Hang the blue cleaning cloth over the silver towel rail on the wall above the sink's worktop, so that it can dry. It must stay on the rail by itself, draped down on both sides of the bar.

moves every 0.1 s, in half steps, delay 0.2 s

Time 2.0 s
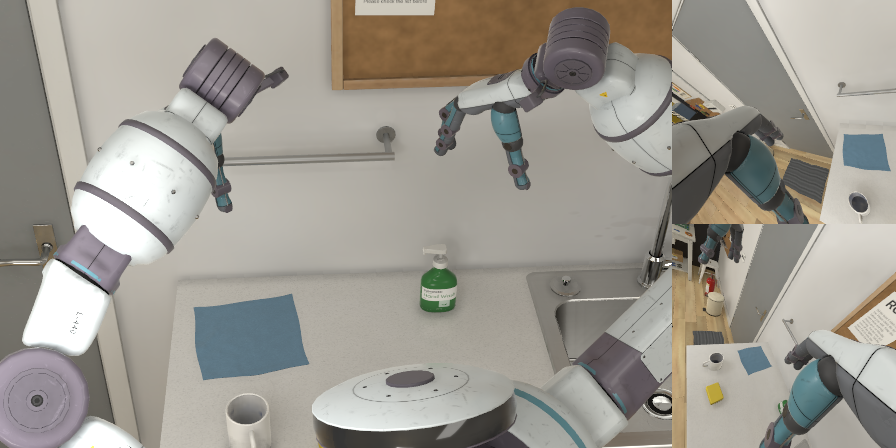C539 R553727566500600500425500566119t521486652i530630654m506630655e656750551 L444724550500600500575500434119t521514652i530370654m506370654e412727446

hold
R495508503t500503501i500497501m500496500 L499508504500502500500t500497501i500503501m500504500
R487520508500502500500t500507501i500493501m500493500 L499520510500504500500t500493501i500507501m500507500
R475540519500504500500t500510501i500490501m500490500 L495542522500508500500t500490501i500510501m500510500
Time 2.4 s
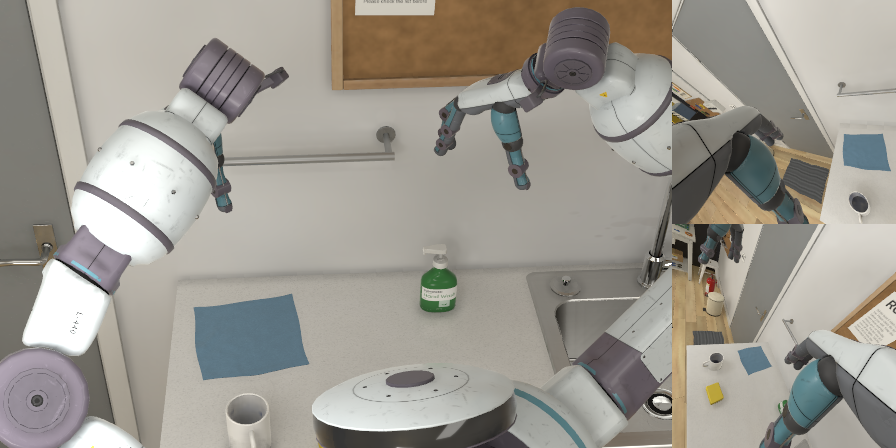C539 R553727566500600500425500566119t521486652i530630654m506630655e656750551 L444724550500600501575500434119t521514652i530370654m506370654e412727446

R463560530500504500500t500511501i500489500m500489500 L492562531500512500500t500489500i500511500m500511500
R453578538500506500500t500510500i500490500m500489500 L490580539500516500500t500490500i500510500m500511500
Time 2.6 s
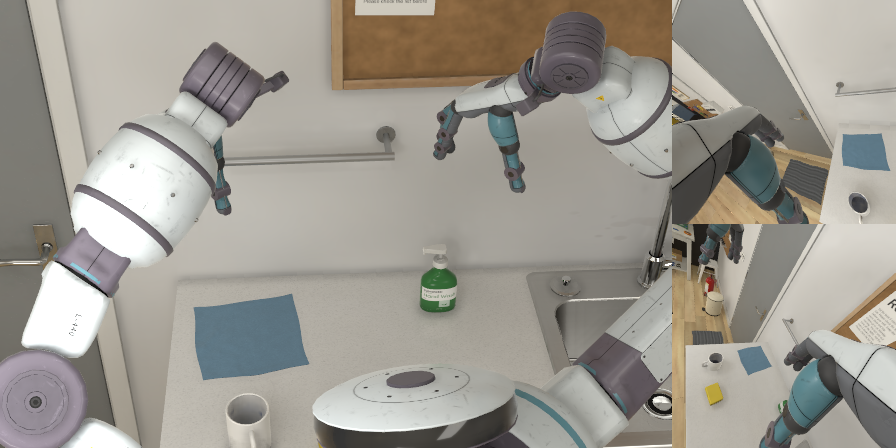C539 R551730567500600500426500567113t521491653i530624655m506625654e656751551 L444727551500600501574500433113t522509653i530376655m506375654e412727446

R448586540500506500500t500511500i500490500m500489500 L489588543500518500500t500490500i500510500m500511500
R446588540500508500500t500510500i500490500m500489500 L490592545501518498500t500489500i500510500m500511500
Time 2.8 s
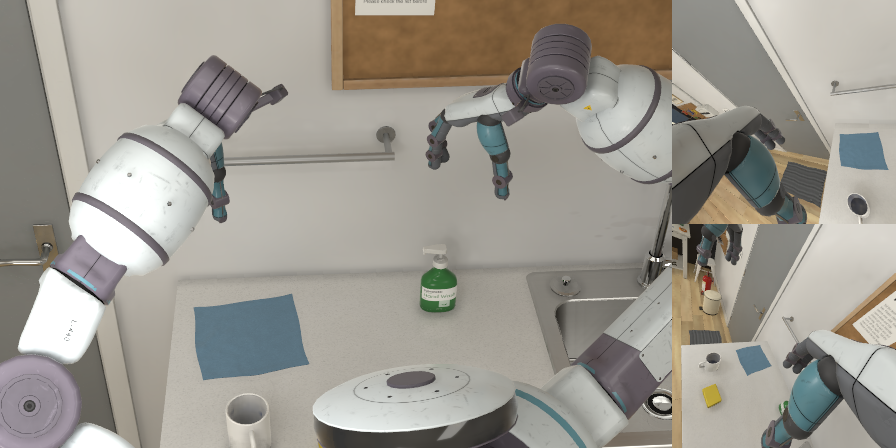C539 R547737570500600500427500568100t521498653i530617655m506618654e655753554 L443733554500600501571500429099t522502653i530383655m506382654e409731448

R446588538500506500500t500511500i500489500m500489500 L493592544501518498500t500488500i500511500m500511500
R446590538500508500500t500511500i500489500m500489500 L493592544500518500500t500488500i500511500m500512500
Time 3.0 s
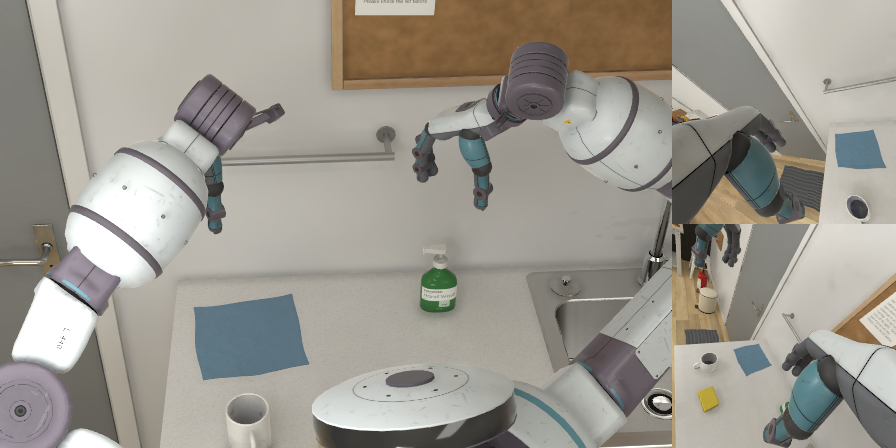C539 R542746574501600500428500570087t522504653i530611655m506612654e654756558 L442743559500600500566500425087t522496653i530389655m506388654e406736449

R448590540t500510500i500489500m500488500 L493592544500518500500t500489500i500511500m500512500
R447590542501508503500t500509500i500489500m500488500 L492592546500518500500t500490500i500511500m500512500e478550516
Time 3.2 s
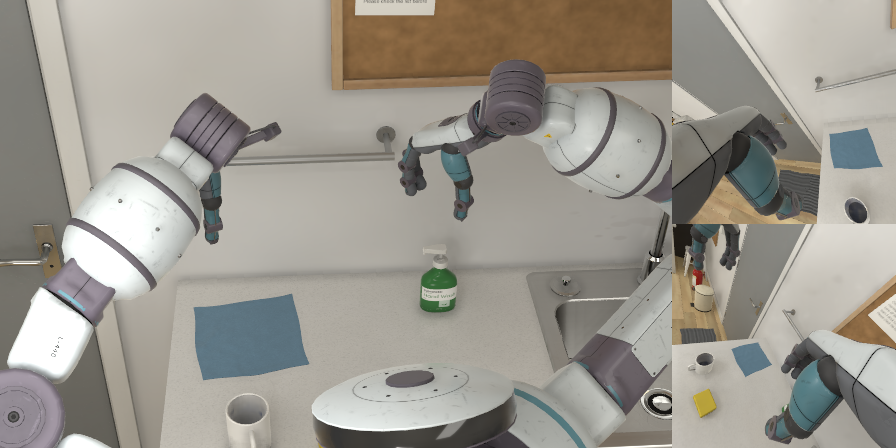C539 R536754578501600500430501572074t521511654i530604655m506605654e653758561 L442752563500600500561500421073t522489653i530396655m506395654e402742451

R447590542501508503500t500509500i500495500m500495500 L490592545501518498500t500491500i500505500m500505500
R446590540502508501500t500507500i500495500m500496500 L491590543501518498500t500498500i500505500m500504500
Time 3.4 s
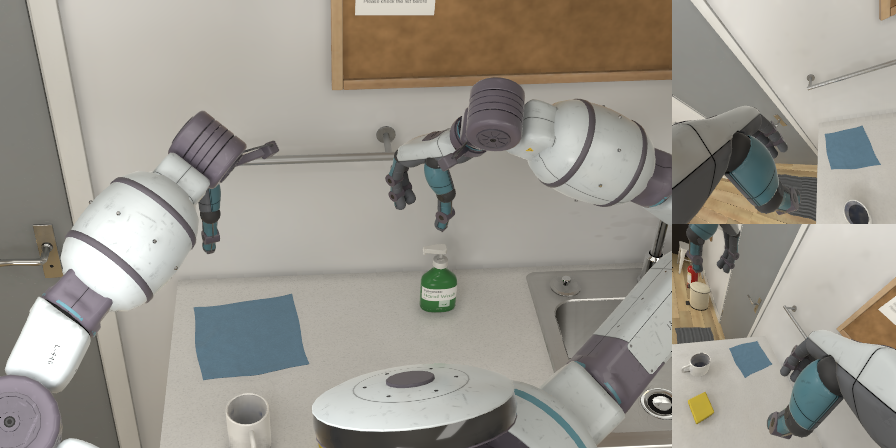C539 R531764582501600500432501573060t521517653i530597655m506598655e651761564 L441761568500600500556500417059t522482653i530403655m506403655e400748453

R446590538500506500500t500502499i500496499 L491592541501518498500t500498500m500502500
R446588540500506500500t501512498i500488498m500493499 L491592543502518501500t500501500m500501500
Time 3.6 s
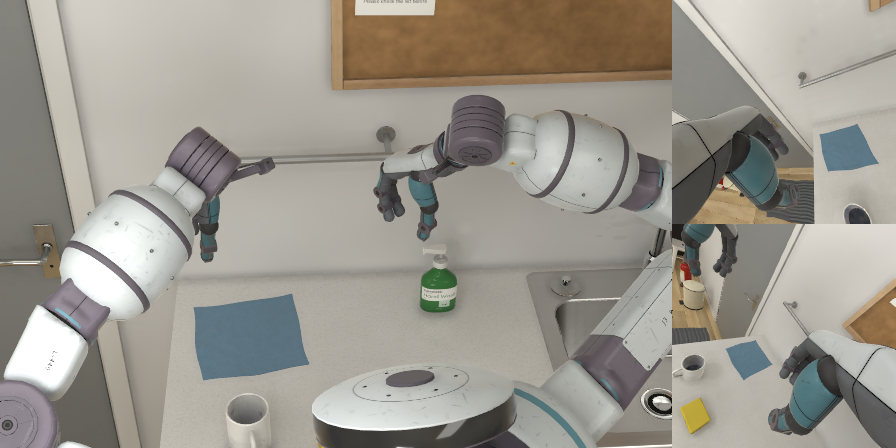C539 R526773586500600500434501575051t521522654i530593655m506593655e650763567 L440771573500600500550499414050t522477653i530407655m506407654e398752455

R446590540501508503500t500501500i500499500m500498500 L490592545502518501500t500492499i500506499m500503499
R445590542501508503500t500506500i500497500m500498500 L492592546500518500500t500499500i500501500m500501500
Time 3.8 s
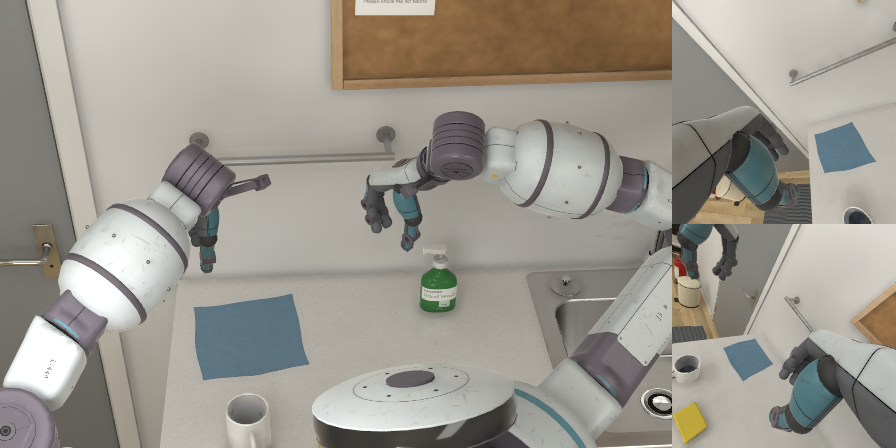C539 R520782590501600499436501577047t522524653i530590654m506592654e647762569 L439780577501600500545499411048t522477653i530409655m506409654e396759457

R445590542501508503500t499496501i500505501m500502501 L493592544500518500500t500497500i500502500m500501500
R445588542502506501500i500503500 L493592544503518499500t500502500i500497500m500499500
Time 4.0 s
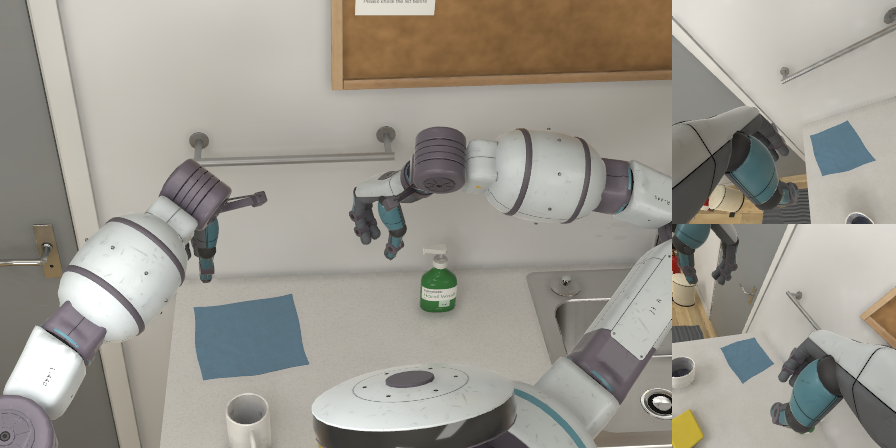C539 R515791594501600500438501578039t522529653i530587654m506589654e645761571 L438789582500600500539500408044t522474653i530411654m506410654e394765459

R446588540502506501500m500501500 L491592543503518499500t500501500
R446588540501508503500t500498500 L489592543500518500500
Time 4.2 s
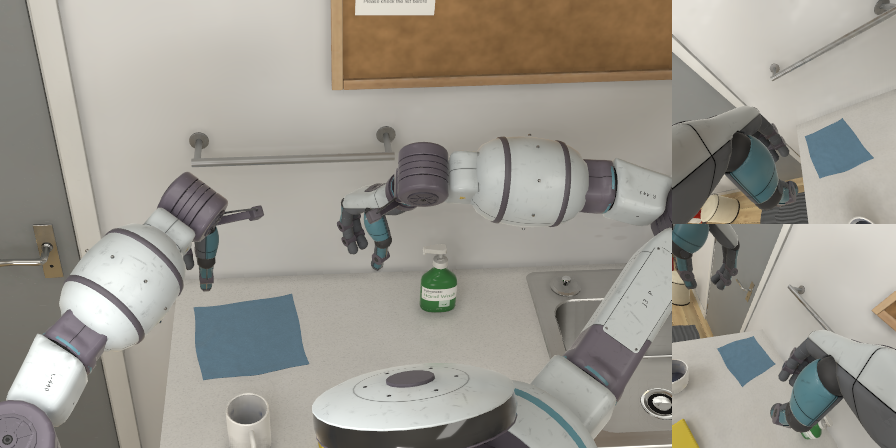C539 R509800598501600499440501580041t522528653i530588654m506590655e641758573 L437799586500600499533499406043t522474653i530411655m506410654e393771462

R445590542501508503500 L490592545500518500500
R445590542501508503500 L492592546502518501500
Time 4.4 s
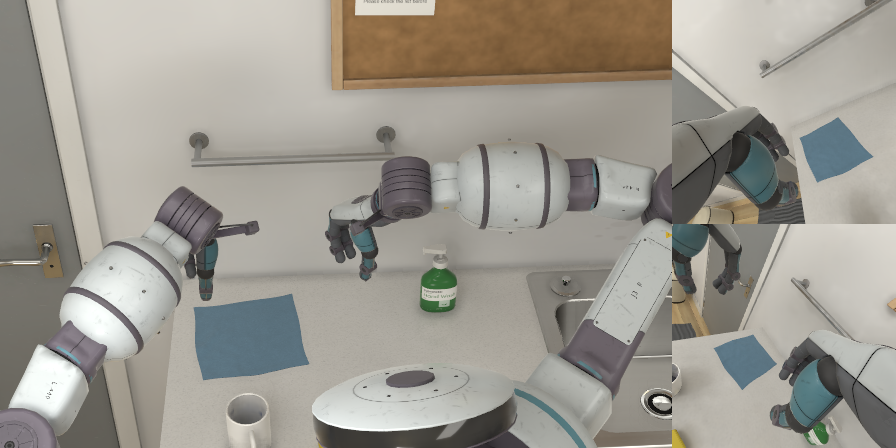C539 R504809602501600500442501581044t521526653i530590654m506590655e636755575 L436808591500600500527500404045t522475653i530410654m506409654e393777464

R445590542501506503500 L493592544503518499500
R445588542501506503500 L489592543502518501500
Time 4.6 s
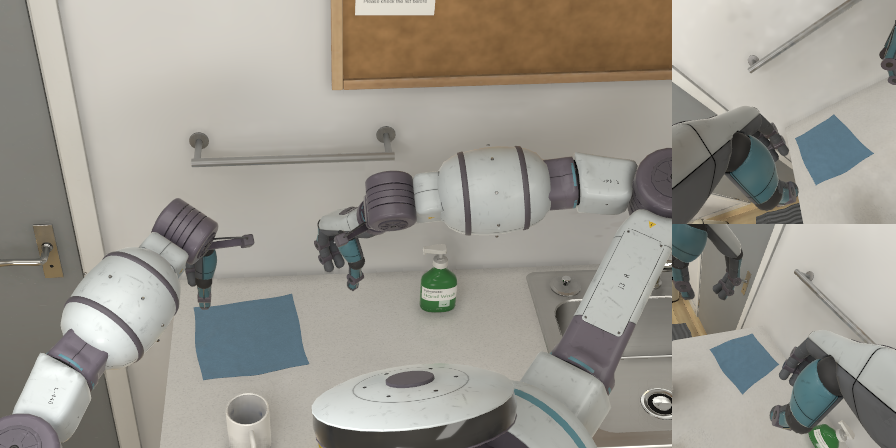C539 R498818606501600500444501583045t521525653i530590654m506590655e630751578 L435817595500600499521499402045t521475653i530409654m506409654e393783466

R445588542501508503500 L488590545500518500500
R443588541501508503500 L492592546500518500500
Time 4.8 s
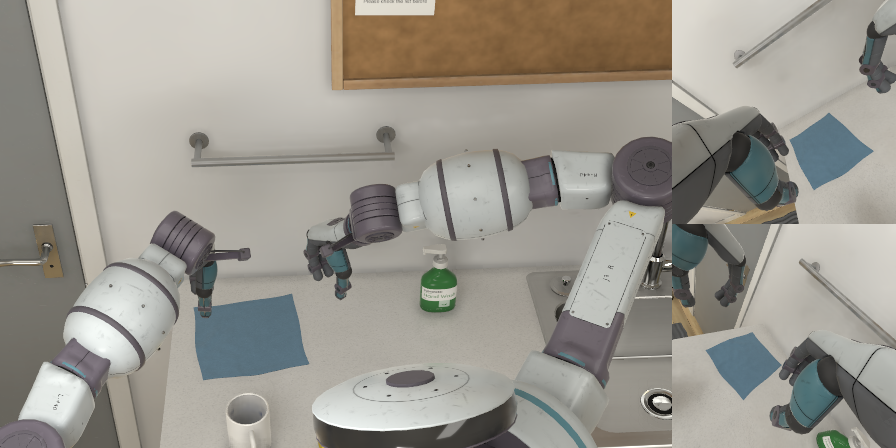C539 R493828610501600499446501584045t521525653i530590654m506590655e622748581 L435827600500600500514500401046t521475653i530409654m506409654e393789469

R443590541501508503500 L492592546503518499500
R445590542502506501500 L493594544502518501500e514552523
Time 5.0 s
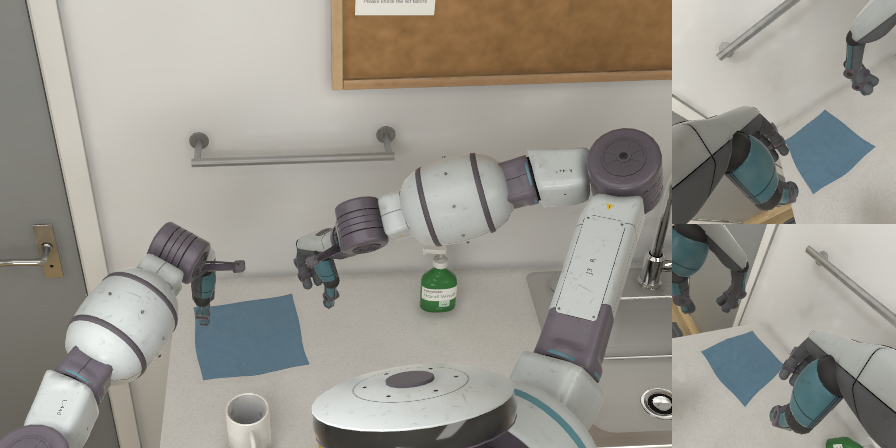C539 R487836614501600499448501586045t521525653i530590654m506590655e614747585 L433836604500600499508499400046t521475653i530409654m506409654e394795472

R446590540502506501500 L491592541502518501500
R457590531501506503500 L494592534502514501500
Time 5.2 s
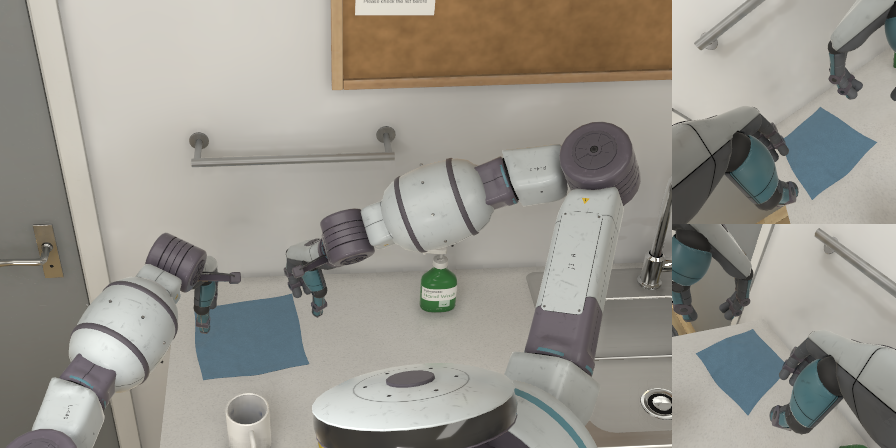C539 R482846618501600499451501587045t521525653i530590654m506590655e604746589 L433845609500600500501500400046t521475653i530409654m506409654e395801474

R473592521 L498594520
R488578511 L499578510502502501500
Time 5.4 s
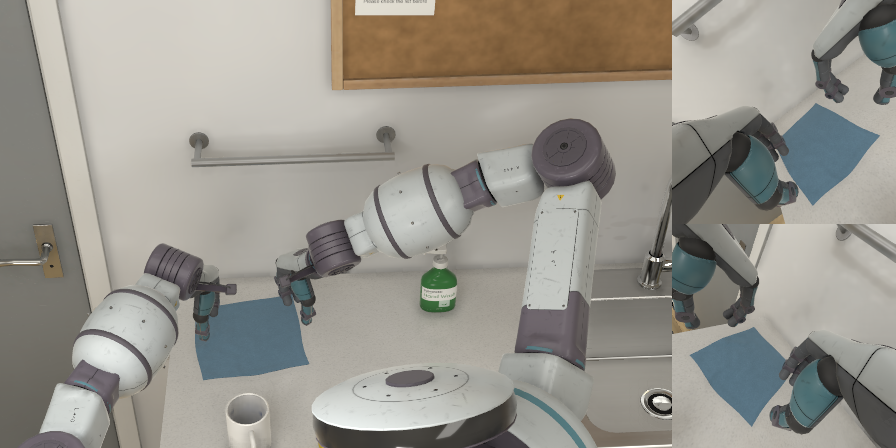C539 R477855622501600499452501588045t521525653i530591654m506590655e594747592 L432855613500600500495500400046t521475653i530409654m506409654e397806477

R496558505 L499556502
R499532502 L501532498
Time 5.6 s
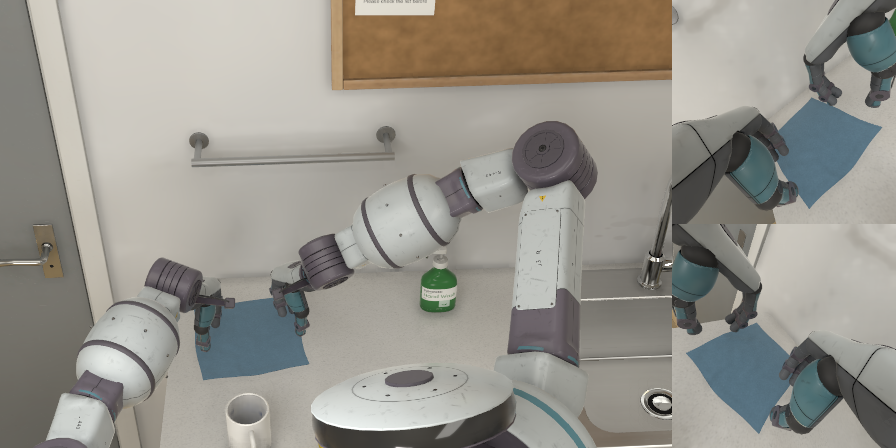C539 R475865624501600499453501588045t521525653i530591654m506590655e588750595 L431865615500600500493500400046t521475653i530409654m506409654e398811479

hold
R500502500
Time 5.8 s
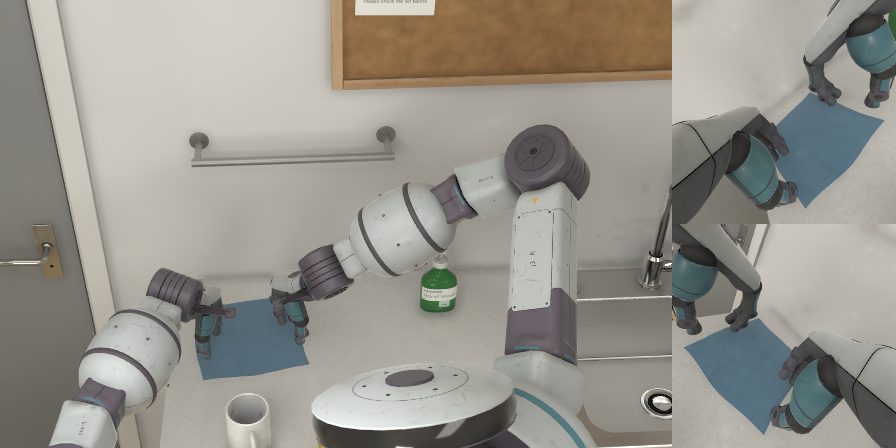C539 R474870624500600500453500588045t521525653i530591654m506590655e585753597 L431870615500600500493500400046t521475653i530409654m506409654e399815479

hold
R500500500
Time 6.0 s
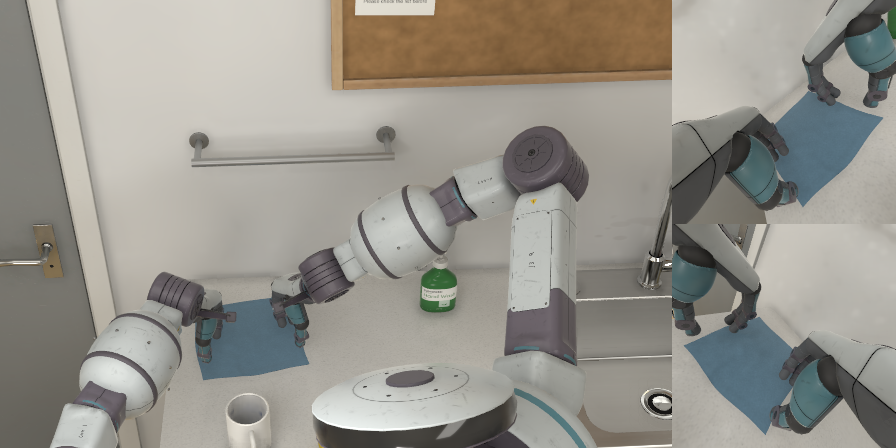C539 R474870624500600500453500588045t521525653i530590654m506590655e585754598 L431870615500600500493500400046t521475653i530409654m506409654e399816479

R500502500 L499504502
R500514500 L499514504
R502526501 L498528506
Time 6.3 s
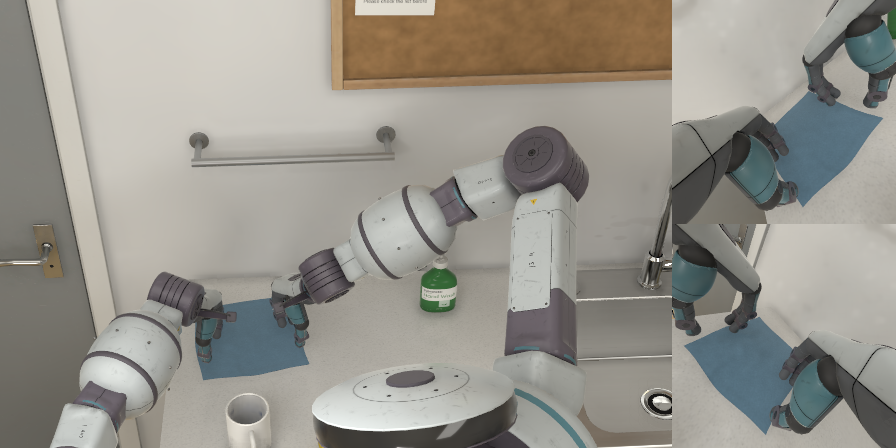C539 R474871624500600500453500588045t521525653i530590654m506590655e585754598 L431870615500600500493500400046t521475653i530409654m506409654e399816479

R504536501 L496538505
R504540501 L496542505
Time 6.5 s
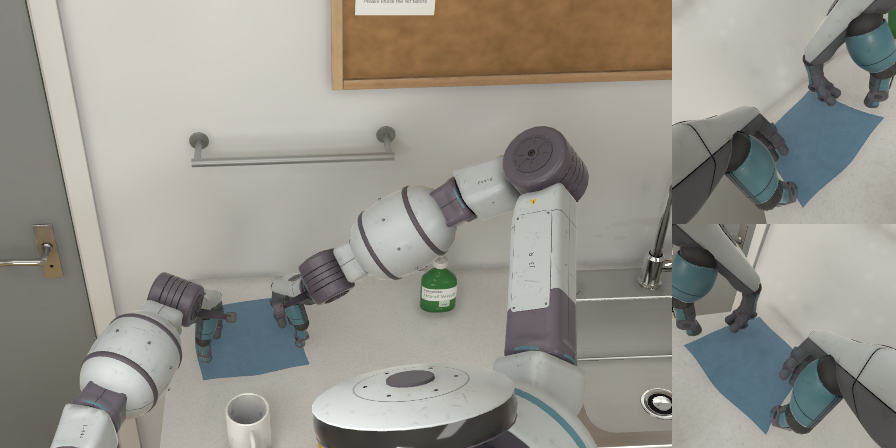C539 R474871624500600500453500588045t521525653i530591654m506590655e584754598 L431871615500600500493500400046t521475653i530409654m506409654e399816479

R502538501 L497536503
R500530500 L499528502
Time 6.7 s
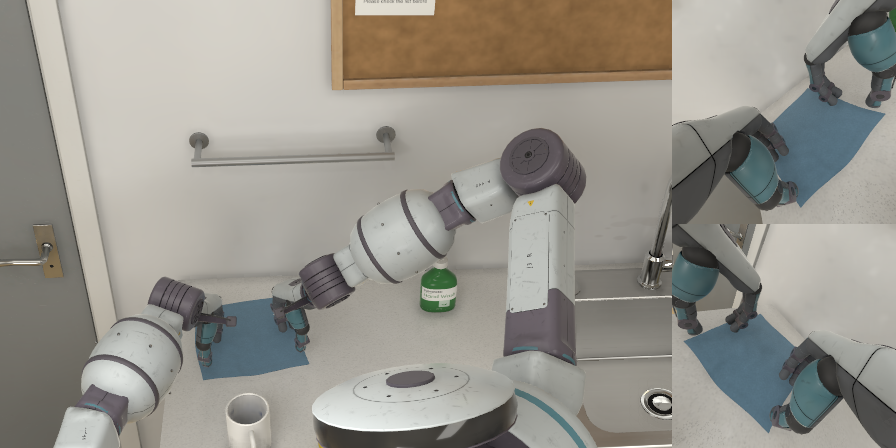C539 R475875624500600500453500588045t521525653i530591654m506590655e583756599 L431875616500600500493500400046t521475653i530409654m506409654e400818479

R500520500 L500520500
R501514498 L502516501
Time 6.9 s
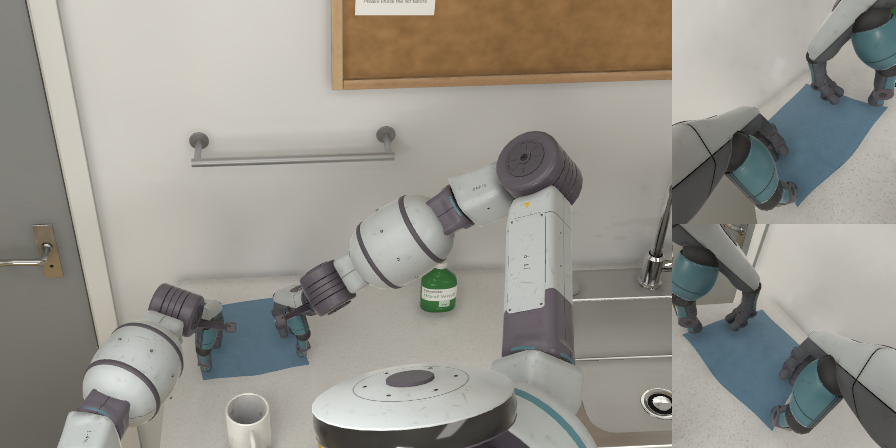C539 R475879624500600500453500589045t521525653i530591654m506590655e582758600 L431879616500600500493500400046t521475653i530409654m506409654e400820480

R500510500 L502512501
R500508500 L500512500498500499500
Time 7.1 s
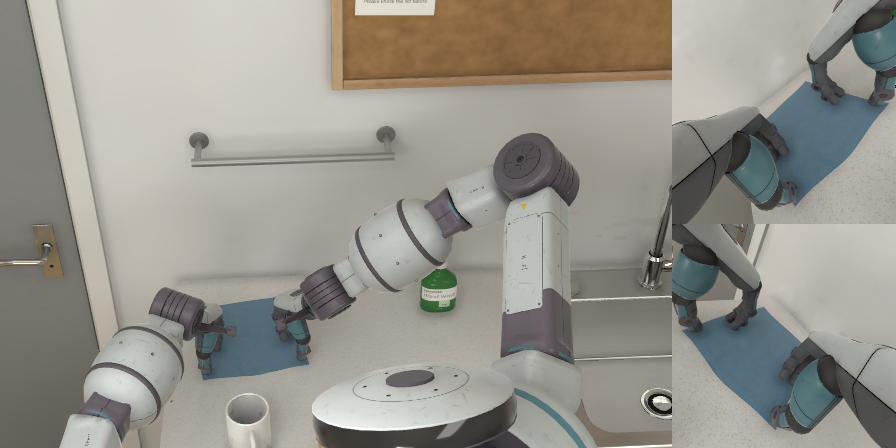C539 R475882624500600500453500588045t521525653i530591654m506590655e581759601 L431881617500600500493500400046t521475653i530409654m506409654e400822480

R499508502 L500510500
hold
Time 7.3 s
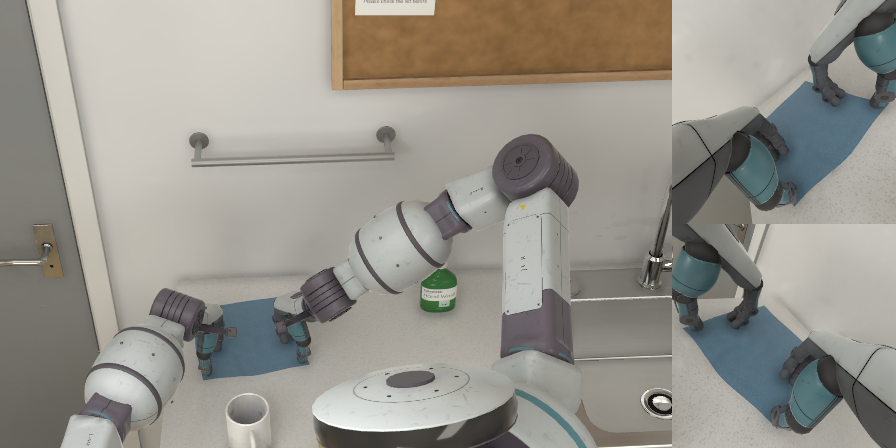C539 R475882624500600500453500589045t521525653i530590654m506590654e581760601 L431881617500600500493500400046t521475653i530409654m506409654e400822480

R499508502 Lt501500501
Rm500501500
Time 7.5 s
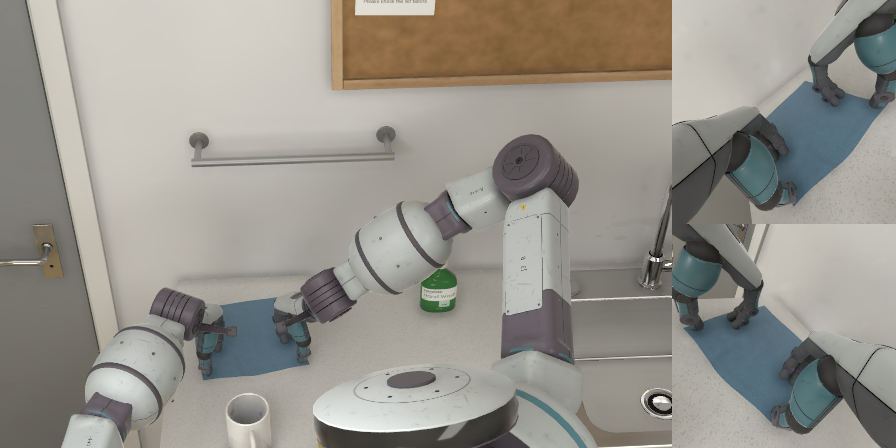C539 R475882624500600500453500589045t521525653i530590654m506590654e581760601 L431881617500600500493500400046t521475653i529409654m506409654e401822480

hold
L498510499i501501501
Ri500501500 Lt502499500i501500500
Rt501504500i500497500m500497500 Lt501496500i500503500m500503500
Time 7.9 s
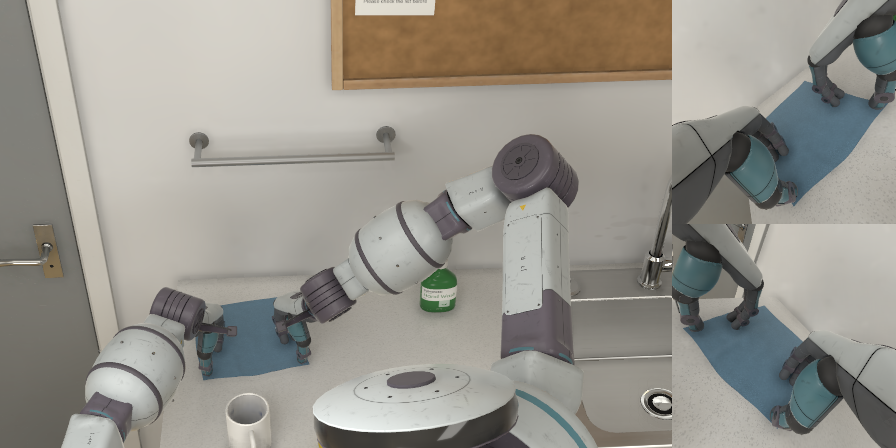C539 R475882624500600500453500589045t521525653i530590654m506591654e581760601 L431881616500600499493499400045t520474653i530409654m506409654e401822480

Rt500505500i500496500m500496500 Lt501494500i500506500m500504501
Rm500496500 Li500505500
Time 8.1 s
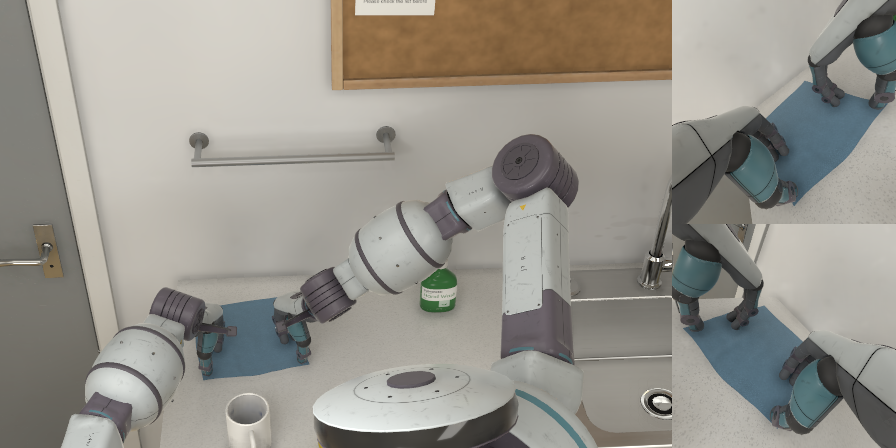C539 R475882624500600500453500589045t521525653i530591654m506591654e581760601 L431881616500600500493500400045t521474653i530409655m506409654e401822480

Rt500504500i500496500m500496500 L499508502t500495500i500505500m500504500
R499506502t501504500i500496500m500496500 Lt500495500i500505500m500506500
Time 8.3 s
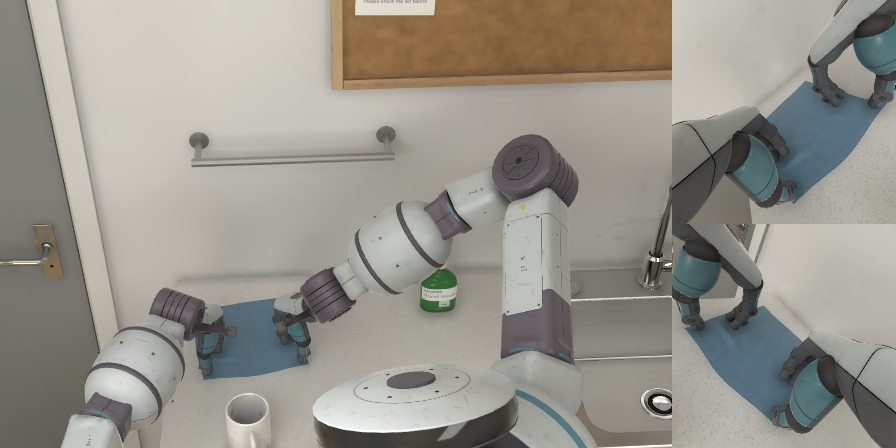C539 R475882624500600500453500588040t521527653i530588654m506588654e581760601 L431881616500600500493500400039t521471654i530412655m506412655e401822480

Rt501504500m500496500 L497510501t500495500i500505500
Rt501505500i500496500m500496500 Lt500495500i500505500m500505500
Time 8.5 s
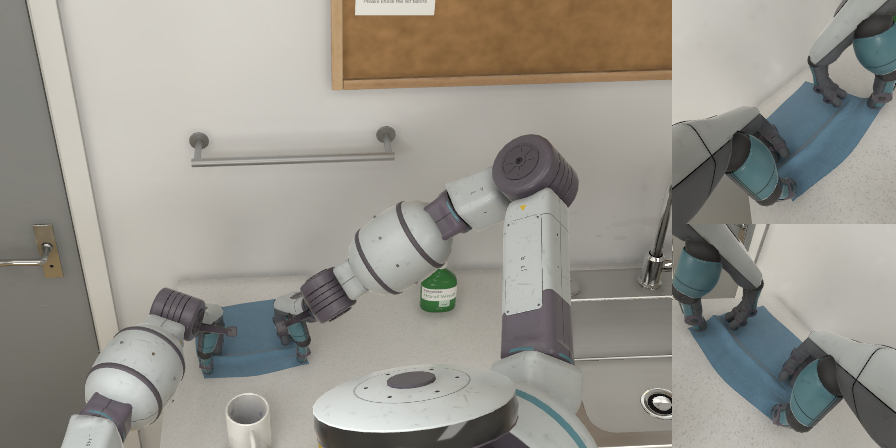C539 R475882624500600500453500588038t521528653i530586654m506586654e581760601 L431881616500600500493500400035t521469654i530415655m506414655e401822480

Ri500496500m500496500 Lt500495500i500505500m500505500
R499508504t500505500i500496500m500496500 Lt500494500i500505500m500505500
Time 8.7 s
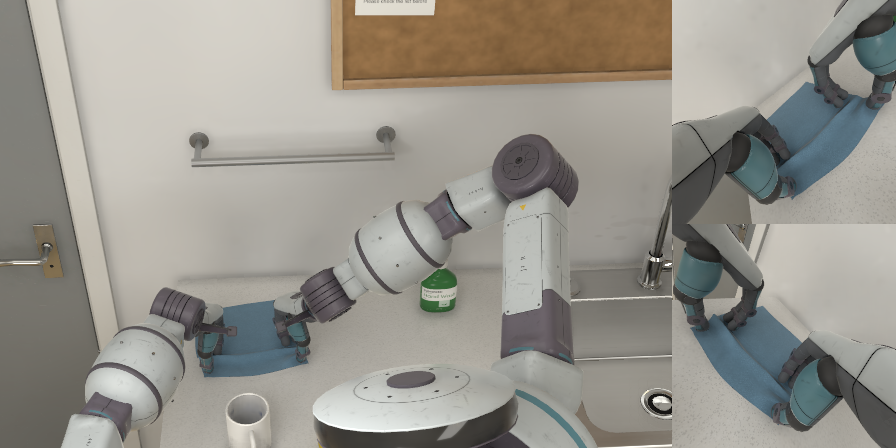C539 R475882624500600500453500588034t521530653i530584654m506583654e581760601 L431881616500600500493500400029t521467654i530418655m506418655e401822480

Rt500505500i500496500m500496500 Lt500494500i500506500m500505500
Rt500505500i500496500m500496500 Lt500494500i500506500m500505500
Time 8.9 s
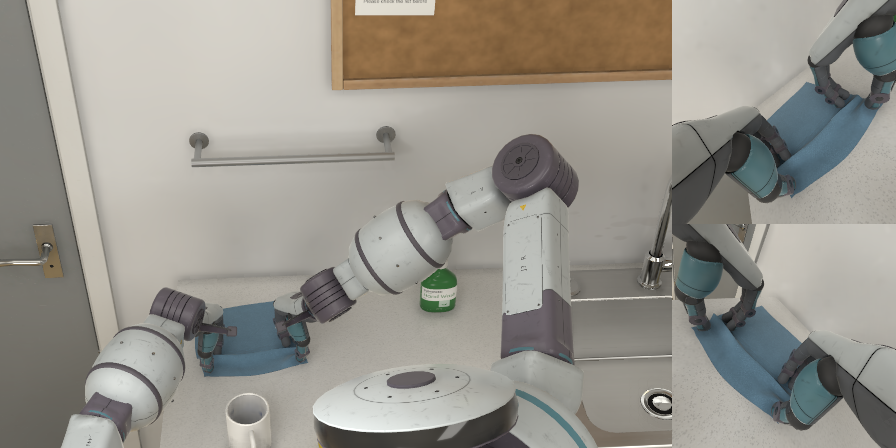C539 R475882624500600500453500588029t521532653i530582654m506581654e581760601 L431881616500600500493500400024t521464654i530420655m506421655e401822480

Rt500506500i500496500m500496500 L497510501t501494500i500506500m500505500
Rt501506500i500496500m500495500 Lt501494500i500506500m500505500
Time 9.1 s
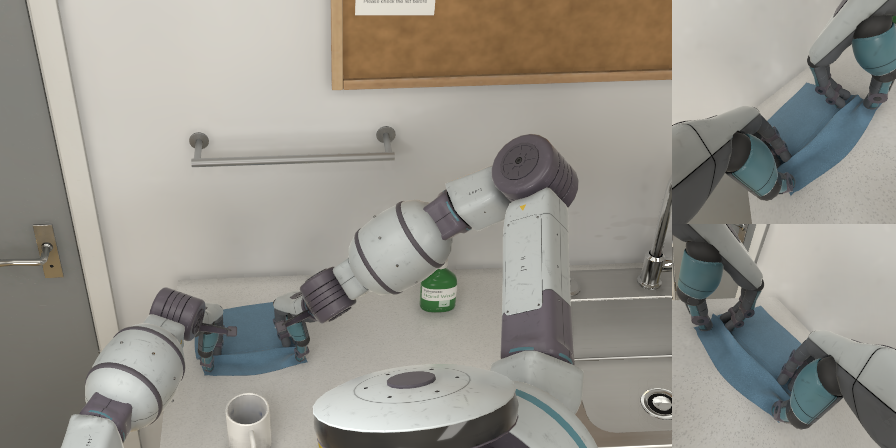C539 R475882624500600500453500588026t521533653i530579654m506579654e581760601 L431881616500600500493500400017t521461654i530423655m506424655e401822480

R501506504t501507499i500496500m500495500 Lt501493500i500506500m500506500
Rt501507499i500496500m500495500 Lt500493500i500506500m500506500
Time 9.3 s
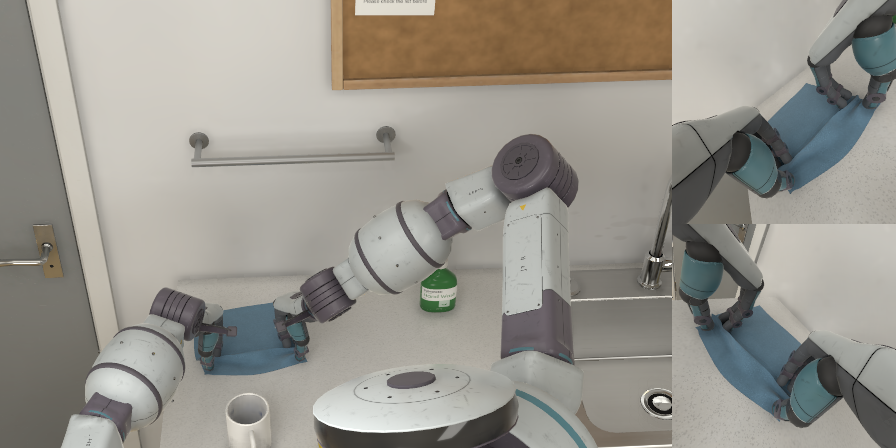C539 R475882624500600500453500588021t521535654i530577654m506576654e581760601 L431881616500600500493500400011t521458654i530427655m506427655e401822480

R499508504t500506500i500495500m500495500 Lt500493499i500507499m500506499
Ri500495500m500495500 Lt500493499i500507499m500506499
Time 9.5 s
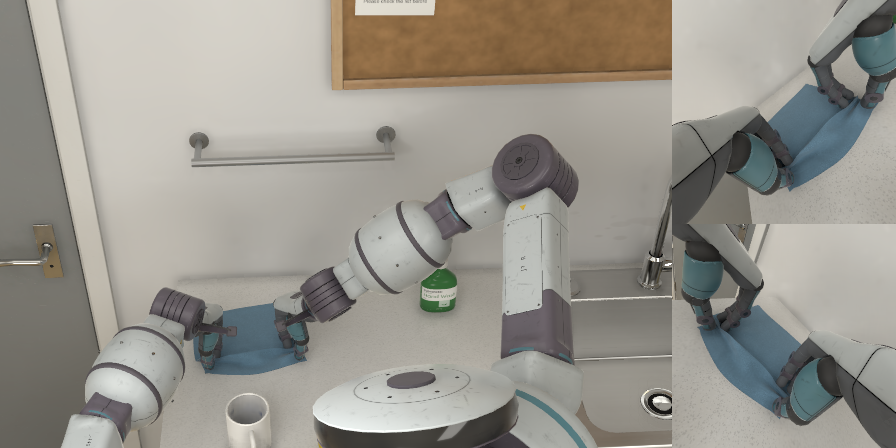C539 R475882624500600500453500588015t521539653i530575654m506573654e581760601 L431881616500600500493500400005t521455654i530430655m506430655e401822480

Rt500504500i500495500m500495500 L498508499t500492499i500507499m500505500
Rt500506500i500495500m500495500 L497508501t500497499m500505500
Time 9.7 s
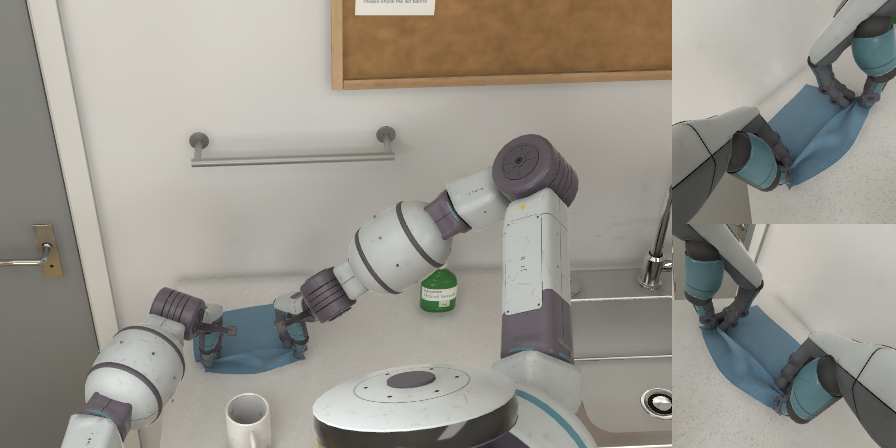C539 R475882624500600500453500588009t521541653i530572655m506570654e581760601 L431881616500600500493500400000t521452654i530434655m506434655e401822480

Rt500506500i500495500m500495500 Lt501490497i499507498m500502499
Rt500507500i500495500m500495500 L497510501t502476491i498516493m500507496
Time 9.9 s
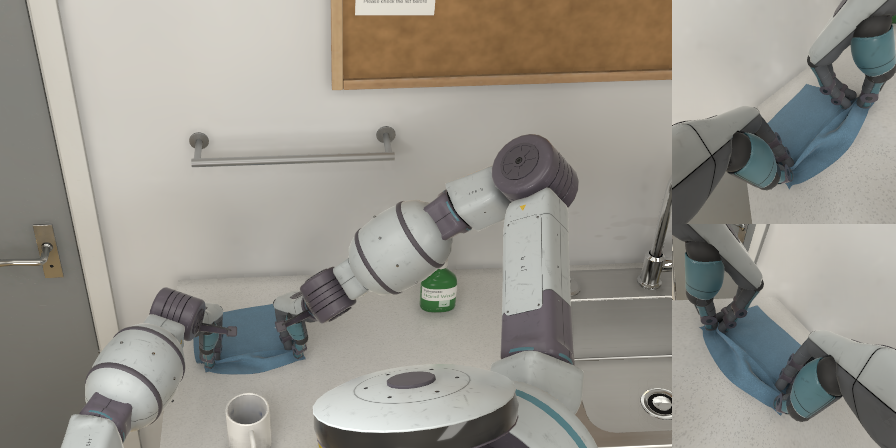C539 R475882624500600500453500588005t521542654i530569655m506567654e581760601 L431881616500600500493500400000t521451654i531434656m506436655e401822480

Rt500508499i500494500m500495500 Lt504464485i498523490m501510494
R501508503t500508499i500495499m500497500 Lt505461483i498525488m501511494
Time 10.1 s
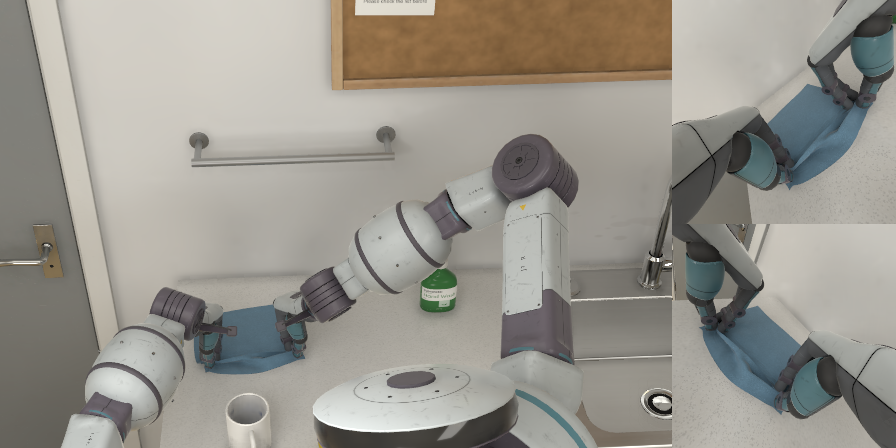C539 R475882624500600500453500588000t521545654i530566655m506564655e581760601 L431881616500600500493500400000t521452654i530436655m506437655e401822480

Rt500509499 L497510501
Rt501512496i500493497m500497498
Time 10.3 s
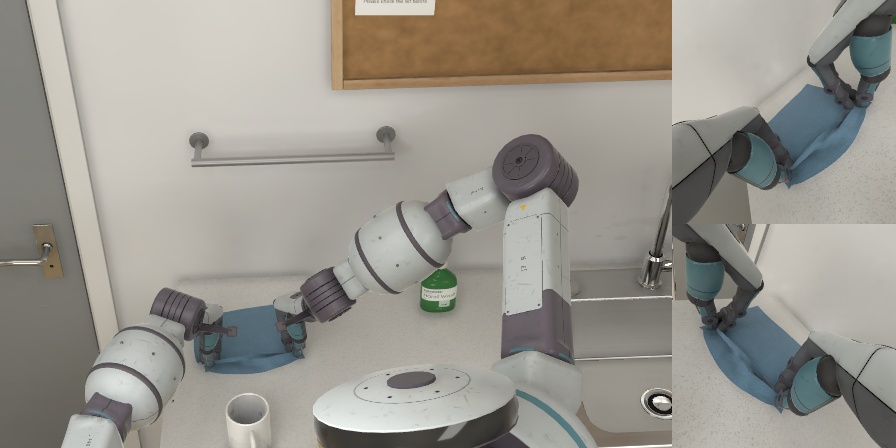C539 R475882624500600500453500588000t521547654i530564655m506562655e581760601 L431881616500600500493500400000t520451654i529435656m506437654e401822480

Rt503525491i499485494m501492496
Rt504536484i498477490m501488494
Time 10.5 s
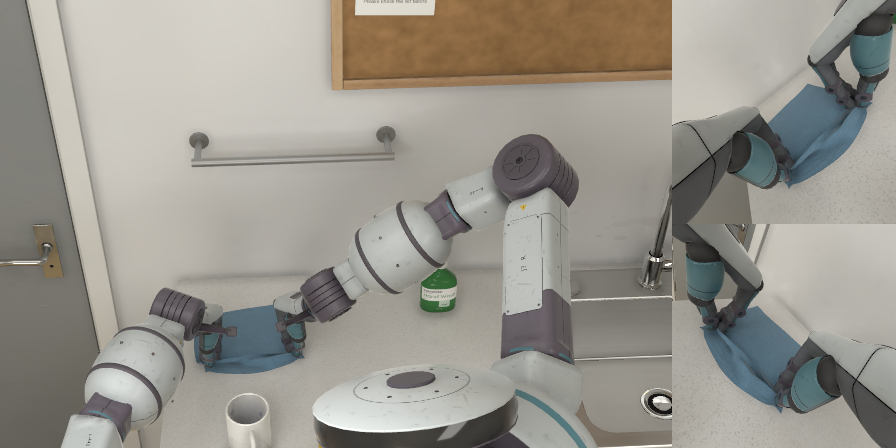C539 R475882624500600500453500588000t521548655i530564655m506561655e581760601 L431881616500600500493500400000t521450654i531435656m506438654e401822480

Rt505537483i498476489m501488494
Rt505532484
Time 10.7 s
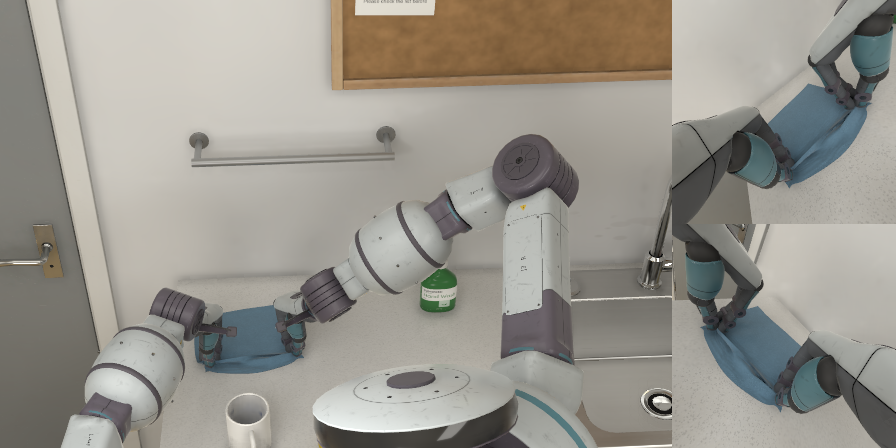C539 R475882624500600500453500589000t521553653i530562654m506559654e581760601 L431881616500600500493500400000t521450654i531435656m506438654e401822480

hold
Rm501492495
hold
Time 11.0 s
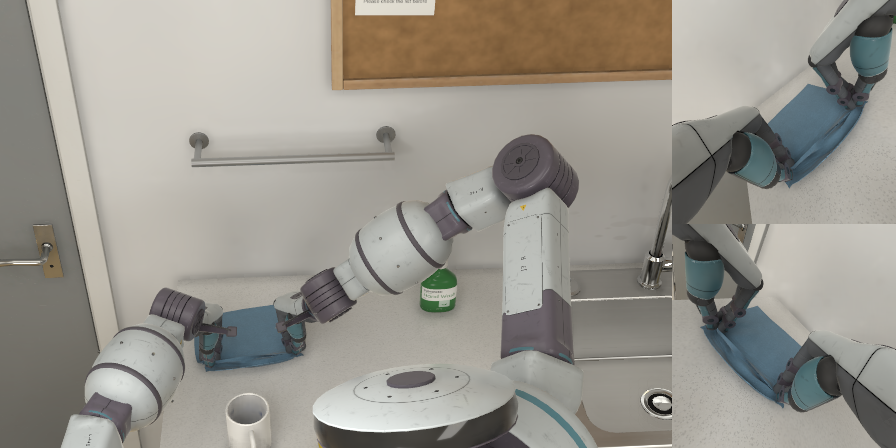C539 R475882624499600500453500589000t520554653i530562655m506558653e581760601 L431881616500600500493500400000t521450654i531435656m506438654e400822480

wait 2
R499492502 L497498501
R499480502 L497486501
R499472502 L499474502
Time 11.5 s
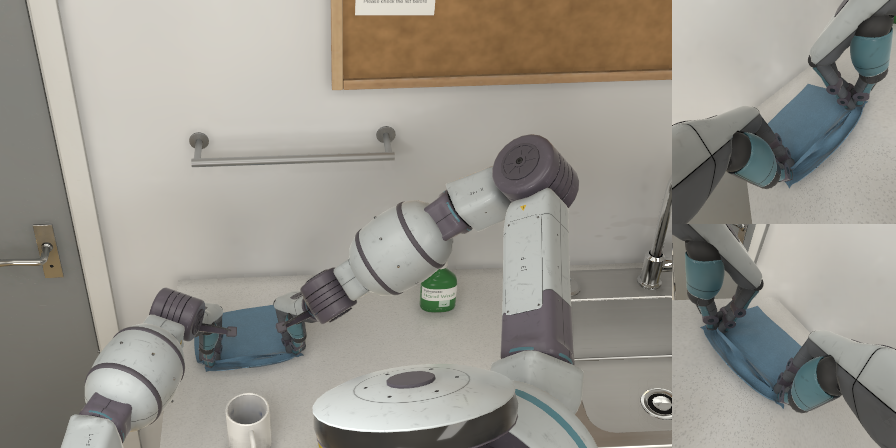C539 R475882624499600500453500588000t520554653i530562655m506558653e581760601 L431881616500600500493500400000t521450654i531435656m506438654e400822480

R500472500 L501470498
R501480498 L501480498
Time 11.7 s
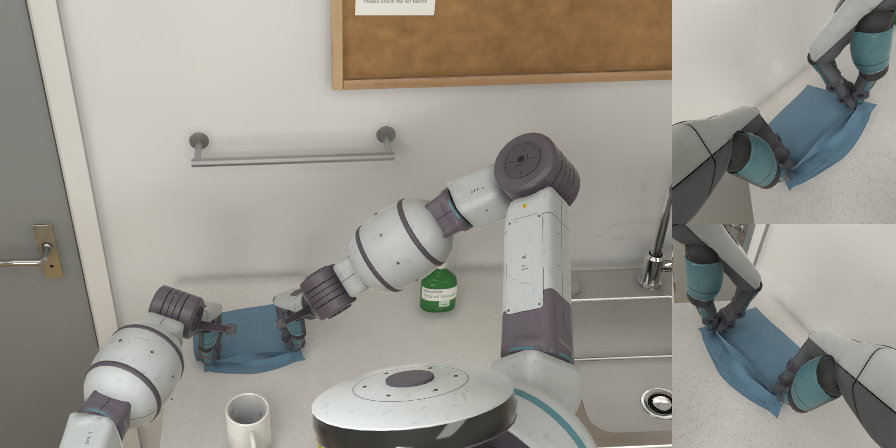C539 R475880624500600500453500588000t520554653i530562655m506558653e582759600 L431880617500600499493499400000t521450654i531435656m506438654e400821480

R500492500 L500492500
hold
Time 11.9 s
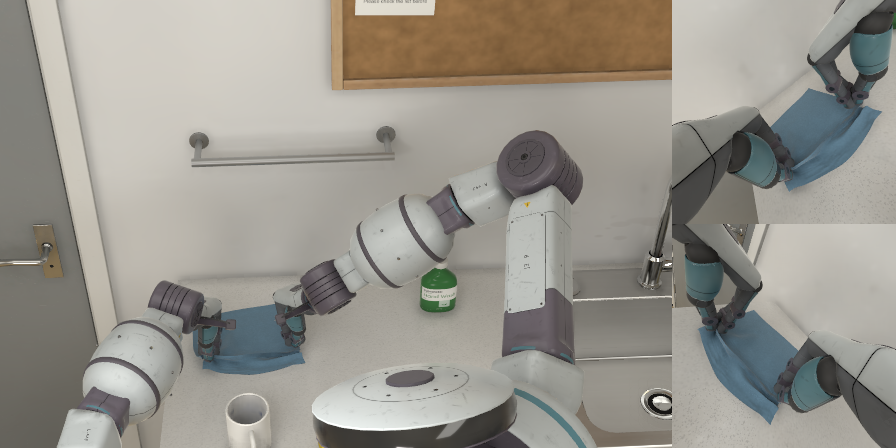C539 R475877624499600500453500588000t520554653i530562655m506558653e583757600 L431876616500600500493500400000t521450654i531435656m506438654e400819480

Rt501498501i499502500m500506501
hold
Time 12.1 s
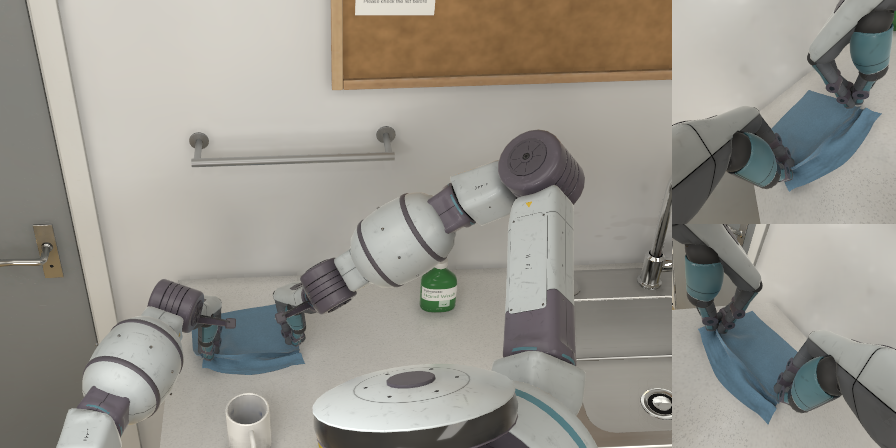C539 R475876624500600500453500588000t520554653i530562655m506558653e583756599 L431876616500600500493500400000t521450654i531435656m506438654e400819480

Rt501497500m499506501
Rt501501499i500497499m499503501
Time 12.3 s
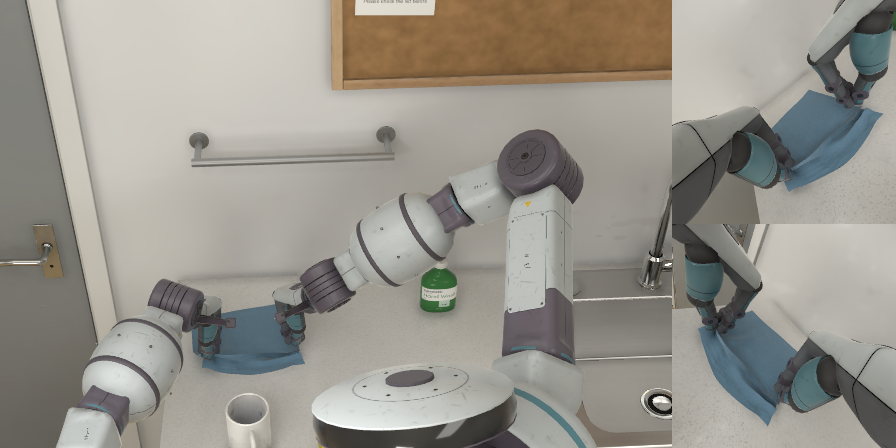C539 R475877624500600500453500588000t520553653i530565655m506560653e583756599 L431876617500600499493499400000t521450654i531435656m506438654e400819480

Rt501506498i500494498m500500499
Rt502510497i500493497m500497499
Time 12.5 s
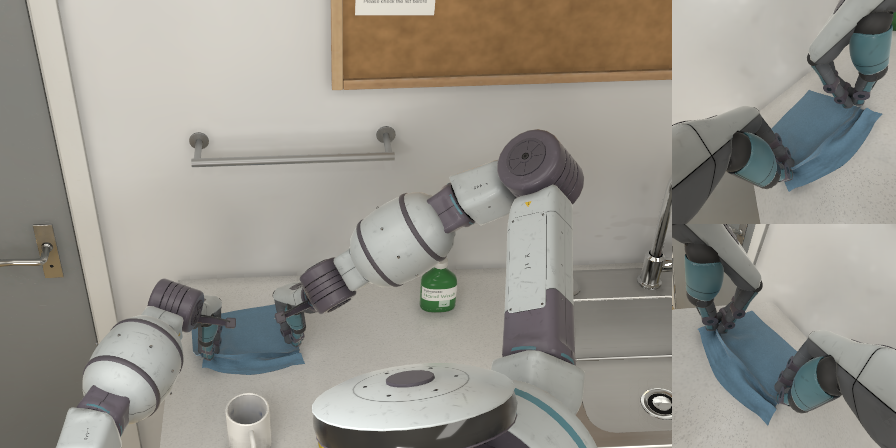C539 R475876624500600500453500588000t520552653i530566655m506564654e583756599 L431876617500600500493500400000t521450654i531435656m506438654e400819480

Rt502504499i500498499m500499500
Rt501500499i500500499m500500501
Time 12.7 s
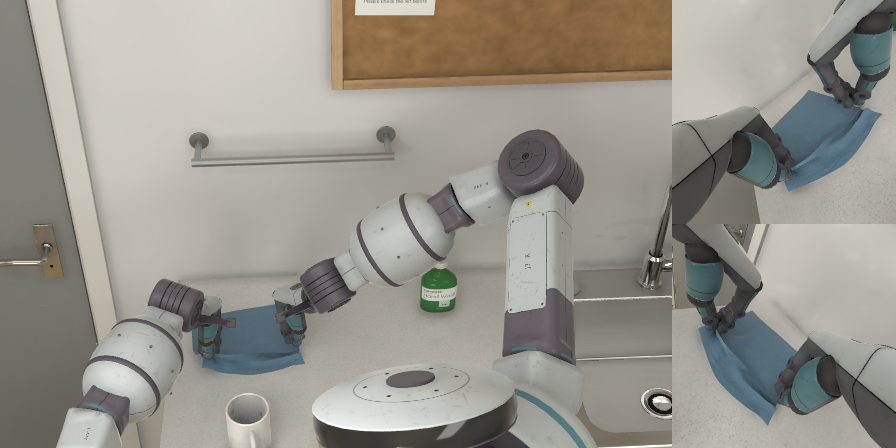C539 R475876624500600500453500588000t520552653i530564655m505564654e583756599 L431876617500600500493500400000t521450654i531435656m506438654e400819480

hold
Rt501501499m501500499
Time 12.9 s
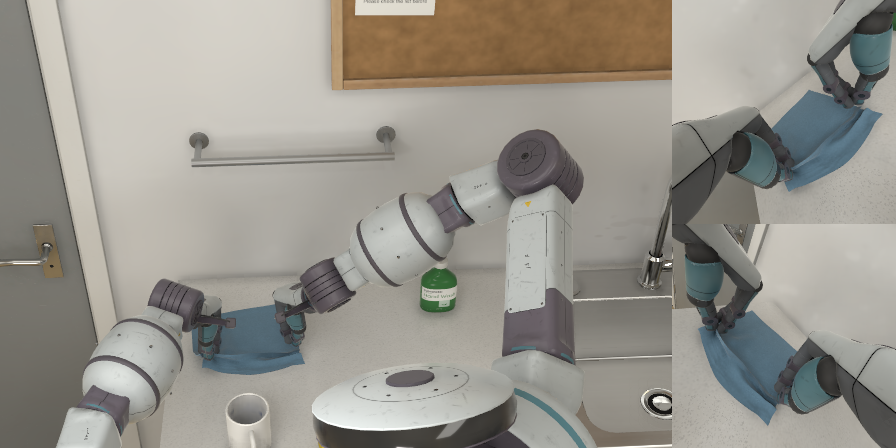C539 R475877624500600500453500588000t520553653i530565655m505564654e583756599 L431876617500600499493499400000t521450654i531435656m506438654e400819480

Ri500498500m501499499
R494500500t501499501i500502501m500503500
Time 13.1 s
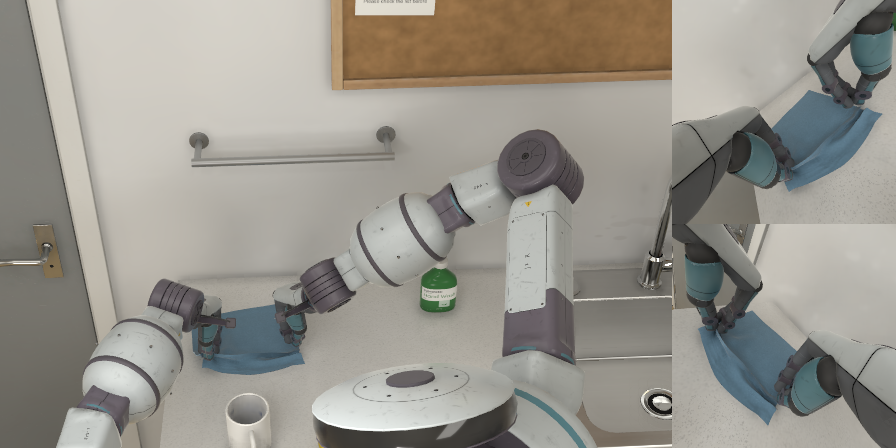C539 R475876624500600500453500588000t520551652i530565654m505564655e583756599 L431876617500600500493500400000t521450654i531435656m506438654e400819480

R485500502499504497500t501486502i501513502m500509501
R483500501499506497500t501475501i501524501m500524501
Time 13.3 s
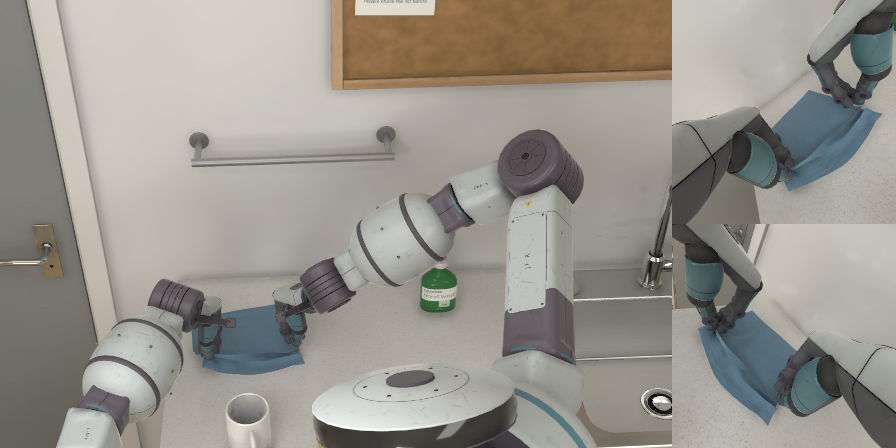C539 R475877624500600500453500588000t520552652i531565655m506564654e583756599 L431876617500600500493500400000t521450654i531435656m506438654e400819480

R487500500t501472500i500525500m500527501
Rt500481500i499518499m500520500
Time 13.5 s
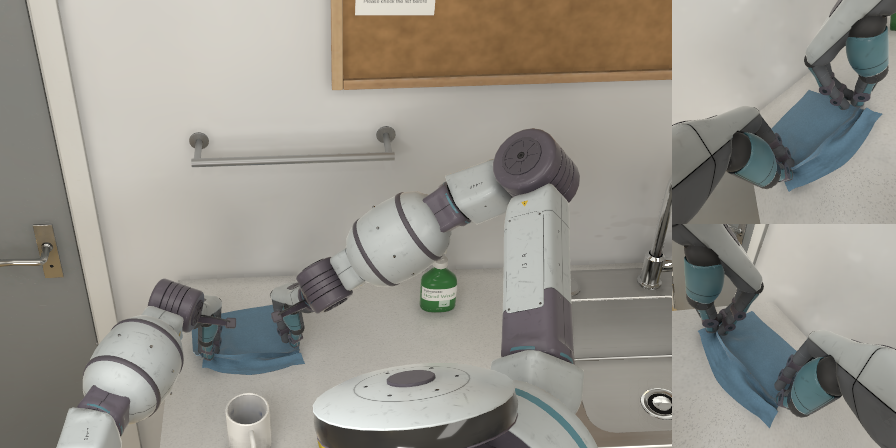C539 R473876624501600499455501589005t520545653i531572656m506569655e581756599 L431876617500600499493499400000t521450654i531435656m506438654e400819480

Rt500491499i499508499m500509499
R502500501
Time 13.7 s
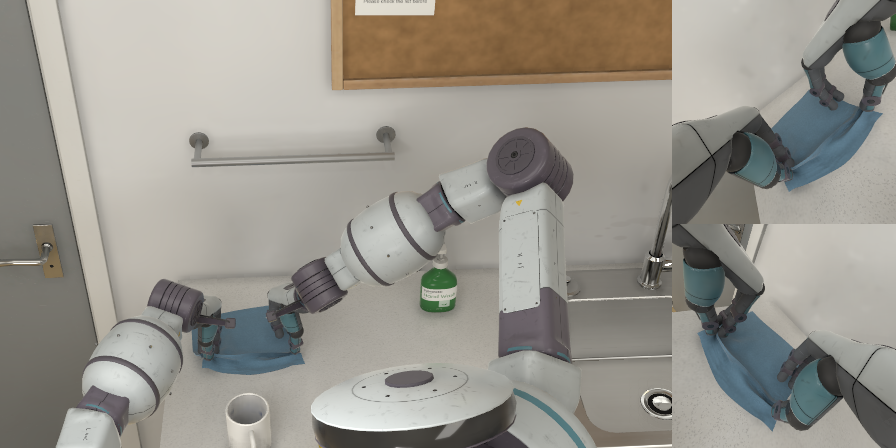C539 R472877624501600499456501590041t521527653i531589656m506588655e579755599 L431876617500600499493500400000t521450654i531435656m506438654e400819480

Rt501500500
hold
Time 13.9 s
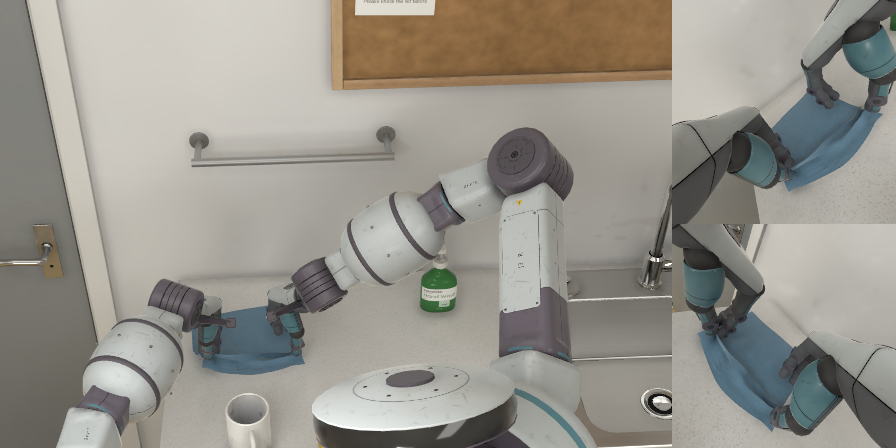C539 R472877624501600499456501590050t521523653i530593655m506593655e578755599 L431876617500600500493500400000t521450654i531435656m506438654e400819480

hold
hold
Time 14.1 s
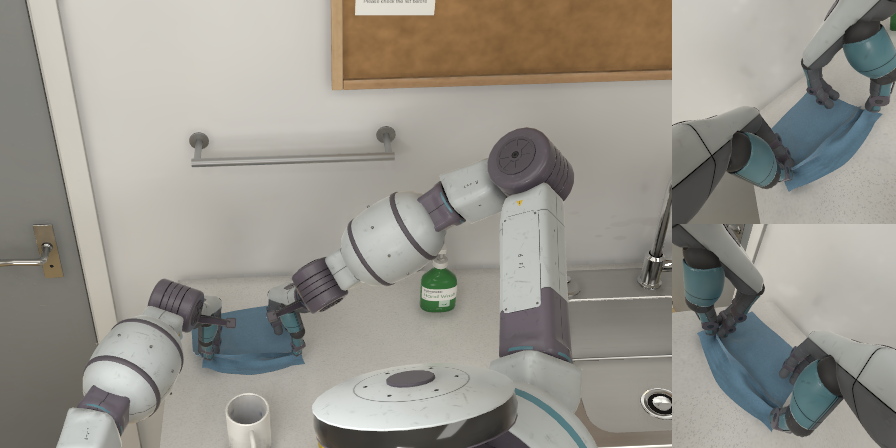C539 R472877624501600499456501590051t521522653i530593655m506593654e579755599 L431876617500600500493500400000t521450654i531435656m506438654e400819480

R500506500
R500512500502500501500
R498518499
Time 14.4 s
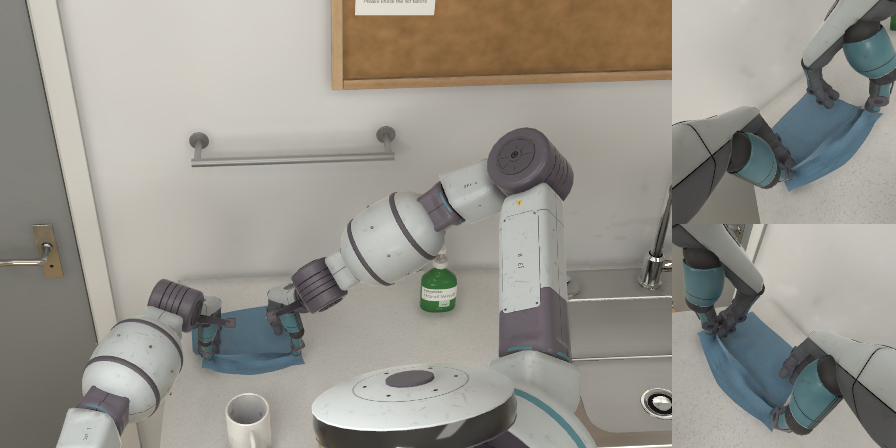C539 R472877624501600499456501590050t521523653i530593655m506593654e579755599 L431876617500600500493500400000t521450654i531435656m506438654e400819480

R498518499
R498518499499500502500
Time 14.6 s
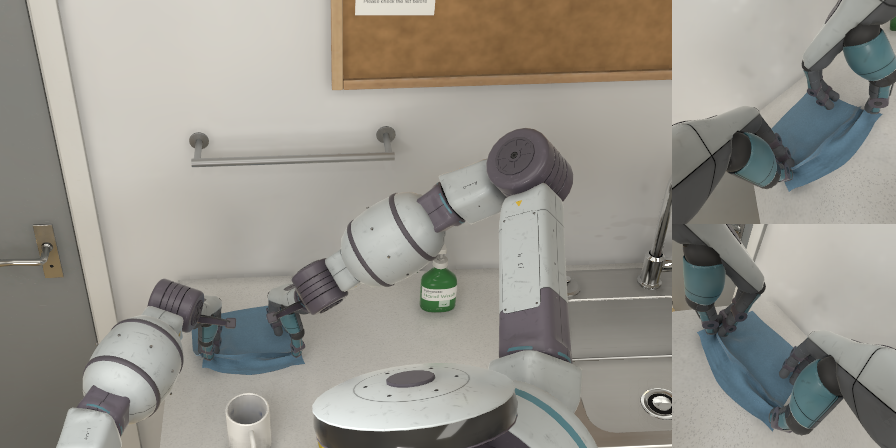C539 R472878624501600500456500590050t521523653i530593655m506593654e578756600 L431876617500600500493500400000t521450654i531435656m506438654e400819480

R500516500
R502512501
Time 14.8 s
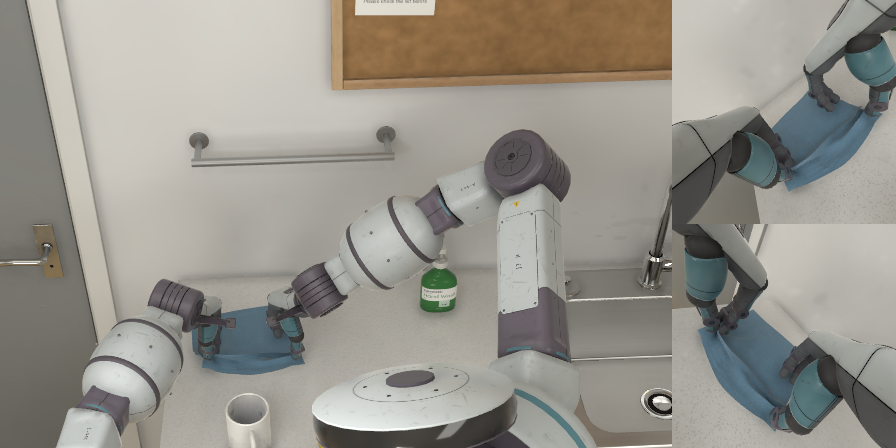C539 R472880624501600500456500590050t521523653i530593655m506593654e577757600 L431876617500600499493500400000t521450654i531435656m506438654e400819480

R500510500
R500508500
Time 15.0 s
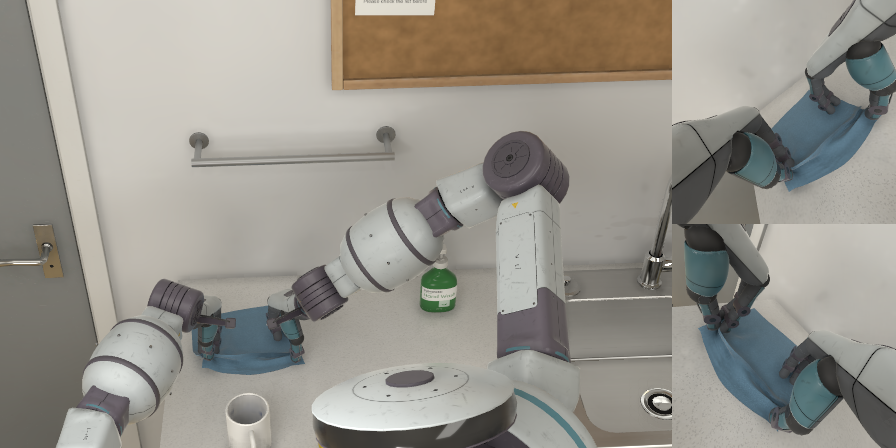C539 R472881624500600500456500590050t522523653i530593655m506593654e577758601 L431876617500600499493500400000t521450654i531435656m506438654e400819480

R500508500
R500510500i499500500
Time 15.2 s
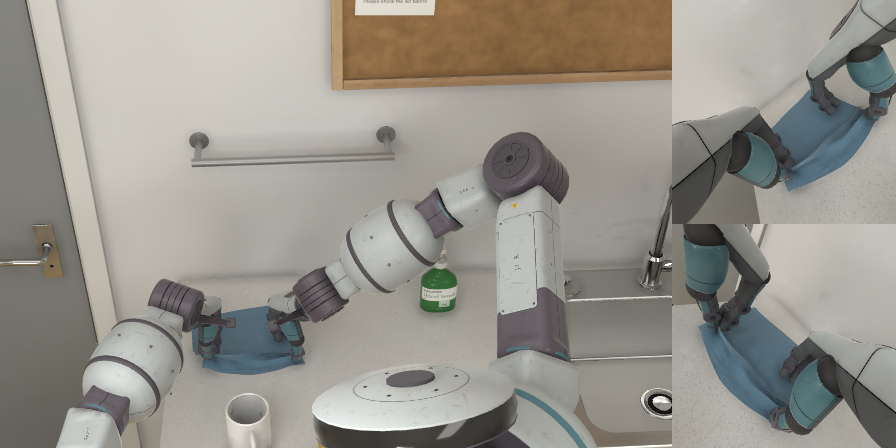C539 R472882624500600500456500590050t521523653i530593655m506593654e577759601 L431876617500600500493500400000t521450654i531435656m506438654e400819480

hold
hold
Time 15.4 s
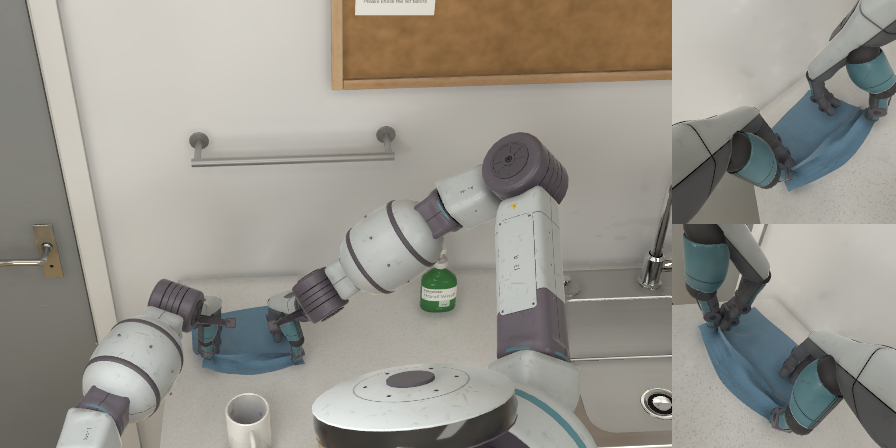C539 R472882624500600500456500590050t521522653i530593655m506593654e577759601 L431876616500600500493500400000t521450654i531435656m506438654e400819480

R502508501t501501500i500499499
Rt501504500i500495500m500497500
Rt501505500m500495500
Ri500496500
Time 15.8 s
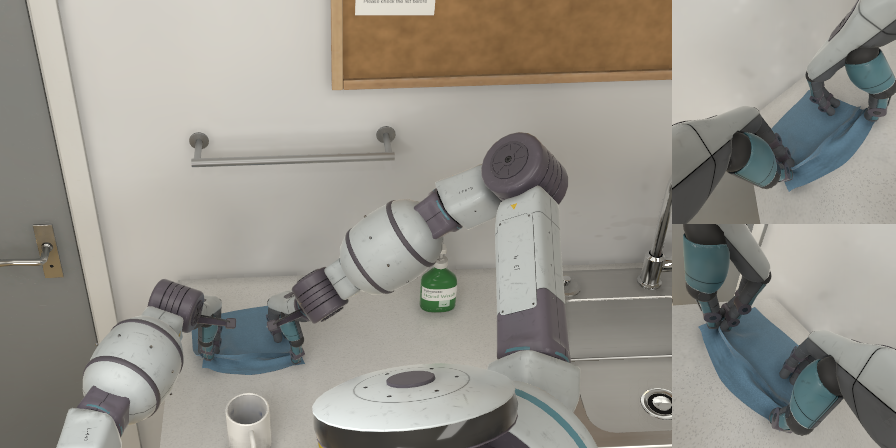C539 R472882624500600500456500590050t521522653i530593655m506593654e577759601 L431876616500600500493500400000t521450654i531435656m506438654e400819480

Rt500505500i500494500m500496500
Ri500494500m500496500
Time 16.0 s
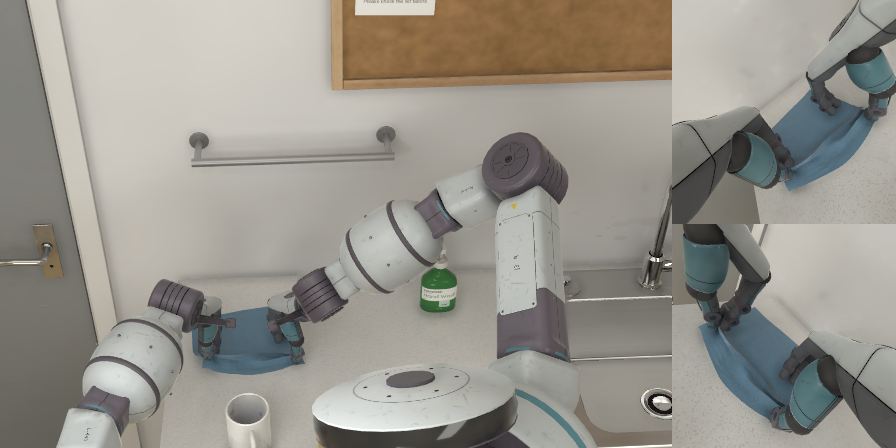C539 R472882624500600500456500590046t521524653i530590655m506590654e577759601 L431876616500600500493500400000t521450654i531435656m506438654e400819480

Rt500505500m500496500
Rt500505500i500494500m500496500
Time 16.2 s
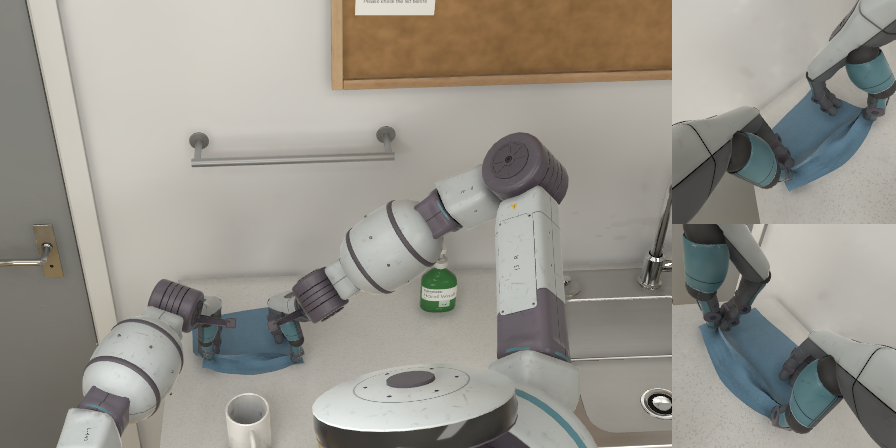C539 R472882624500600500456500590042t521525653i530588655m506588654e577759601 L431876616500600500493500400000t521450654i531435656m506438654e400819480

Rt500505500i500494500m500496500
Rt501505500i500494500m500496500
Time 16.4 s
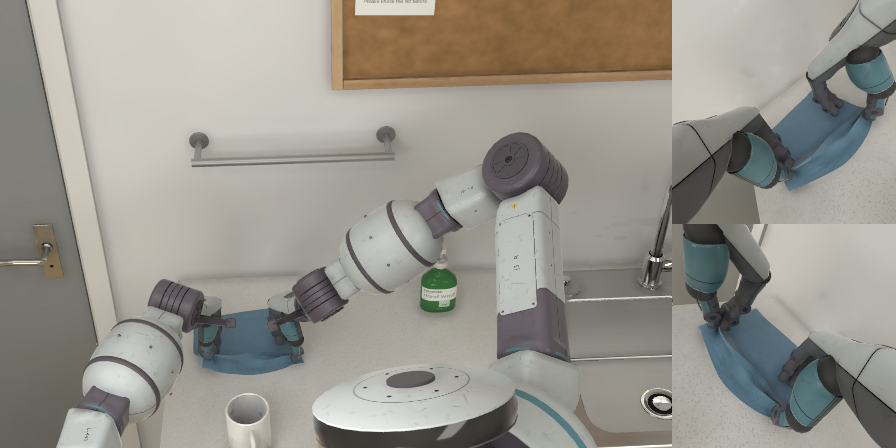C539 R472882624500600500456500590037t521527653i529584655m506585654e577759601 L431876616500600500493500400000t521450654i531435656m506438654e400819480

Rt501506500i500494500m500496500
R502506501t501506500i500494500m500496500
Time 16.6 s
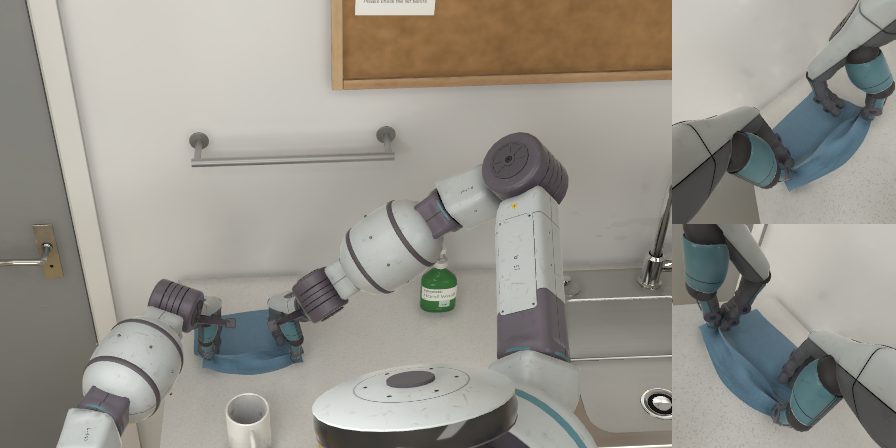C539 R472882624500600500456500590033t521529653i529581655m506583654e577759601 L431876616500600500493500400000t521450654i531435656m506438654e400819480

Rt500506500i500494500m500496500
R500508500t500506500i500494500m500496501
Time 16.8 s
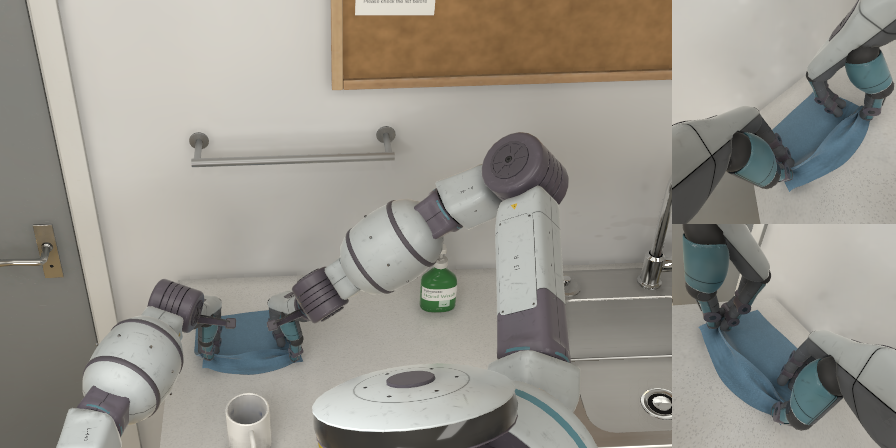C539 R472882624500600500456500590028t521531654i529578655m506581654e577759601 L431876616500600500493500400000t521450654i531435656m506438654e400819480

Rt500506500i500494500m500495501
Rt500506500i500494500m500495500
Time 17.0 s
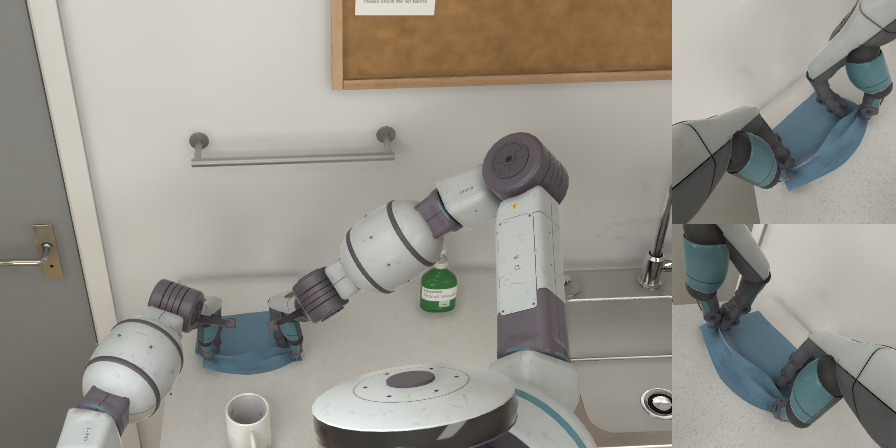C539 R472882624500600500456500590021t521534654i529574655m506578654e577759601 L431876616500600500493500400000t521450654i531435656m506438654e400819480

Rt500506499i500493499m500494499
R501508503t500506499i500493499m500494499
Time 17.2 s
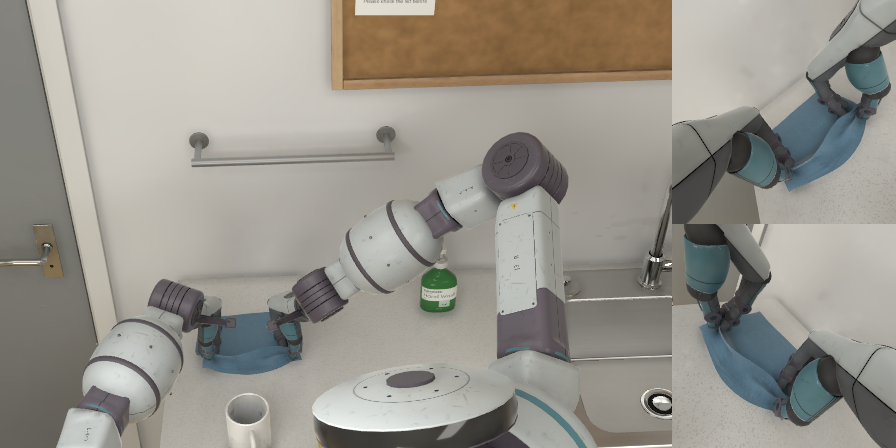C539 R472882624500600500456500590016t521537654i529571655m506576655e577759601 L431876616500600500493500400000t521450654i531435656m506438654e400819480

Rt501506500i500494499m500495500
Rm500495500
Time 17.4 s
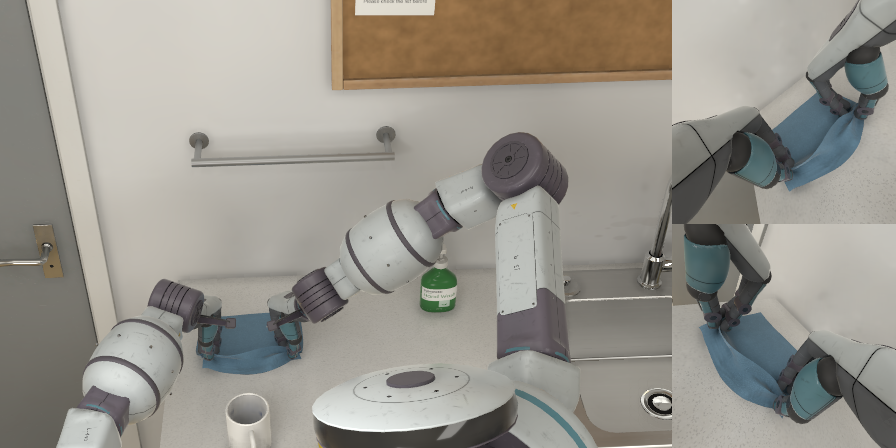C539 R472882624500600500456500590009t521540654i529567655m506572655e577759601 L431876616500600500493500400000t521450654i531435656m506438654e400819480

R502508501t500505500m500495500
Rt500501500m500495500
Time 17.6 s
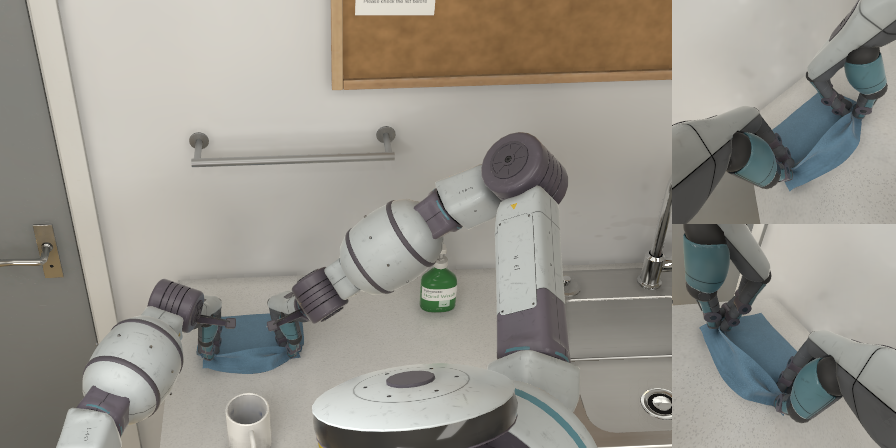C539 R472882624500600500456500590003t521543653i529563655m506569654e577759601 L431876616500600500493500400000t521450654i531435656m506438654e400819480

Ri500497499m500495500
Rt501510497i500494498m500498499
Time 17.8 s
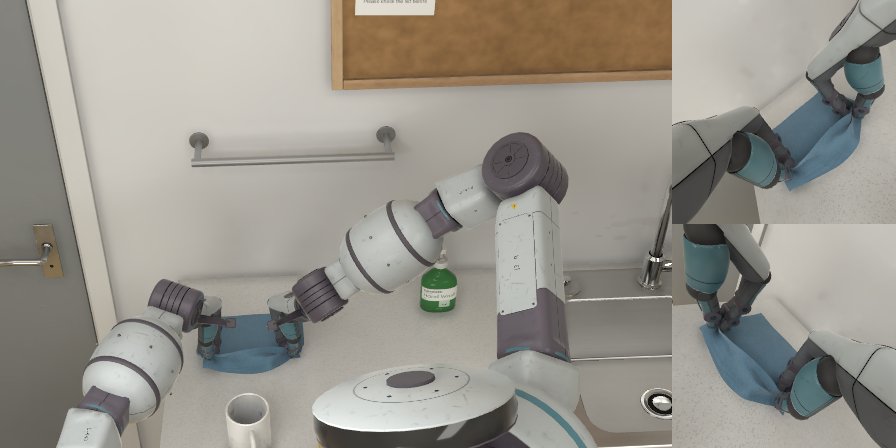C539 R472882624500600500456500590000t521544654i530564655m506566655e577759601 L431876616500600500493500400000t521450654i531435656m506438654e400819480

R502508501t503523492i499486494m500495496
Rt504534486i499479490m501492494
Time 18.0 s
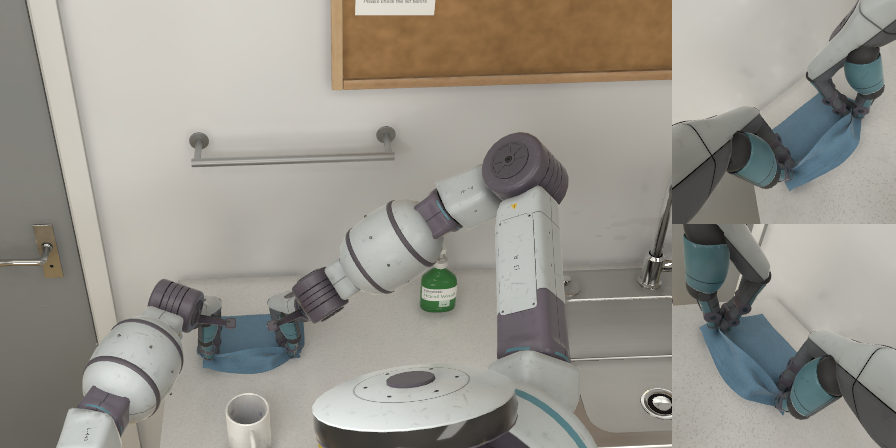C539 R472882624500600500456500590000t521544654i530563655m506564655e577759601 L431876616500600500493500400000t521450654i531435656m506438654e400819480

Rt505536485i499477489m501491495
hold
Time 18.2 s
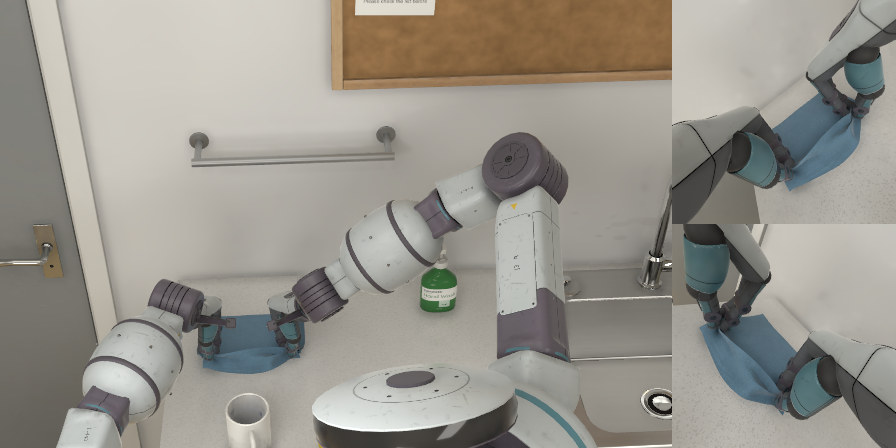C539 R472882624500600500456500590000t521545653i530563655m506563654e577759601 L431876616500600500493500400000t521450654i531435656m506438654e400819480

hold
hold
R501492503i499476489 L500492500
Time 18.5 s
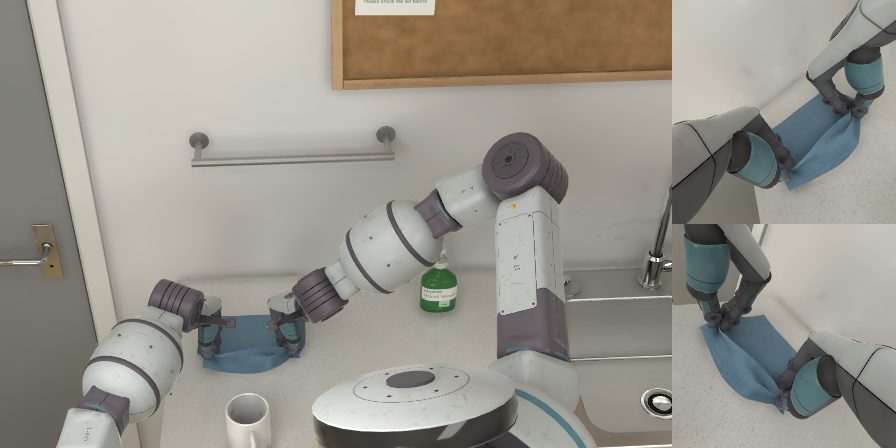C539 R472882624500600500456500590000t521546653i529564655m506563654e577759601 L431876616500600500493500400000t521450654i531435656m506438654e400819480

R501472503 L500480500
R502446501502500501500m500490495 L499464502503500499500
R504424499504500499500 L502454501
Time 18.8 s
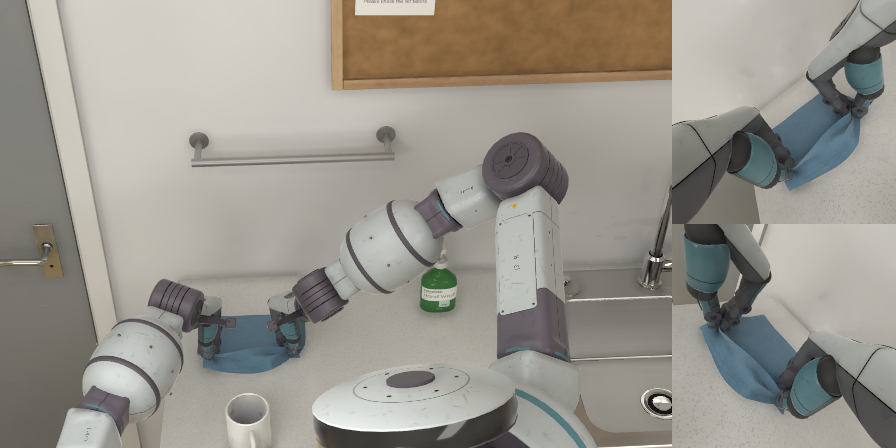C539 R472882624500600500456500590000t521546653i529564655m506563654e577758601 L431876616500600500493500400000t521450654i531435656m506438654e400819480

R510410501509502497500 L510436503508500494500
R518404503514502494500t504535485i497476489 L518420510516500488500
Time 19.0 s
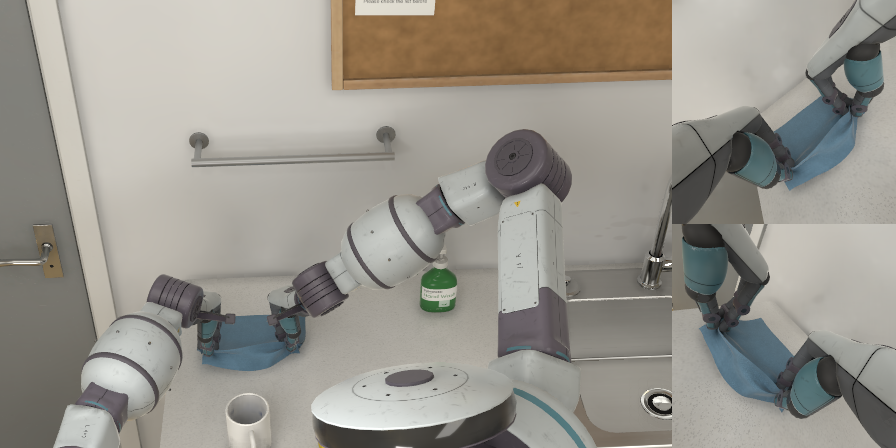C539 R472877625500600500456500590000t522546653i531563655m506562654e579756599 L431872617500600500493500400000t521450654i531435656m506438654e400817480

R527400506521502494500e539452468 L522408515524502482500
R531398510525502493500e540454466 L526402517527502481500
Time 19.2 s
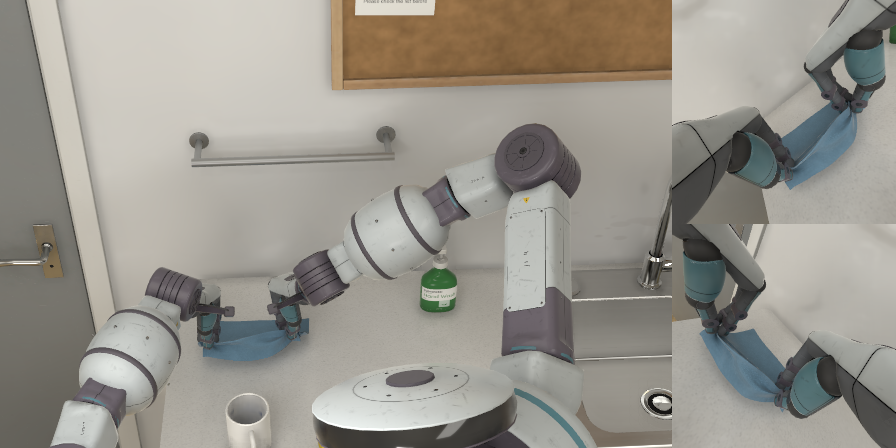C539 R473868625500600503456497590000t522546653i531563655m505561653e582751597 L432866617502600502493502400000t521450654i531435656m506438654e399815479

R532396510526502491500t504536484i498475488e534452465 L528398517527502479500
R532396510526502491500 L531396520528502477500
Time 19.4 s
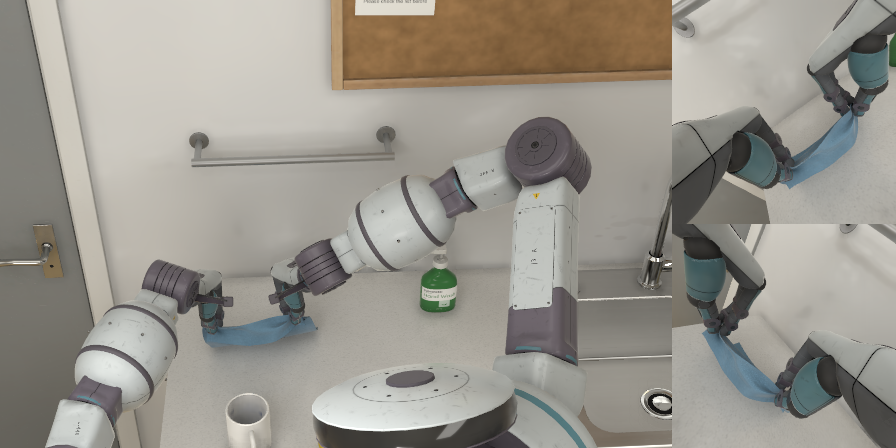C539 R475858626502600510456492590000t521546654i530563655m505561653e586746594 L434857619507599510493511401000t521450654i531435656m506438654e398814478

R532396510526502491500 L529398520530502478500
R533398508526504491500 L529400520530502478500
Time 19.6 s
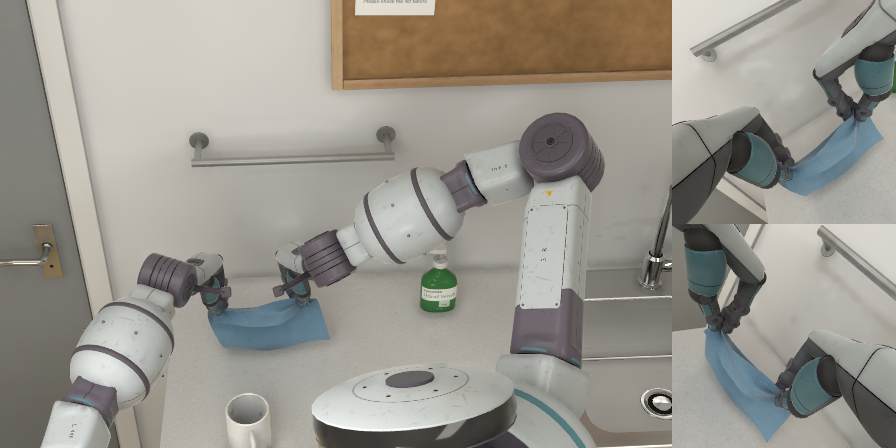C539 R479848627504598519457485589000t521546654i530563655m505561653e590742590 L437847621514597519493520402000t521450654i531435656m506438654e397814476

R532396510528504490500 L529398520530500478500
R532398510528502492500m502491495 L528400519528500477500
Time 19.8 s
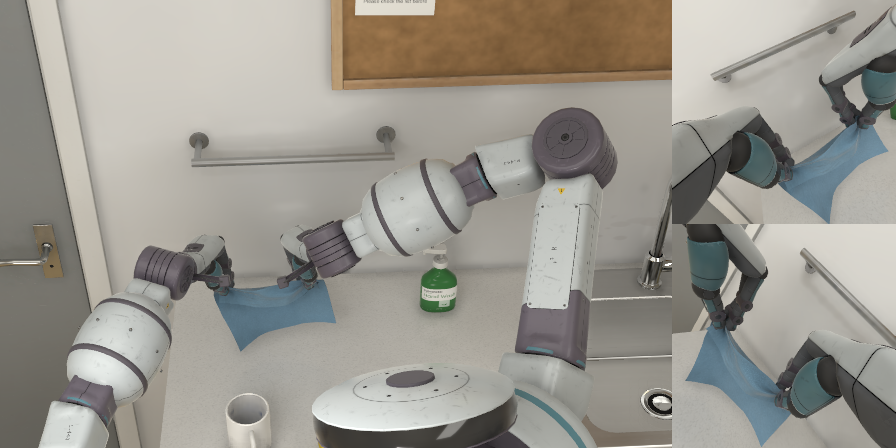C539 R482837628507596527457478588000t521546654i530563655m505561653e593737586 L441836624522593529495530405000t521450654i531435656m506438654e396814475

R531404510526502491500e527464460 L528408517527502479500
R529414509521502492500 L526418517524502482500
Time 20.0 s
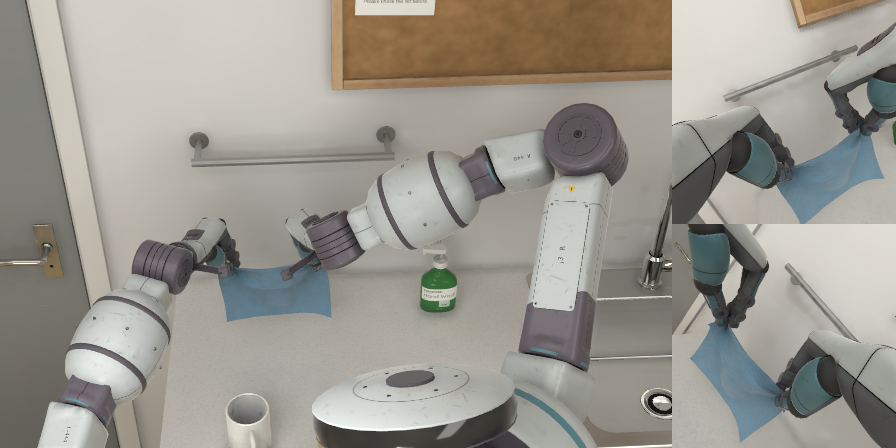C539 R486826630510593536457471586000t521546654i530563655m505561653e596732582 L444825626528588538497540409000t521450654i531435656m506438654e396815475

R521434507517502493500 L521438515521502486500
R513454506512502495500 L513456512516500490500
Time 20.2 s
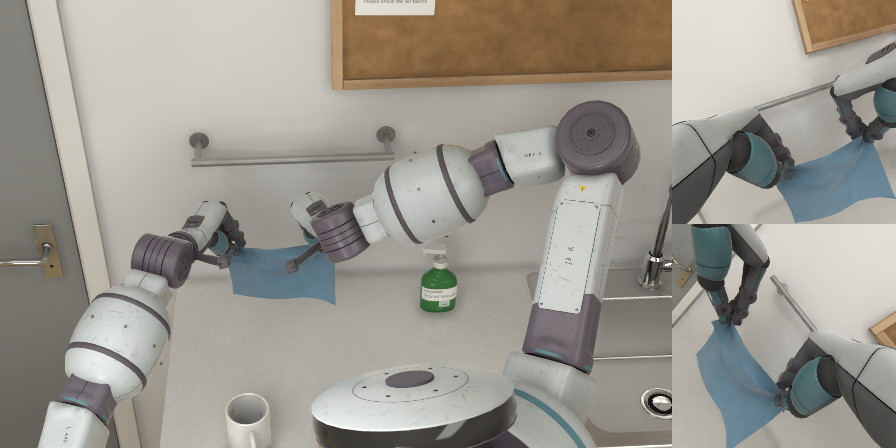C539 R489816631512589544457465583000t521546654i530563655m506561653e600728578 L447815628535582546500549413000t521450654i531435656m506438654e396816475

R507478504507502498500 L506480506508500494500
hold
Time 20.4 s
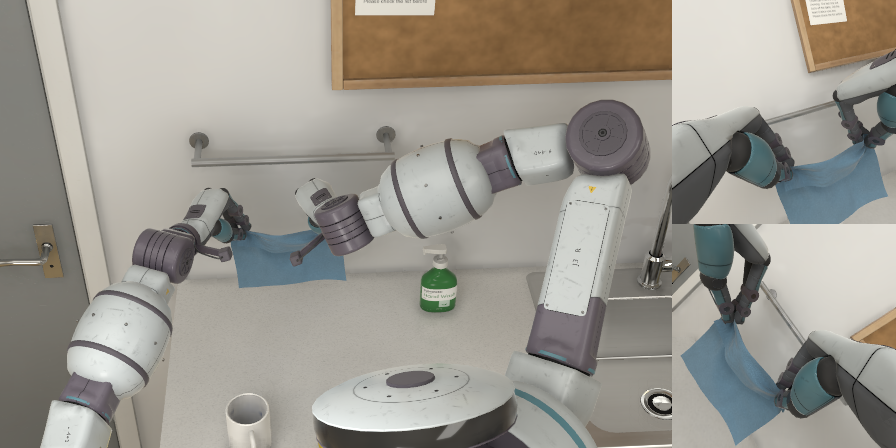C539 R492808632514586550456461581000t521546654i530563655m507561654e602726574 L449807630539577551502555416000t521449654i531435656m506438654e397817476

L499500502
hold
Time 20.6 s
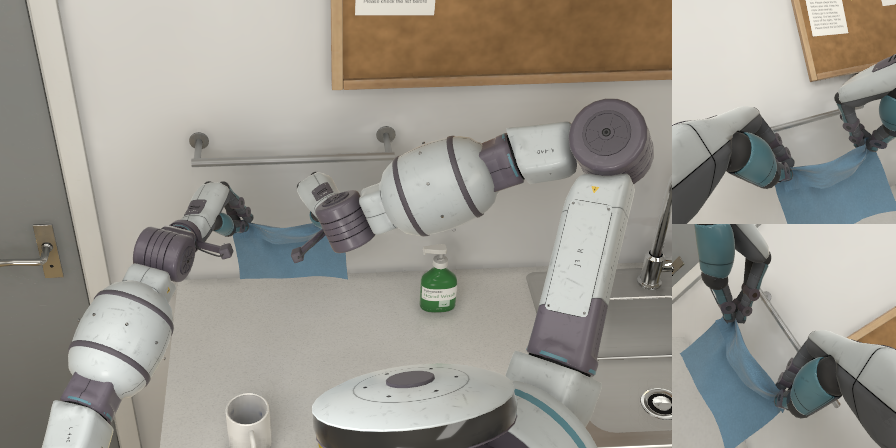C539 R492805632515584552456459580000t521546654i530563655m507561654e602725573 L450805630540574554503558418000t521449654i531435656m506438654e397817477

L500500500
hold
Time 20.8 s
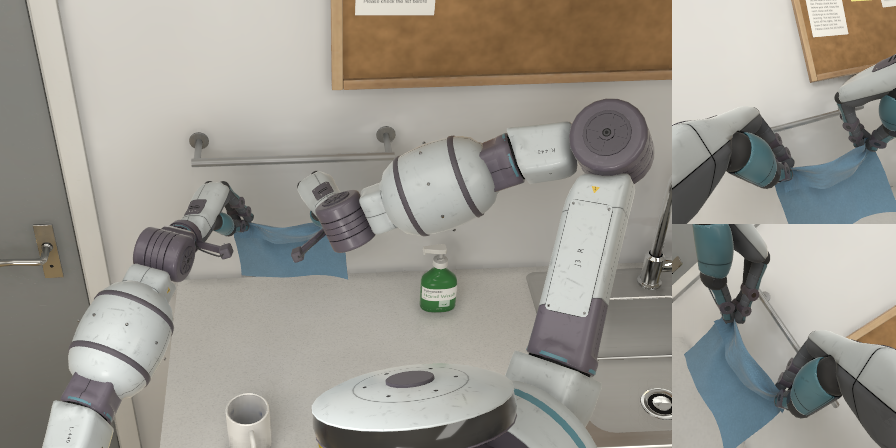C539 R493805632515584552457459580000t521546654i530563655m507561654e603725573 L450805630541574554503558418000t521449654i531435656m506438654e397817477

hold
hold
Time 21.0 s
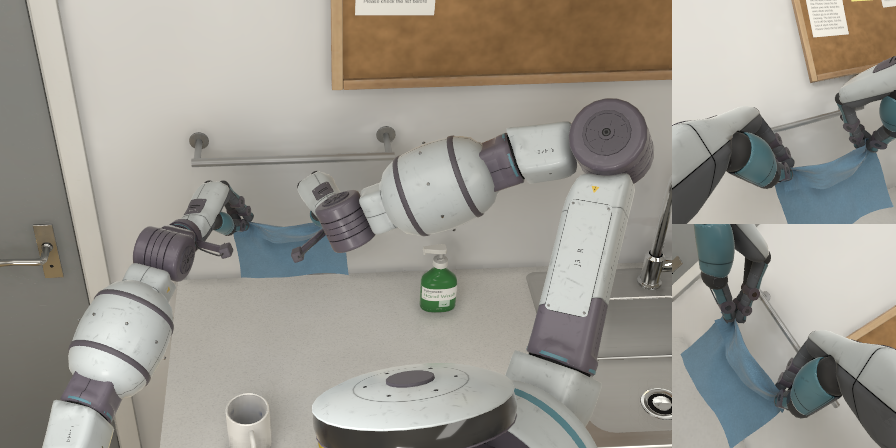C539 R493805632515584552457459580000t521546654i530563655m507561654e602725573 L450805631541574554503558418000t521449654i531435656m506438654e397817477

R500500500
hold
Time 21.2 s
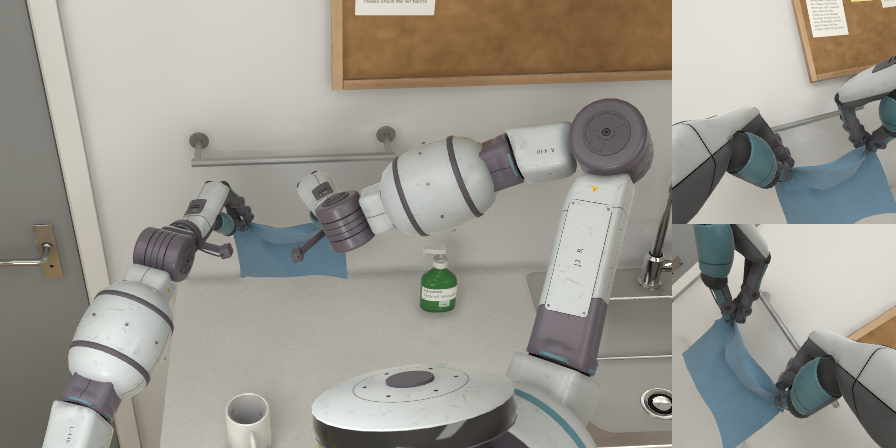C539 R492805632515584552457458580000t521546654i530563655m507561654e602725573 L450805630541574554503558418000t521449654i531435656m506438654e397817477

hold
hold
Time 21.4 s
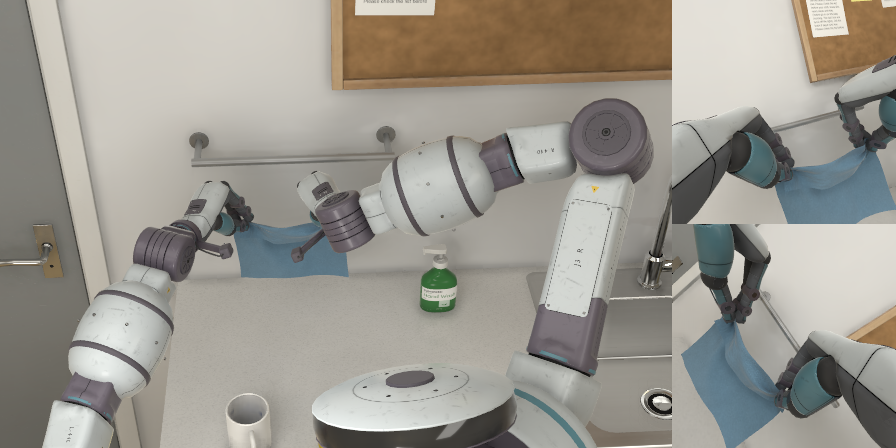C539 R492805632515584552457459580000t521546654i530563655m507561654e602725573 L450805631541574554503558418000t521449654i531435656m506438654e397817477

hold
hold
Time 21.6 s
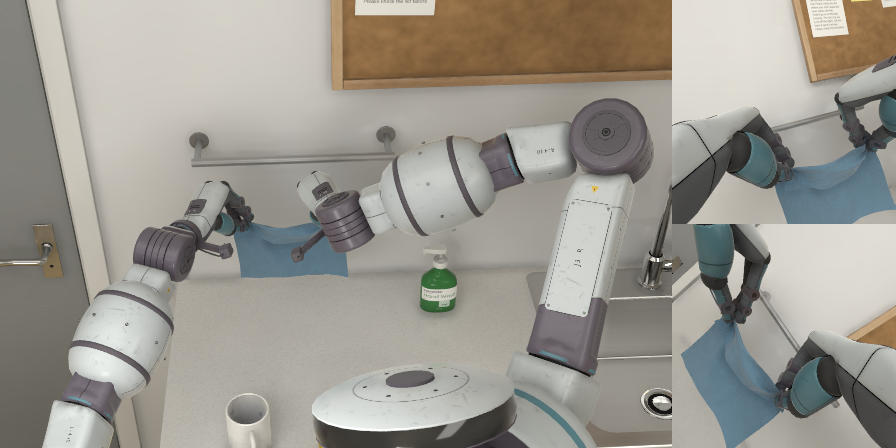C539 R492805632515584552457459580000t521546654i530563655m507561654e602725573 L450805631541574554503558418000t521449654i531435656m506438654e397817477

hold
hold
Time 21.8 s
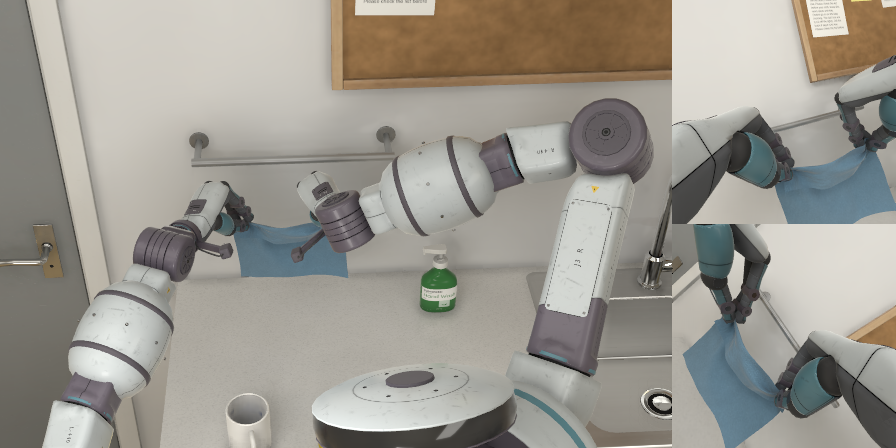C539 R492805632515584552457458580000t521546654i530563655m507561654e602724573 L450805630541574554503558418000t521449654i531435656m506438654e397817477

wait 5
R497484503503500499500 L497486503503498497500
R496466507504498495500e509508505 L496466505506496494500
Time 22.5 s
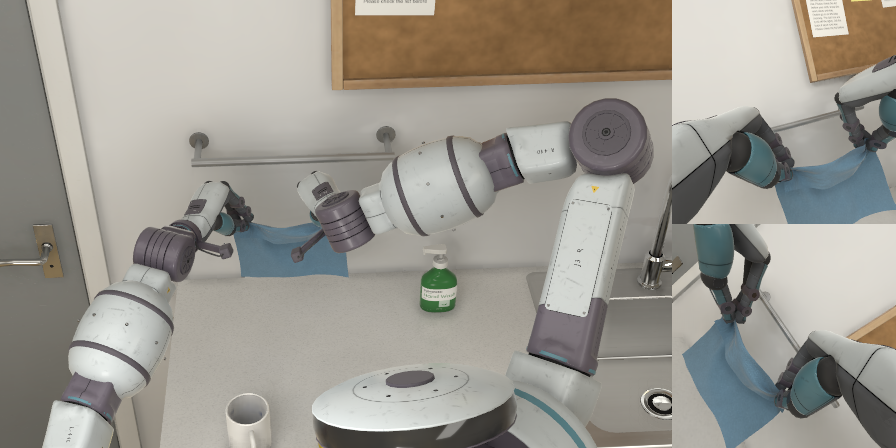C539 R492805632515584552457458580000t521546654i530563655m507561654e602724573 L450805631541574554503558418000t521449654i531435656m506438654e397817477

R491438510506498494500e515512507 L493442508512494489500
R491422514509496492500e508498494 L492422512515490486500
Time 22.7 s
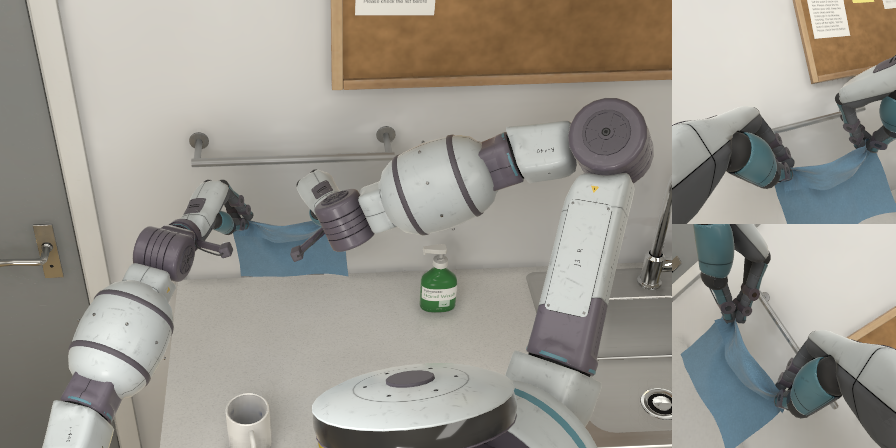C539 R492803633516583553456458579000t521546654i530563655m507561654e602724573 L450803631541573555505559419000t521449654i531435656m506438654e397817477

R488404517511496491500e500478479 L490408518518488483500
R486394517512496489500e503492490 L488398517521488481500
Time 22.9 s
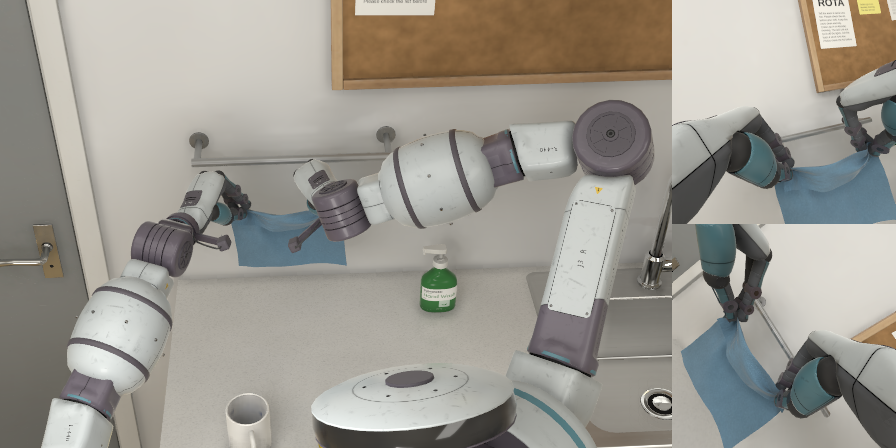C539 R491797634518582555454458578000t521546654i530563655m507561654e604726574 L449796632543568559509562422000t521449654i531435656m506438654e398817477

R485390516512496489500e500494494 L486398517522488482500
R485392521512496489500e495482484 L490398520522486482500
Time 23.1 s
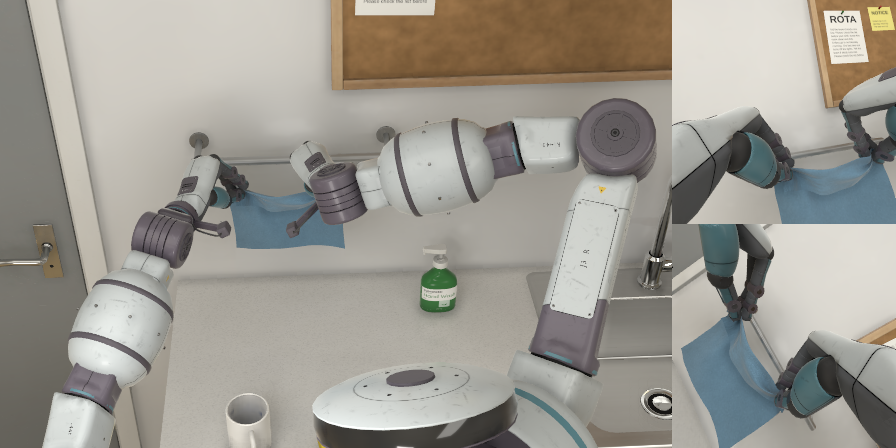C539 R490787636520579558452456576000t521546654i530563655m507561654e604723571 L448786634544562565516566426000t521449654i531435656m506438654e398816478

R485392522514496490500e492484487 L491396522522486482500
R487394523512496489500e492498500 L491398522521486481500
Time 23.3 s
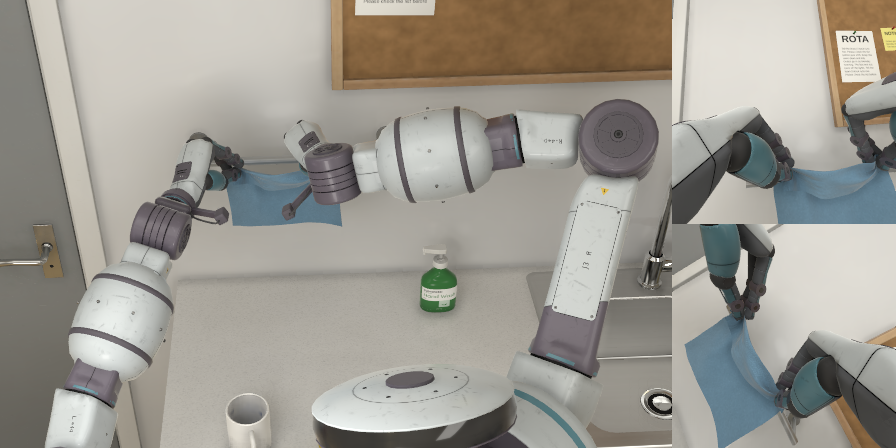C539 R489775638522576561449455574000t521546654i530563655m507561654e604723571 L447775636545554571523570432000t521449654i531435656m506438654e400815480

R489400536511496491500e491498501 L489404534517490484500
R489410555508498494500e486490498 L491414556514492488500
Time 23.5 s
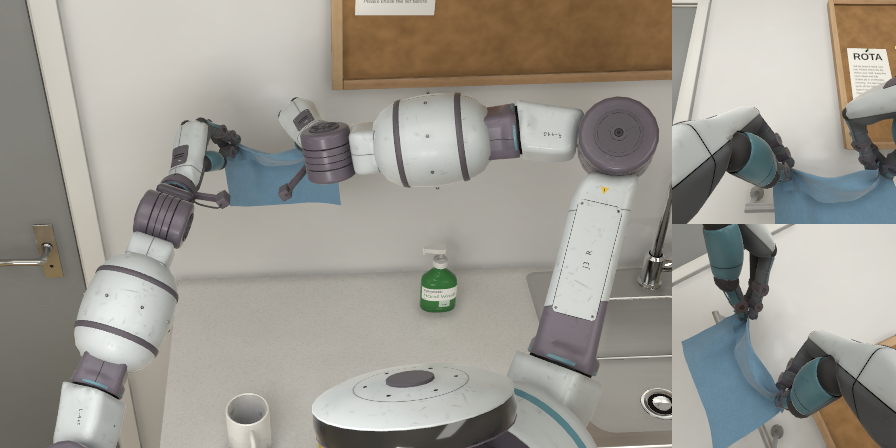C539 R488764640524572565446454571000t521546654i530563655m507561654e603721569 L446765638545546577531572439000t521449654i531435656m506438654e402816484

R491426575505498497500 L493426577
R494440586 L497442591
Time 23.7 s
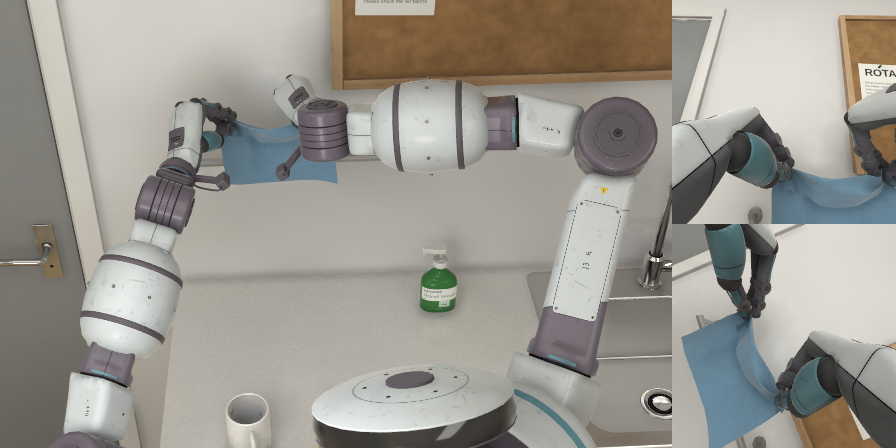C539 R487754645526569567444454569000t521546654i530563655m507561654e602721569 L445755642545539580537574443000t521449654i531435656m506438654e406815488

R495464591 L499466592e547398544
R497484585 L498488587e544388533
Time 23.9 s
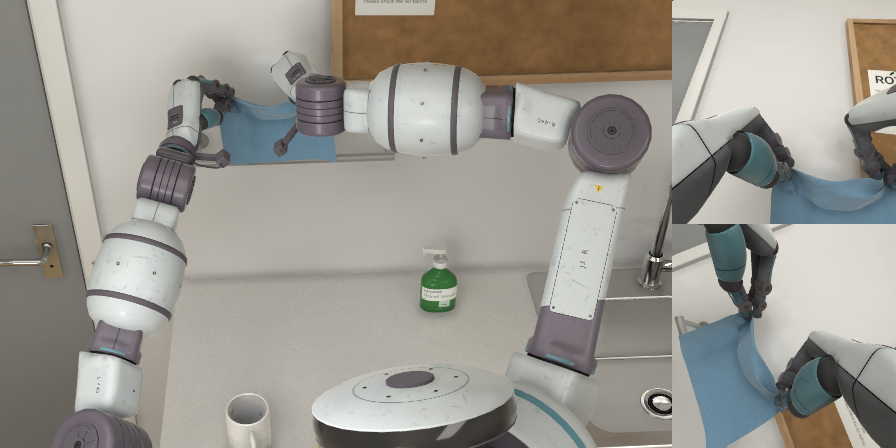C539 R486747652526569568443454569000t521546654i530563655m507561654e600720569 L444747650545537582539574445000t521449654i531435656m506438654e411809494

R497514570 L493514571e537408522
R496540553 L490538553e529444515
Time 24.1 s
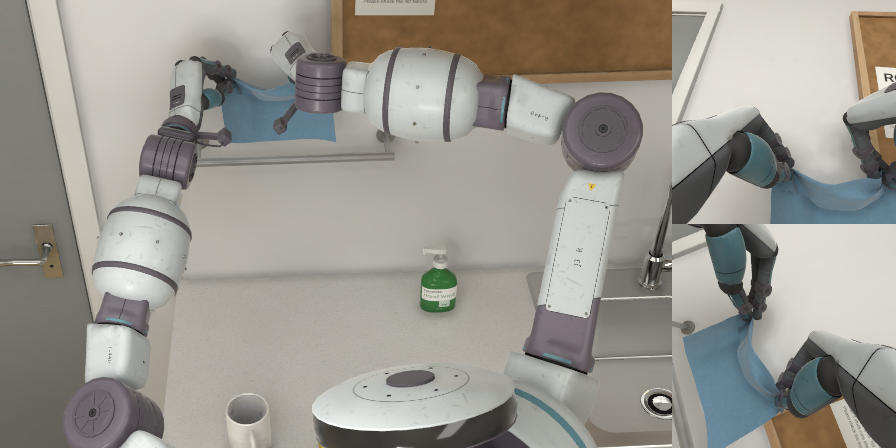C539 R485743661526569568443454569000t521546654i530563655m507561654e597720570 L445744659545537581539574445000t521449654i532435656m506438654e416798499

R496568532 L492568533e509478505
R498580514 L493580517e494514498
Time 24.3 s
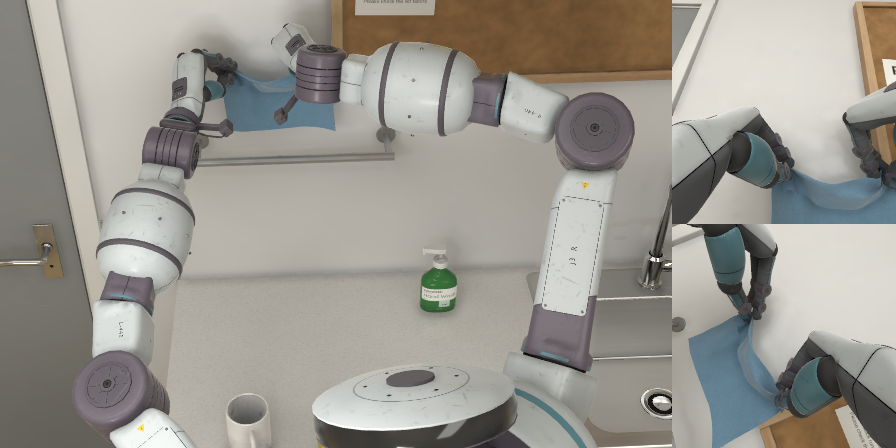C539 R485745668526569568444454569000t521546654i530563655m507561654e595721573 L445746666545536582539575446000t521449654i531435656m506438654e419788501

R499586504 L494584505e486552498
R500584500 L498584499e486576498
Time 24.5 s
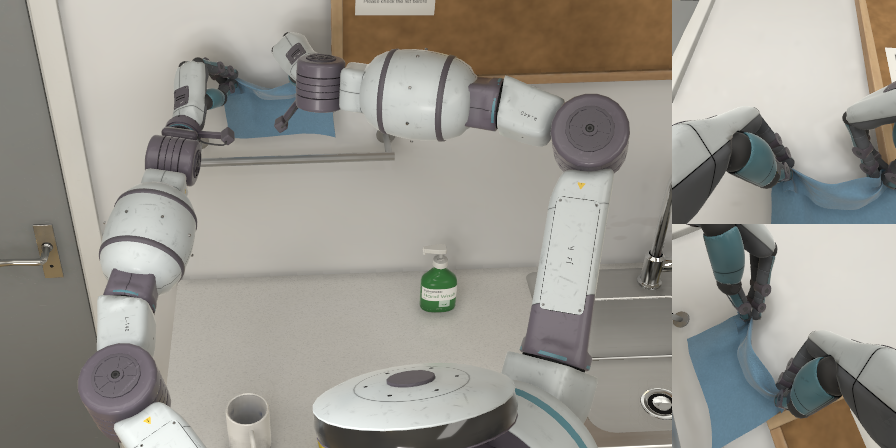C539 R485752671526569568443454568000t521546654i530563655m507561654e594723575 L444753669545536582539575446000t521449654i531435656m506438654e421785502

R500582494 L502582492e485586495
R503578484 L502576486e486594491
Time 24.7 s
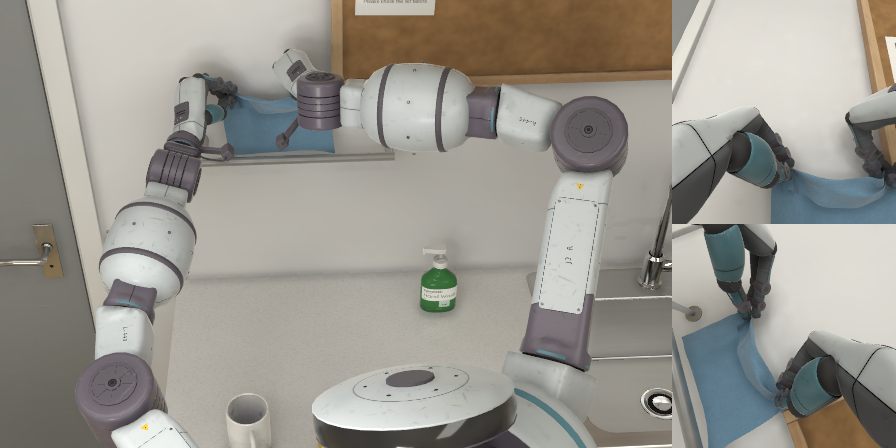C539 R485761671526568568443453568000t521546654i530563655m507561654e595726577 L444761669544536582539575446000t521449654i531435656m506438654e419790502

R504562466502498501500 L504560466e481608481
R505540445 L505538443503498499500e476614469
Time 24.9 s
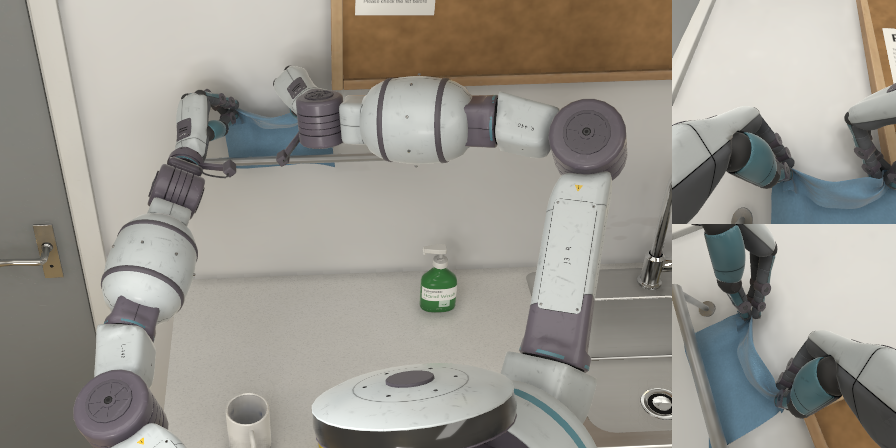C539 R485769670526568568443453568000t521546654i530563655m507561654e595729579 L444770668544536582539575446000t521449654i531435656m506438654e418799501

R505530430504496501500 L503528430504498499500e478616462
R506532428506496502500 L506530428507496498500e490618463
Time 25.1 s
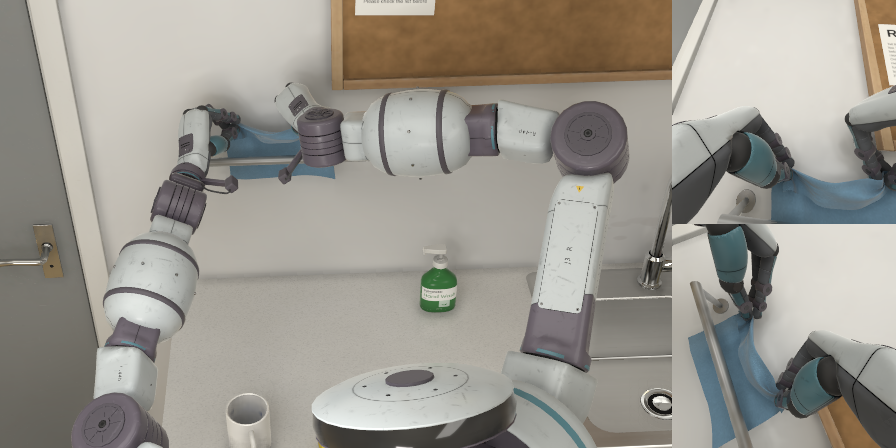C539 R485775667525568569443453567000t521546654i530563655m507561654e597731580 L444776665544537582539574446000t521449654i531435656m506438654e416809500

R505550443508494502500 L503548442507496498500e504620468
R504562459508494502500 L507560458509496499500
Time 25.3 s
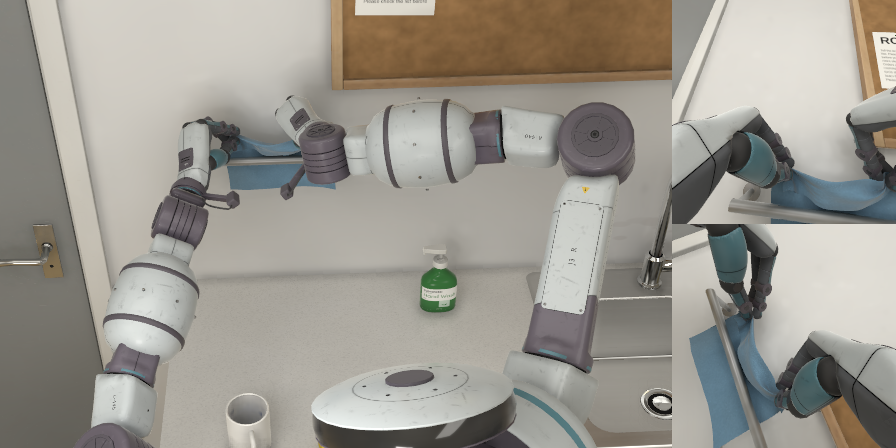C539 R486778659523567571442451565000t521546654i530563655m507561654e599731580 L444778657543535583540575448000t521449654i532435656m506438654e414821496

R504574480508494502500e501512509 L504572480509496499500
R502576494508496502500e493516515 L504576495507498498500
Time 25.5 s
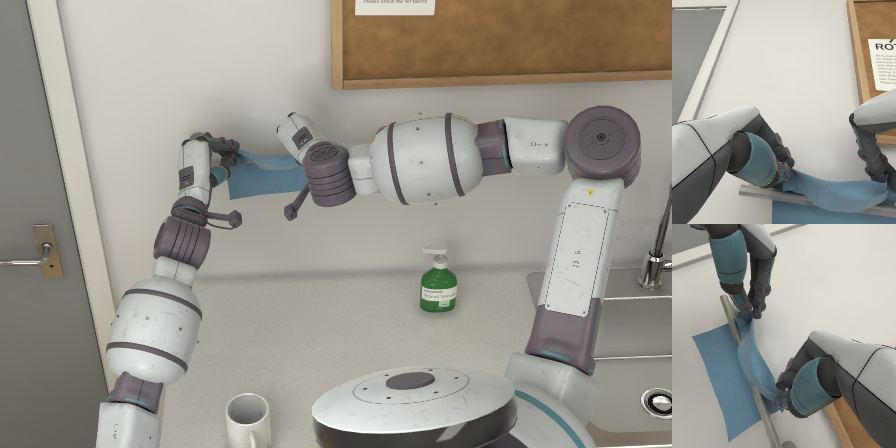C539 R486782654521565574441448562000t521546654i530563655m507561654e601732580 L444783651541533585542576451000t521449654i532435656m506438654e414834493

R501564504506496502500 L503564505
R501552511 L501548511503500499500e529540503
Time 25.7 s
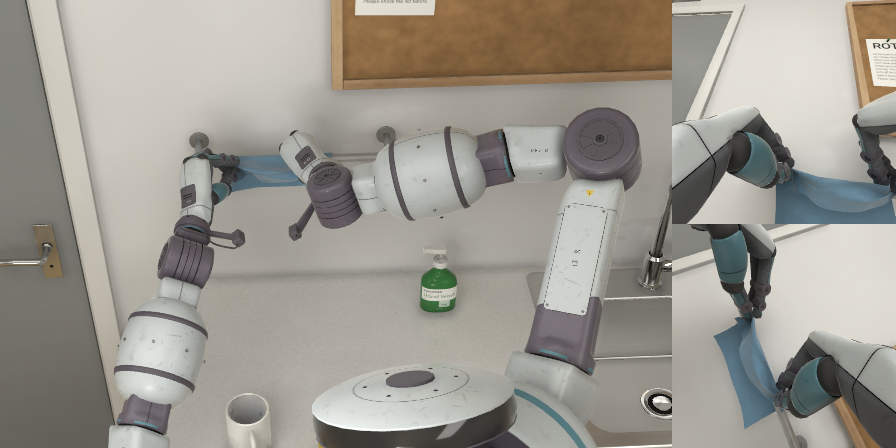C539 R486790652519563576441446560000t521546654i530563655m507561654e602734581 L444791650540530587543577453000t521449654i532435656m506438654e417845490

R500528513 L503528511e527526508
R500514506 Le515514505
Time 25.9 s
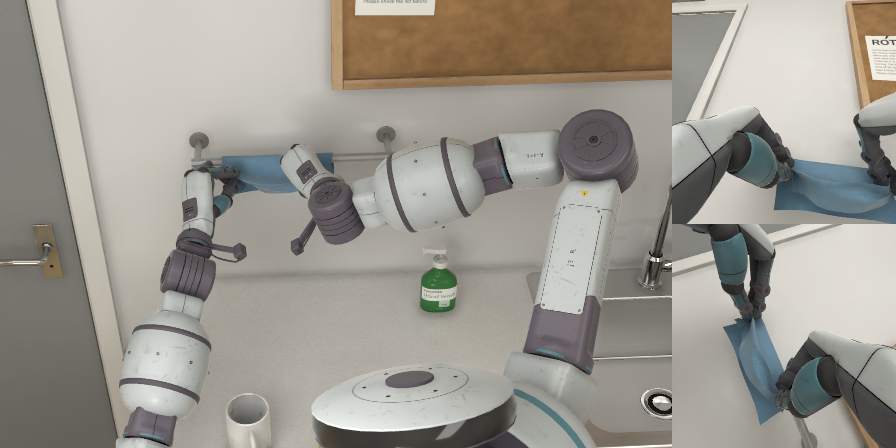C539 R486796653517561577440444558000t521546654i530563655m507561654e601736583 L444797650540529587543578454000t521449654i532435656m506438654e419851490

hold
hold
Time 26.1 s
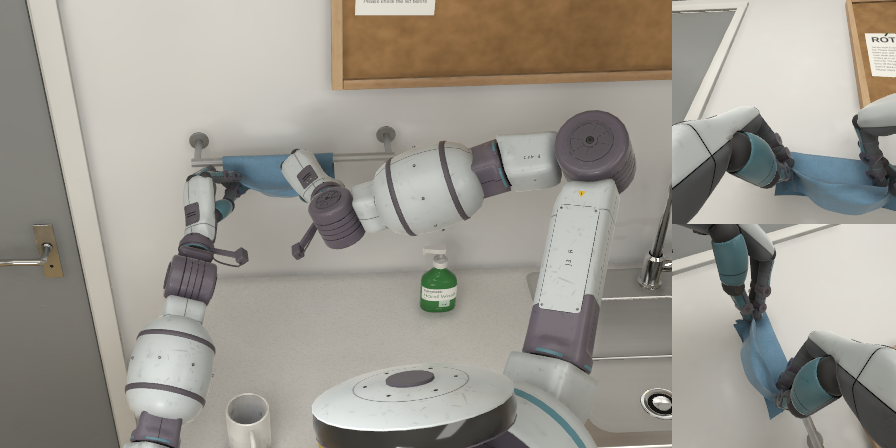C539 R486799654517561577440444558000t521546654i530563655m507561654e600738585 L445799652540529587544578455000t521449654i532435656m506438654e422854490

hold
hold
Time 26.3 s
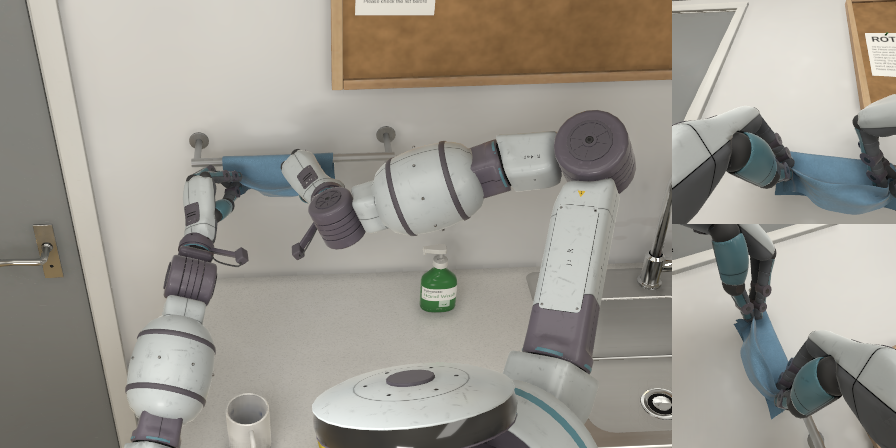C539 R486799654517561577440444558000t521546654i530563655m507561654e600738585 L444799652540529587544578455000t521449654i532435656m506438654e423854490

hold
R501500503 L501502503
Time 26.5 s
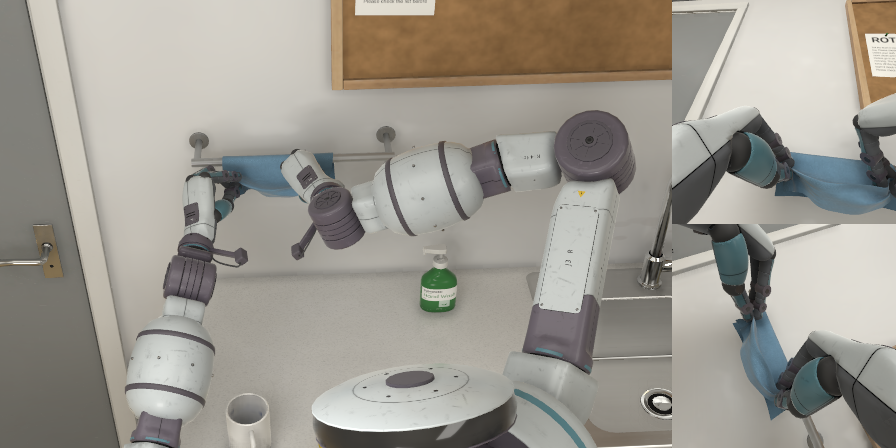C539 R486799654517561577440444558000t521546654i530563655m507561654e600738585 L444799651540528587544578455000t521449654i532435656m506438654e423854490

R501500503
hold
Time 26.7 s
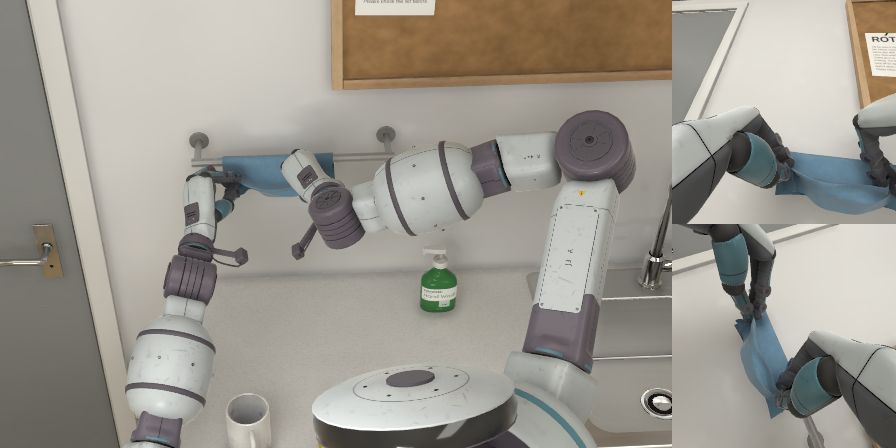C539 R486799654517562577440444558000t521546654i530563655m507561654e600738585 L445799652540529587544578454000t521449654i532435656m506438654e423854490

hold
hold
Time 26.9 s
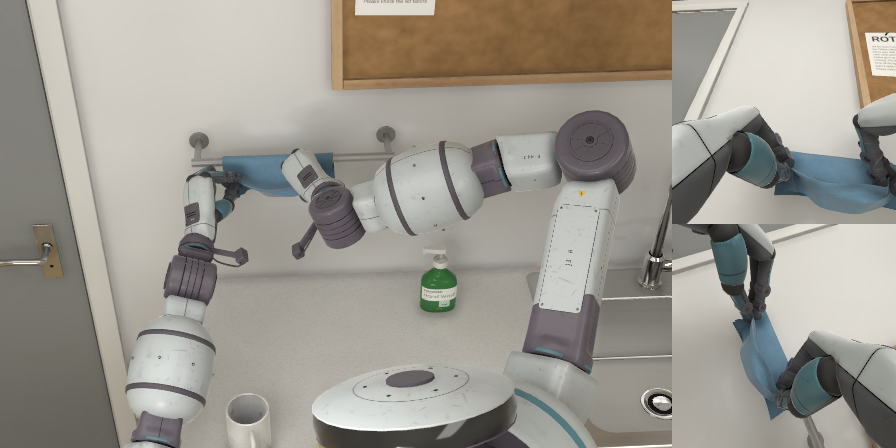C539 R486799654517561577440444558000t521546654i530563655m507561654e601738585 L445800652540529587544578455000t521449654i532435656m506438654e423855491

L499500502
hold
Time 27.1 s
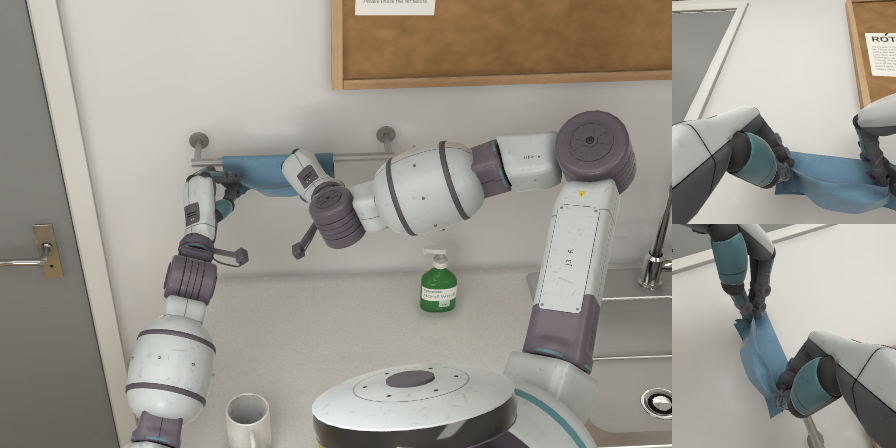C539 R486799654517561577440444558000t521546654i530563655m507561654e601738585 L445800652540529587544578455000t521449654i532435656m506438654e423855491

hold
hold
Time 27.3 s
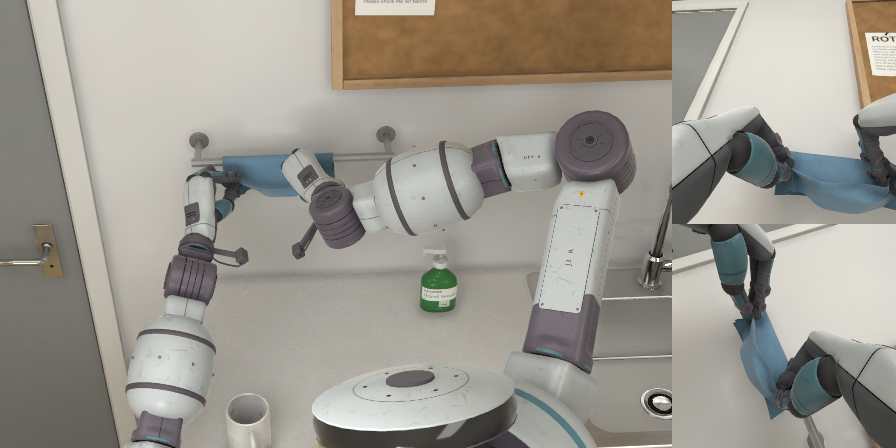C539 R486799654517562577440444558000t521546654i530563655m507561654e601738585 L444800652540529587544578454000t521449654i532435656m506438654e423854491

hold
hold
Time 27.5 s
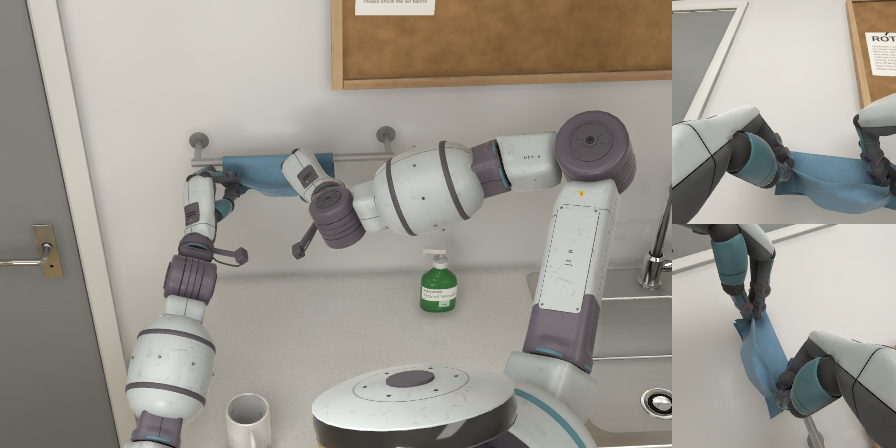C539 R486799654517561577440444558000t521546654i530563655m507561654e601738585 L444800652540529587544578454000t521449654i532435656m506438654e423854491

hold
hold
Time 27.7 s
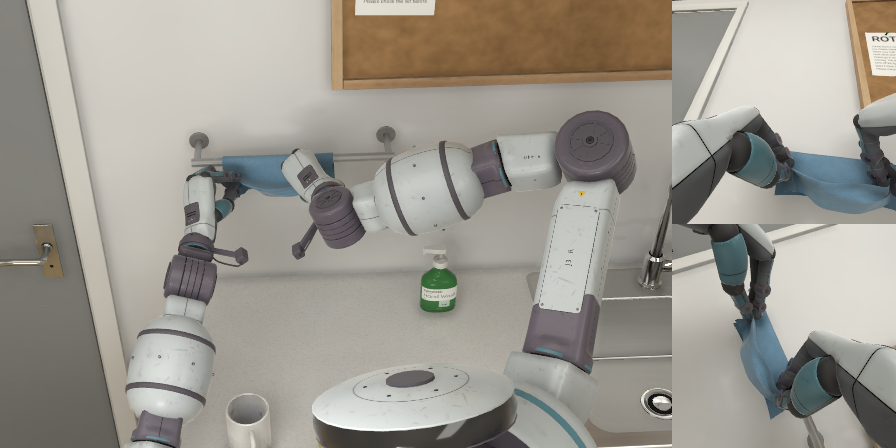C539 R486799654517562577440444558000t521546654i530563655m507561654e601738585 L445800652540529587544578455000t521449654i532435656m506438654e423854491

hold
hold
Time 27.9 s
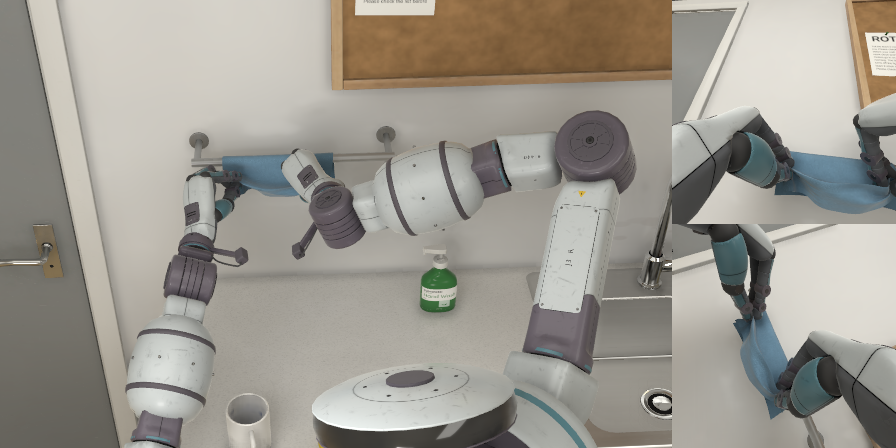C539 R486799654517562577440444558000t521546654i530563655m507561654e601738585 L445800652540529587544578455000t521449654i532435656m506438654e423854491

Rt504535485i499477489m500492495 Lt504466484i497524489m501508495
Rt502519492i500491495m499503498 Lt502482492i498509495m500498498
Rt501495498i500512500m499514500 L501500498t501508499i499488500m500482501
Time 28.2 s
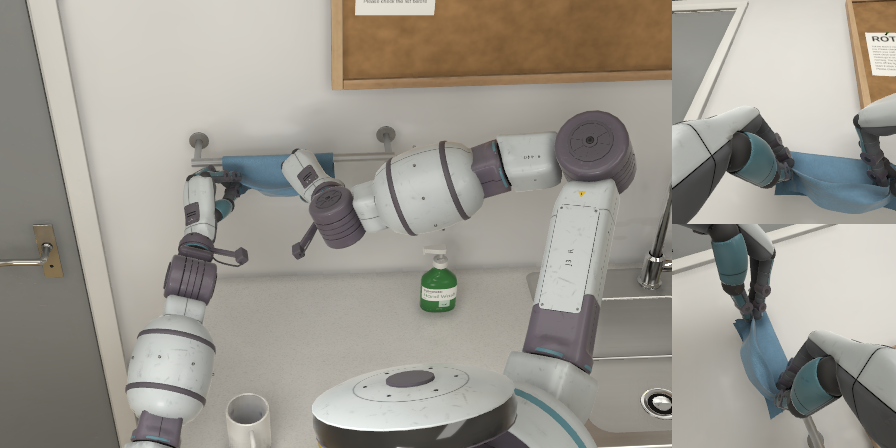C539 R486799654517562577440444558000t521546654i530563655m507561654e601738585 L445800652540529587544578455000t521449654i531435656m506438654e423854491

Rt500481500i500521501m500527502 Lt501522500i499485499m500476502
Rt500477501i499524500m500525502 Lt501527500i499478499m500479501
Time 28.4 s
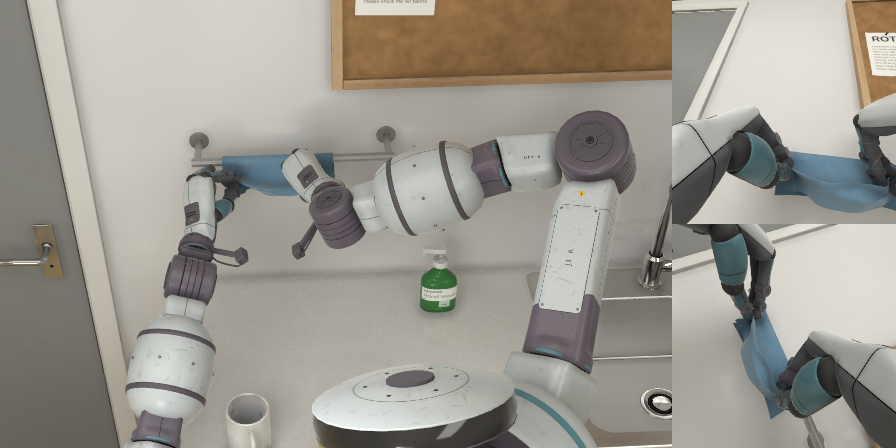C539 R486799654517562577440444558000t521547653i530565655m506563653e601738585 L445800652540529587544578455000t521448653i531433656m506436653e423854491

Rt500482501m500515501 Lt500521500m500487500
Rt500494500i500507499m500504500 Lt500508500i500491500m500495500
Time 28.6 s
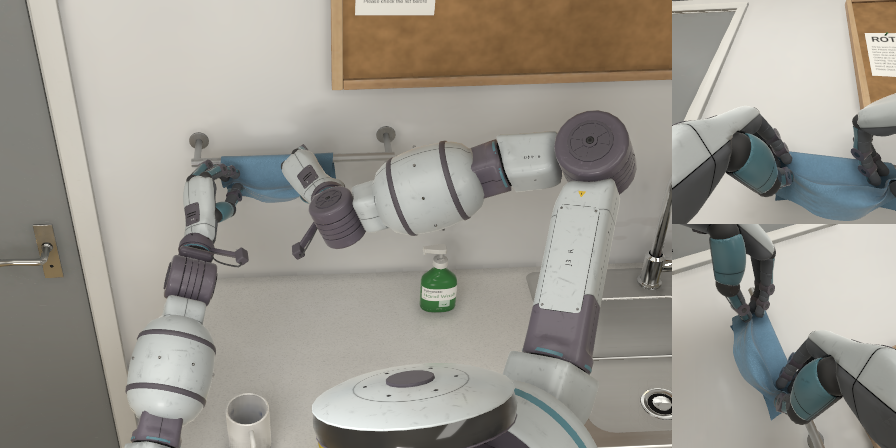C539 R486799654517561577440444558020t522538653i530577655m506580654e601738585 L445799652540528587544578455018t522460653i530424655m506419655e423855491

R500500500 Lt500501500i500498500
Rm500501500
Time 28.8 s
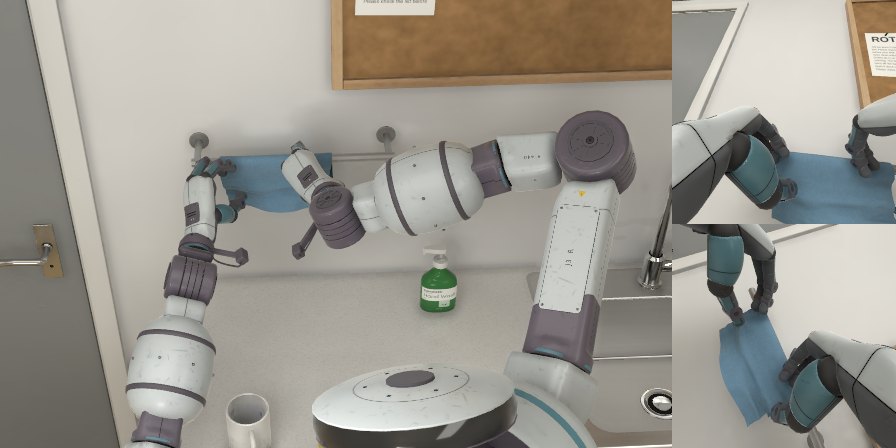C539 R486799654517561577440444558041t521527653i529589655m506588654e601738585 L445799652540528587544578455041t521473653i530412654m506412654e423855491

Ri500499500 Lt500499500
R499500496m500502500 L501500496
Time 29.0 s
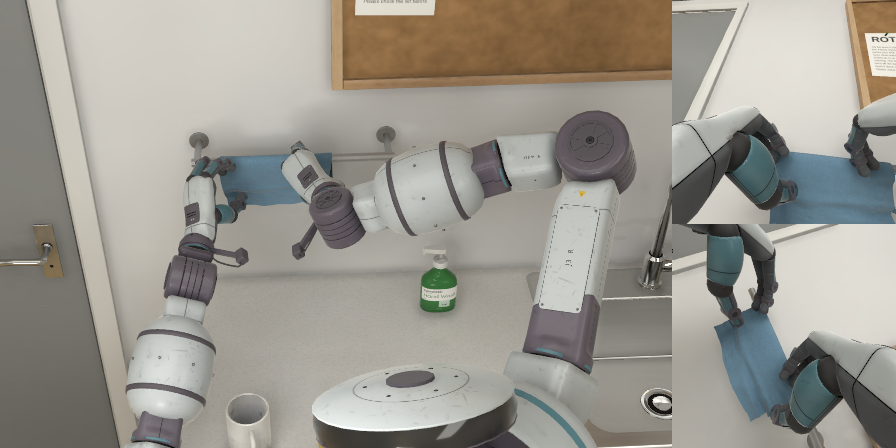C539 R486799654517561577440444558041t521527653i530589655m506588654e601738585 L445799652540528587544578455042t522473653i530411654m506411655e423855491

R501502484 L501500484
R502502467 L502502467
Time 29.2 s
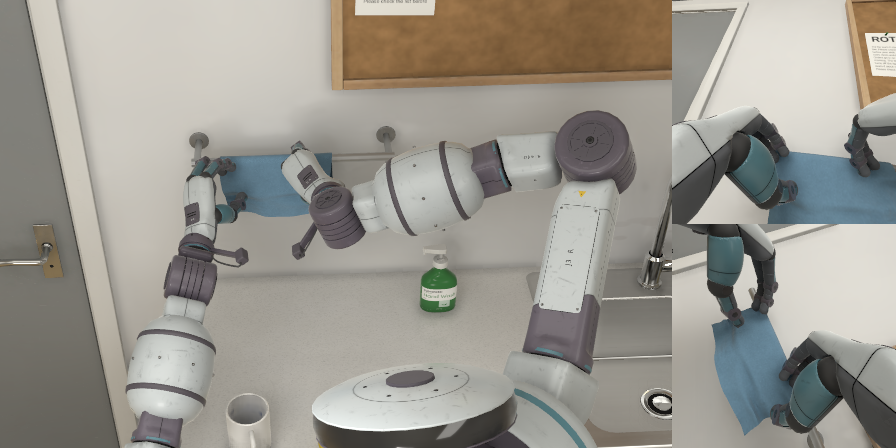C539 R486799654517561577440444558041t521527653i530588655m506588654e601738585 L445800652540529587544578455041t522473653i530411654m506411655e423855491

R504502447m500499500 L502502446
R503500430 L504502428
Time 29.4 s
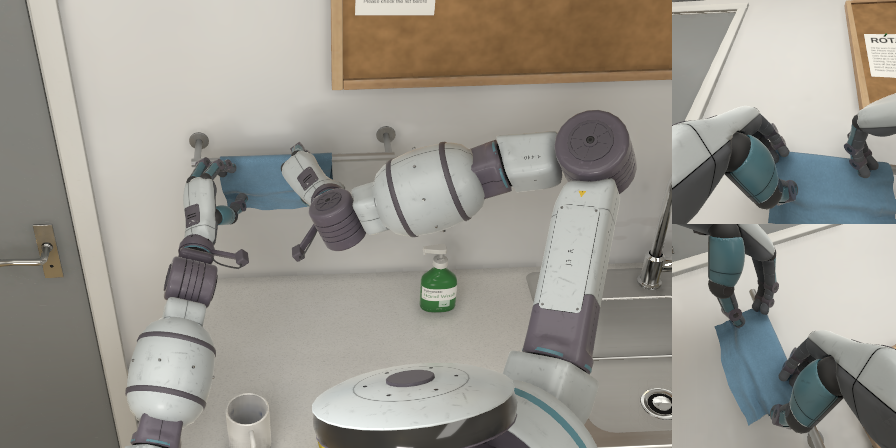C539 R486799652517562577440444558041t521527653i530588655m506589654e601738585 L445800650540529587544578455041t522473653i530411654m506411655e423855490

R505504411e495484490 L505502411
R504504405e489480488 L504502405
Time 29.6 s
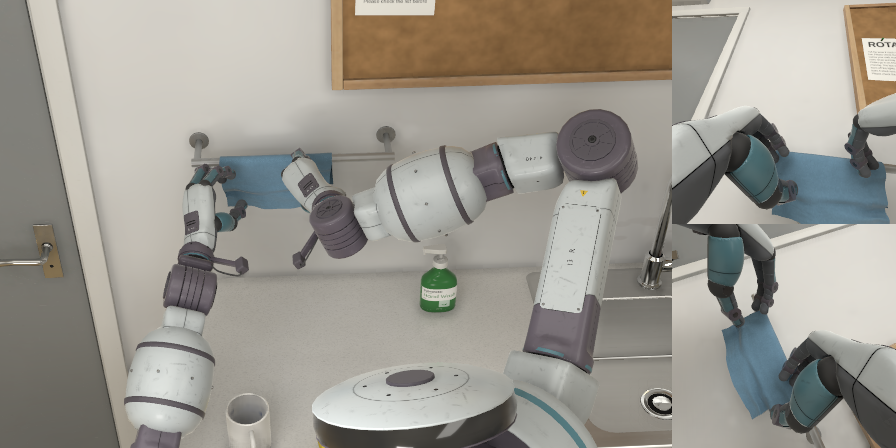C539 R487799646517561577440444558041t521527653i530588655m506589654e601737584 L445800644540529587544578455041t522473653i530411654m506411655e422859487

R505504411e485478487 L506504412
R504502426e483478488 L504504426
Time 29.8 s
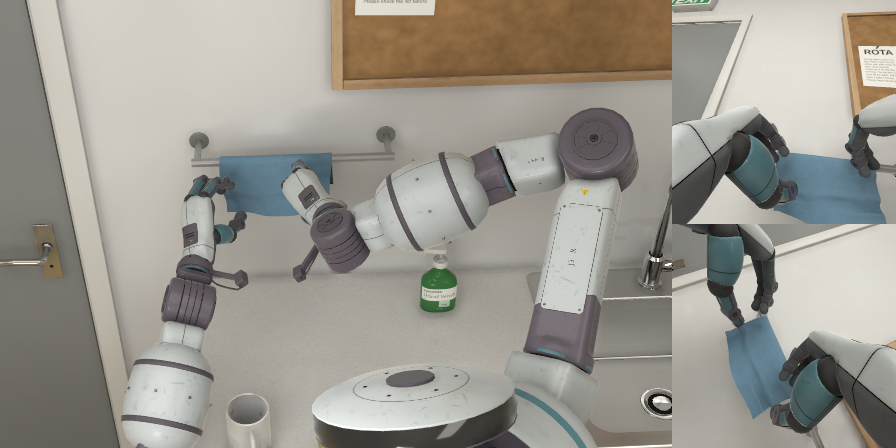C539 R487800637517561577440444558041t521527653i530588655m506588654e601735583 L445800635540529587544578455041t522473653i530411654m506411655e421864481

R503504444e485484493 L502504446
R503504463e487488494 L502502465
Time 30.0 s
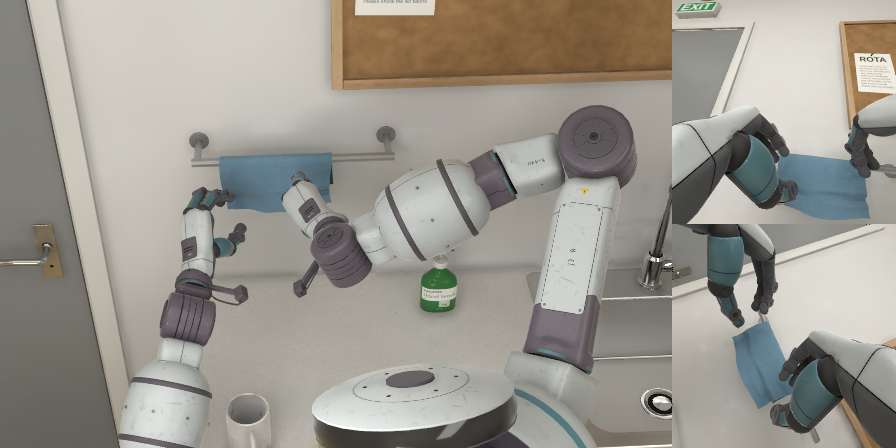C539 R487800628517561577440444557041t521527653i530588655m506588654e600733582 L446800626539528587544578455041t522473653i530411654m506411655e419869475

R501504484e490494497 L503502484
Re496498499
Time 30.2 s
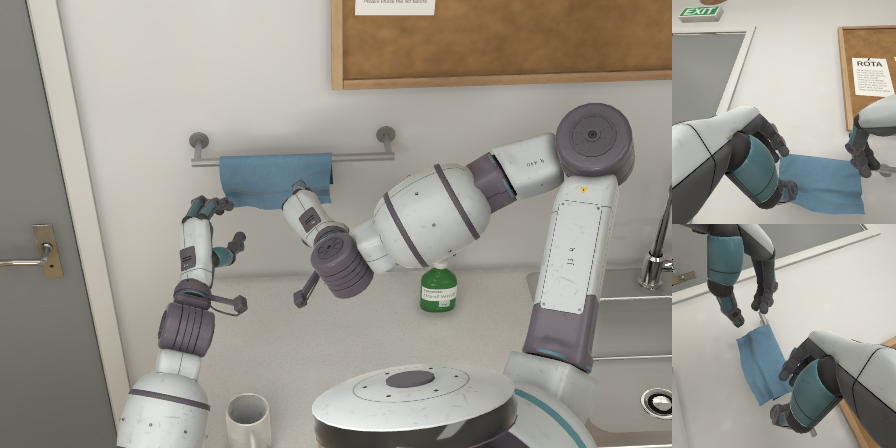C539 R488800623517561577440444557041t521527653i530588655m506588654e599732581 L446801621540528587544578455041t522473653i530411654m506411655e418872470

hold
hold
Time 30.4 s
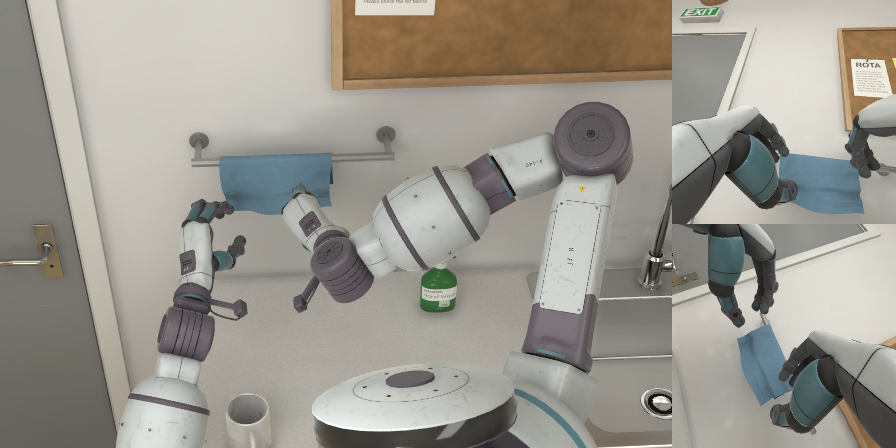C539 R488800621517561577440444558041t521527653i530588655m506588654e598731580 L446801619540528587544578455041t522473653i530411654m506411655e418873469

R500500500
hold
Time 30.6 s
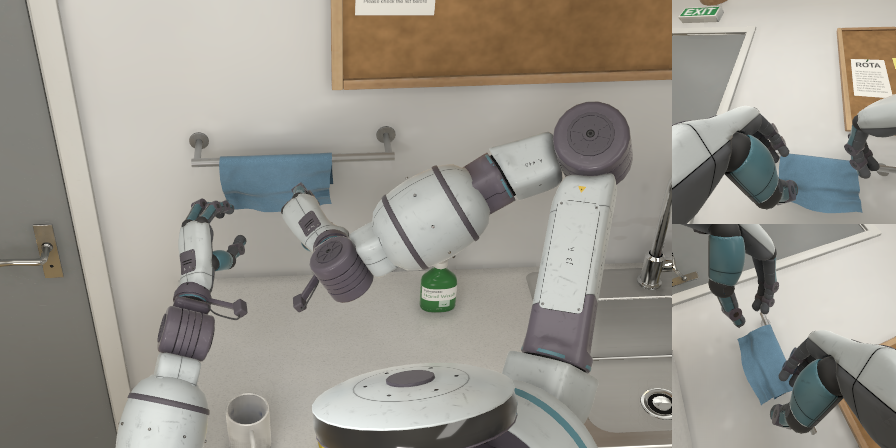C539 R488800622517561577440444558041t521527653i530588655m506588654e598731580 L446801619540529587544578455041t522473653i530411654m506411655e417872469

L500500500
R501500498 L499500497
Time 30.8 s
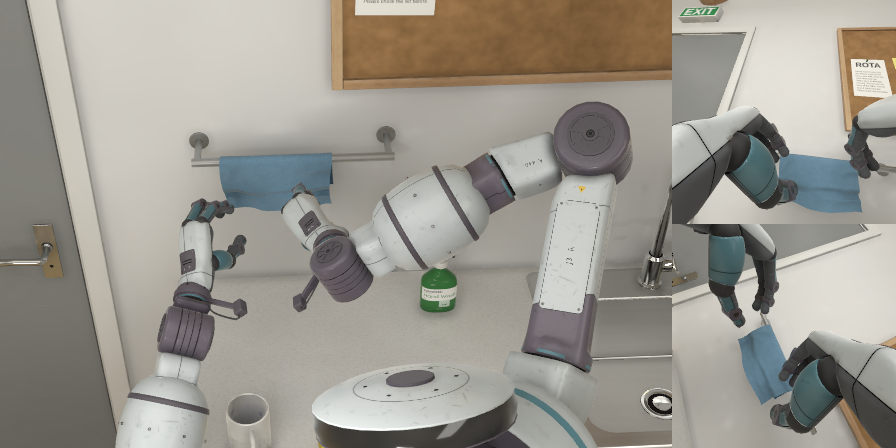C539 R488800622517561577440444558041t521527653i530588655m506588654e598731580 L446801620540529587544578455041t522473653i530411654m506411655e417872469

hold
hold
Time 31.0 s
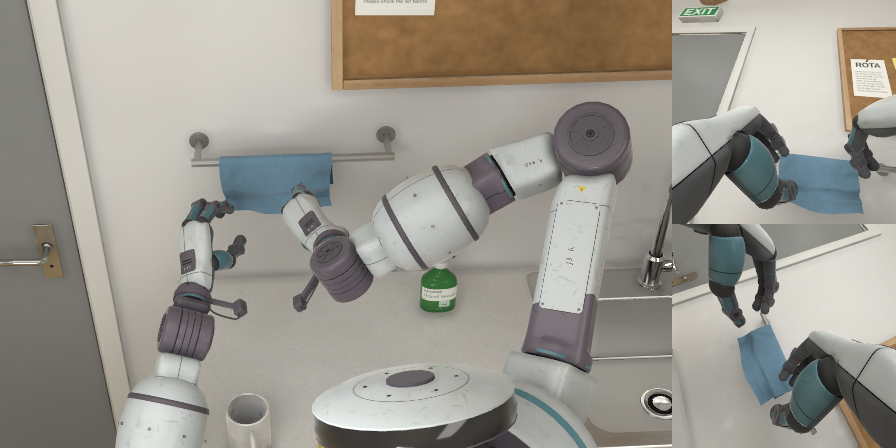C539 R488800622517561577440444558041t521527653i530588655m506588654e598731580 L446801619540529587544578455041t522473653i530411654m506411655e417872469

hold
hold
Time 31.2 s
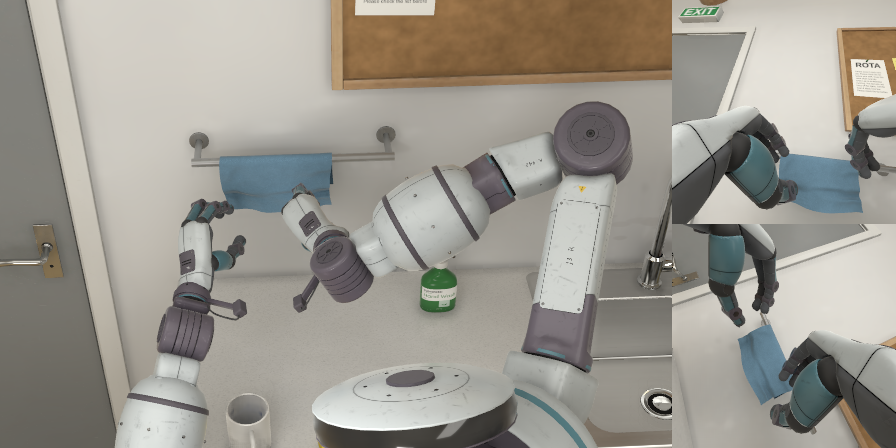C539 R488800621517561577440444558041t521527653i530588655m506588654e598731580 L446801619540529587544578455041t522473653i530411654m506411655e417872468

hold
hold
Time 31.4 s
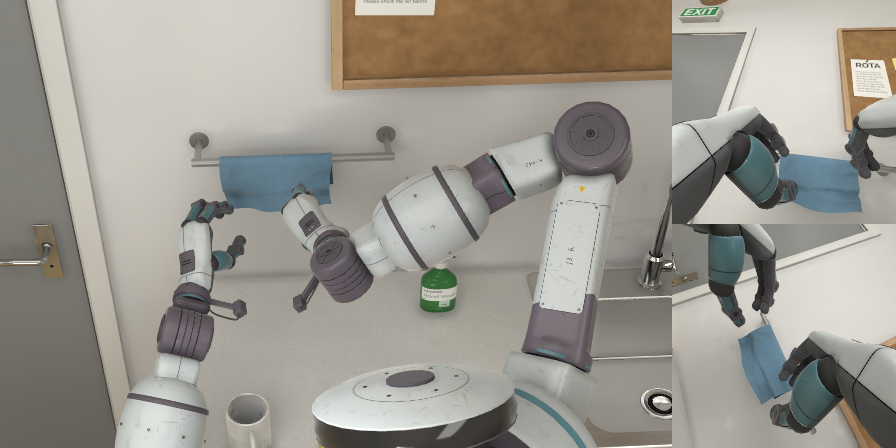C539 R488800621517561577440444558041t521527653i530588655m506588654e598731580 L446801619540529587544578455041t522473653i530411654m506411655e417872468

hold
hold
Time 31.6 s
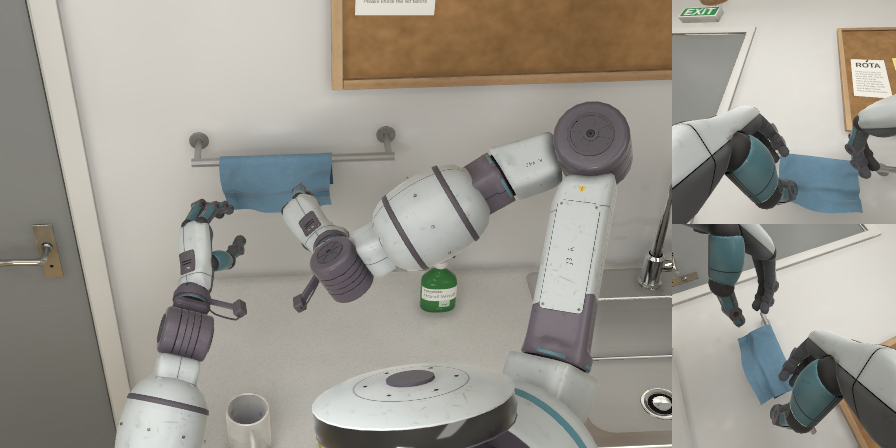C539 R488800621517561577440444558041t521527653i530588655m506588654e598731580 L446801619540529587544578455041t522473653i530411654m506411655e417872468

hold
hold
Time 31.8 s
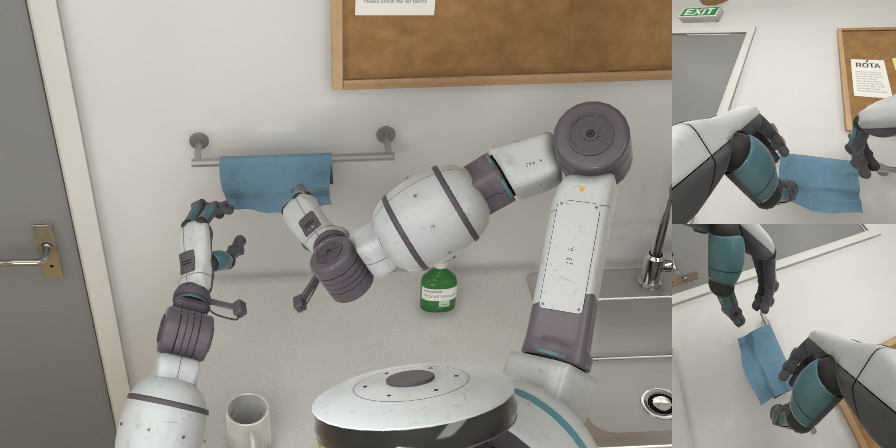C539 R488800621517561577440444558041t521527653i530588655m506588654e598731580 L446801619540529587544578455041t522473653i530411654m506411655e417872468

hold
hold
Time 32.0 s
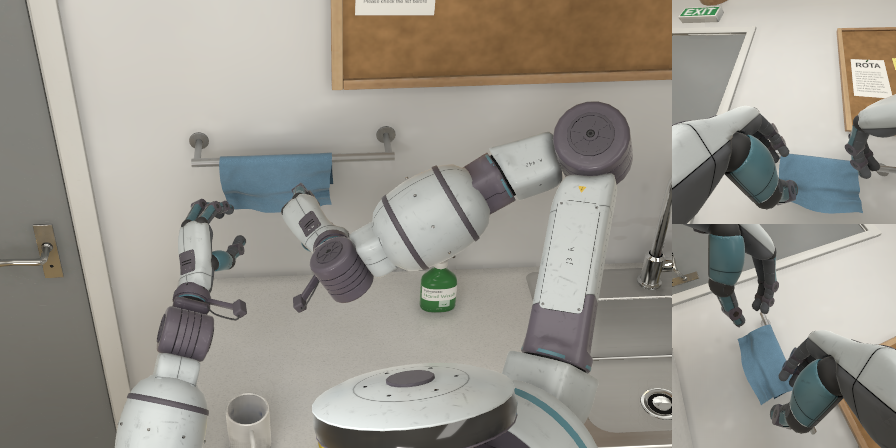C539 R488800621517561577440444558041t521527653i530588655m506588654e598731580 L446801619540529587544578455041t522473653i530411654m506411655e417872468

hold
hold
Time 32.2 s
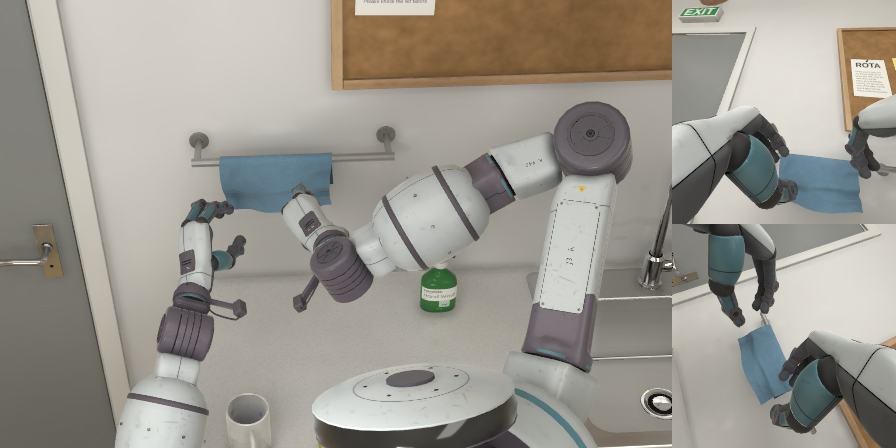C539 R488800621517561577440444558041t521527653i530588655m506588654e598731580 L446801619540529587544578455041t522473653i530411654m506411655e417872468

done
